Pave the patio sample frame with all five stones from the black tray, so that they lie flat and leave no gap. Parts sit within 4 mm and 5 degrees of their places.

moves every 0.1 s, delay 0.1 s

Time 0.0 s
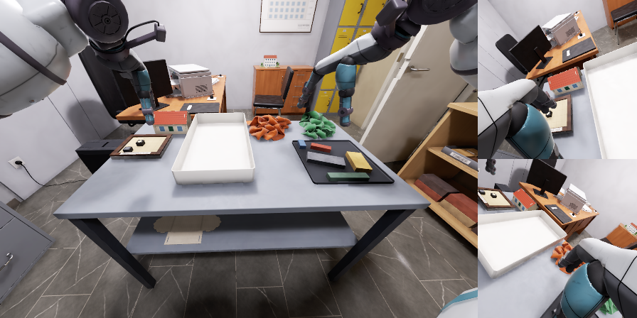C538 R556542355500600500458501591119t521486652i530630654m506630655e662535288 L431547369500600499542499409119t522514652i530370654m506370654e369534265 E475537

hold
E491500
E467498
E434496
E400495
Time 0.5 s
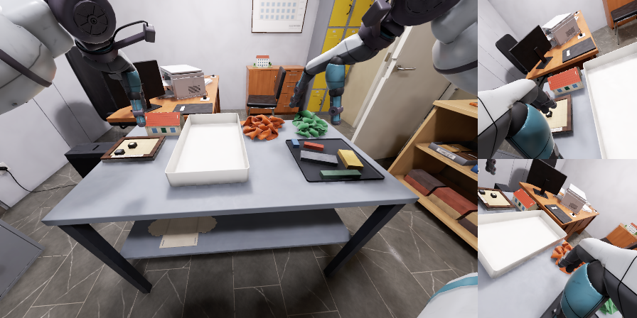C538 R542542361500600500448501586119t521486652i530630654m506630655e654536306 L416547360500600499552499415119t522514652i530370654m506370654e366534251 E469537

E375494
E362493
E365493
E383494
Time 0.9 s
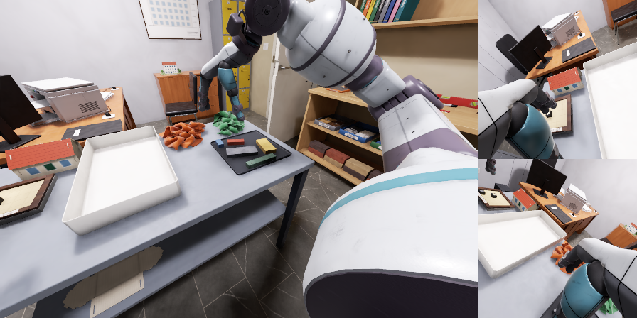C536 R476542365501600500415501552119t521486652i530630654m506630655e601536368 L364547307501600500585499448119t522514652i530370654m506370654e370535186 E442536

E413496
hold
hold
hold
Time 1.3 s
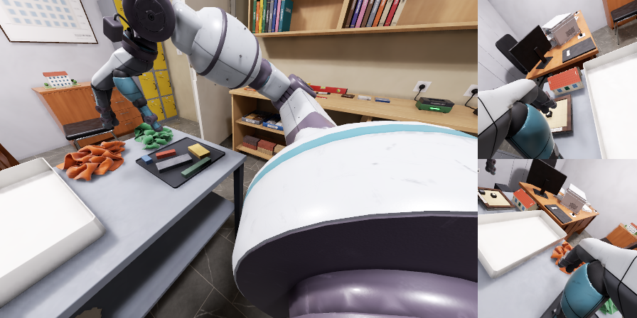C535 R429543347501600500402501519119t521486652i530630654m506630655e545536395 L345548253501600500598499481119t522514652i530370654m506370654e393535143 E421535

hold
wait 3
E502500
E516501
E541502
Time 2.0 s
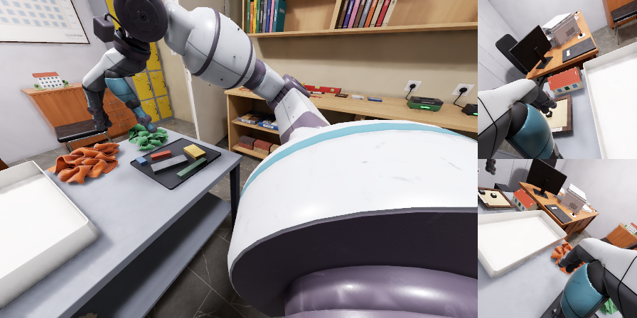C535 R427543346501600500401501517119t521486652i530630654m506630655e543537395 L345548251501600500599499483119t522514652i530370654m506370654e394535142 E420535

E572505
E602507
E628509
E648511
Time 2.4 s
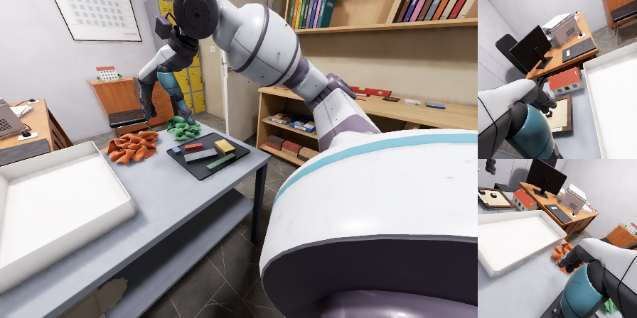C536 R458542361501600500409501541119t521486652i530630654m506630655e582536380 L355548289501600500591499459119t522514652i530370654m506370654e377535170 E434535

E661512
E667512
E664512
E653511
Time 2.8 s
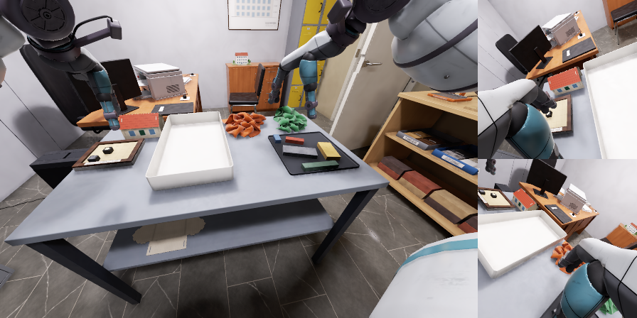C539 R549541359500600500453501588119t521486652i530630654m506630655e658535297 L423546365500600499547499412119t522514652i530370654m506370654e367534258 E472538

E635509
E610508
E580506
E547503
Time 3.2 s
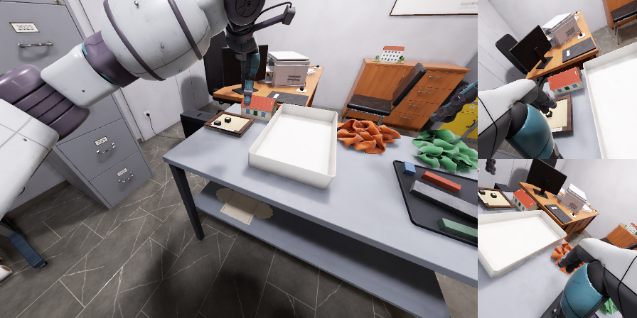C541 R615540307500600499512501599119t521486652i530630654m506630655e669534194 L515545384500600499488499401119t522514652i530370654m506370654e409533329 E507541

hold
hold
hold
hold
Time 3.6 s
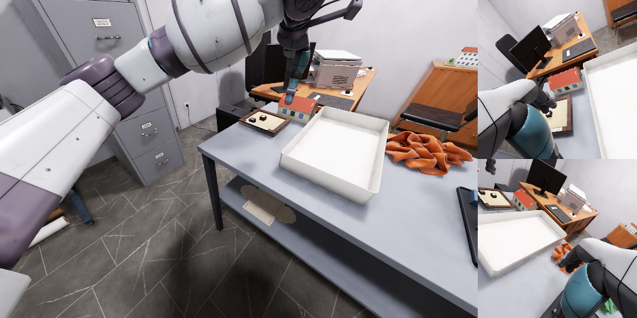C542 R626540288500600499528501596119t521486652i530630654m506630655e662534168 L540545380500600499472499404119t522514652i530370654m506370654e426532343 E516541

hold
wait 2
B502500494
B507500482
B512500469
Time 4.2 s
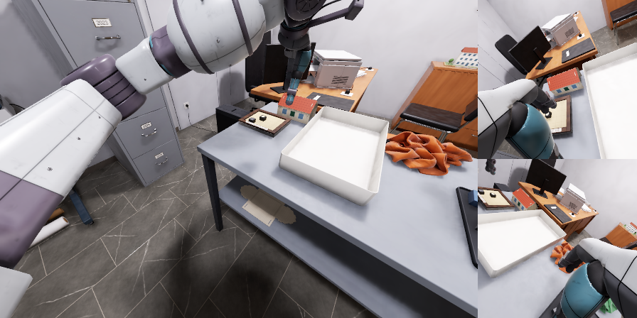C542 R626540287500600499528500596119t521486652i530630654m506630655e662534168 L541545380500600499472499404119t522514652i530370654m506370654e425532342 E517541

B516499458
B520499447
B524499438
B527499431
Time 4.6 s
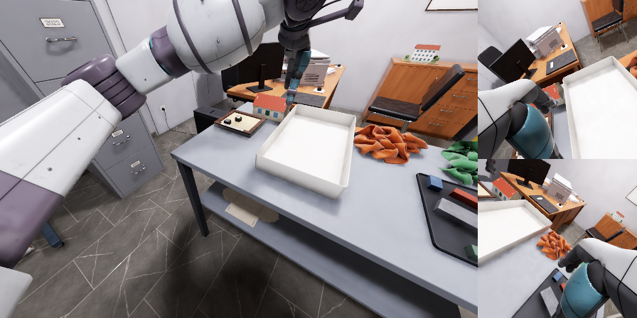C542 R626540287500600499528500596119t521486652i530630654m506630655e662534170 L541545380500600499472499404119t522514652i530370654m506370654e422532340 E517541

B528498426
B529498423
B529497422
B529498423
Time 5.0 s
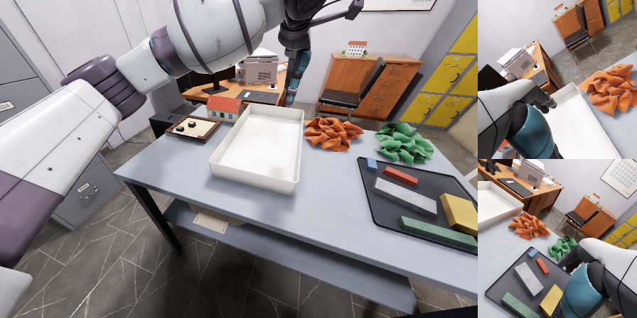C542 R626540287500600500528500596119t521486652i530630654m506630655e662534171 L541545380500600499472499404119t522514652i530370654m506370654e421532339 E517541

B528498427
B526498432
B523499440
B519499449
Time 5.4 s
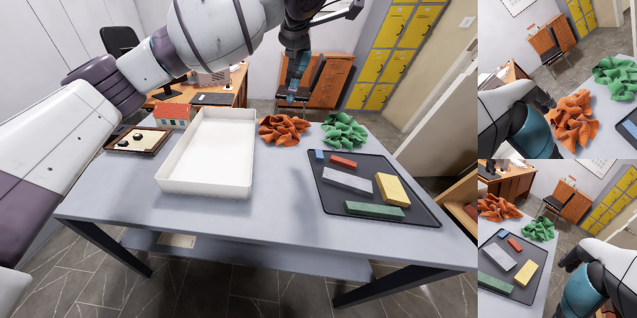C542 R626540287500600500528500596119t521486652i530630654m506630655e662534170 L541545380500600499472499404119t522514652i530370654m506370654e422532340 E517541

B515499460
B511500472
B506500484
hold
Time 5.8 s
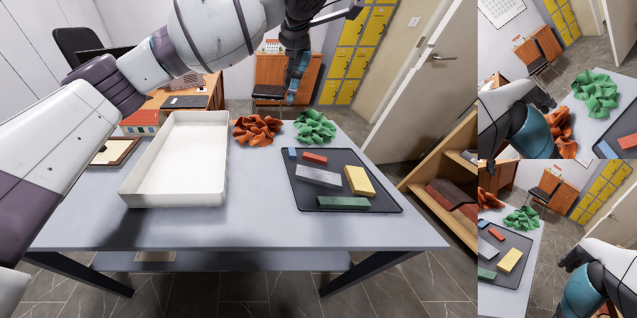C542 R626540287500600500528501596119t521486652i530630654m506630655e661534167 L541545380499600499472499404119t522514652i530370654m506370654e426532343 E517541

hold
hold
hold
hold
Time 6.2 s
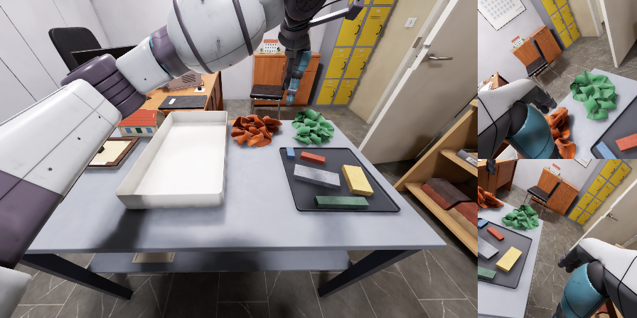C542 R626540287500600500528500596119t521486652i530630654m506630655e662534167 L541545380500600499472499404119t522514652i530370654m506370654e426532343 E517541

L504504494500499500500t500499500i500501500m500501500
L508507485500498500500t500496501i500504501m500505500
L515513472500497500500t500492501i500508501m500508500
L521518463500496500500t500490501i500510501m500511500
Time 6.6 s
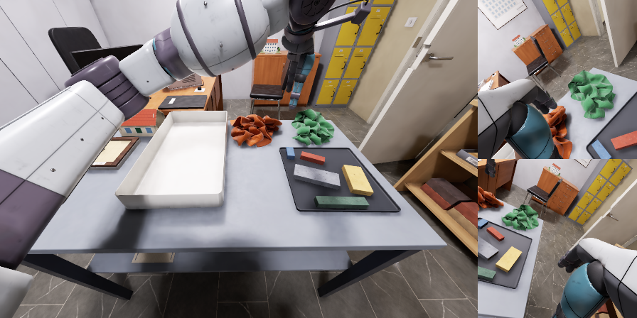C542 R626540287500600499528501596119t521486652i530630654m506630655e662534167 L544548373500600499475499403115t522510653i530375655m506374654e429534343 E517541

L524522459500496500500t500489500i500511500m500511500e519497502
L525521458500496500500t500489500i500510500m500511500e518484501
L524520458500495500500t499489500i500510500m500511500e521473499
L523520458500495501500t500489500i500510500m500511500e524471498
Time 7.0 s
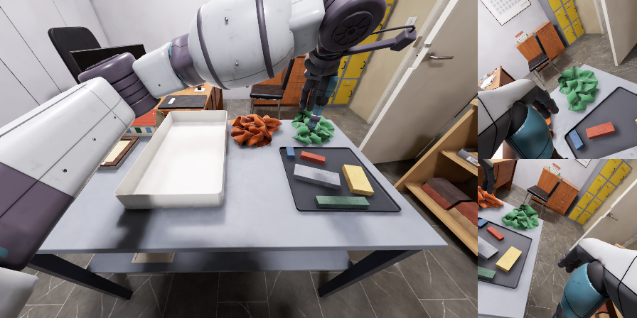C542 R626540287500600499528501596119t521486652i530630654m506630655e662533167 L553556358500600500480500402090t522497653i530387655m506386654e435531343 E517541

L523520458500496500500t500489500i500511500m500511500e526472497
L523522458499496500500t500489500i500511500m500511500e529473496
L523523460499496500500t500490500i500511500m500511500e532480496
L523524460499496500500t500490500i500511500m500511500e536480494
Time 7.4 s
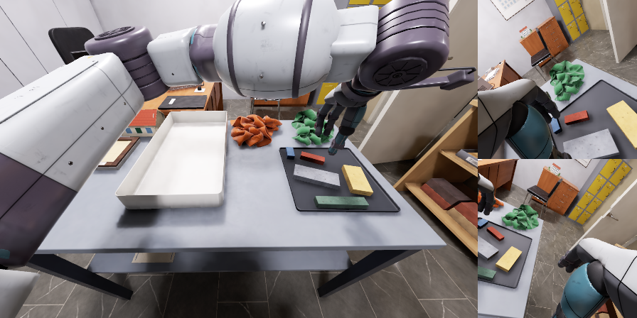C542 R626540287500600499528501596119t521486652i530630654m506630655e662534167 L563565340500600500487500401064t521484653i530400655m506400654e446520343 E517541

L522527461499495500500t500491500i500511500m500511500e536490495
L520529464500495500500t500491500i500506500m500505500e537492494
L516538471500496500500t500498500i500504500m500505500e533497494
L512541480500496500500t500497500m500502500e527505496
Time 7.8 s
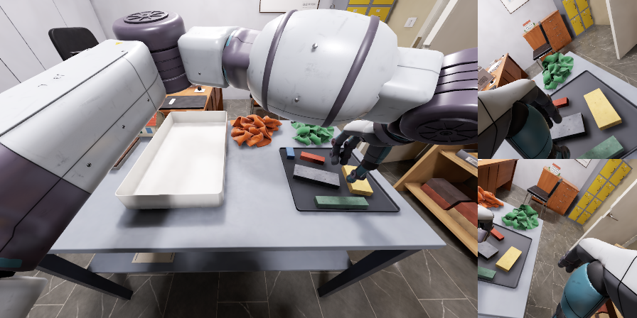C542 R626540287500600499528501596119t521486652i530630654m506630655e662534167 L572578324500600500494500400042t521474653i530412655m506411654e462514340 E517541

L506535489499497500500t500499500i500503500m500501500e517513499
L502524496499498500500t501490498i500508498m500503499
L500511500t500498500i500500499m500501500
Li500498500
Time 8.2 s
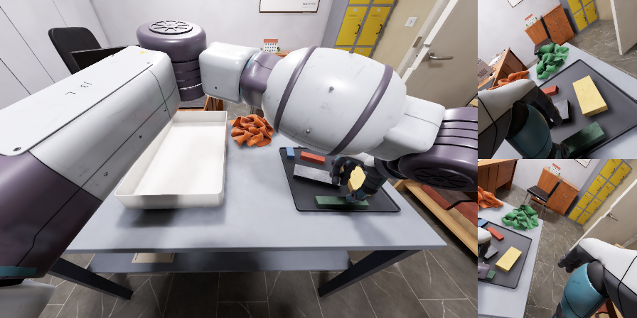C542 R626540287500600499528501596119t521486652i530630654m506630655e662534167 L574591320500600500499500400033t522469653i530417654m506414654e470518339 E517541

hold
L500500500m500499500
L500501500
L500505499
L500509497
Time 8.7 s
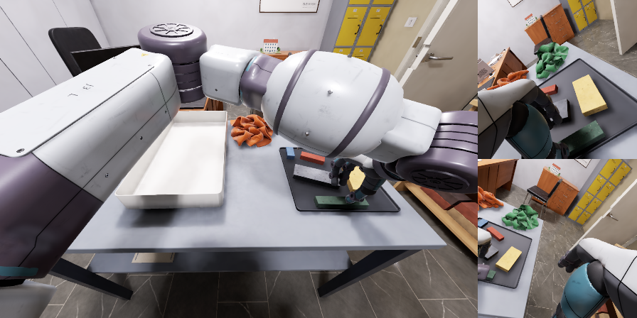C542 R626540287500600499528501596119t521486652i530630654m506630655e662534167 L574592320500600500498500400037t522471653i530413655m506413654e471519339 E517541

L500515496
L500518497
L500515499
L500510499
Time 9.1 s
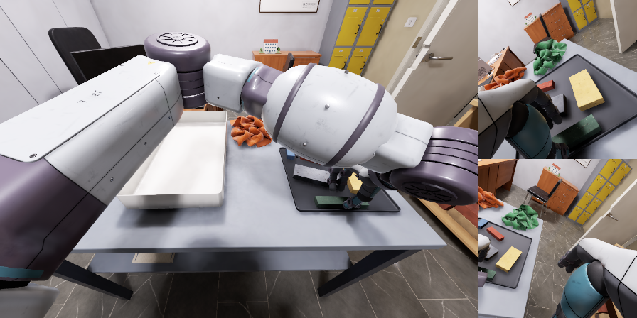C542 R626540287500600499528501596119t521486652i530630654m506630655e662534167 L574597319500600500498500400037t522471653i530413655m506413654e472522340 E517541

L500506500e500499500
L500502500e499496500
Le500499500
hold
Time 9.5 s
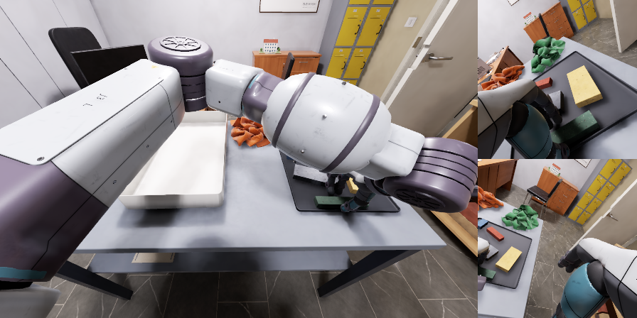C542 R626540288500600499528501596119t521486652i530630654m506630655e662534167 L574600319500600500498500400037t522471653i530413655m506413654e472523340 E517541

Lt500498500i500501500m500501500
Lt500495500i500505500m500505500
Lt500495500
Lt499500500i500505500m500505500
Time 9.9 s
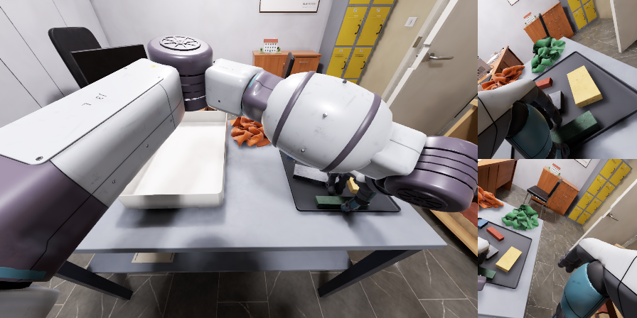C542 R626540287500600499528501596119t521486652i530630654m506630655e662534167 L574600319500600500498500400034t522469653i530415655m506414654e472523340 E517541

Lt500502500i500505500m500505500
Lt500502500i500505500m500505500
Li500505500m500505500
Li500505500m500499500
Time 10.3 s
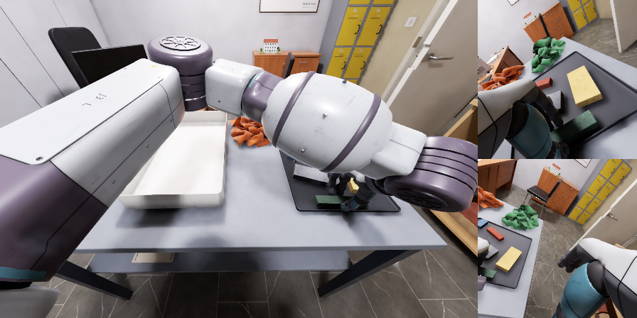C542 R626540287500600499528501596119t521486652i530630654m506630655e662534167 L574600319500600500498500400028t521469653i530421655m506421655e472523340 E517541

Lt500496500i500501500m500500499
Lt500491498i500503499m500501499
L500501500500501500500t501487497i500505498m500503499
Lm500503499
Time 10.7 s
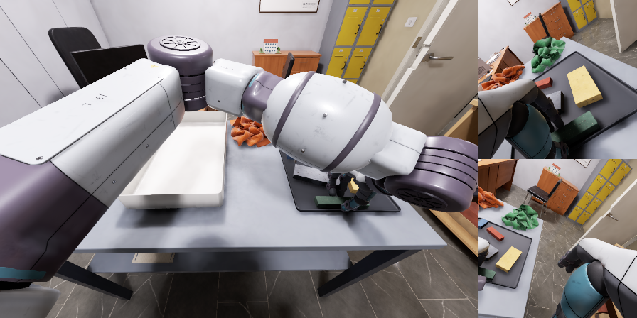C542 R626540287500600499528501596119t521486652i530630654m506630655e662534167 L574600319500600500498500400025t521468654i530423655m506422654e472523340 E517541

L500499500t501489498i500507498m500504499
L500491500
L500480500
L498464500500503500500m500504499e492478498
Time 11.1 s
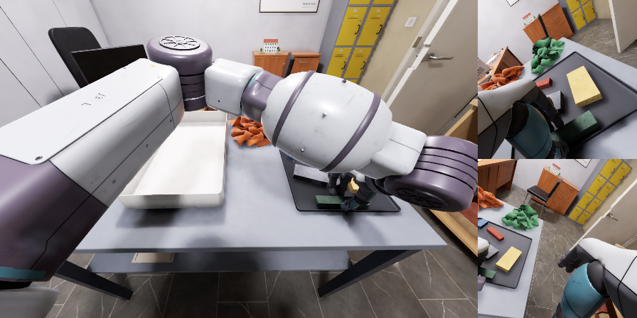C542 R626540287500600499528501596119t521486652i530630654m506630655e662534167 L574599318500600500498500400024t521467653i530423655m506422654e472523340 E517541

L495451501500506500500e484469498
L483450504501508500500e469470500
L469460507500509500500e454479503
L456476510500509500500e441490505
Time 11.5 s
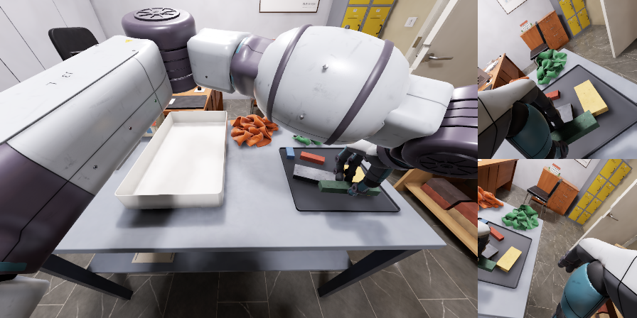C542 R626540287500600500528500596119t521486652i530630654m506630655e661534167 L571581319500600501490500400024t521467653i530423655m506422654e464512339 E517541

L449488513500509500500e434498504
L446498513499509500500e431505501
L447498514500509500500e428505497
L446500513500509501500e429506492
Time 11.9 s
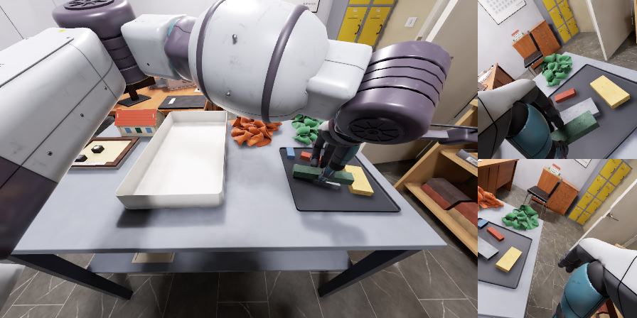C542 R626540287500600500528500596119t521486652i530630654m506630655e662534167 L548575325500600500475500403024t521467653i530423655m506422654e430511340 E517541

L446500513500509501500e427509488
L447499513500509500500e427509482
L447499513499509500500e425511477
L446501513499509501500e427514472
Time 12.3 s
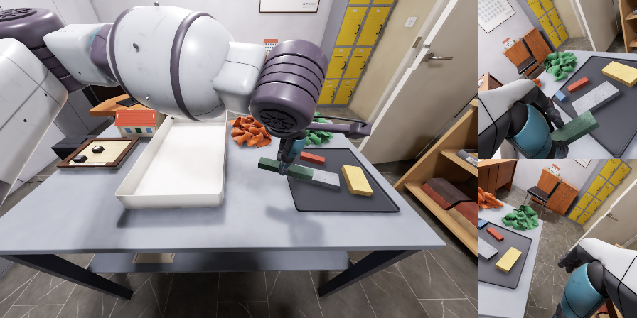C542 R626540287500600500528500596119t521486652i530630654m506630655e662534167 L528575330500600501463501407024t521467653i530423655m506422654e406514335 E517541

L447499514500509500500e429513466
L446500513500509500500e433516461
L446499513500509500500e436515456
L446500513499509501500
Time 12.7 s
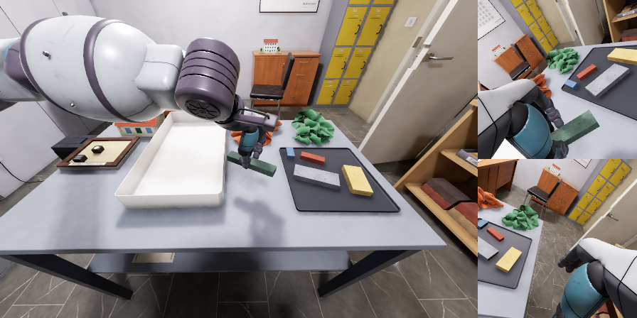C542 R626540288500600500528500596119t521486652i530630654m506630655e662535167 L505575335500600501451501413024t521467653i530423655m506422654e375520321 E517541

L447499513499509501500
L447499513500509500500
L447500513500509500500e456516448
L447499513500509500500e462513449
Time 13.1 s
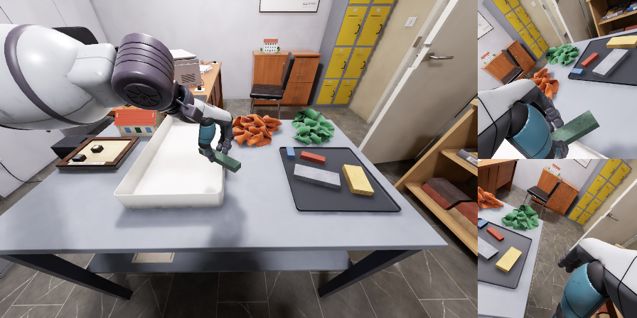C542 R626540287500600500528500596119t521486652i530630654m506630655e662534167 L482574341500600500439501421024t521467653i530423655m506422654e351528300 E517541

L447499513500509501500e468513451
L447500513500509501500e473513454
L447500513499509501500
L447500514499509500500
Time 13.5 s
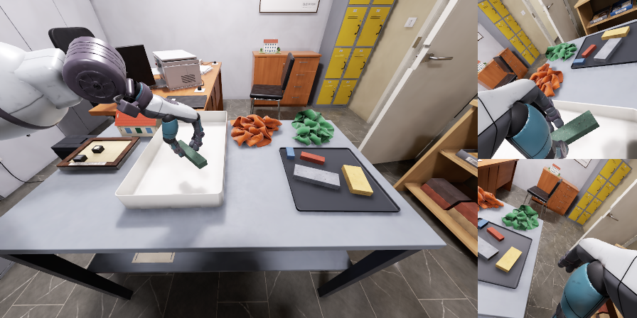C542 R626540287500600500528500596119t521486652i530630654m506630655e662534167 L459575346500600501429501430024t521467653i530423655m506422654e337534279 E517541

L446500513500509500500
L446499513500509501500
L447499513500509501500
L448500514500509501500e493506480
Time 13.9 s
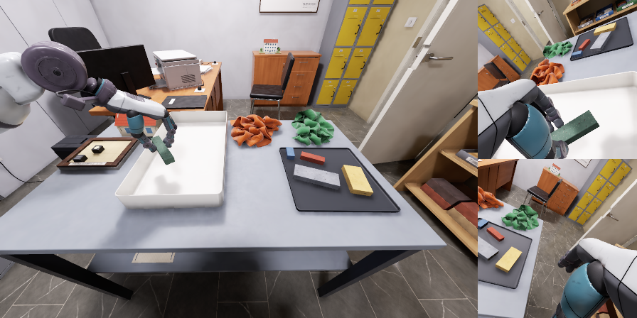C542 R626540288500600500528500596119t521486652i530630654m506630655e662534167 L436575352501600500420501440024t521467653i530423655m506422654e330538263 E517541

L447500514500509501500e495506484
L447499514500509501500e496505488
L447499513500509501500e497503491
L447500513499509501500e499502495
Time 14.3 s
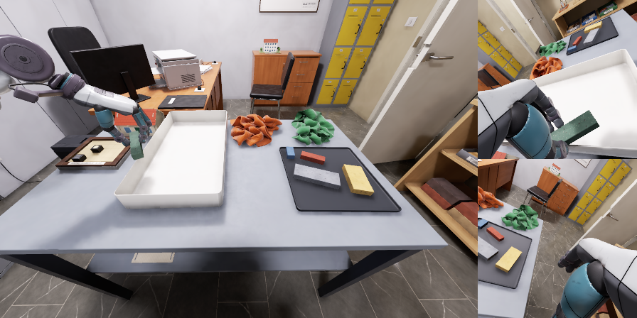C542 R626539287500600500528500596119t521486652i530630654m506630655e662534167 L413574357501600501413501451024t521467653i530423655m506422654e327540255 E517541

L447499513499509501500e500500499
L447499514500509501500e501499503
L447500514500509501500e502499506
L447500513500510501500e503498510
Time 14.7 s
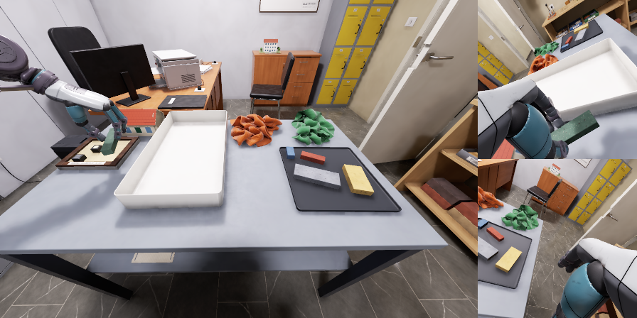C542 R626539287500600500528500596119t521486652i530630654m506630655e662534167 L390574363501600501407501463024t521467653i530423655m506422654e327540253 E517541

L447500513499510501500e504497513
L447499514499509502500
L448500514500509502500
L448502514500509502500
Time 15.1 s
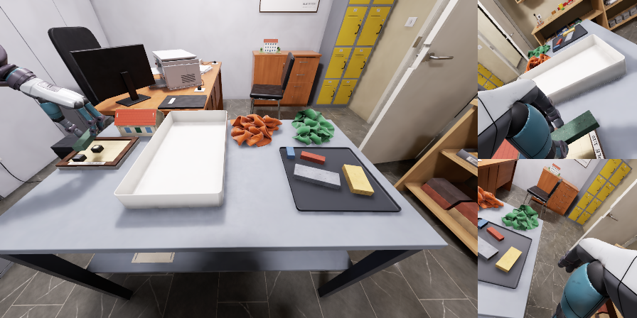C542 R626539287500600500528500596119t521486652i530630654m506630655e662534167 L364574369501600501402502479024t521467653i530423655m506422654e329539260 E517541

L449506514499509502500
L457519512499509501500
L468530509500509501500
L482523505
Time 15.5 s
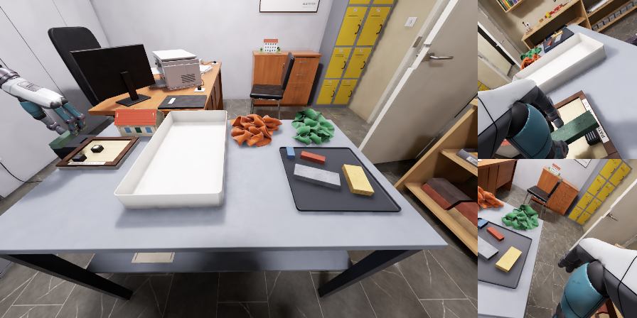C542 R626539287500600500528500596119t521486652i530630654m506630655e662534167 L345578373502600501401502490024t521467653i530423655m506422654e331538267 E517541

L494508502
hold
L502499500
hold
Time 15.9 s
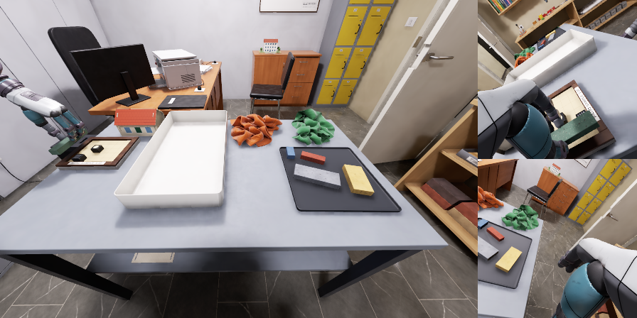C542 R626539287500600499528501596119t521486652i530630654m506630655e662533167 L340584374501600501400501495024t521467653i530423655m506423654e333538270 E517541

L501500501499500501500
L500504500499501501500
L500513500500502500500
L500515500500502500500
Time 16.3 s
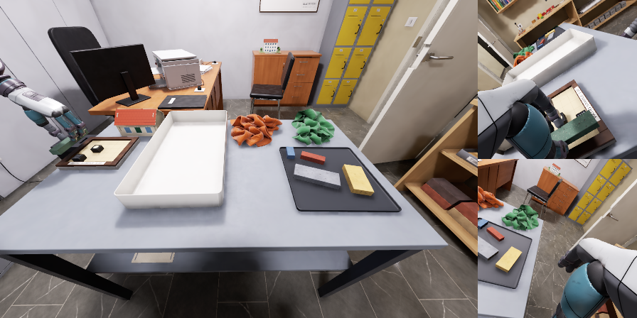C542 R626539287500600499528501596119t521486652i530630654m506630655e662533167 L341585375500600500400500495024t521467653i530423655m506423654e333538270 E517541

hold
hold
Lm500505498
hold
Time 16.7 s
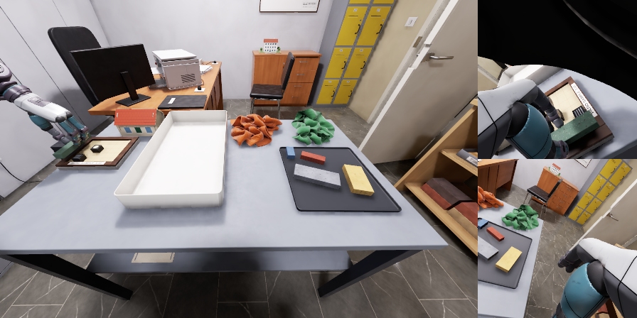C542 R626539287500600499528501596119t521486652i530630654m506630655e662533167 L340589375500600500400500497024t521467653i530423655m506423654e333538271 E517541

hold
L500500500
L502500501
L504500503
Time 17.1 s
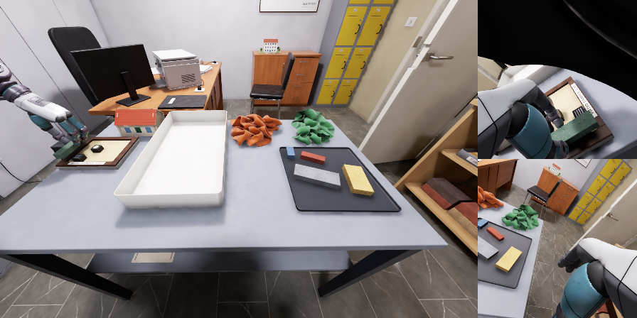C542 R626539287500600499528501596119t521486652i530630654m506630655e662533167 L340589375500600500400500497023t521467653i530423655m506423654e333538271 E517541

L505500504501501500500
L504501504
L503501502
L501502501
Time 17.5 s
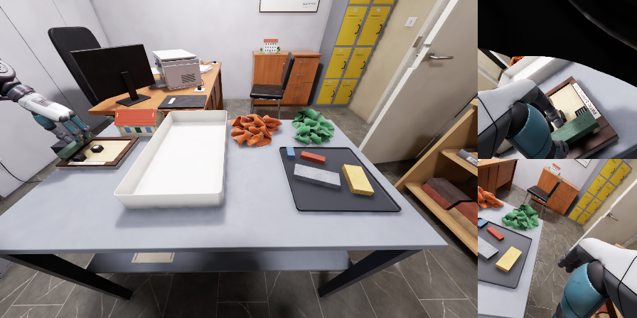C542 R626540287500600499528501596119t521486652i530630654m506630655e662533167 L342589376500600501400500498023t521467653i530423655m506423654e333538272 E517541

L500503500
L500504500
L501504500
L501504500
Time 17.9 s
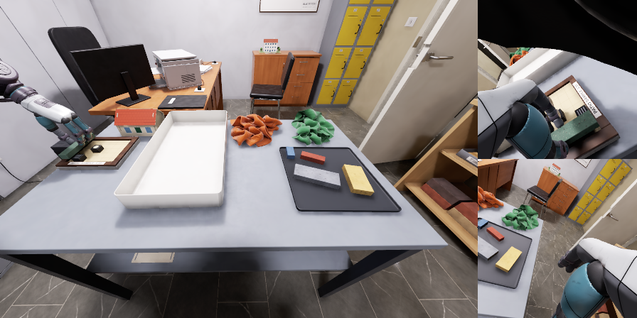C542 R626539287500600499528501596119t521486652i530630654m506630655e662533167 L342591377500600501400500498023t521467653i530423655m506423654e333539272 E517541

L502503500
L502502501499500500500
L501501501497500500500
L500502501496500500500
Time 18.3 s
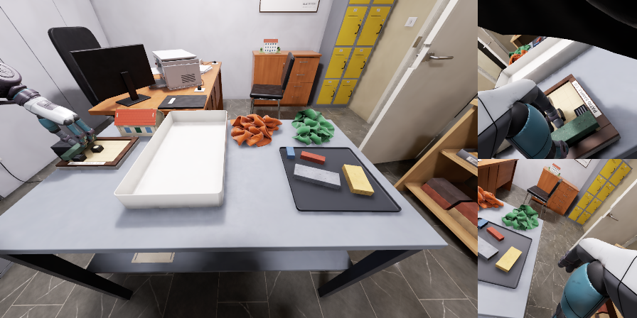C542 R626539287500600499528501596119t521486652i530630654m506630655e662533167 L343592377500600500400500498023t521467653i530423655m506423654e334539272 E517541

L500504502497500500500
L500503503498500500500
L500501503
L500501501502499500500
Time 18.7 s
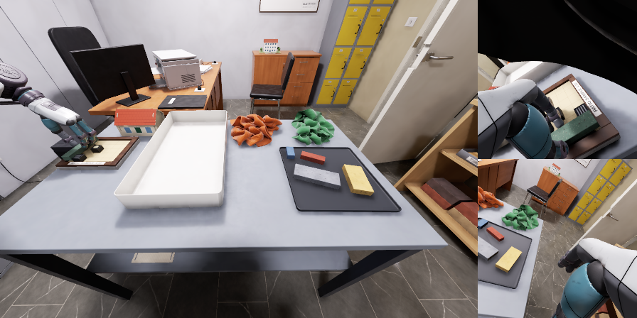C542 R626539287500600499528501596119t521486652i530630654m506630655e662533167 L343594377501600496400500498023t521467653i530423655m506423654e335539276 E517541

L501502499505499500500
L500503498505500500500
L499503499
L499501499
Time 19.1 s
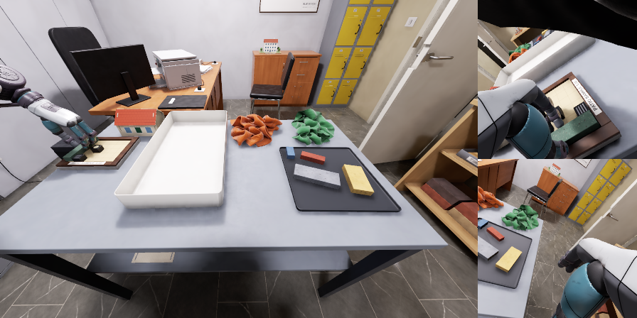C542 R626539287500600499528501596119t521486652i530630654m506630655e662533167 L343595377500600501400500497023t521467653i530424655m506423654e334539273 E517541

hold
hold
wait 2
L500500500
hold
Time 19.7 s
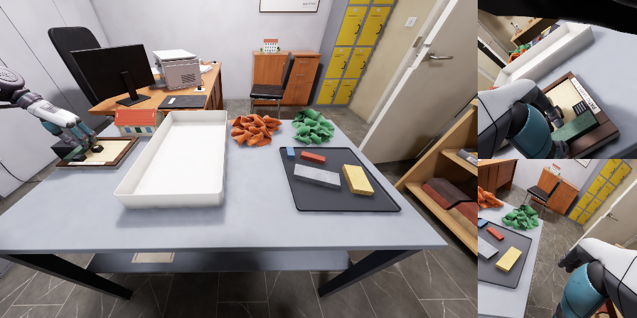C542 R626539287500600499528501596119t521486652i530630654m506630655e662533167 L343595377501600501400501497023t522467653i530424655m506423654e334539272 E517541

L499499499
hold
hold
hold
Lt500494499i500504499m500502499
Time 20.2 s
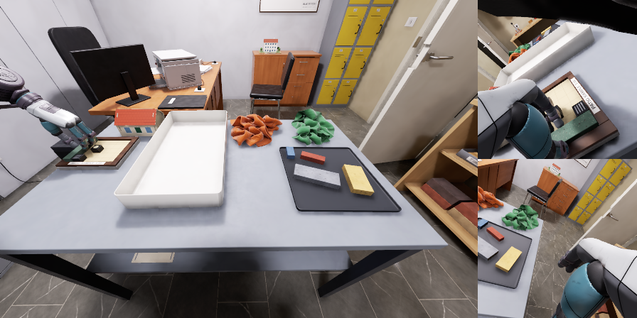C542 R626539287500600499528501596119t521486652i530630654m506630655e662533167 L343595377501600501400501497023t522467653i530424655m506423654e333539272 E517541

L500499500t500499500i500501500m500501500
Lt500501500i500499500m500499500
L500498500
Lt500501500i500499500m500498500
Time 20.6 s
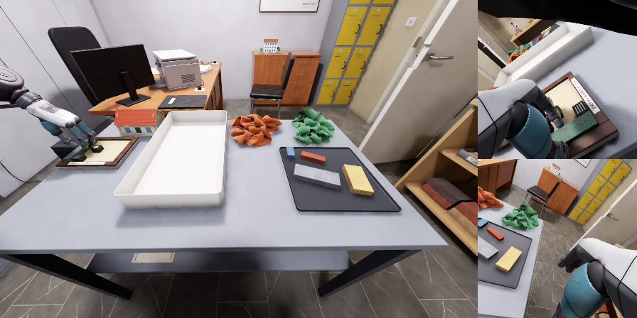C542 R626539287500600499528501596119t521486652i530630654m506630655e662533167 L343595377501600501400501497026t521468654i530422655m506422654e333539272 E517541

L500497500t500502500i500499500
L500490500t500504500i500494500m500494500
L501480500t500503500i500492500m500494500
L507466500t500501500m500494500
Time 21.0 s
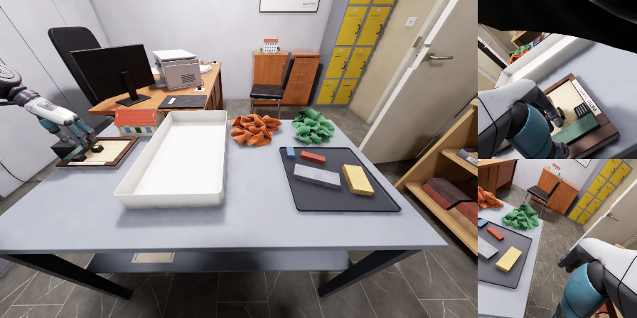C542 R626539287500600499528501596119t521486652i530630654m506630655e662533167 L343592377501600501400501497031t521471654i530419655m506419654e334539272 E517541

L516457500500501500500t500499500
L530463499
L543476499
L551489500499501500500t500499500
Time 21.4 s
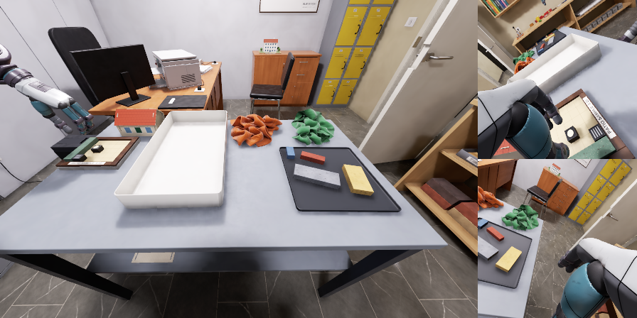C542 R626540287500600499528501596119t521486652i530630654m506630655e662533167 L352577377500600501400500498036t521471654i530414655m506414654e333538272 E517541

L554496500
L555500500500501499500
L555501499500501499500
L555501499500501499500
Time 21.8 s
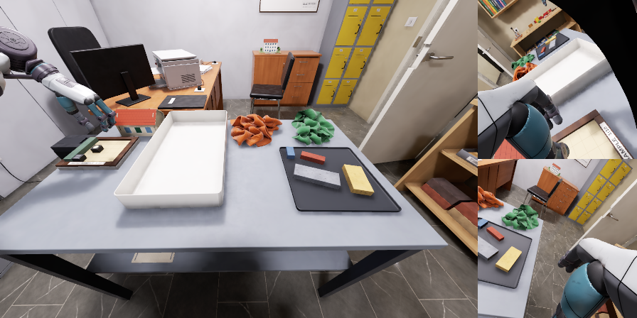C542 R626540287500600499528501596119t521486652i530630654m506630655e662533167 L375574377500600501400500500035t521470654i530414655m506414654e334537273 E517541

Re501501500 L556501499500501499500e505496510
L556501500500501499500
L557500500
L557501499500501499500
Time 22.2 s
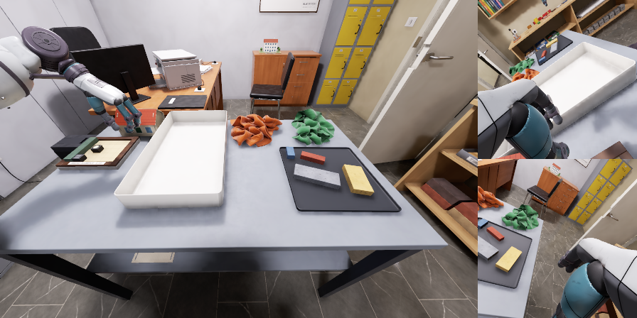C542 R626540287500600499528501596119t521486652i530630654m506630655e662533167 L401575377499600501400499501035t521470654i530414655m506414654e337536279 E517541

L555501499500501499500
L555501500500501499500
L554501500500501499500e512495521
L554500499
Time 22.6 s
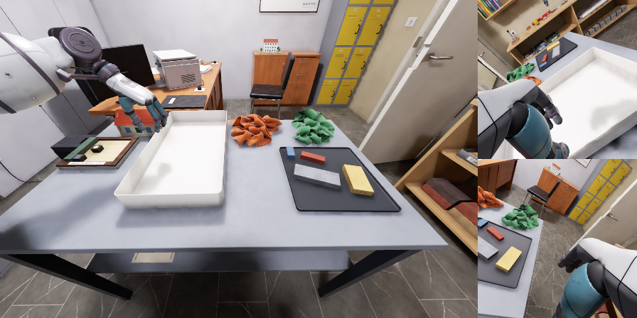C542 R626539287500600499528501596119t521486652i530630654m506630655e662533167 L422575377500600500400500502035t521470654i530414655m506414654e340536285 E517541

L555499499500501499500
L555501499
L554501500e519495525
L554500500501501500500e522494527
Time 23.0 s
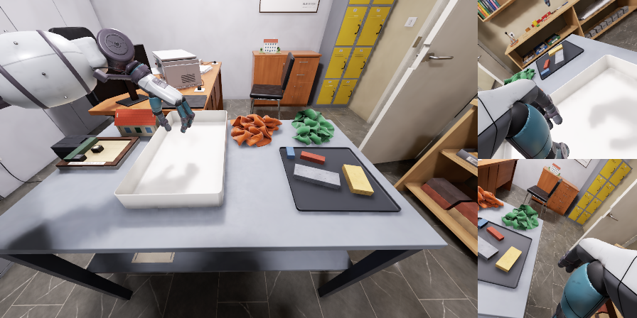C542 R626540287500600499528501596119t521486652i530630654m506630655e662533167 L445575376500600500400500503035t521470654i530414655m506414654e347535296 E517541

L554499499e523496527
L554501499500501499500e525496527
L554499500500501499500e527495527
L554499500500501499500e529496527
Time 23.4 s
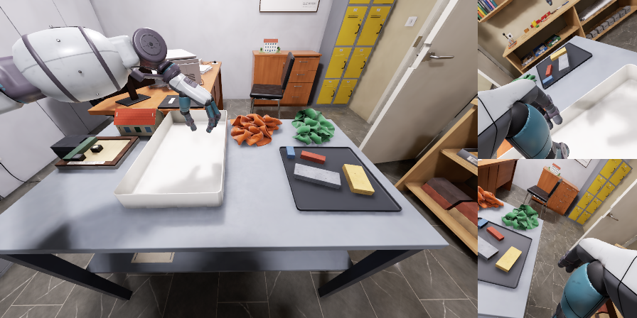C542 R626539287500600499528501596119t521486652i530630654m506630655e662533167 L469575376499600500400499505035t521470654i530414655m506414654e357532307 E517541

L555501499e531497527
L555500499501501499500e534495527
L554500499e534495525
L554500500500501500500e537496525
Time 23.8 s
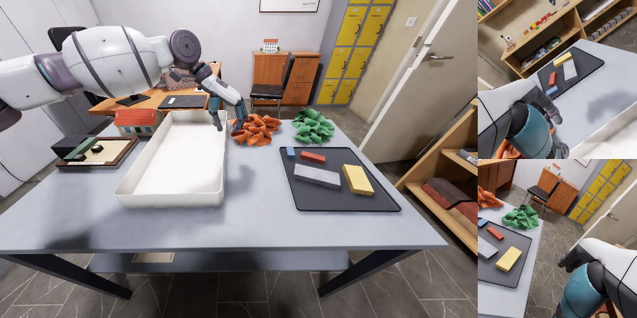C542 R626539287500600499528501596119t521486652i530630654m506630655e662533167 L495575376500600500400500506035t521470654i530414655m506414654e375529322 E517541

L554500500e539496524
L555500499500501499500e540494522
L554500500501501499500e540496520
L554501499e542497519
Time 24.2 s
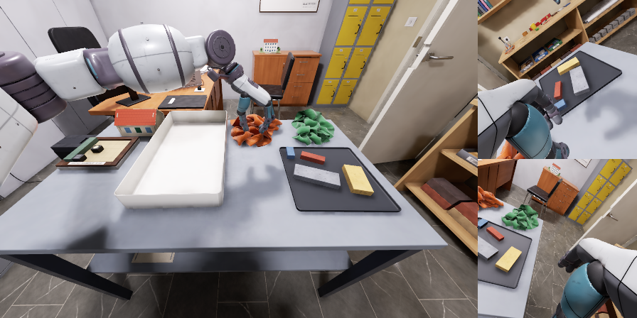C542 R626540287500600499528501596119t521486652i530630654m506630655e662533167 L516575376500600499400500508035t521470654i530414655m506414654e388528330 E517541

L554501499e545496518
L554502500500501499500e546496516
L552508500e545501514
L543522500501501499500e537509511
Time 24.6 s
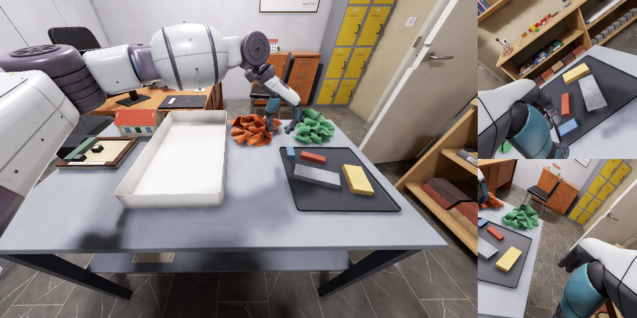C542 R626539287500600499528501596119t521486652i530630654m506630655e662533167 L539576376499600499400500509035t521470654i530414655m506414654e408526338 E517541

L532534500e527515508
L516534500e515516505
L505525500e505511502
L499512500e498507500
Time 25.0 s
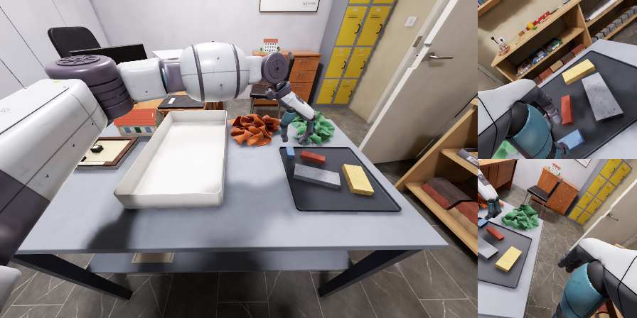C542 R626539287500600499528501596119t521486652i530630654m506630655e661533167 L551588376499600500400499510035t521470654i530414655m506414654e420531341 E517541

L499504500500501500500e500502500
L499500500e500501500
L500500500500500500500
hold
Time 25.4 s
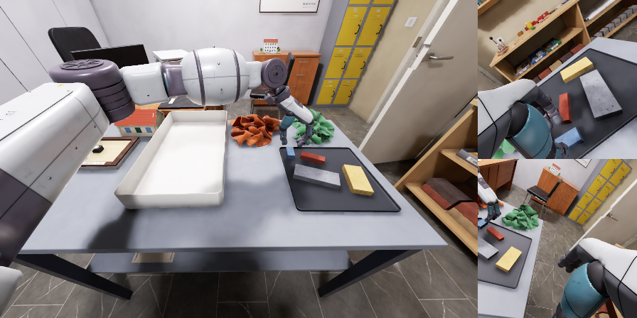C542 R626540287500600499528501596119t521486652i530630654m506630655e662534167 L551590376499600500401500510035t521470654i530414655m506414654e421533342 E517541

hold
L501505500
L502510501
L502517501500499499500
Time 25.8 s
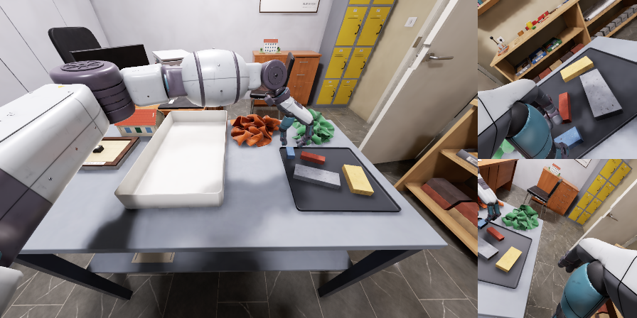C542 R626540287500600499528501596119t521486652i530630654m506630655e662534167 L551592376500600500401500510035t521470654i530414655m506414654e421533342 E517541

L502519501
L501517500
L501511500e500502500
L500506500
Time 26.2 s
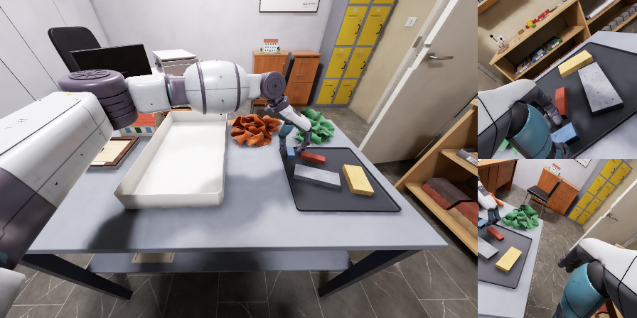C542 R626539287500600499528501596119t521486652i530630654m506630655e662533167 L552599376501600500400501509035t521470654i530414655m506414654e421537342 E517541

hold
hold
Lt500497500i500503500m500501501
Lt500494500i500506500m500505501
Lt500494500m500505500
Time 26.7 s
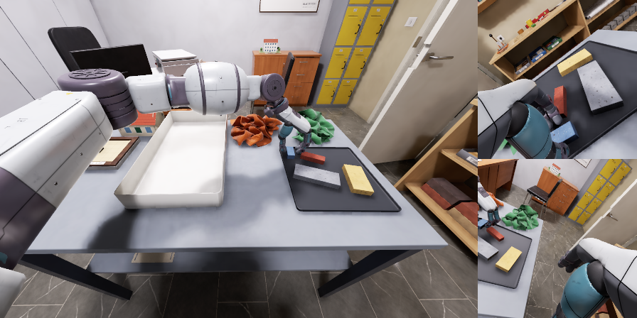C542 R626539287500600499528501596119t521486652i530630654m506630655e662533167 L552599376501600500400501509035t522470654i530415655m506414654e421537342 E517541

Lt500494500i500506500m500506500
Lt500499500i500501500m500506500
Lt500497499i500502499m500501499
L500501500t500493498i500505499m500501499
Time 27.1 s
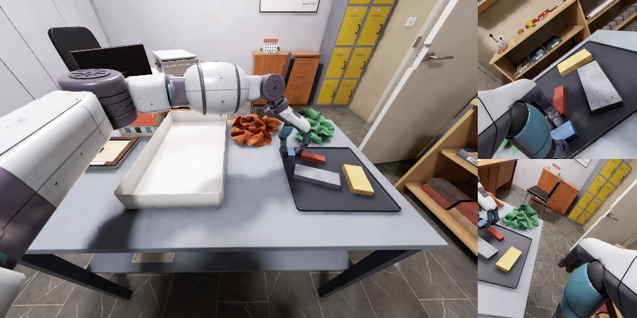C542 R626539287500600499528501596119t521486652i530630654m506630655e662533167 L552599376501600500400501509025t522465654i530420655m505420655e421537342 E517541

Lt500488497i500507498m500502498
L500499500t501488497i500507498
L500491500t501488497i500508498m501504499
L499480500
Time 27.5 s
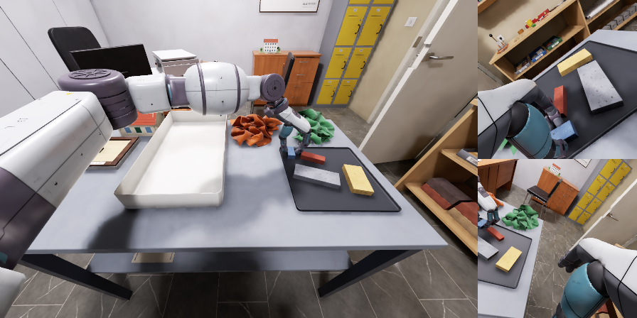C542 R626539287500600499528501596119t521486652i530630654m506630655e662533167 L552599376501600500400501509024t521464653i530420655m505419655e421537342 E517541

L498464500e496482498
L494453499500499500500i499508498m500505498e493476497
L483452499500499499500e484477495
L469462499
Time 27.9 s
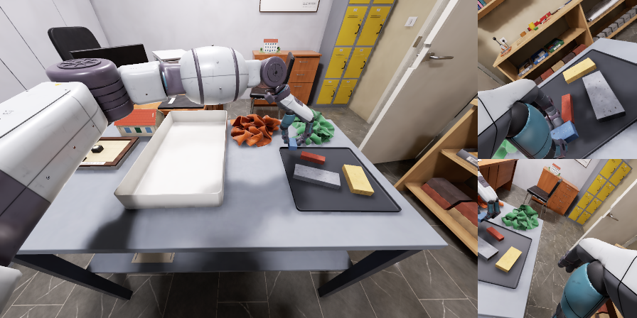C542 R626540287500600499528501596119t521486652i530630654m506630655e662533167 L550586376501600500400501508024t521464653i530421655m506419655e419531341 E517541

L456476500500499499500
L448490500499499499500e454502486
L445498500499499499500e452503483
L445500500e453506481
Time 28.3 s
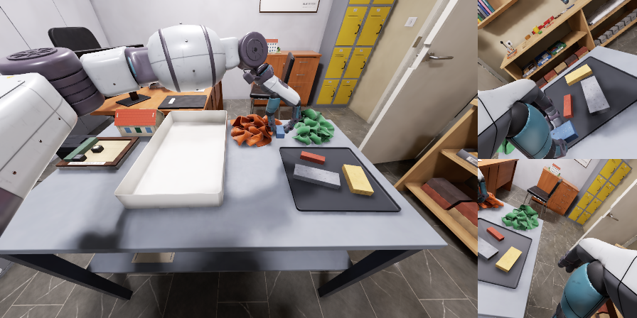C542 R626539287500600500528500596119t521486652i530630654m506630655e662534167 L534574376503600500400503507023t521464653i530421655m506420655e403527337 E517541

L445499500499499499500e454507479
L445501499e457506478
L445500499500500499500e457505475
L446500500500500499500e459506474
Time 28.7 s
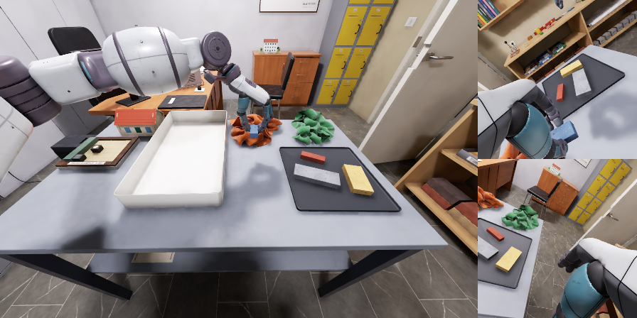C542 R626539287500600500528500596119t521486652i530630654m506630655e662534167 L510574376505600500400505506023t521464653i530421655m506420655e383530328 E517541

L446501500499499499500e463505474
L446501500
L446499500499499500500
L445501499499499500500
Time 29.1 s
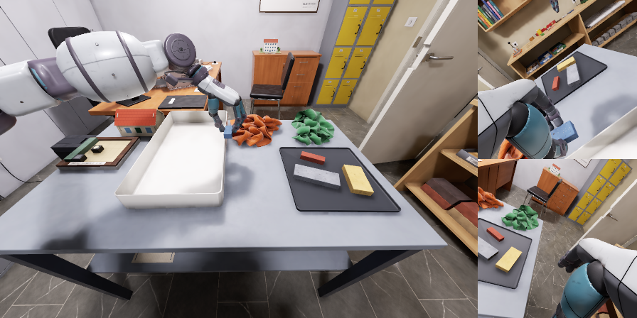C542 R626540287500600500528500596119t521486652i530630654m506630655e662534167 L484575375507600500400507505023t521464653i530421655m506420655e363534313 E517541

L445500500500499499500e469504470
L445500500e472501470
L446499499499499500500e474503470
L446498500499499499500e476502470
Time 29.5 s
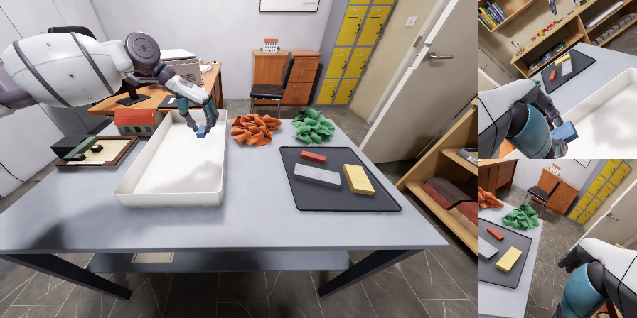C542 R626539287500600499528501596119t521486652i530630654m506630655e662534167 L463574375508600501400508504023t521464653i530421655m506420655e353534303 E517541

L445502500
L446499500
L446500500500499500500
L446500500500499499500
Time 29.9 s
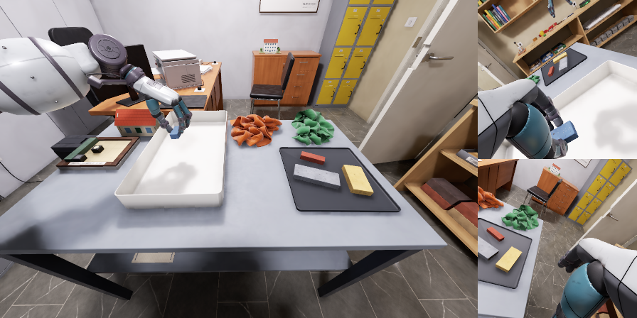C542 R626540287500600500528501596119t521486652i530630654m506630655e662534167 L437575375510600500401510503023t521464653i530421655m506420654e342537287 E517541

L446500499
L446499500499499500500
L446500500499499500500
L446500500500499499500
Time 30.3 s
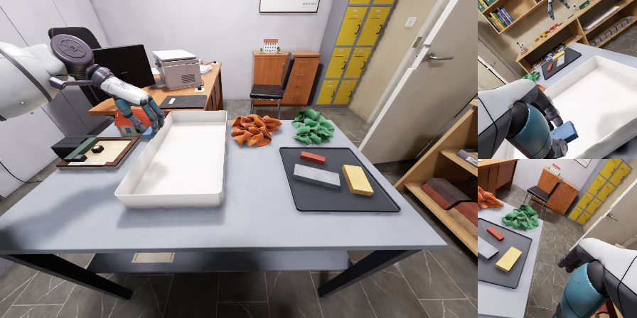C542 R626540287500600500528500596119t521486652i530630654m506630655e662534167 L414575374512599500401512501023t521464653i530421655m506420654e336538277 E517541

L446500500
L445500500500499500500
L446499500499499500500
L446500500499499500500
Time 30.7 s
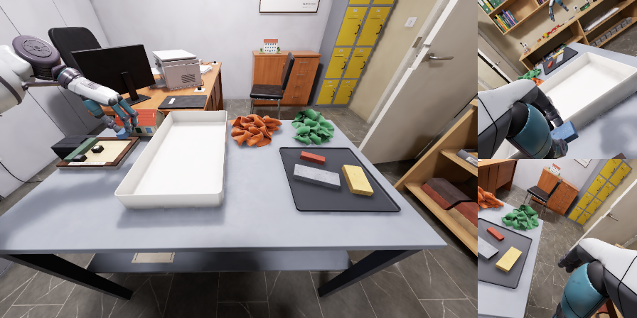C542 R626540287500600500528500596119t521486652i530630654m506630655e662534167 L393575374513599501401513500023t521464653i530421655m506420654e333538272 E517541

L446500500500499500500
L446500500500499499500
L446502500
L448507500
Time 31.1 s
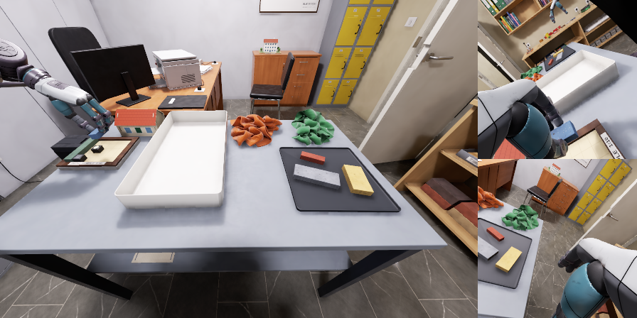C542 R626540287500600500528500596119t521486652i530630654m506630655e662534167 L370575374515599501401515498023t521464653i530421655m506420654e332538268 E517541

L456519500500499500500
L467531501
L481532501
L494525501499500500500
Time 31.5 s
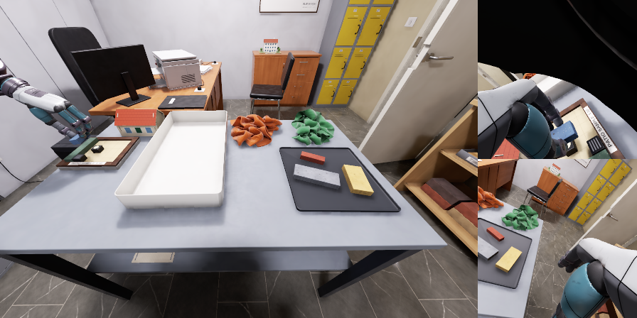C542 R626540287500600500528500596119t521486652i530630654m506630655e662534167 L351582374517599501401517497023t521464653i530421655m506420654e332539269 E517541

L500513500
hold
hold
hold
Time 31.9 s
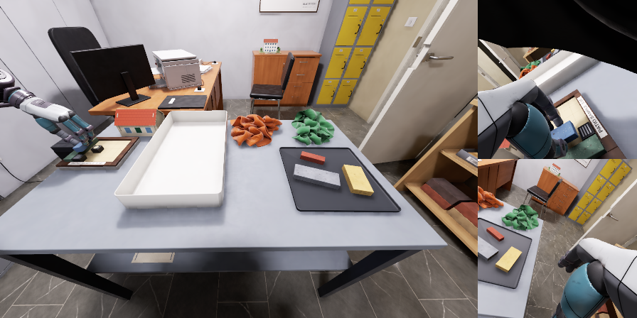C542 R626540287500600499528501596119t521486652i530630654m506630655e662534167 L349589373517599500402517497023t521464653i530421655m506420654e332540269 E517541

L500502501
L499504502500499499500
L499505501
L500505500
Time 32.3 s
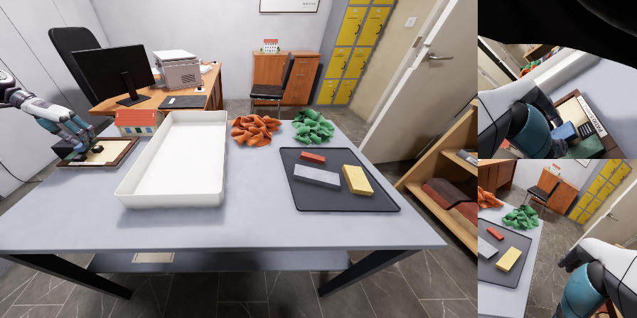C542 R626540287500600499528501596119t521486652i530630654m506630655e662534167 L349590374517598500402517497023t521464653i530421655m506420654e332540270 E517541

L500505500
L499503500
L498501500500500501500
L501500500500500505500
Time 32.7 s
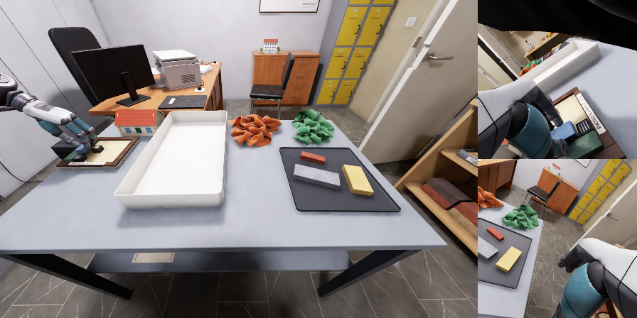C542 R626540287500600499528501596119t521486652i530630654m506630655e662534167 L348592374518598500402518496023t521464653i530421655m506420654e332540270 E517541

L503500500500500510500
L505500500500500512500
L504500500500500510500
L502501499
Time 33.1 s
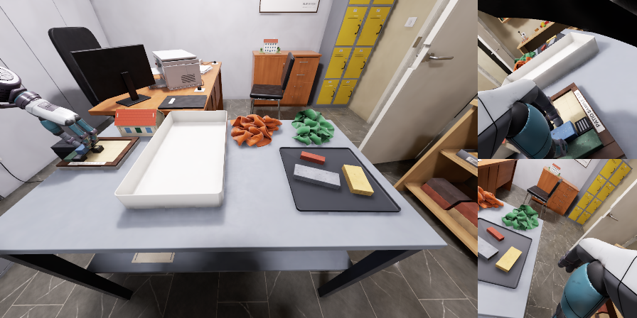C542 R626540287500600499528501596119t521486652i530630654m506630655e662534167 L349592374506600500400506496023t521464653i530421655m506420654e332539269 E517541

L501502498500500502500t502489497m500503499
L500502498
hold
L500500499
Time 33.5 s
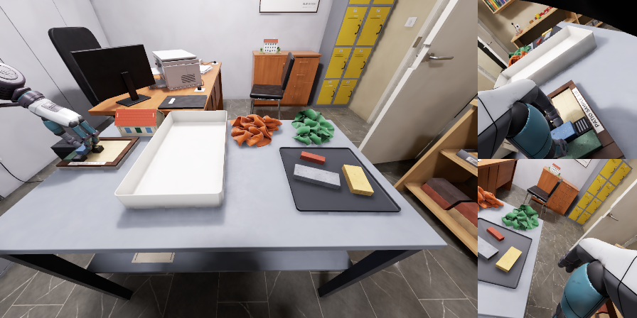C542 R626540287500600499528501596119t521486652i530630654m506630655e662534167 L349593373501600500400501496024t522464653i530421655m506420655e332539268 E517541

hold
hold
Lt501490498
Lt500495499i500503499m500501500
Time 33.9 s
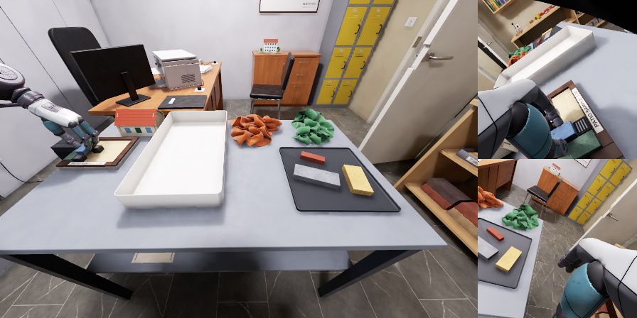C542 R626540287500600499528501596119t521486652i530630654m506630655e662534167 L349593373501600500400501496024t522464653i530421655m506420655e332539267 E517541

Lt500501500i500499500m500499500
hold
Lt500501500i500499500m500499500
Li500499500m500499500
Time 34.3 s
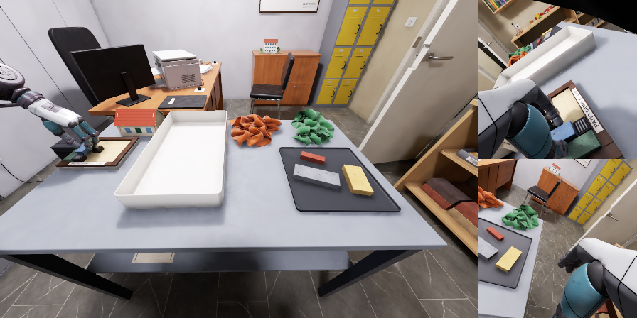C542 R626540287500600499528501596119t521486652i530630654m506630655e662534167 L349593373501600500400501496027t522466653i530419655m506418655e332539267 E517541

Lt500502500i500498500m500498500
Lt500505500i500494500m500495500
Lt500509500i500491500m500492500
Lt500510500i500490500m500490500
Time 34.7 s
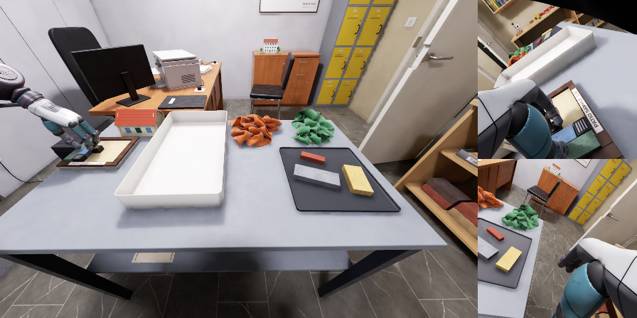C542 R626540287500600499528501596119t521486652i530630654m506630655e662534167 L349593373501600500400501496033t521469653i530415655m506415655e332539267 E517541

Lt500511500i500489500m500489500
Lt500511500i500489500m500489500
Lt500510500i500491500m500491500
hold
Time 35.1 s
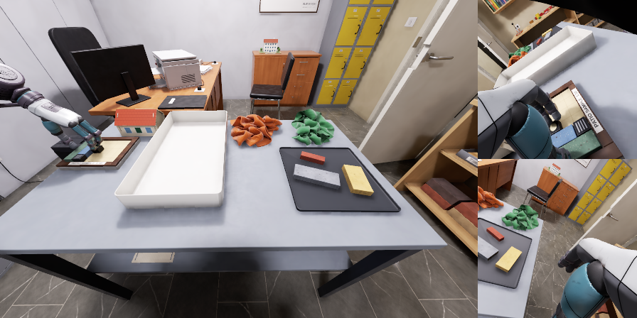C542 R626540287500600499528501596119t521486652i530630654m506630655e662534167 L349593373501600500400501496060t521482653i530402655m506402655e332539267 E517541

Lt500503500
hold
hold
L500490500
L501477500
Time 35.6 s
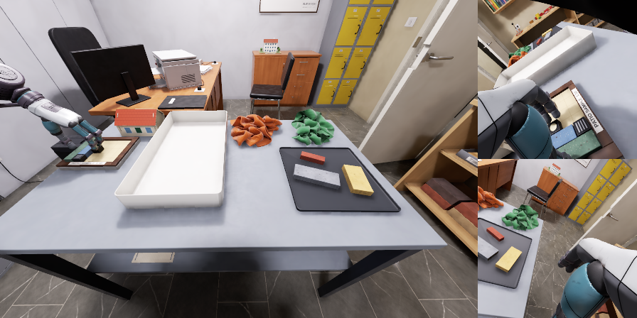C542 R626540287500600499528501596119t521486652i530630654m506630655e662534167 L349593373501600500400501496068t521486653i530398655m505398655e332539267 E517541

L512467498
L528464496500501500500
L543472494500502500500
L552485493
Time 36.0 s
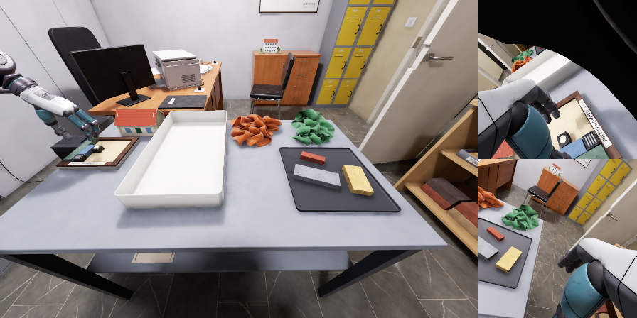C542 R626540287500600499528501596119t521486652i530630654m506630655e662534167 L355581373501600500400501497068t521486653i530398655m505398655e332538267 E517541

L556495493499501500500
L557499493500502499500
L558501493
L558501492500501499500
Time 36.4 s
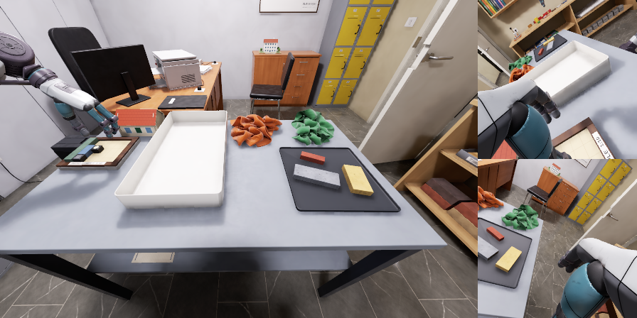C542 R626540287500600499528501596119t521486652i530630654m506630655e662534167 L378576370500600500400500499068t521486653i530398655m505398655e331538267 E517541

L558500492500502499500
L557500493
L557501493
L558501493500502499500e508501519
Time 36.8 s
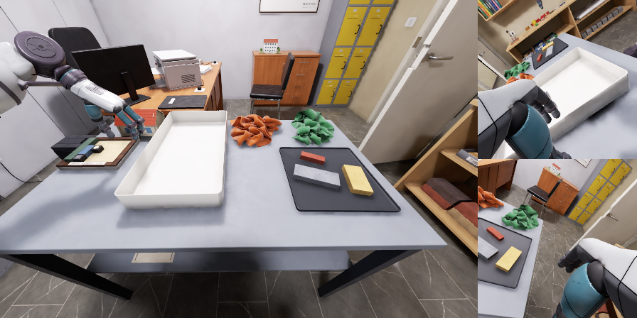C542 R626540287500600499528501596119t521486652i530630654m506630655e662534167 L403576367500600500400500501068t521486653i530398655m505398655e333539271 E517541

L558500493e509501521
L558500493500502499500e511500523
L557501493
L557500493500501499500
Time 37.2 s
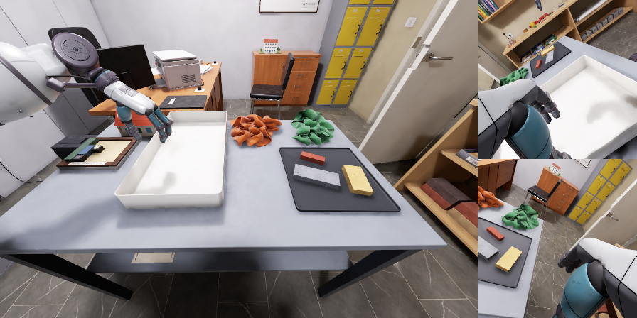C542 R626540287500600499528501596119t521486652i530630654m506630655e662534167 L430576363500600500400500504068t521486653i530398655m506398655e339539283 E517541

L557501492500502499500
L557500492
L557499493500501499500e523500532
L557500493500501499500e523499531
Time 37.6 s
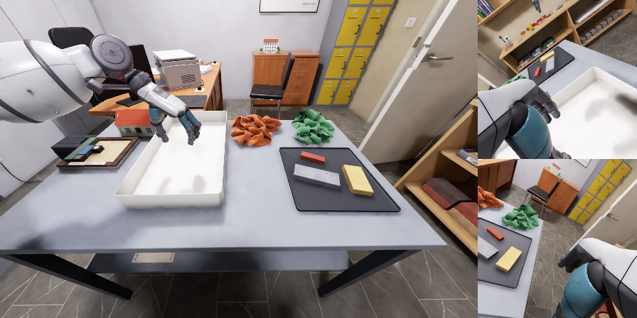C542 R626540287500600499528501596119t521486652i530630654m506630655e662534167 L452577360500600500400500506068t521486653i530398655m505398655e345541292 E517541

L557499493500502499500e527501533
L557500492e529502533
L557500493500501499500e532500533
L557500493500501499500e535500533
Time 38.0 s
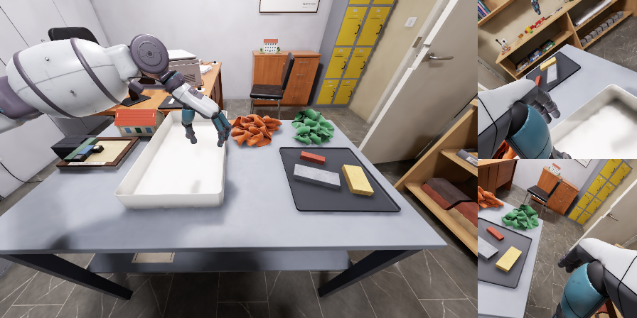C542 R626540287500600499528501596119t521486652i530630654m506630655e662533167 L477576357500600499400500508068t521486653i530398655m505398655e356541307 E517541

L557500493501502499500e537500532
L557500493501502499500e539499531
L557500493e540498529
L557500493500501499500e543498528
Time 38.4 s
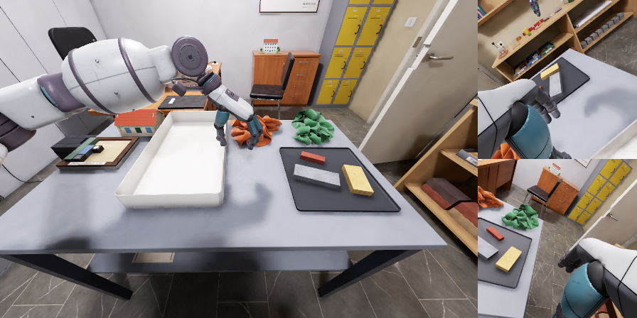C542 R626540287500600499528501596119t521486652i530630654m506630655e662533167 L501576354500600500401500510068t521486653i530398655m505398655e372540321 E517541

L557500492500502500500e546498527
L557500492e547498525
L557499493501501499500e548497522
L557499493501502499500e550497520
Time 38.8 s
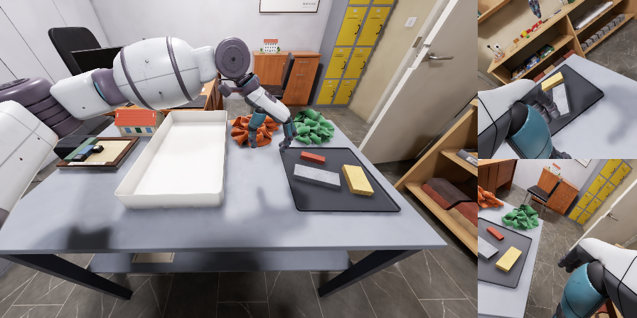C542 R626540287500600499528501596119t521486652i530630654m506630655e662533167 L526576351500600499401500512068t521486653i530398655m505398655e393539333 E517541

L556500493e550497517
L557501493500501499500e552498515
L557500493500501499500e551497512
L557500493500502499500e553497510
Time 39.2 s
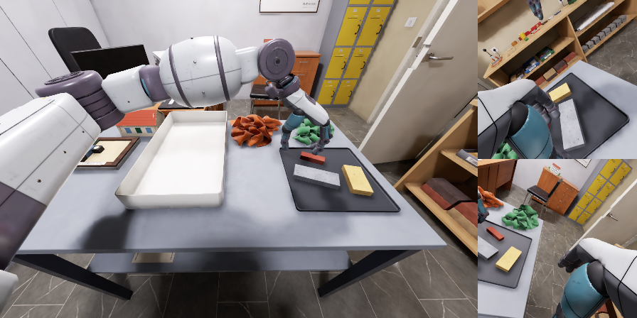C542 R626540287500600499528501596119t521486652i530630654m506630655e662533167 L551576348500600499401500515068t521486653i530398655m505398655e415538341 E517541

L557499493e553497507
L557500493501501499500e556498505
L557501494501501499500e555498502
L556504494501501500500e555499499
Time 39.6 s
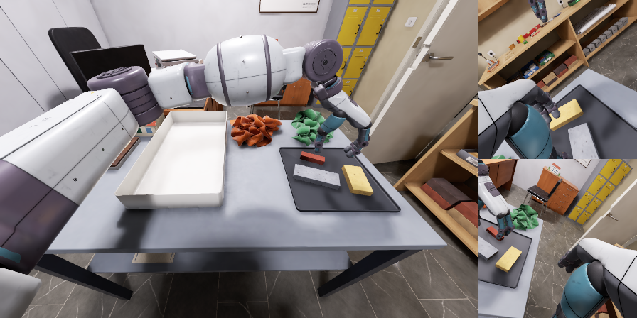C542 R626540287500600499528501596119t521486652i530630654m506630655e662533167 L575576345500600499401500517068t521486653i530398655m506398655e439536344 E517541

L551513494501502499500e549505497
L544526495e541513496
L527532498e525517497
L511527500e509514499
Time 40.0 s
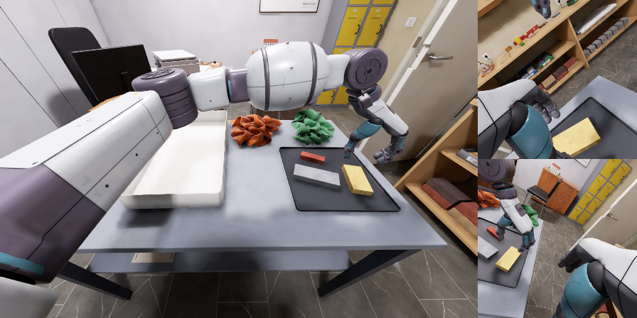C542 R626540287500600499528501596119t521486652i530630654m506630655e662533167 L597581342500600499402500519068t521486653i530398655m506398655e460538343 E517541

L500517501500501499500
L498507501
hold
hold
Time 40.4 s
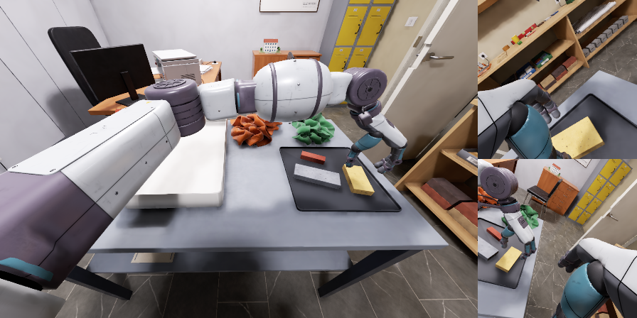C542 R626539287500600499528501596119t521486652i530630654m506630655e662533167 L600589342500600499402501520068t521486653i530398655m506398655e463542342 E517541

hold
hold
hold
L499500501
hold
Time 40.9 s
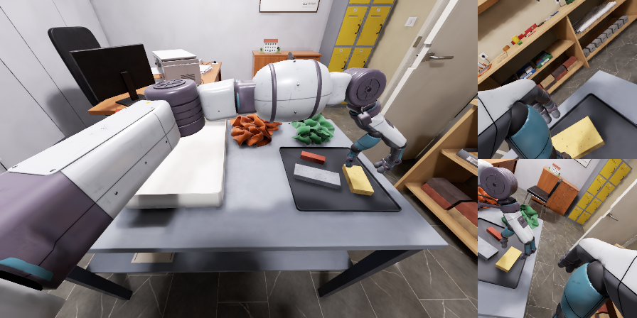C542 R626539287500600499528501596119t521486652i530630654m506630655e662533167 L600589342501600499402501520068t521486653i530398655m506398655e463542342 E517541

hold
L500506498
L500512497501500501500
L499519496
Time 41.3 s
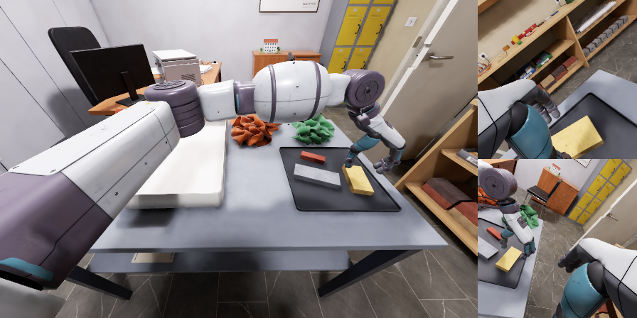C542 R626539287500600499528501596119t521486652i530630654m506630655e662533167 L600591342500600500402500520068t521486653i530398655m506398655e462543343 E517541

L500521497
L500519499
L500512500e499504499
L500506500e499501499
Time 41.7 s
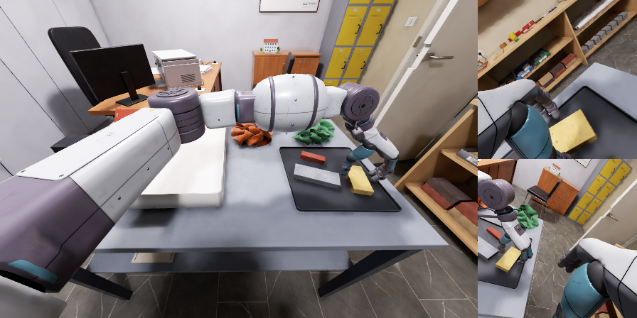C542 R626539287500600499528501596119t521486652i530630654m506630655e662533167 L600599341500600500402500520068t521486653i530398655m506398655e462547342 E517541

Le500499500
hold
L500500500
Lt500497500i500501500m500502500
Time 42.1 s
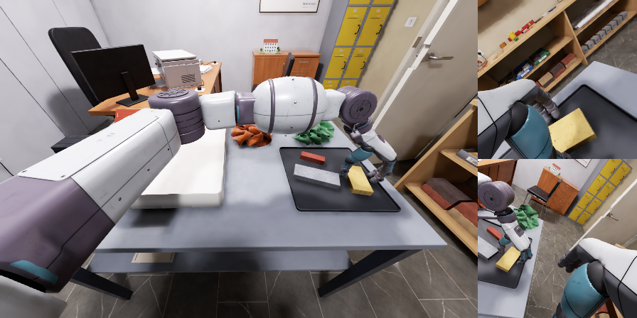C542 R626540287500600499528501596119t521486652i530630654m506630655e662534167 L600600341500600500402500520068t521486653i530398655m506398655e462548342 E517541

Lt500494500i500504500m500505500
Lm500505500
Lt500496500i500505500m500506500
Lt500501500i500505500m500506500
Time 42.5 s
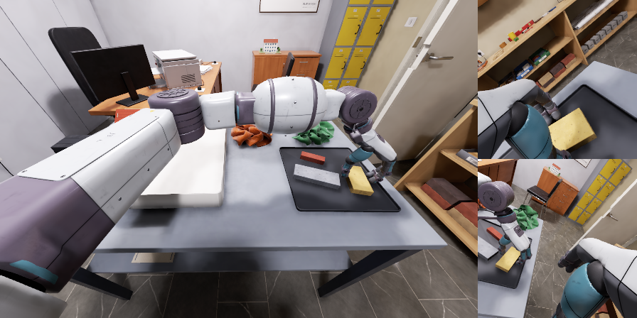C542 R626540287500600499528501596119t521486652i530630654m506630655e662534167 L600600341500600500402500520059t521482653i530402655m506402655e462548342 E517541

Li500506500m500506500
Li500506500m500501500
Li500507500
Lt500497499i500503499m500502499
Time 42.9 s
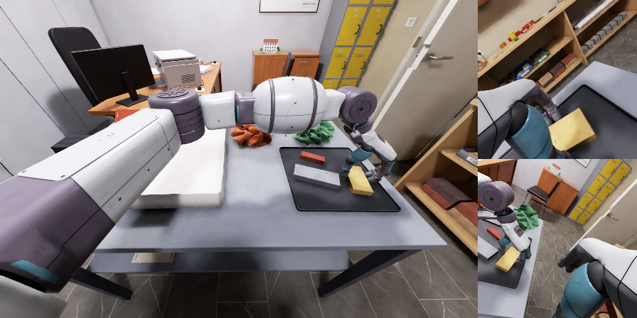C542 R626540287500600499528501596119t521486652i530630654m506630655e662534167 L600600341500600500402500520056t521483653i530408655m506407655e462548342 E517541

Lt501491499i500505499m500504499
Lt501485498i500507498m500506498
Lt501484498i500509498
L500498500i500510498m500506499
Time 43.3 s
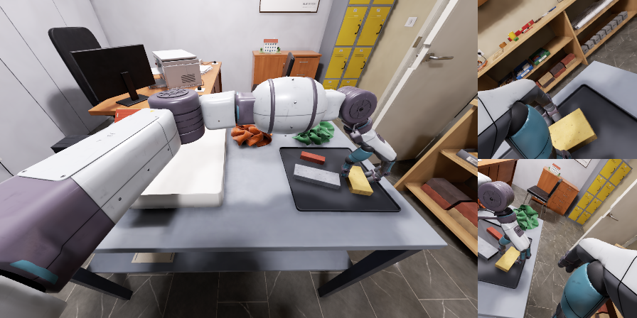C542 R626540287500600499528501596119t521486652i530630654m506630655e662534167 L600600341500600500402500520053t521482653i530409655m505408654e462548342 E517541

L500490500
L499479500500499500500
L497462500500496500500e496477501
L493450500500492500500e491468502
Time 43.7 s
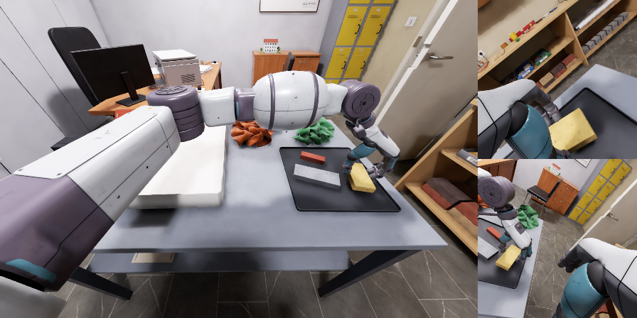C542 R626540287500600499528501596119t521486652i530630654m506630655e662534167 L599595341499600500402499519052t522482653i530409654m505409654e462546342 E517541

L480450502500490500500e478467503
L465462503500489500500e464473503
L453477506500489500500e451481502
L447490506500489500500e446491501
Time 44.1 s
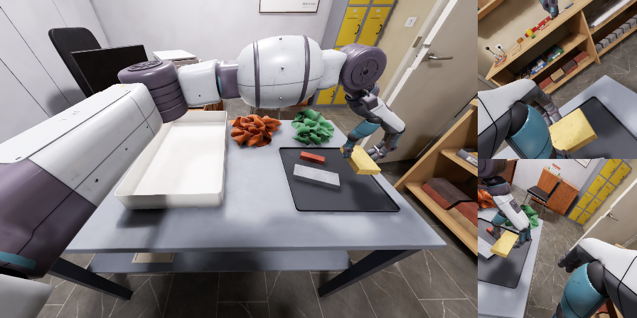C542 R626540288500600500528500596119t521486652i530630654m506630655e662534167 L586576343500600501400500502052t522482653i530409654m505409654e447532344 E517541

L444499506499489500500e444497499
L444499506499488500500e442495495
L445498506500488501500e443494492
L445498506500489501500e447497490
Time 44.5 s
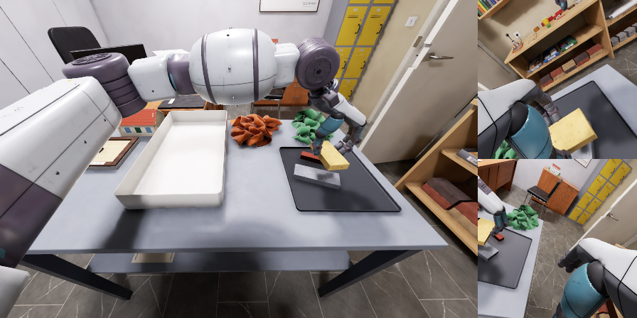C542 R626540287500600500528500596119t521486652i530630654m506630655e662534167 L565575345501600500401501486052t522482653i530409654m505409654e428531343 E517541

L444500506499489501500e446499487
L444499507499489501500e445497484
L445499506500489501500e447498482
L445500506500489501500e449502480
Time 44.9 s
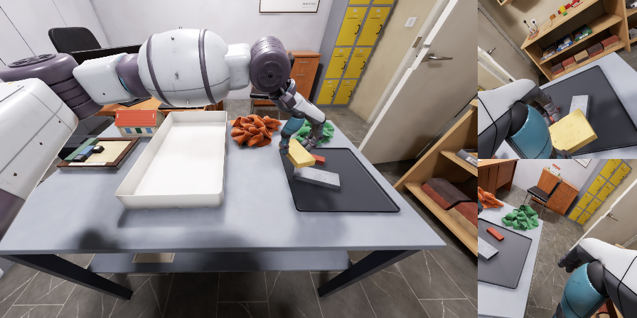C542 R626540287500600500528501596119t521486652i530630654m506630655e662534167 L541576347500600500405500470052t522482653i530409654m505409654e405530337 E517541

L445498506500489500500e449501476
L444498506499489501500e451500474
L444499506499489501500e453501472
L445500506500489501500e455502470
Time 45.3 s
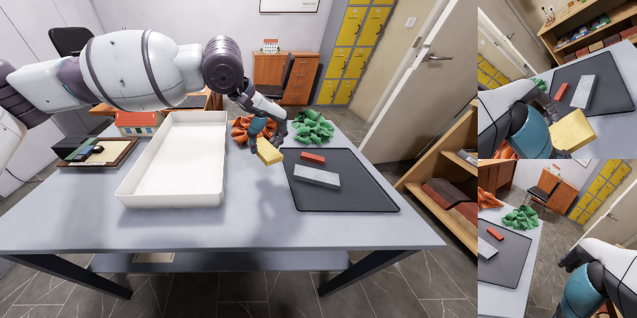C542 R626540287500600500528500596119t521486652i530630654m506630655e662534167 L514575350500600500412500453052t522482653i530409654m505409654e377531324 E517541

L446498506500489501500e457502468
L445498506500488501500e459503466
L444499506500488500500e459502462
L445499506500489500500
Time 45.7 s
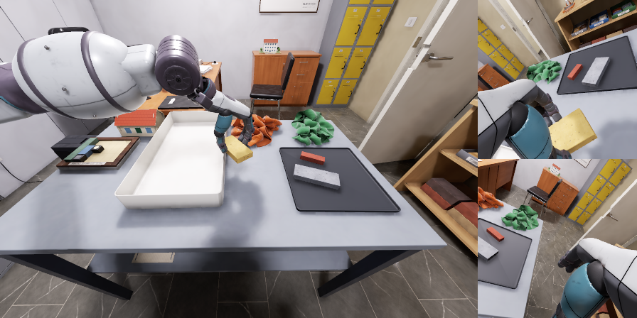C542 R626540287500600500528500596119t521486652i530630654m506630655e662534167 L493575352500600501420500440052t522482653i530409654m505409654e363532313 E517541

L445499506499489501500
L445500506499489501500
L445499507500489501500
L445498507500488501500
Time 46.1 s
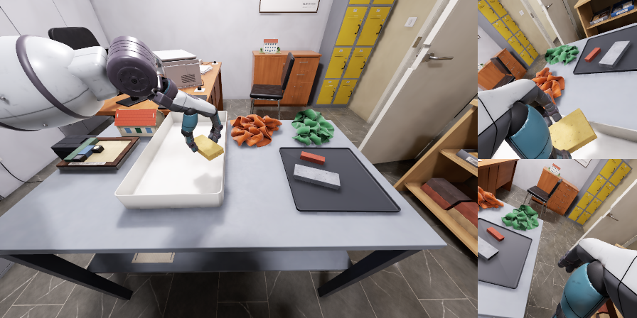C542 R626540287500600500528501596119t521486652i530630654m506630655e662534167 L470575355500600500431500428052t522482653i530409654m505409654e347534295 E517541

L445499506500488500500
L445499506500489500500
L445499506500489501500
L445499506500489501500
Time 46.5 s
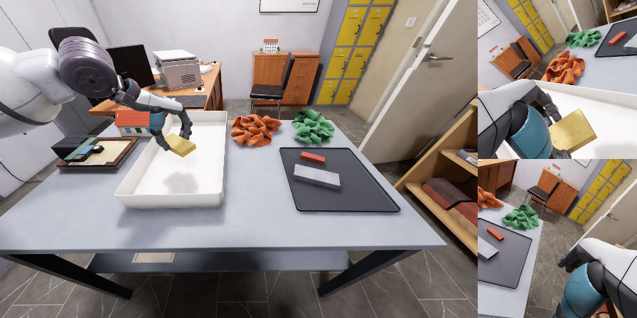C542 R626540287500600500528500596119t521486652i530630654m506630655e662534167 L446575358500600500444500417052t522482653i530409654m505409654e336537277 E517541

L445499506500489501500
L445499506500488500500e486504464
L445498506500488500500e488505466
L444498506500489501500e490506469
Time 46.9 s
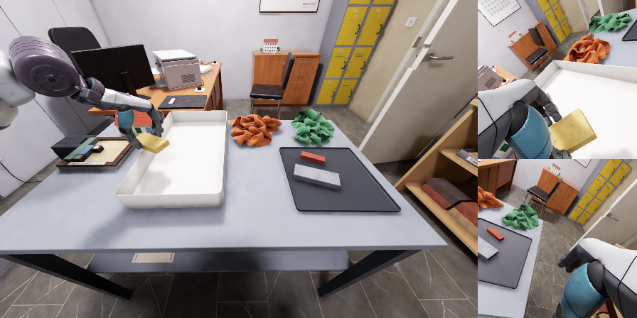C542 R626540287500600499528501596119t521486652i530630654m506630655e662534167 L419575360501600500461500408052t522482653i530409654m505409654e328538256 E517541

L445498506500489501500e493505471
L445499506500488500500e494504472
L445499506500489500500e495505475
L445499507500489501500
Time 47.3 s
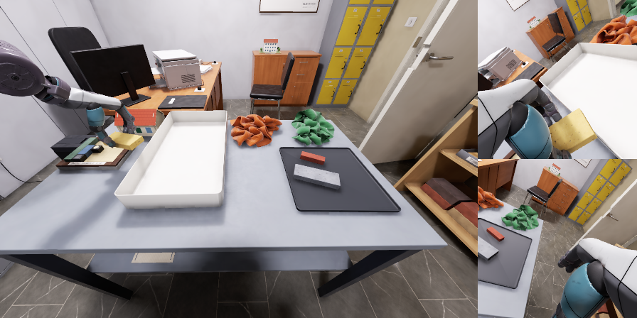C542 R626540287500600500528501596119t521486652i530630654m506630655e662534167 L398575363501600500475500403052t522482653i530409654m505409654e326540247 E517541

L445501507500488501500t500485498m501506498
L447505506500488501500
L455517505500489501500
L465530504500489500500e498503486
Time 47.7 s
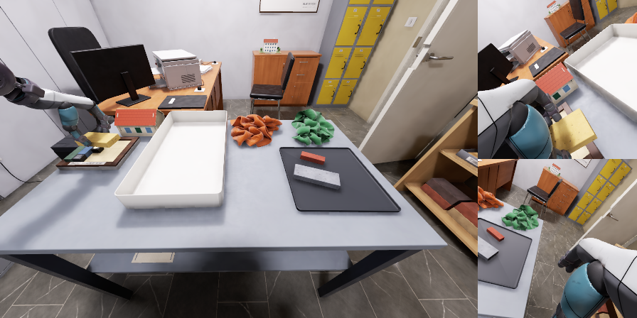C542 R626540287500600499528501596119t521486652i530630654m506630655e662534167 L375577365500600500492500400052t521482653i530409654m506409654e324541238 E517541

L481531502500492500500e499504491
L494524501501495501500
L502513500
hold
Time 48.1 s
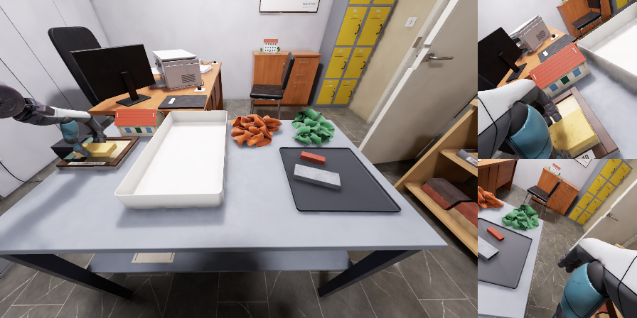C542 R626540287500600499528501596119t521486652i530630654m506630655e662534167 L367589366500600500503500400052t521482653i530409654m506409654e324542234 E517541

L501498499500500500500
hold
L500499500
L500501501499500500500
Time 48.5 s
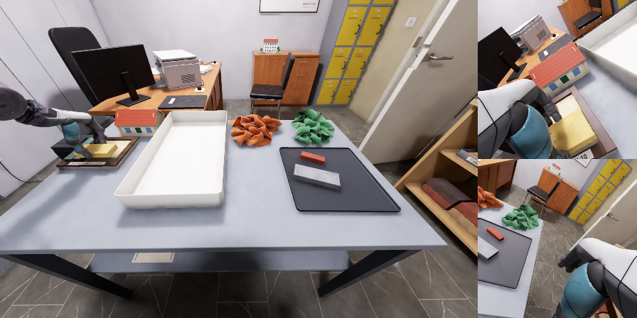C542 R626540287500600499528501596119t521486652i530630654m506630655e662534167 L367589366500600500503500400052t521482653i530409654m506409654e324541234 E517541

L500504502498500500500
L500505502
L500505501
L500504499
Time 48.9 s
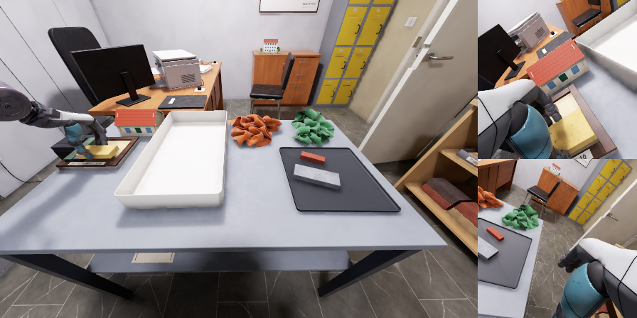C542 R626540287500600499528501596119t521486652i530630654m506630655e662534167 L367591366500600498503498400052t521482653i530409654m506409654e324541235 E517541

L499503500
L498503501
L498503502
L499504501
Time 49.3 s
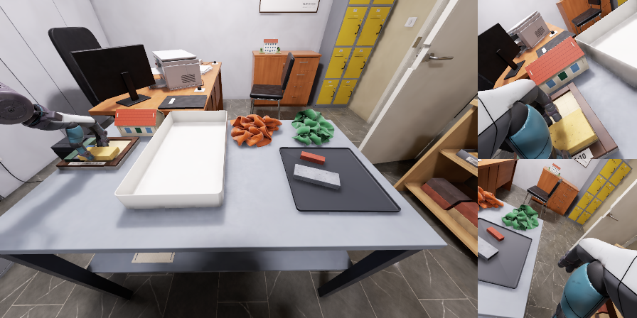C542 R626540287500600499528501596119t521486652i530630654m506630655e662534167 L367593367500600498503498400052t521482653i530409654m506409654e324541235 E517541

L500504500
L500504499
L500503499
L500501499
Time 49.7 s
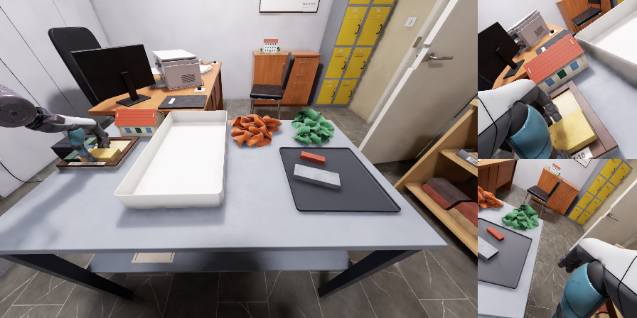C542 R626540287500600499528501596119t521486652i530630654m506630655e662534167 L367596367500600498503498400052t521482653i530409654m506409654e324541235 E517541

hold
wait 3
L501498499
hold
hold
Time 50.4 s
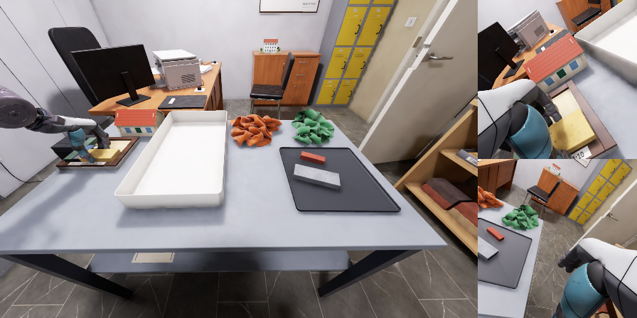C542 R626540287500600499528501596119t521486652i530630654m506630655e662534167 L367596367500600498503498400052t521482653i530409654m506409654e324541235 E517541

L500499499
hold
L500500499t501488499i499507499m500505499
L500501499t500495500i500503500m500502500
L500501499t500501500i500499500m500499500
hold
Lt500501500
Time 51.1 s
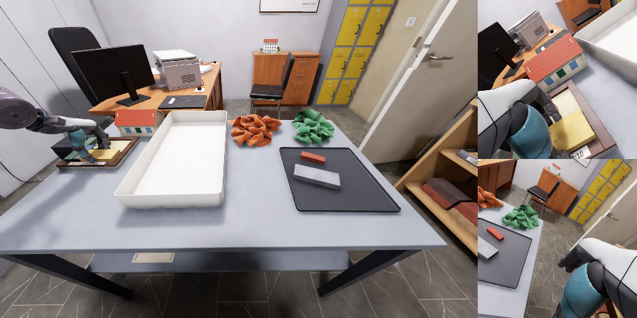C542 R626540287500600499528501596119t521486652i530630654m506630655e662534167 L367596366500600498503498400054t521482653i530408655m506408655e324541234 E517541

L500498500t500501500i500500499m500500499
L500497500t500503500i500498500m500498500
L500490499t500506500i500492500m500492500
L501481499t500505500i500491500m500491500
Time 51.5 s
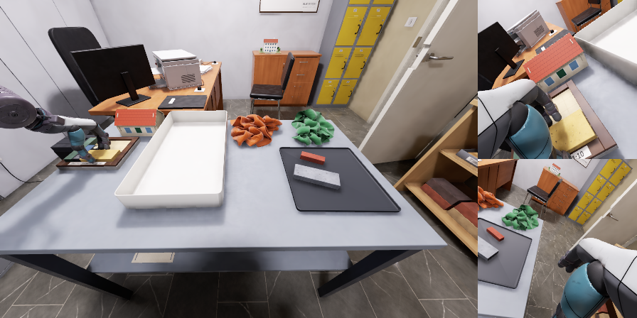C542 R626540287500600499528501596119t521486652i530630654m506630655e662534167 L367596366500600498503498400056t521484653i530407654m506406654e324541235 E517541

L506467499500501500500t500502500e500504503
L514458498500502500500t500499500
L529462497500503500500
L544474495500503500500
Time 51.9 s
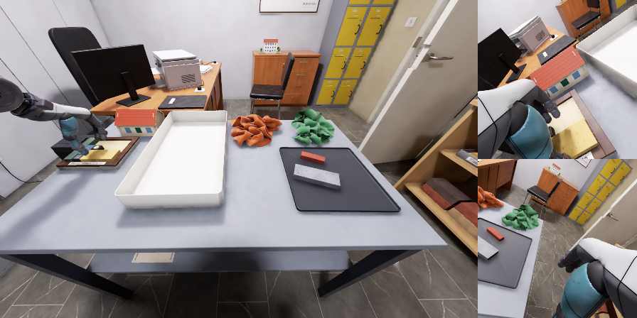C542 R626540287500600499528501596119t521486652i530630654m506630655e662534167 L370583366500600499502499400069t521488653i530398654m506398654e324541236 E517541

L552487495500503500500
L555496494500503500500e503500524
L555500493499503500500
L555500494500503499500
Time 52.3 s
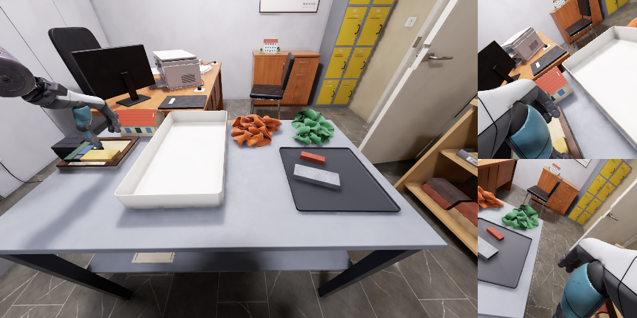C542 R626540287500600499528501596119t521486652i530630654m506630655e662534167 L390576364500600499497499400068t521487653i530398654m506398654e325540244 E517541

L555500494500503499500
L555500493500503500500
L555500493
L555500494500503499500
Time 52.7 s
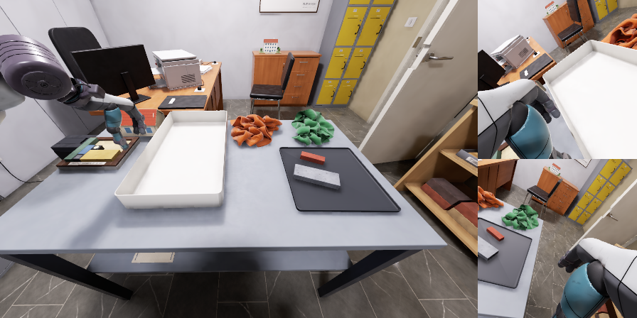C542 R626540287500600499528501596119t521486652i530630654m506630655e662534167 L414576361500600499493499400068t521487653i530398654m506398654e328538257 E517541

L555500494500503499500
L555500494500503500500
L555500494500503500500e522493546
L555500494500503500500e524491546
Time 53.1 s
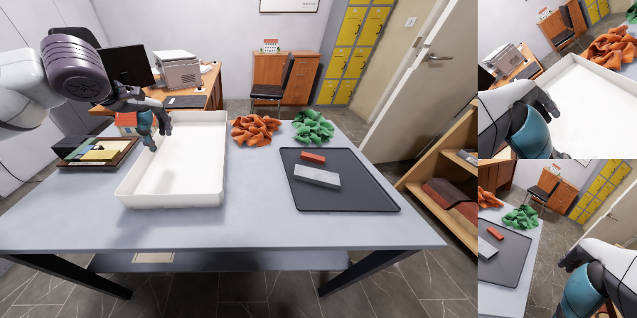C542 R626540287500600499528501596119t521486652i530630654m506630655e662533167 L438575358500600499489499401068t521487653i530398654m506398654e335537275 E517541

L555499493500503499500e529493546
L555500493500503499500e532493546
L555499494500503499500
L555499494500503500500
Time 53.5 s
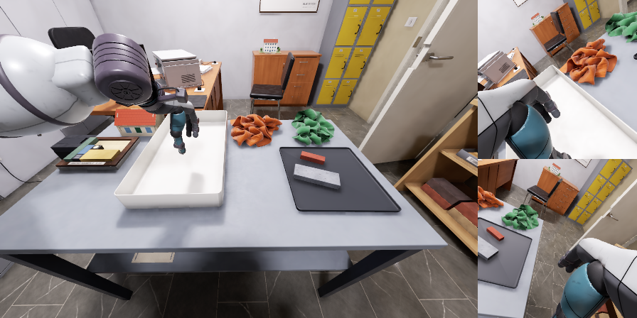C542 R626540287500600499528501596119t521486652i530630654m506630655e662533167 L461575356500600499485499401068t521487653i530398654m506398654e347533295 E517541

L554500493500503500500
L555500494e544493542
L555500494500503500500e546490539
L555499493500503500500e550492537
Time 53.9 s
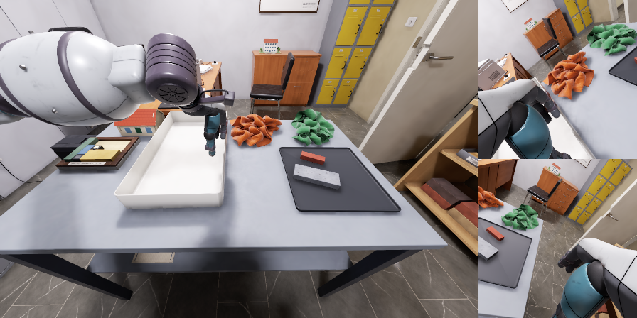C542 R626540287500600499528501596119t521486652i530630654m506630655e662533167 L485575353500600499482499402068t521487653i530398654m506398654e365531314 E517541

L555500493500503499500e550494533
L555500493500503499500
L554499494501503499500
L554500493501503500500e554495524
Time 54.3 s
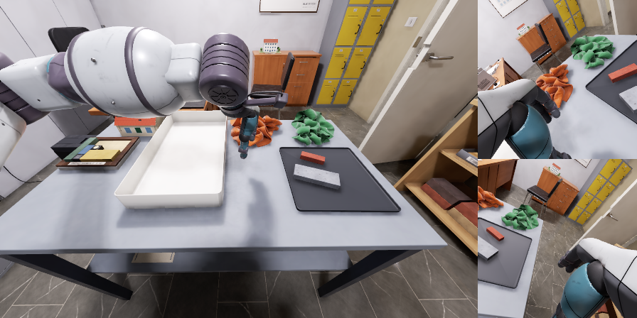C542 R626540287500600499528501596119t521486652i530630654m506630655e662533167 L512575350500600499477499403068t521487653i530398654m506398654e392528332 E517541

L555500494500503500500e556493521
L555500494500503499500e554497518
L555501493500502499500e555498515
L555498494501502499500e555497512
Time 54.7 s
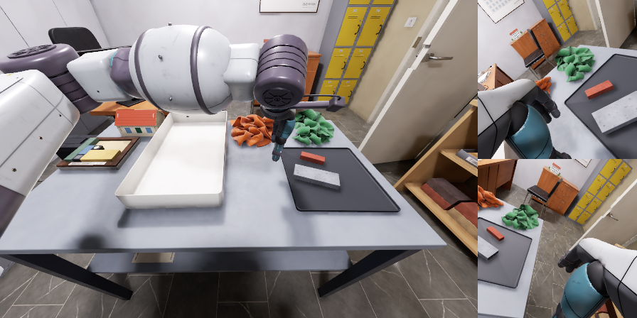C542 R626540287500600499528501596119t521486652i530630654m506630655e662533167 L532575348500600499473499404068t521487653i530398654m506398654e410526339 E517541

L555501493501503499500e554499509
L553507493500503499500e550504507
L546519495500503499500e545508504
L536532496501503499500
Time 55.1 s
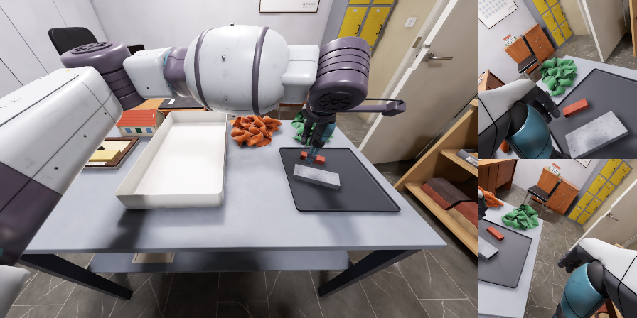C542 R626540287500600499528501596119t521486652i530630654m506630655e662533167 L558577345500600499469499405068t521487653i530398654m506397654e439526343 E517541

L520532498501502499500
L506526499
L499514501500501499500
hold
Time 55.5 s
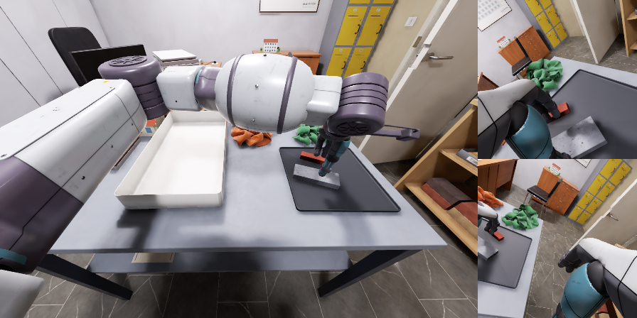C542 R626540287500600499528501596119t521486652i530630654m506630655e661534167 L566588344500600500467500406068t521487653i530398654m506397654e444532344 E517541

L499501500
hold
hold
hold
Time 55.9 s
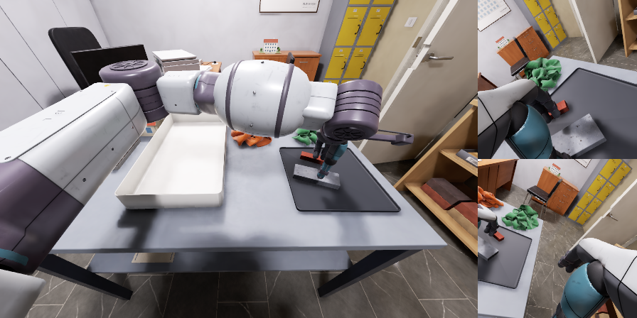C542 R626540287500600499528501596119t521486652i530630654m506630655e662534167 L566590344501600500466500406068t521487653i530398654m506397654e443533344 E517541

hold
L500500501
hold
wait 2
L499506501
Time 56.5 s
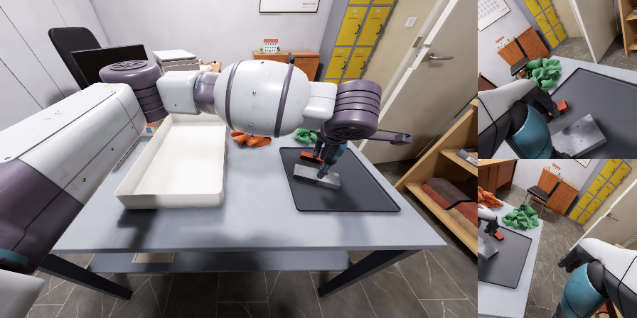C542 R626540287500600499528501596119t521486652i530630654m506630655e662534167 L566590344501600500466500406068t521487653i530398654m506397654e443533344 E517541

L499512501e500503500
L499518501500500501500
L499520502
L499519501
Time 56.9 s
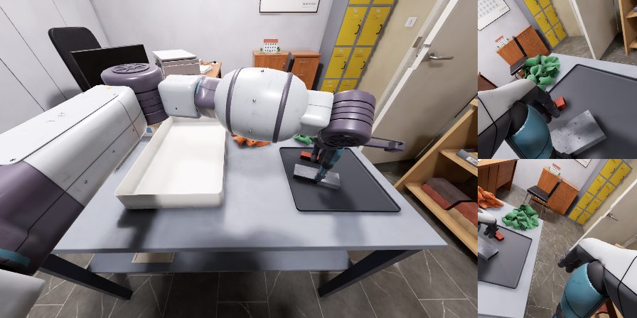C542 R626540287500600499528501596119t521486652i530630654m506630655e662534167 L565595344500600500466500406068t521487653i530398654m506397654e443535344 E517541

L499513500
L500506500
hold
hold
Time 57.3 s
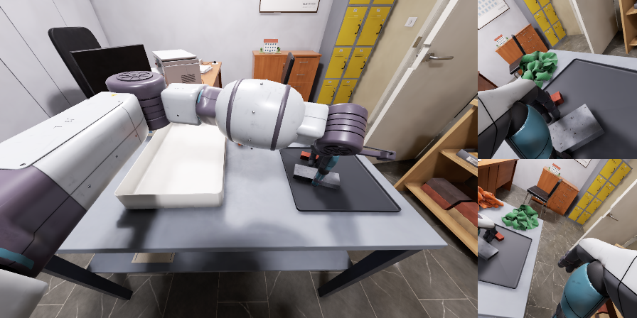C542 R626540287500600499528501596119t521486652i530630654m506630655e662534167 L565600345500600500466500406068t521487653i530398654m506397654e443539344 E517541

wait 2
Lt500497500i500502500m500501500
Lt500494500i500505500m500505500
hold
Lt500495500i500505500m500504500
Lt500501500i500505500m500504500
Lm500504500
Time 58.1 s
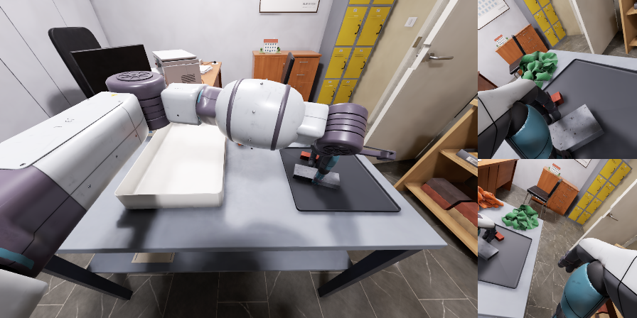C542 R626540287500600499528501596119t521486652i530630654m506630655e662534167 L565600345500600500466500406058t521482653i530404654m506402654e443539344 E517541

Li500504500m500504500
Li500499500m500504500
Lm500504500
Lt500499500i500499500m500499500
Lt501494500i500504500m500501500
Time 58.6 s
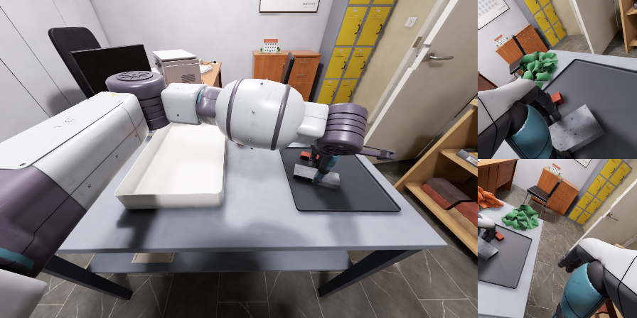C542 R626540287500600499528501596119t521486652i530630654m506630655e662534167 L565600345500600500466500406057t521483653i530405654m506407654e443539344 E517541

Lt501488499i499508499m500502499
L500499500t501485498i499510499m500504499
L500491500m500504499
L500480500t501485498i500509499m500506499e498486500
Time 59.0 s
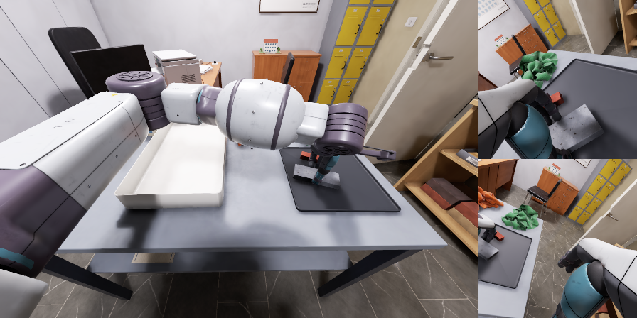C542 R626540287500600499528501596119t521486652i530630654m506630655e662534167 L565600344500600500466500406053t522480653i530408654m506407654e443539344 E517541

L498463500i500510498e498476499
L493450501500498500500e496471498
L480450504500497500500t500486498
L467461507500498500500
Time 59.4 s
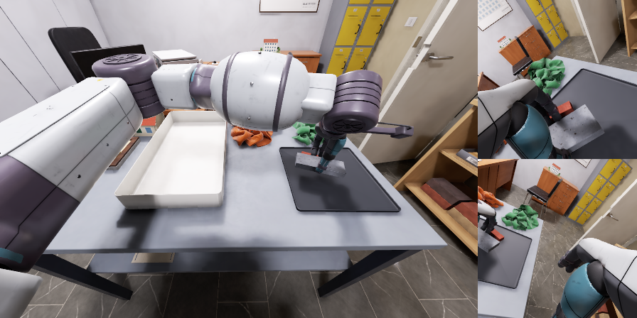C542 R626540287500600499528501596119t521486652i530630654m506630655e662534167 L563583345500600500468500405052t522480653i530408654m506408654e441531344 E517541

L455478510500498500500e457489495
L448490512500497500500e449495493
L445497512500497501500e446501491
L446499512500498501500e447502488
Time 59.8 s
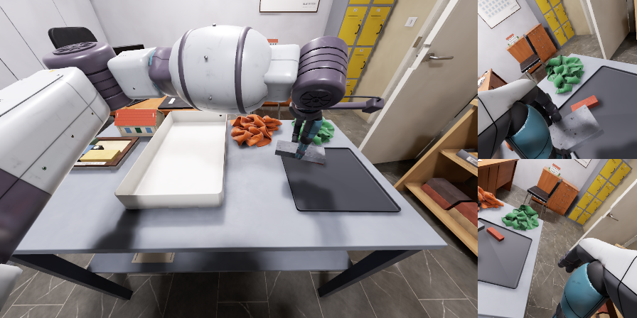C542 R626540287500600500528500596119t521486652i530630654m506630655e662534167 L544576349500600500472501404052t521480653i530408654m506408654e424526342 E517541

L447499512500498500500e446503485
L446498512499497500500e445503482
L445499512499497501500e448504480
L446498512500497501500e449505478
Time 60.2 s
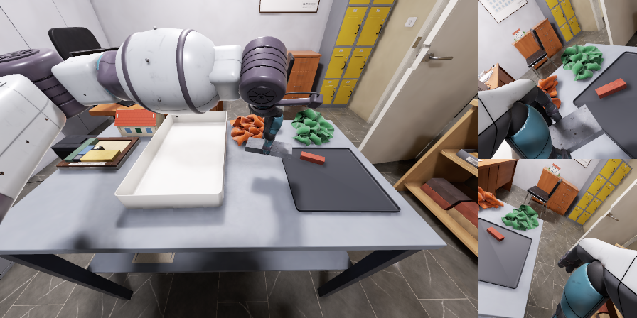C542 R626540287500600500528500596119t521486652i530630654m506630655e662535167 L520576355500600500475500403052t521480653i530408654m506408654e400528335 E517541

L447499511e451506475
L447498512500498500500e451503471
L446498512500497500500e454503469
L446500511500497501500e455506468
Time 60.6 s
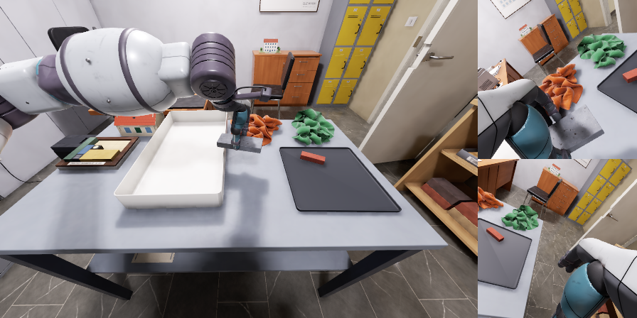C542 R626540287500600500528500596119t521486652i530630654m506630655e662534167 L494575360500600500479500402052t521480653i530408654m506408654e373530321 E517541

L446499512500497501500e457506466
L446498512499497500500e460505464
L446498512499497500500e462505463
L446498512500497501500e465504463
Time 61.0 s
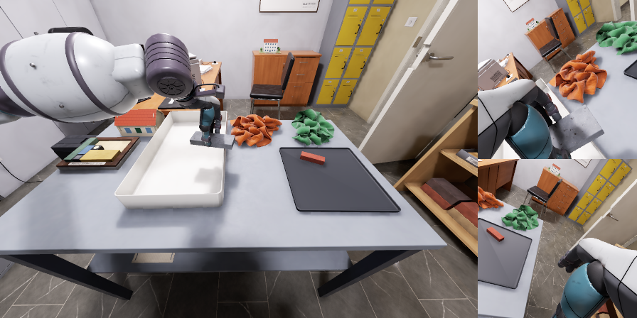C542 R626540287500600500528501596119t521486652i530630654m506630655e662534167 L474576365500600500483500402052t521480653i530408654m506408654e360532309 E517541

L447498512500497501500e468504463
L447498512500497500500e469503461
L446499511500497500500
L446498512
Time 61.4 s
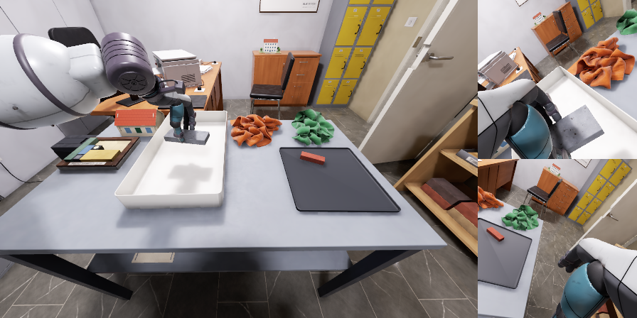C542 R626540287500600500528501596119t521486652i530630654m506630655e662534167 L451575370500600500487500401052t521480653i530408654m506408654e346534293 E517541

L446499512500498500500
L447498512501497500500
L447498512501497501500
L446498512500497501500
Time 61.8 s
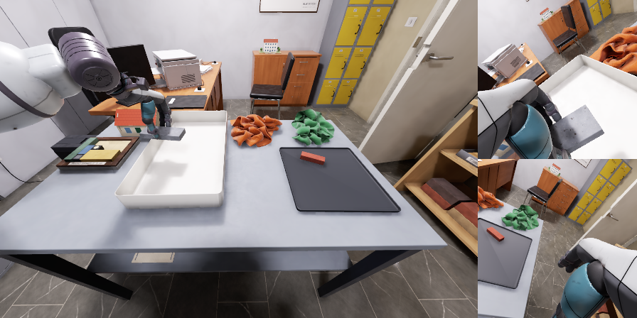C542 R626540287500600500528501596119t521486652i530630654m506630655e662534167 L427575375500600500490500400052t521480653i530408654m506408654e336537278 E517541

L446498512500497500500
L446498512500497500500
L447499512500497500500
L447498512
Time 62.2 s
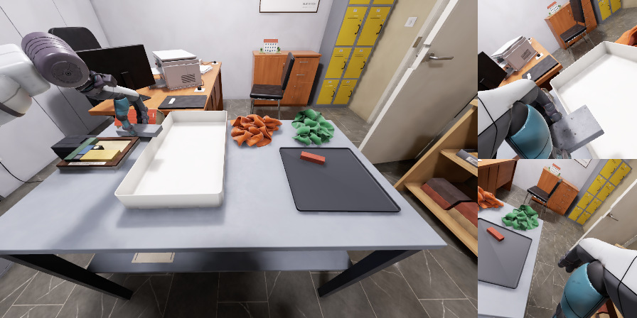C542 R626540287500600500528501596119t521486652i530630654m506630655e662534167 L404575380500600500494500400052t521480653i530408654m506408654e331538266 E517541

L446498512501498501500
L446499511501497501500e495504485
L447500511501497500500e496505488
L449504511500497500500e497503491
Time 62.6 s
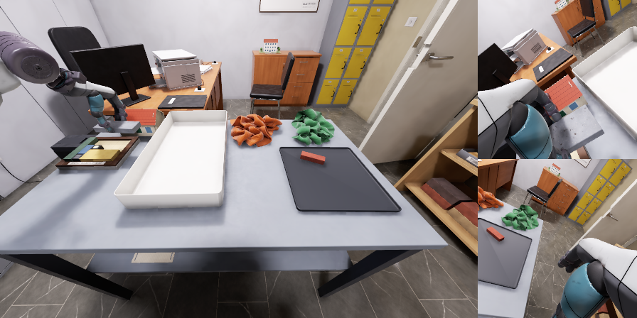C542 R626539287500600499528501596119t521486652i530630654m506630655e662533167 L381575385500600500498500400052t521480653i530408654m506408654e328537258 E517541

L456517510500497500500e497500492
L467530508500497500500e497501493
L482531504e498501495
L494523501501499501500e499501498
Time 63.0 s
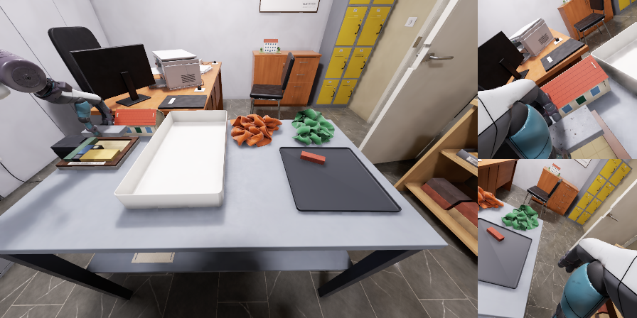C542 R626539287500600499528500596119t521486652i530630654m506630655e662534167 L363584389500600500502500400052t521480653i530408654m506408654e328539254 E517541

L501512500e499501499
hold
hold
hold
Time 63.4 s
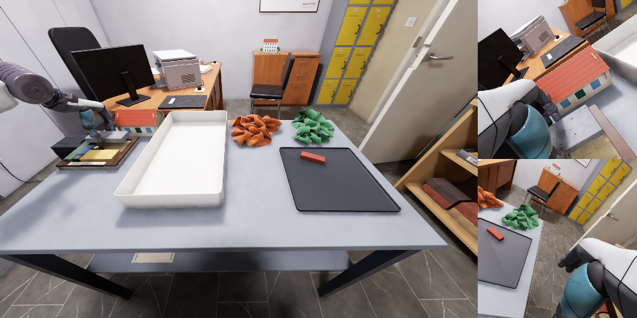C542 R626540287500600499528501596119t521486652i530630654m506630655e662534167 L363589389499600501502501400052t521480653i530408654m506408654e327539254 E517541

hold
hold
L501498499
L501498498
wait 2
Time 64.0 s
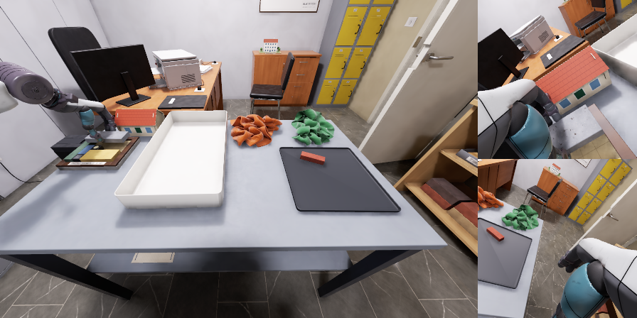C542 R626540287500600499528501596119t521486652i530630654m506630655e662534167 L363589389499600501502501400052t521480653i530408654m506408654e327540253 E517541

hold
L500500500499500499500
L500502501
L500503501499500499500
L500504500
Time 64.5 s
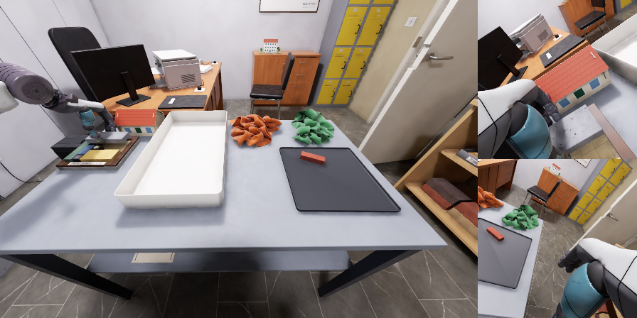C542 R626540287500600499528501596119t521486652i530630654m506630655e662534167 L363590389500600500502500400052t521480653i530408654m506408654e327539254 E517541

L500504500
L500504500
L500504499
L499503498
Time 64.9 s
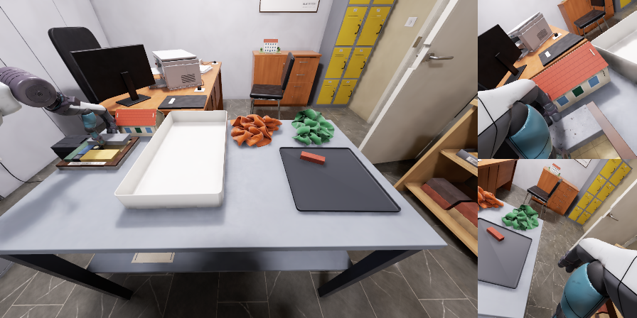C542 R626540287500600499528501596119t521486652i530630654m506630655e662534167 L363593389501600499502499400052t521480653i530408654m506408654e327539254 E517541

L498502498
L498503498
L499504499
L500504500
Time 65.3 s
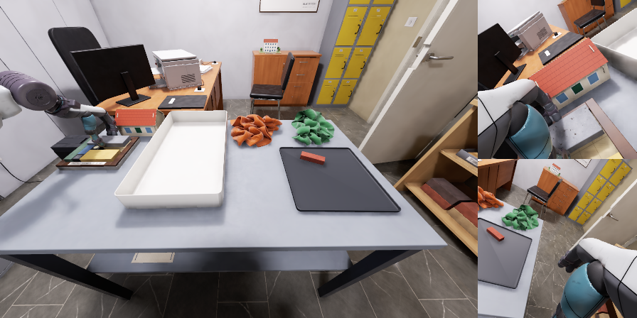C542 R626540287500600499528501596119t521486652i530630654m506630655e662534167 L362595388501600499502499400052t521480653i530408654m506408654e327540253 E517541

L500503501
L500501501
hold
L500499501t499485498
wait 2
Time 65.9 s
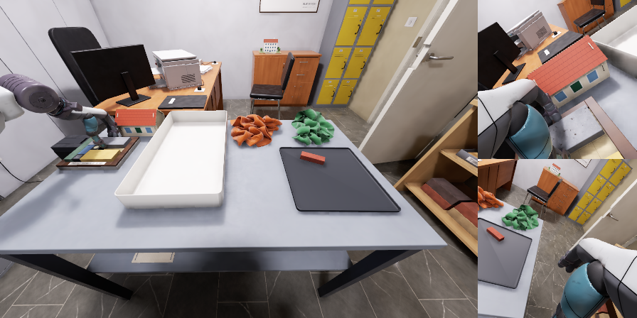C542 R626540287500600499528501596119t521486652i530630654m506630655e662534167 L362596389501600499502499400052t521481653i530409654m506408654e327540253 E517541

Lt500489499i500506499m500503499
Lt500497500i500502500m500501500
Lt500501500i500499500m500499500
L500498500
L500497500i500499500m500499500
L500496500t500501500i500498500m500498500
L500490500t500503500i500496500m500496500
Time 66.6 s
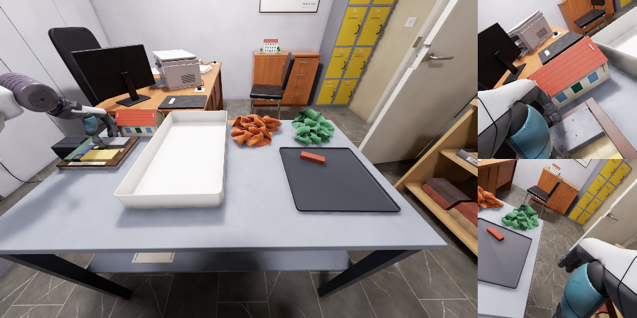C542 R626540287500600499528501596119t521486652i530630654m506630655e662534167 L362595389501600499502499400055t521483653i530408654m506407654e327539254 E517541

L501481499500501500500i500493500m500493500
L506467498500502500500t500501500
L515458498500503500500
L530463497500503500500
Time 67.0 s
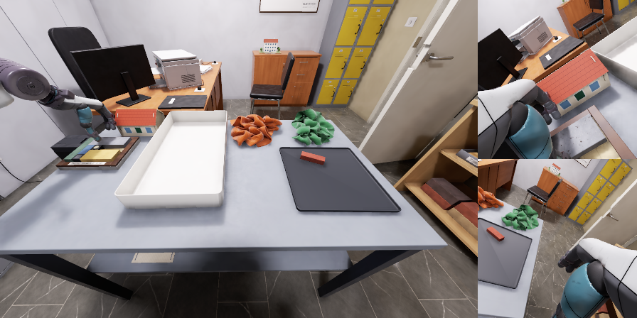C542 R626540287500600499528501596119t521486652i530630654m506630655e662534167 L364585388501600500500500400064t521485653i530401654m506400654e327539254 E517541

L543475496500503500500t501499500
L551488495500503500500
L554496495500503500500i500499500
L555500494499503500500
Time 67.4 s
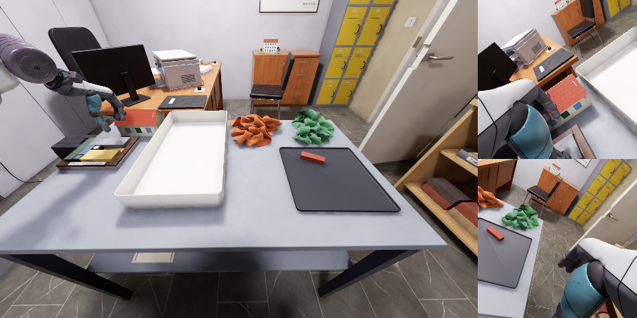C542 R626540287500600499528501596119t521486652i530630654m506630655e662534167 L383575387501600500496500400064t521484653i530401654m506400654e328538258 E517541

L555500494499503500500
L554500495500503500500
L554500495500503499500
Re500501500 L555501494500504499500e511496527
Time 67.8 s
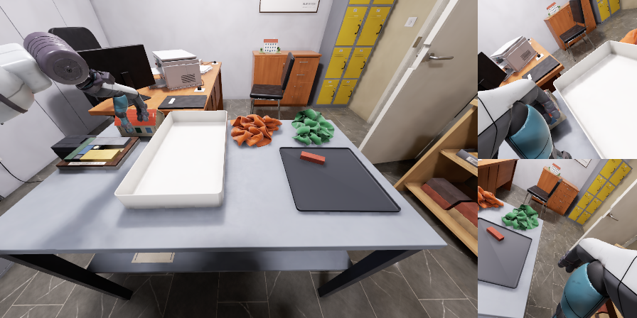C542 R626540287500600499528501596119t521486652i530630654m506630655e662534167 L406575384500600500492500400064t522484653i530400654m506400654e332538268 E517541

L554500494500504500500
L558498494500504500500
L558500494500503500500
L554501495500503500500
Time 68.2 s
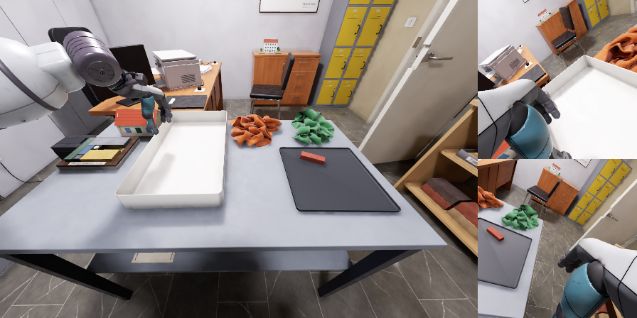C542 R626540287500600499528501596119t521486652i530630654m506630655e662534167 L430575382500600500487500401064t522484653i530400654m506400654e337536280 E517541

L554500495500503500500
L554500494500503499500e525493535
L554500494500503499500e526492534
L554499494500503500500e528495535
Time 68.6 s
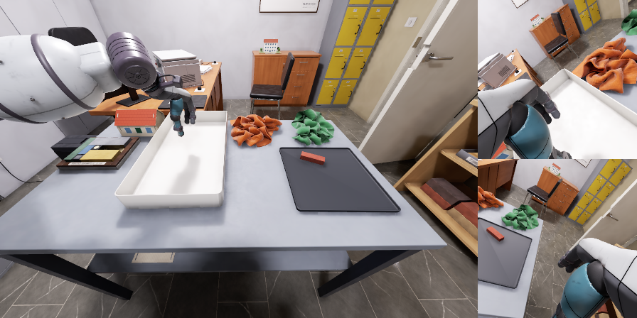C542 R626540287500600499528501596119t521486652i530630654m506630655e662534167 L453576380501600500483500402064t522484653i530400654m506400654e347535295 E517541

L555500494500504500500e532496536
L555500495500504500500e532495534
L554499495500503500500e534494533
L554500494500503499500e537496532
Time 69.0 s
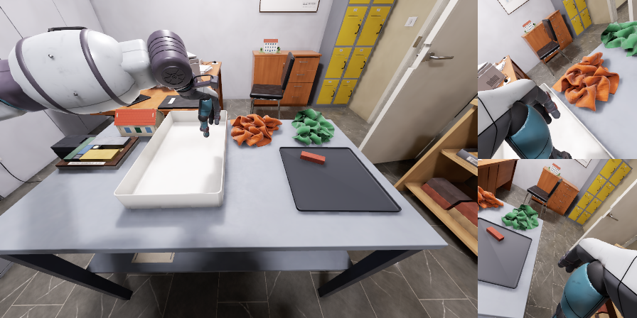C542 R626540287500600499528501596119t521486652i530630654m506630655e662533167 L477575377500600500477500403064t522484653i530400654m506400654e360532310 E517541

L554500494500503500500e539495531
L554500495500503500500e542496530
L555499495501503499500e544496528
L555500494501503499500e545497526
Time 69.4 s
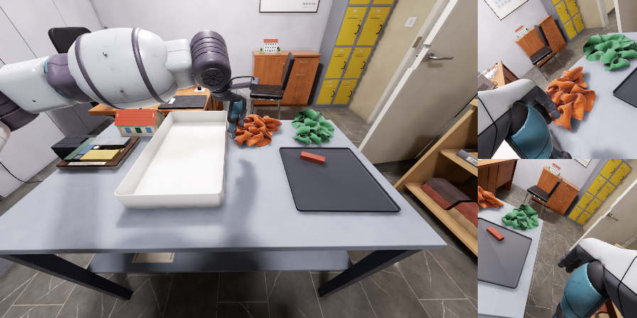C542 R626540287500600499528501596119t521486652i530630654m506630655e662533167 L500575375500600500473500404064t522484653i530400654m506400654e377530324 E517541

L554499494500503500500e546496524
L554500494500504500500e548497522
L554500494e546496519
L554500494501503499500e549498517
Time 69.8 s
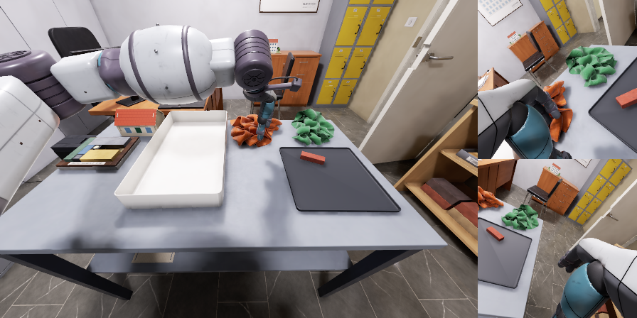C542 R626540287500600499528501596119t521486652i530630654m506630655e662533167 L524575373500600500469500405064t522484653i530400654m506400654e397528334 E517541

L554499495501504499500e549496514
L554501494500503500500
L554500494500503500500
L554503494500503500500e549500508
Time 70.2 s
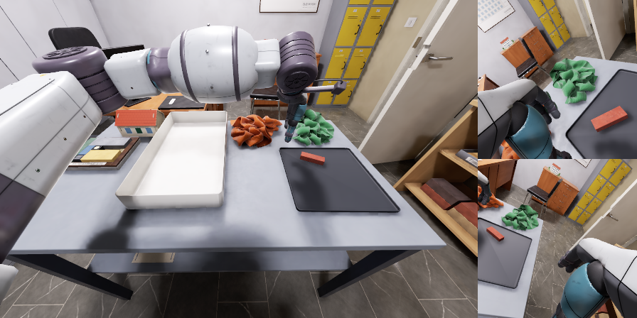C542 R626540288500600499528501596119t521486652i530630654m506630655e662534167 L547576370500600500465500406064t522484653i530400654m506400654e419527341 E517541

L552507495501503499500e547502506
L544520495501503499500e539510504
L533532497501503499500e529516502
L518531499501503499500e514515501
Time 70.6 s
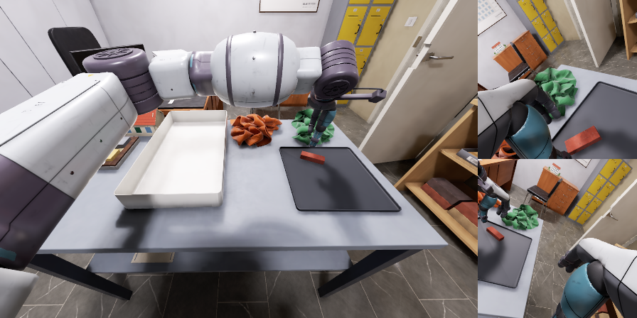C542 R626540287500600499528501596119t521486652i530630654m506630655e661533167 L567581368500600500460500408064t522484653i530400654m506400654e439528344 E517541

L505525500
L499515500
hold
hold
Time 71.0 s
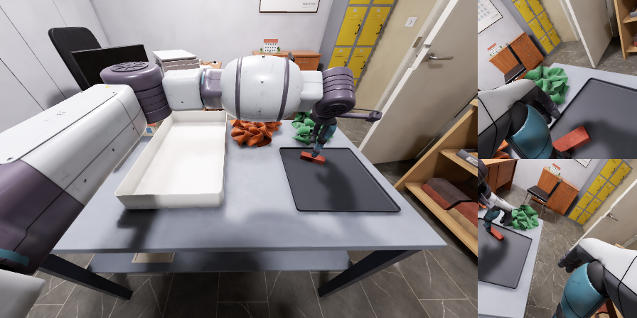C542 R626540287500600499528501596119t521486652i530630654m506630655e662534167 L571590368500600501459501409064t522484653i530400654m506400654e443534344 E517541

hold
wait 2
L499500501
L499500501
hold
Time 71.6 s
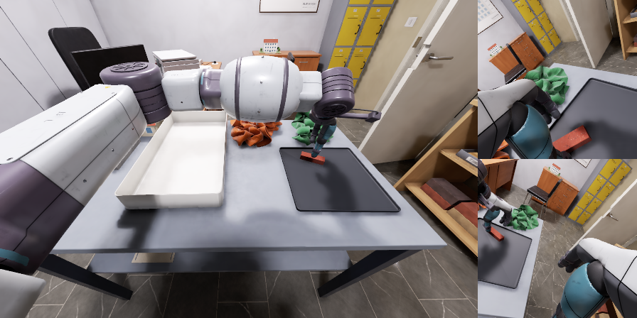C542 R626540287500600499528501596119t521486652i530630654m506630655e662534167 L570590368500600501459501409064t522484653i530400654m506400654e443534344 E517541

hold
L501506501t500496500i500503500m500503500
L501512501499501500500t500493500i500507500m500507500
L501519500t500490500i500510500m500510500
L501521500499501500500t500490500i500511500m500511500
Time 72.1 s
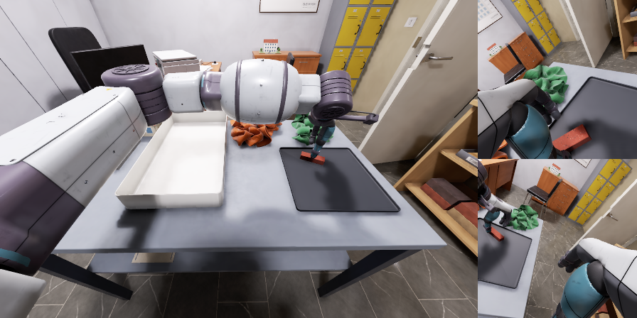C542 R626540287500600499528501596119t521486652i530630654m506630655e662534167 L571592369500600500458500409058t522481653i530403654m506403654e443536344 E517541

L501519500t500497500i500501500m500501500e501507500
L500512501t500502500i500499500m500501500
L500505500t499500500i500501500m500502500
Lt500496500i500504500
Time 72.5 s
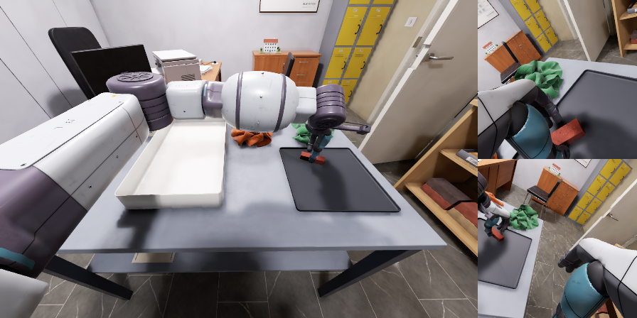C542 R626540287500600499528501596119t521486652i530630654m506630655e662534167 L571600369500600499457499410045t522475653i530409654m506409654e443539344 E517541

L500500500
Li500501500
Lt500499500m500501500
L500501500t500497500i500503500m500504500
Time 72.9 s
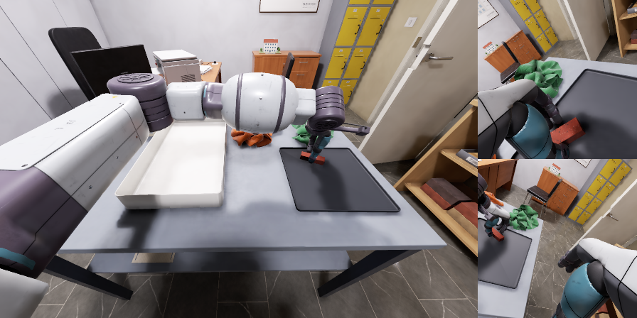C542 R626540287500600499528501596119t521486652i530630654m506630655e662534167 L571600369500600499457499410038t522471653i530413654m506413654e443540344 E517541

Lt500496500i500504500m500505500
Lt500495500m500505500
Lt500495500i500504500m500505500
Lt499496500i500504500m500505500
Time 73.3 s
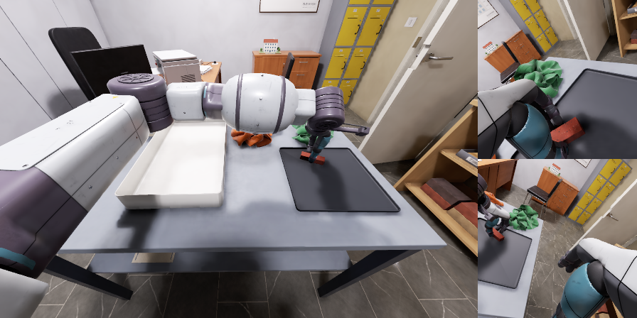C542 R626540287500600499528501596119t521486652i530630654m506630655e662534167 L571601369500600499457499410030t522467653i530416654m506418654e443540344 E517541

Lt499500500i500504500m500505500
Li500504501m500499500
Li500504500
Li500505500
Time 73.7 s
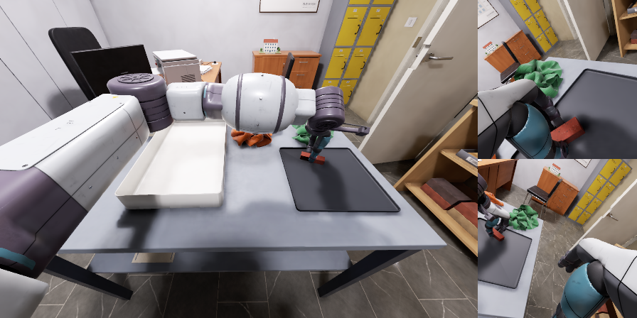C542 R626540287500600499528501596119t521486652i530630654m506630655e662534167 L571600369500600499457499410027t521467654i530420655m506420655e443540344 E517541

Lt500495499i500502499m500503499
Lt501491498i500504499m500505499
Lt502487497i500505498m500505499
Li500506498
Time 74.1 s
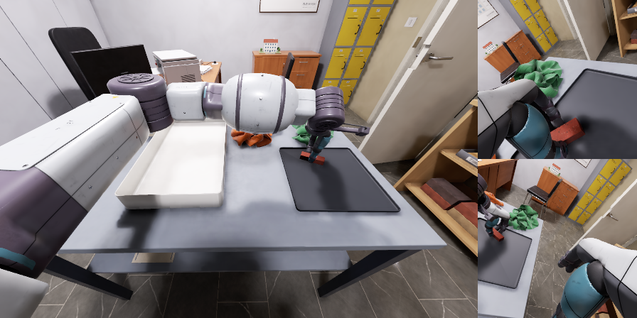C542 R626540287500600499528501596119t521486652i530630654m506630655e662534167 L571601369500600499457499410024t521466653i530422655m506421654e443540344 E517541

L500499500i500507498m500504499
L500491500
L499479500
L497462500501499500500e498480500
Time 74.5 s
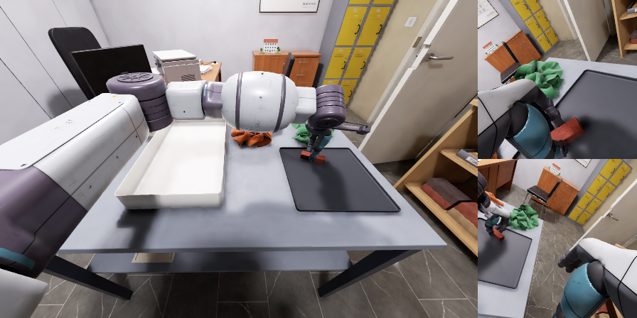C542 R626540287500600499528501596119t521486652i530630654m506630655e662534167 L571598368500600499457499410024t522466653i530422655m506421655e443539344 E517541

L493451500501498500500e495472499
L479452500501497500500e482474498
L464462501501496500500e467482497
L451480502501496499500e455490495
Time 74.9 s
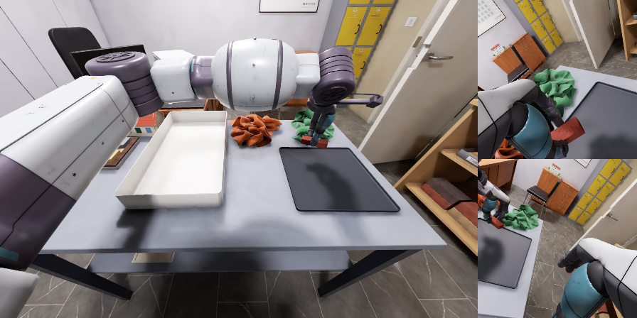C542 R626540287500600500528500596119t521486652i530630654m506630655e661534167 L564579369500600501460501408024t522466653i530422655m506421655e439530344 E517541

L445492503501497500500e448495493
L443498503501497500500e447501491
L444501502501497500500e447505489
L444500503501496500500e448503486
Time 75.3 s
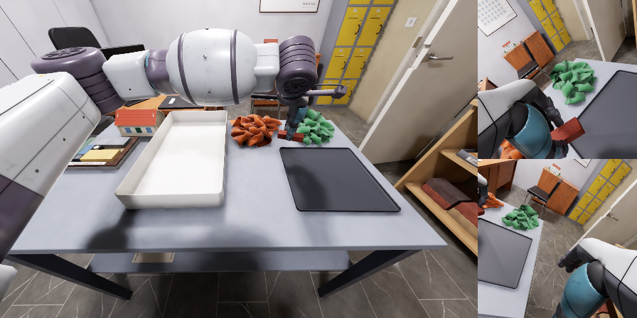C542 R626540287500600500528500596119t521486652i530630654m506630655e662534167 L542576370502600503465504406024t522466653i530422655m506421655e418527341 E517541

L443500503500496500500e449503483
L443500502500496500500e449502480
L443500502501497500500e450502477
L443500502501497501500e451503475
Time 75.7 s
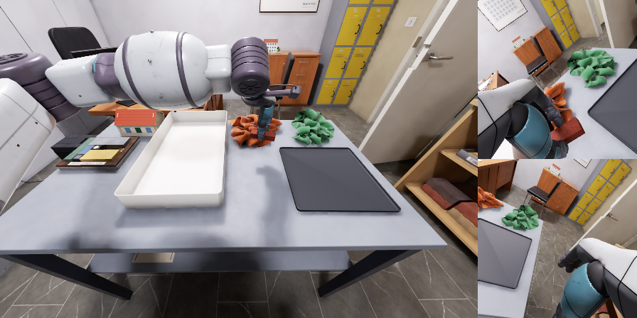C542 R626540287500600500528500596119t521486652i530630654m506630655e662534167 L514576371502600505471506405024t522466653i530422655m506421655e390529331 E517541

L443500502501497501500e451504472
L444500503501496500500e451504469
L444499503501496500500e454504467
L444500502501496500500e457504465
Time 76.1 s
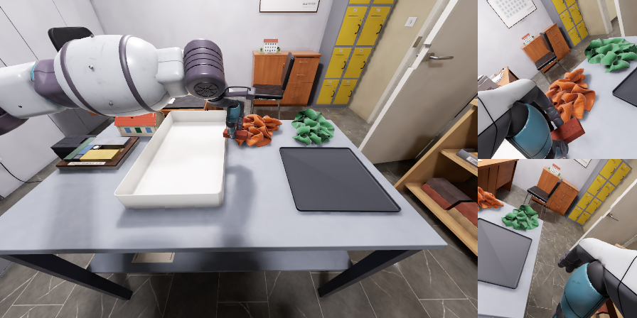C542 R626540287500600500528500596119t521486652i530630654m506630655e662534167 L493576372502600507475508403024t522466653i530422655m506421655e374531321 E517541

L444500502501497500500e458504462
L443499503501497500500
L443500502500497500500
L444500502500496501500
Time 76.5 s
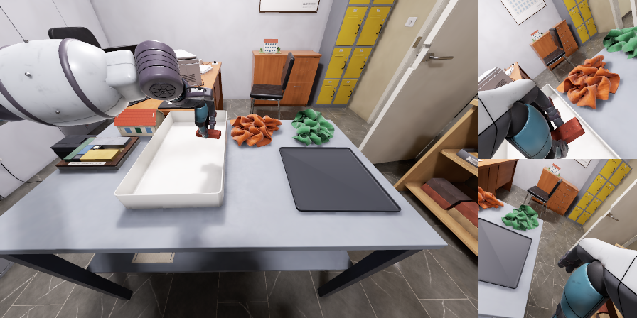C542 R626540287500600500528500596119t521486652i530630654m506630655e662534167 L468575373502600509480509403024t522466653i530422655m506421655e355533305 E517541

L444499503501496501500
L444499503501496500500
L444500502501496500500
L444500502502497500500
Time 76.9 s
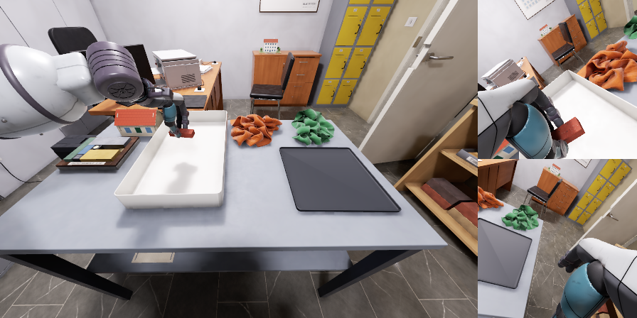C542 R626540287500600500528500596119t521486652i530630654m506630655e662534167 L444576374502599510485510402024t522466653i530422655m506421655e341536286 E517541

L444499503502497500500
L443499503501496500500
L444499503501496500500
L444500502501496500500
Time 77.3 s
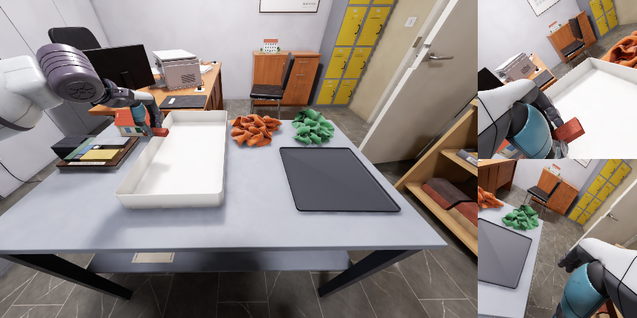C542 R626540287500600500528500596119t521486652i530630654m506630655e662534167 L420575375501599513490513401024t522466653i530422655m506421655e332538267 E517541

Re500498500 L444500502501496500500e489505462
L444499502502497500500t500489498m500505498e491507465
L444499503502497501500e493506468
L443503502501496501500e494504470
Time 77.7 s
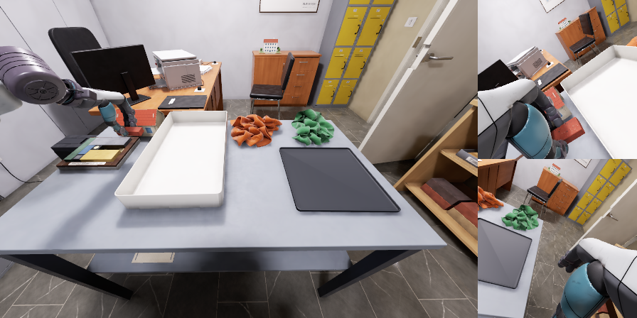C542 R626540287500600500528500596119t521486652i530630654m506630655e662534167 L396576376501599515495515401024t522466653i530422655m506422655e327540251 E517541

L446506502501496500500e495503472
L453518502501496500500e496503476
L464530502502497500500
L480532502501498501500
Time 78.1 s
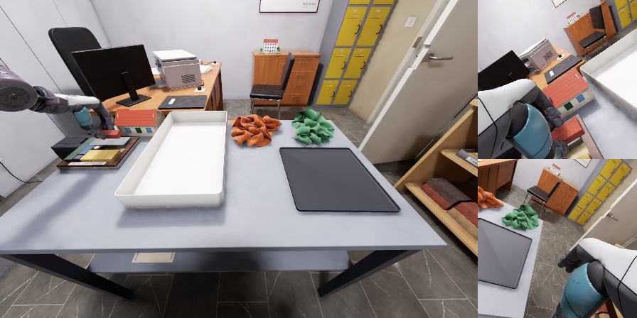C542 R626540287500600500528500596119t521486652i530630654m506630655e662534167 L374581377500599516501516401024t521466653i530422655m505422654e325541240 E517541

L494525501501498501500
L501513500
hold
hold
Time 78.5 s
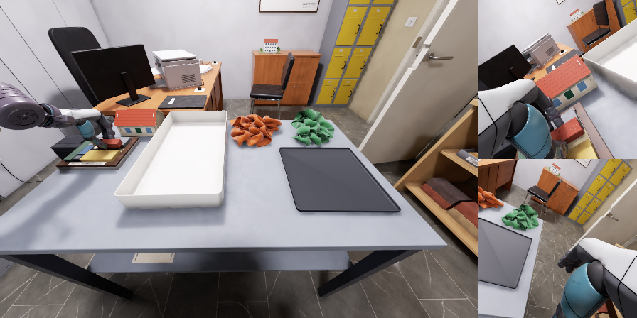C542 R626540287500600499528501596119t521486652i530630654m506630655e662534167 L370590377499598517503518402024t521466653i530422655m505422654e324541236 E517541

hold
hold
L501500500
hold
L501502499
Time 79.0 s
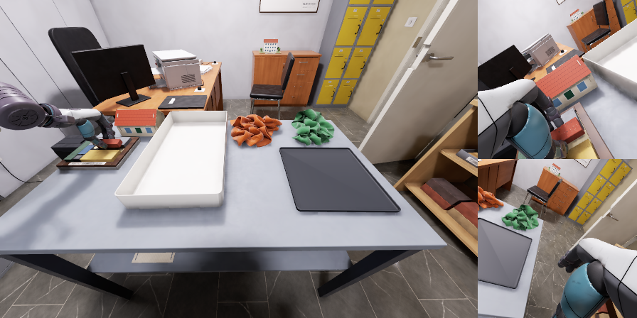C542 R626540287500600499528501596119t521486652i530630654m506630655e662534167 L371590377499598518503518402024t521466653i530422655m505422654e324541237 E517541

L500503499
L500505500
L500505500
L500504499
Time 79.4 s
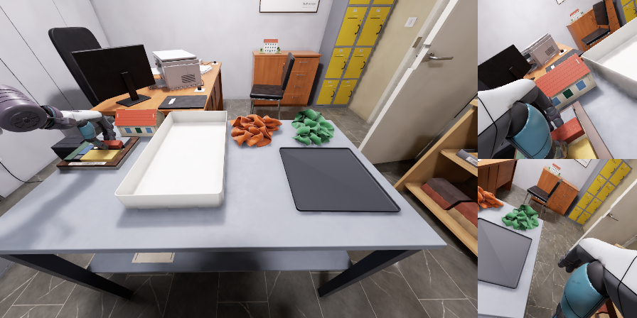C542 R626540287500600499528501596119t521486652i530630654m506630655e662534167 L371592377499598518502518402024t521466653i530422655m505422654e324541236 E517541

L500502498
L500501499497500500500
L500501502492500500500
L500501504489500500500
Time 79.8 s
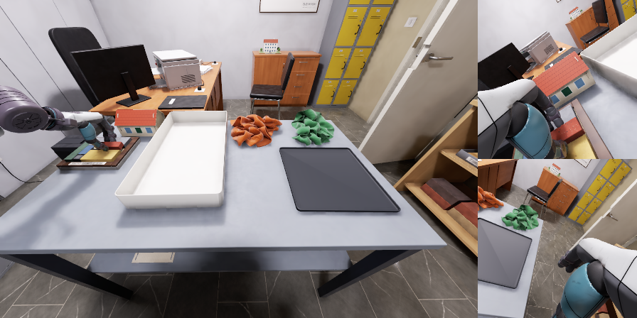C542 R626540287500600499528500596119t521486652i530630654m506630655e662534167 L371593377499599514503514401023t521466653i530422655m505422654e324541237 E517541

L500501505488500500500
L499500504492500500500
L498500502
L497500500499500500500
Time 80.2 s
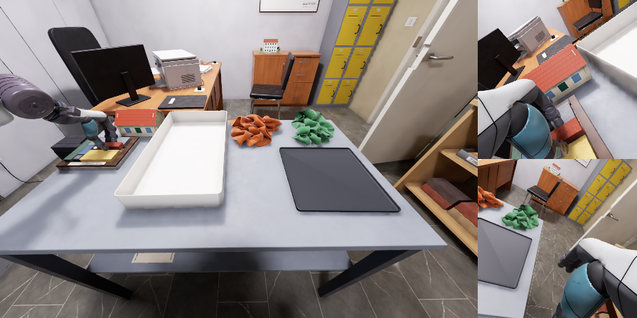C542 R626540287500600499528501596119t521486652i530630654m506630655e662534167 L371593377499600501502501400024t521466653i530422655m505422654e325540245 E517541

hold
hold
Lt500490497i499506498
Lt500495499i500502499m500502499
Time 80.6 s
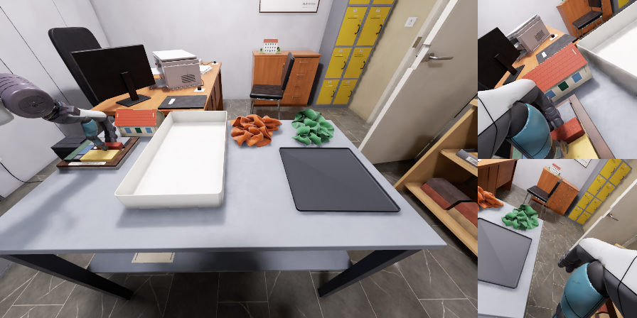C542 R626540287500600499528501596119t521486652i530630654m506630655e662534167 L370593378499600500502500400024t521466654i530422655m505422654e325540245 E517541

Lt500501500i501500500m500499500
Li500499500
L500500500t500501500i500499500m500499500
Li500499500m500499500
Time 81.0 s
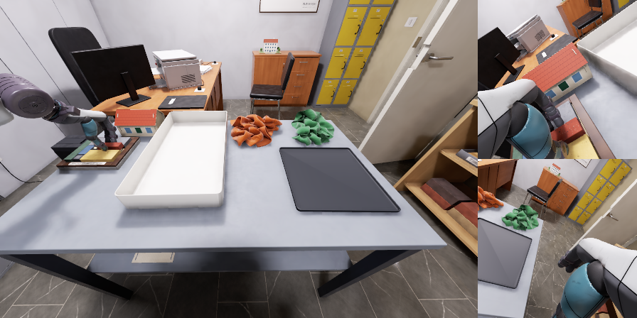C542 R626540287500600499528501596119t521486652i530630654m506630655e662534167 L370594378499600500502500400027t522468654i530421655m505420655e325540245 E517541

Lt500502500i500496500m500496500
Lt500505500i500493500m500493500
Lt500506500i500492500m500492500
Lt500504500i500494500
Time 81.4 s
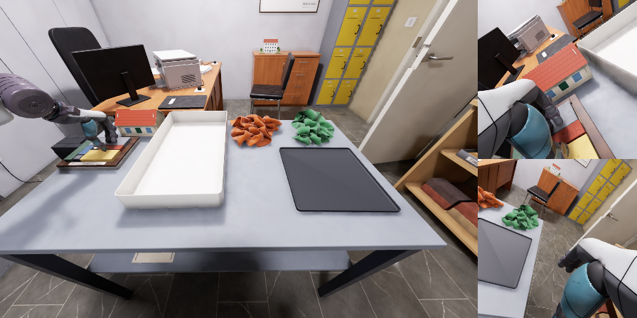C542 R626540287500600499528501596119t521486652i530630654m506630655e662534167 L370593378499600500502500400034t521471654i530416654m505416655e325540245 E517541

hold
hold
hold
L500493500
L500484499
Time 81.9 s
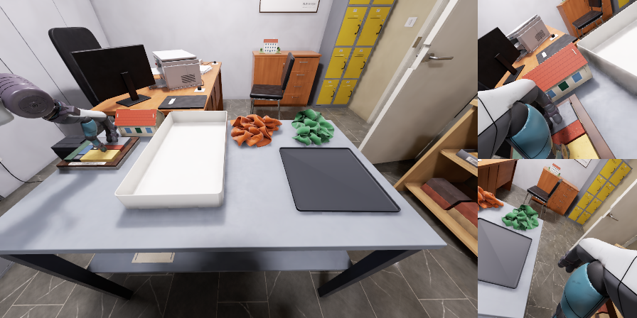C542 R626540287500600499528501596119t521486652i530630654m506630655e662534167 L370593378499600500502500400041t521473654i530412654m505411655e325540245 E517541

L494470497e499503496
L485458493e499503493
L473457487e498503486
L463465481e497503478
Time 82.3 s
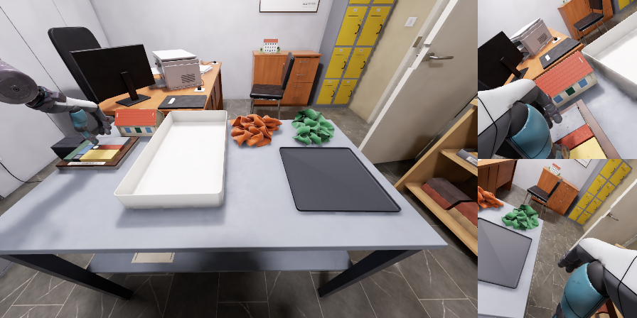C542 R626540287500600499528501596119t521486652i530630654m506630655e662534167 L367581376499600500502501400041t521473654i530412654m505411655e325540244 E517541

L455473478e497505474
L453477478
L462482482
L474488487
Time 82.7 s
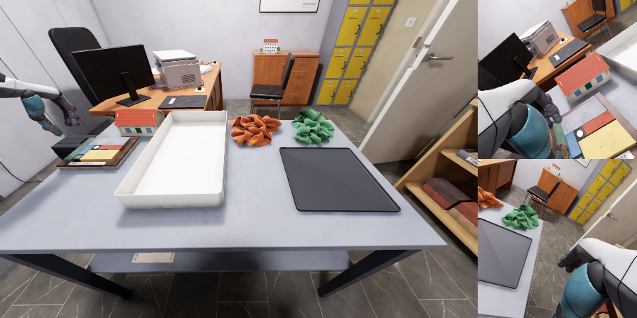C542 R626540287500600500528500596119t521486652i530630654m506630655e662534167 L350568367500600501502501400041t521473654i530412654m505411655e324542233 E517541

L486493494
L495498498
hold
hold
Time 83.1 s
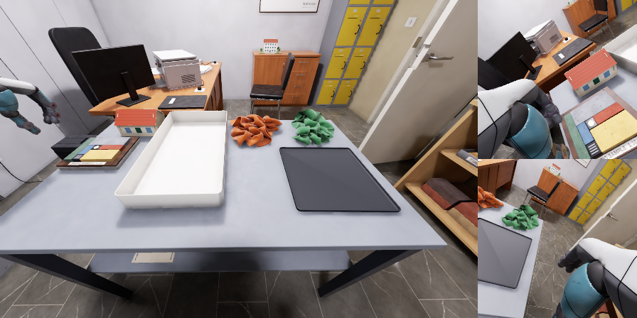C542 R626540287500600499528501596119t521486652i530630654m506630655e662534167 L342565364500600501502501400041t521473654i530412654m505411655e324542230 E517541

hold
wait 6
L500500500500500499500
hold
hold
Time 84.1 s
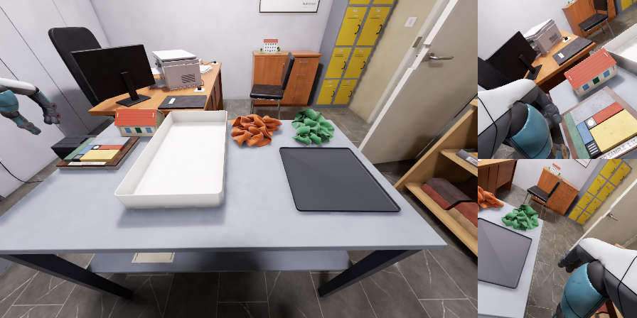C542 R626540287500600499528501596119t521486652i530630654m506630655e662534167 L342565364500600500502500400041t521473654i530412654m505411655e324542230 E517541

hold
hold
hold
hold
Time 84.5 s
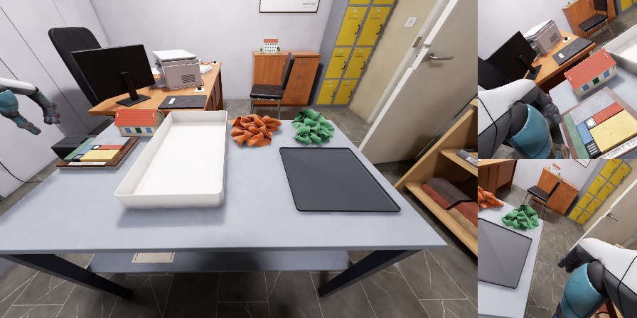C542 R626540287500600499528501596119t521486652i530630654m506630655e662534167 L342565364500600500502500400041t521473654i530412654m505411655e324542230 E517541

hold
hold
hold
hold
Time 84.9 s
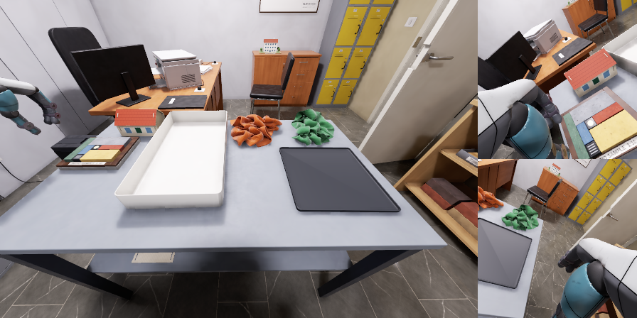C542 R626540287500600499528501596119t521486652i530630654m506630655e662534167 L342565364500600500502500400041t521473654i530412654m505411655e324542230 E517541

done
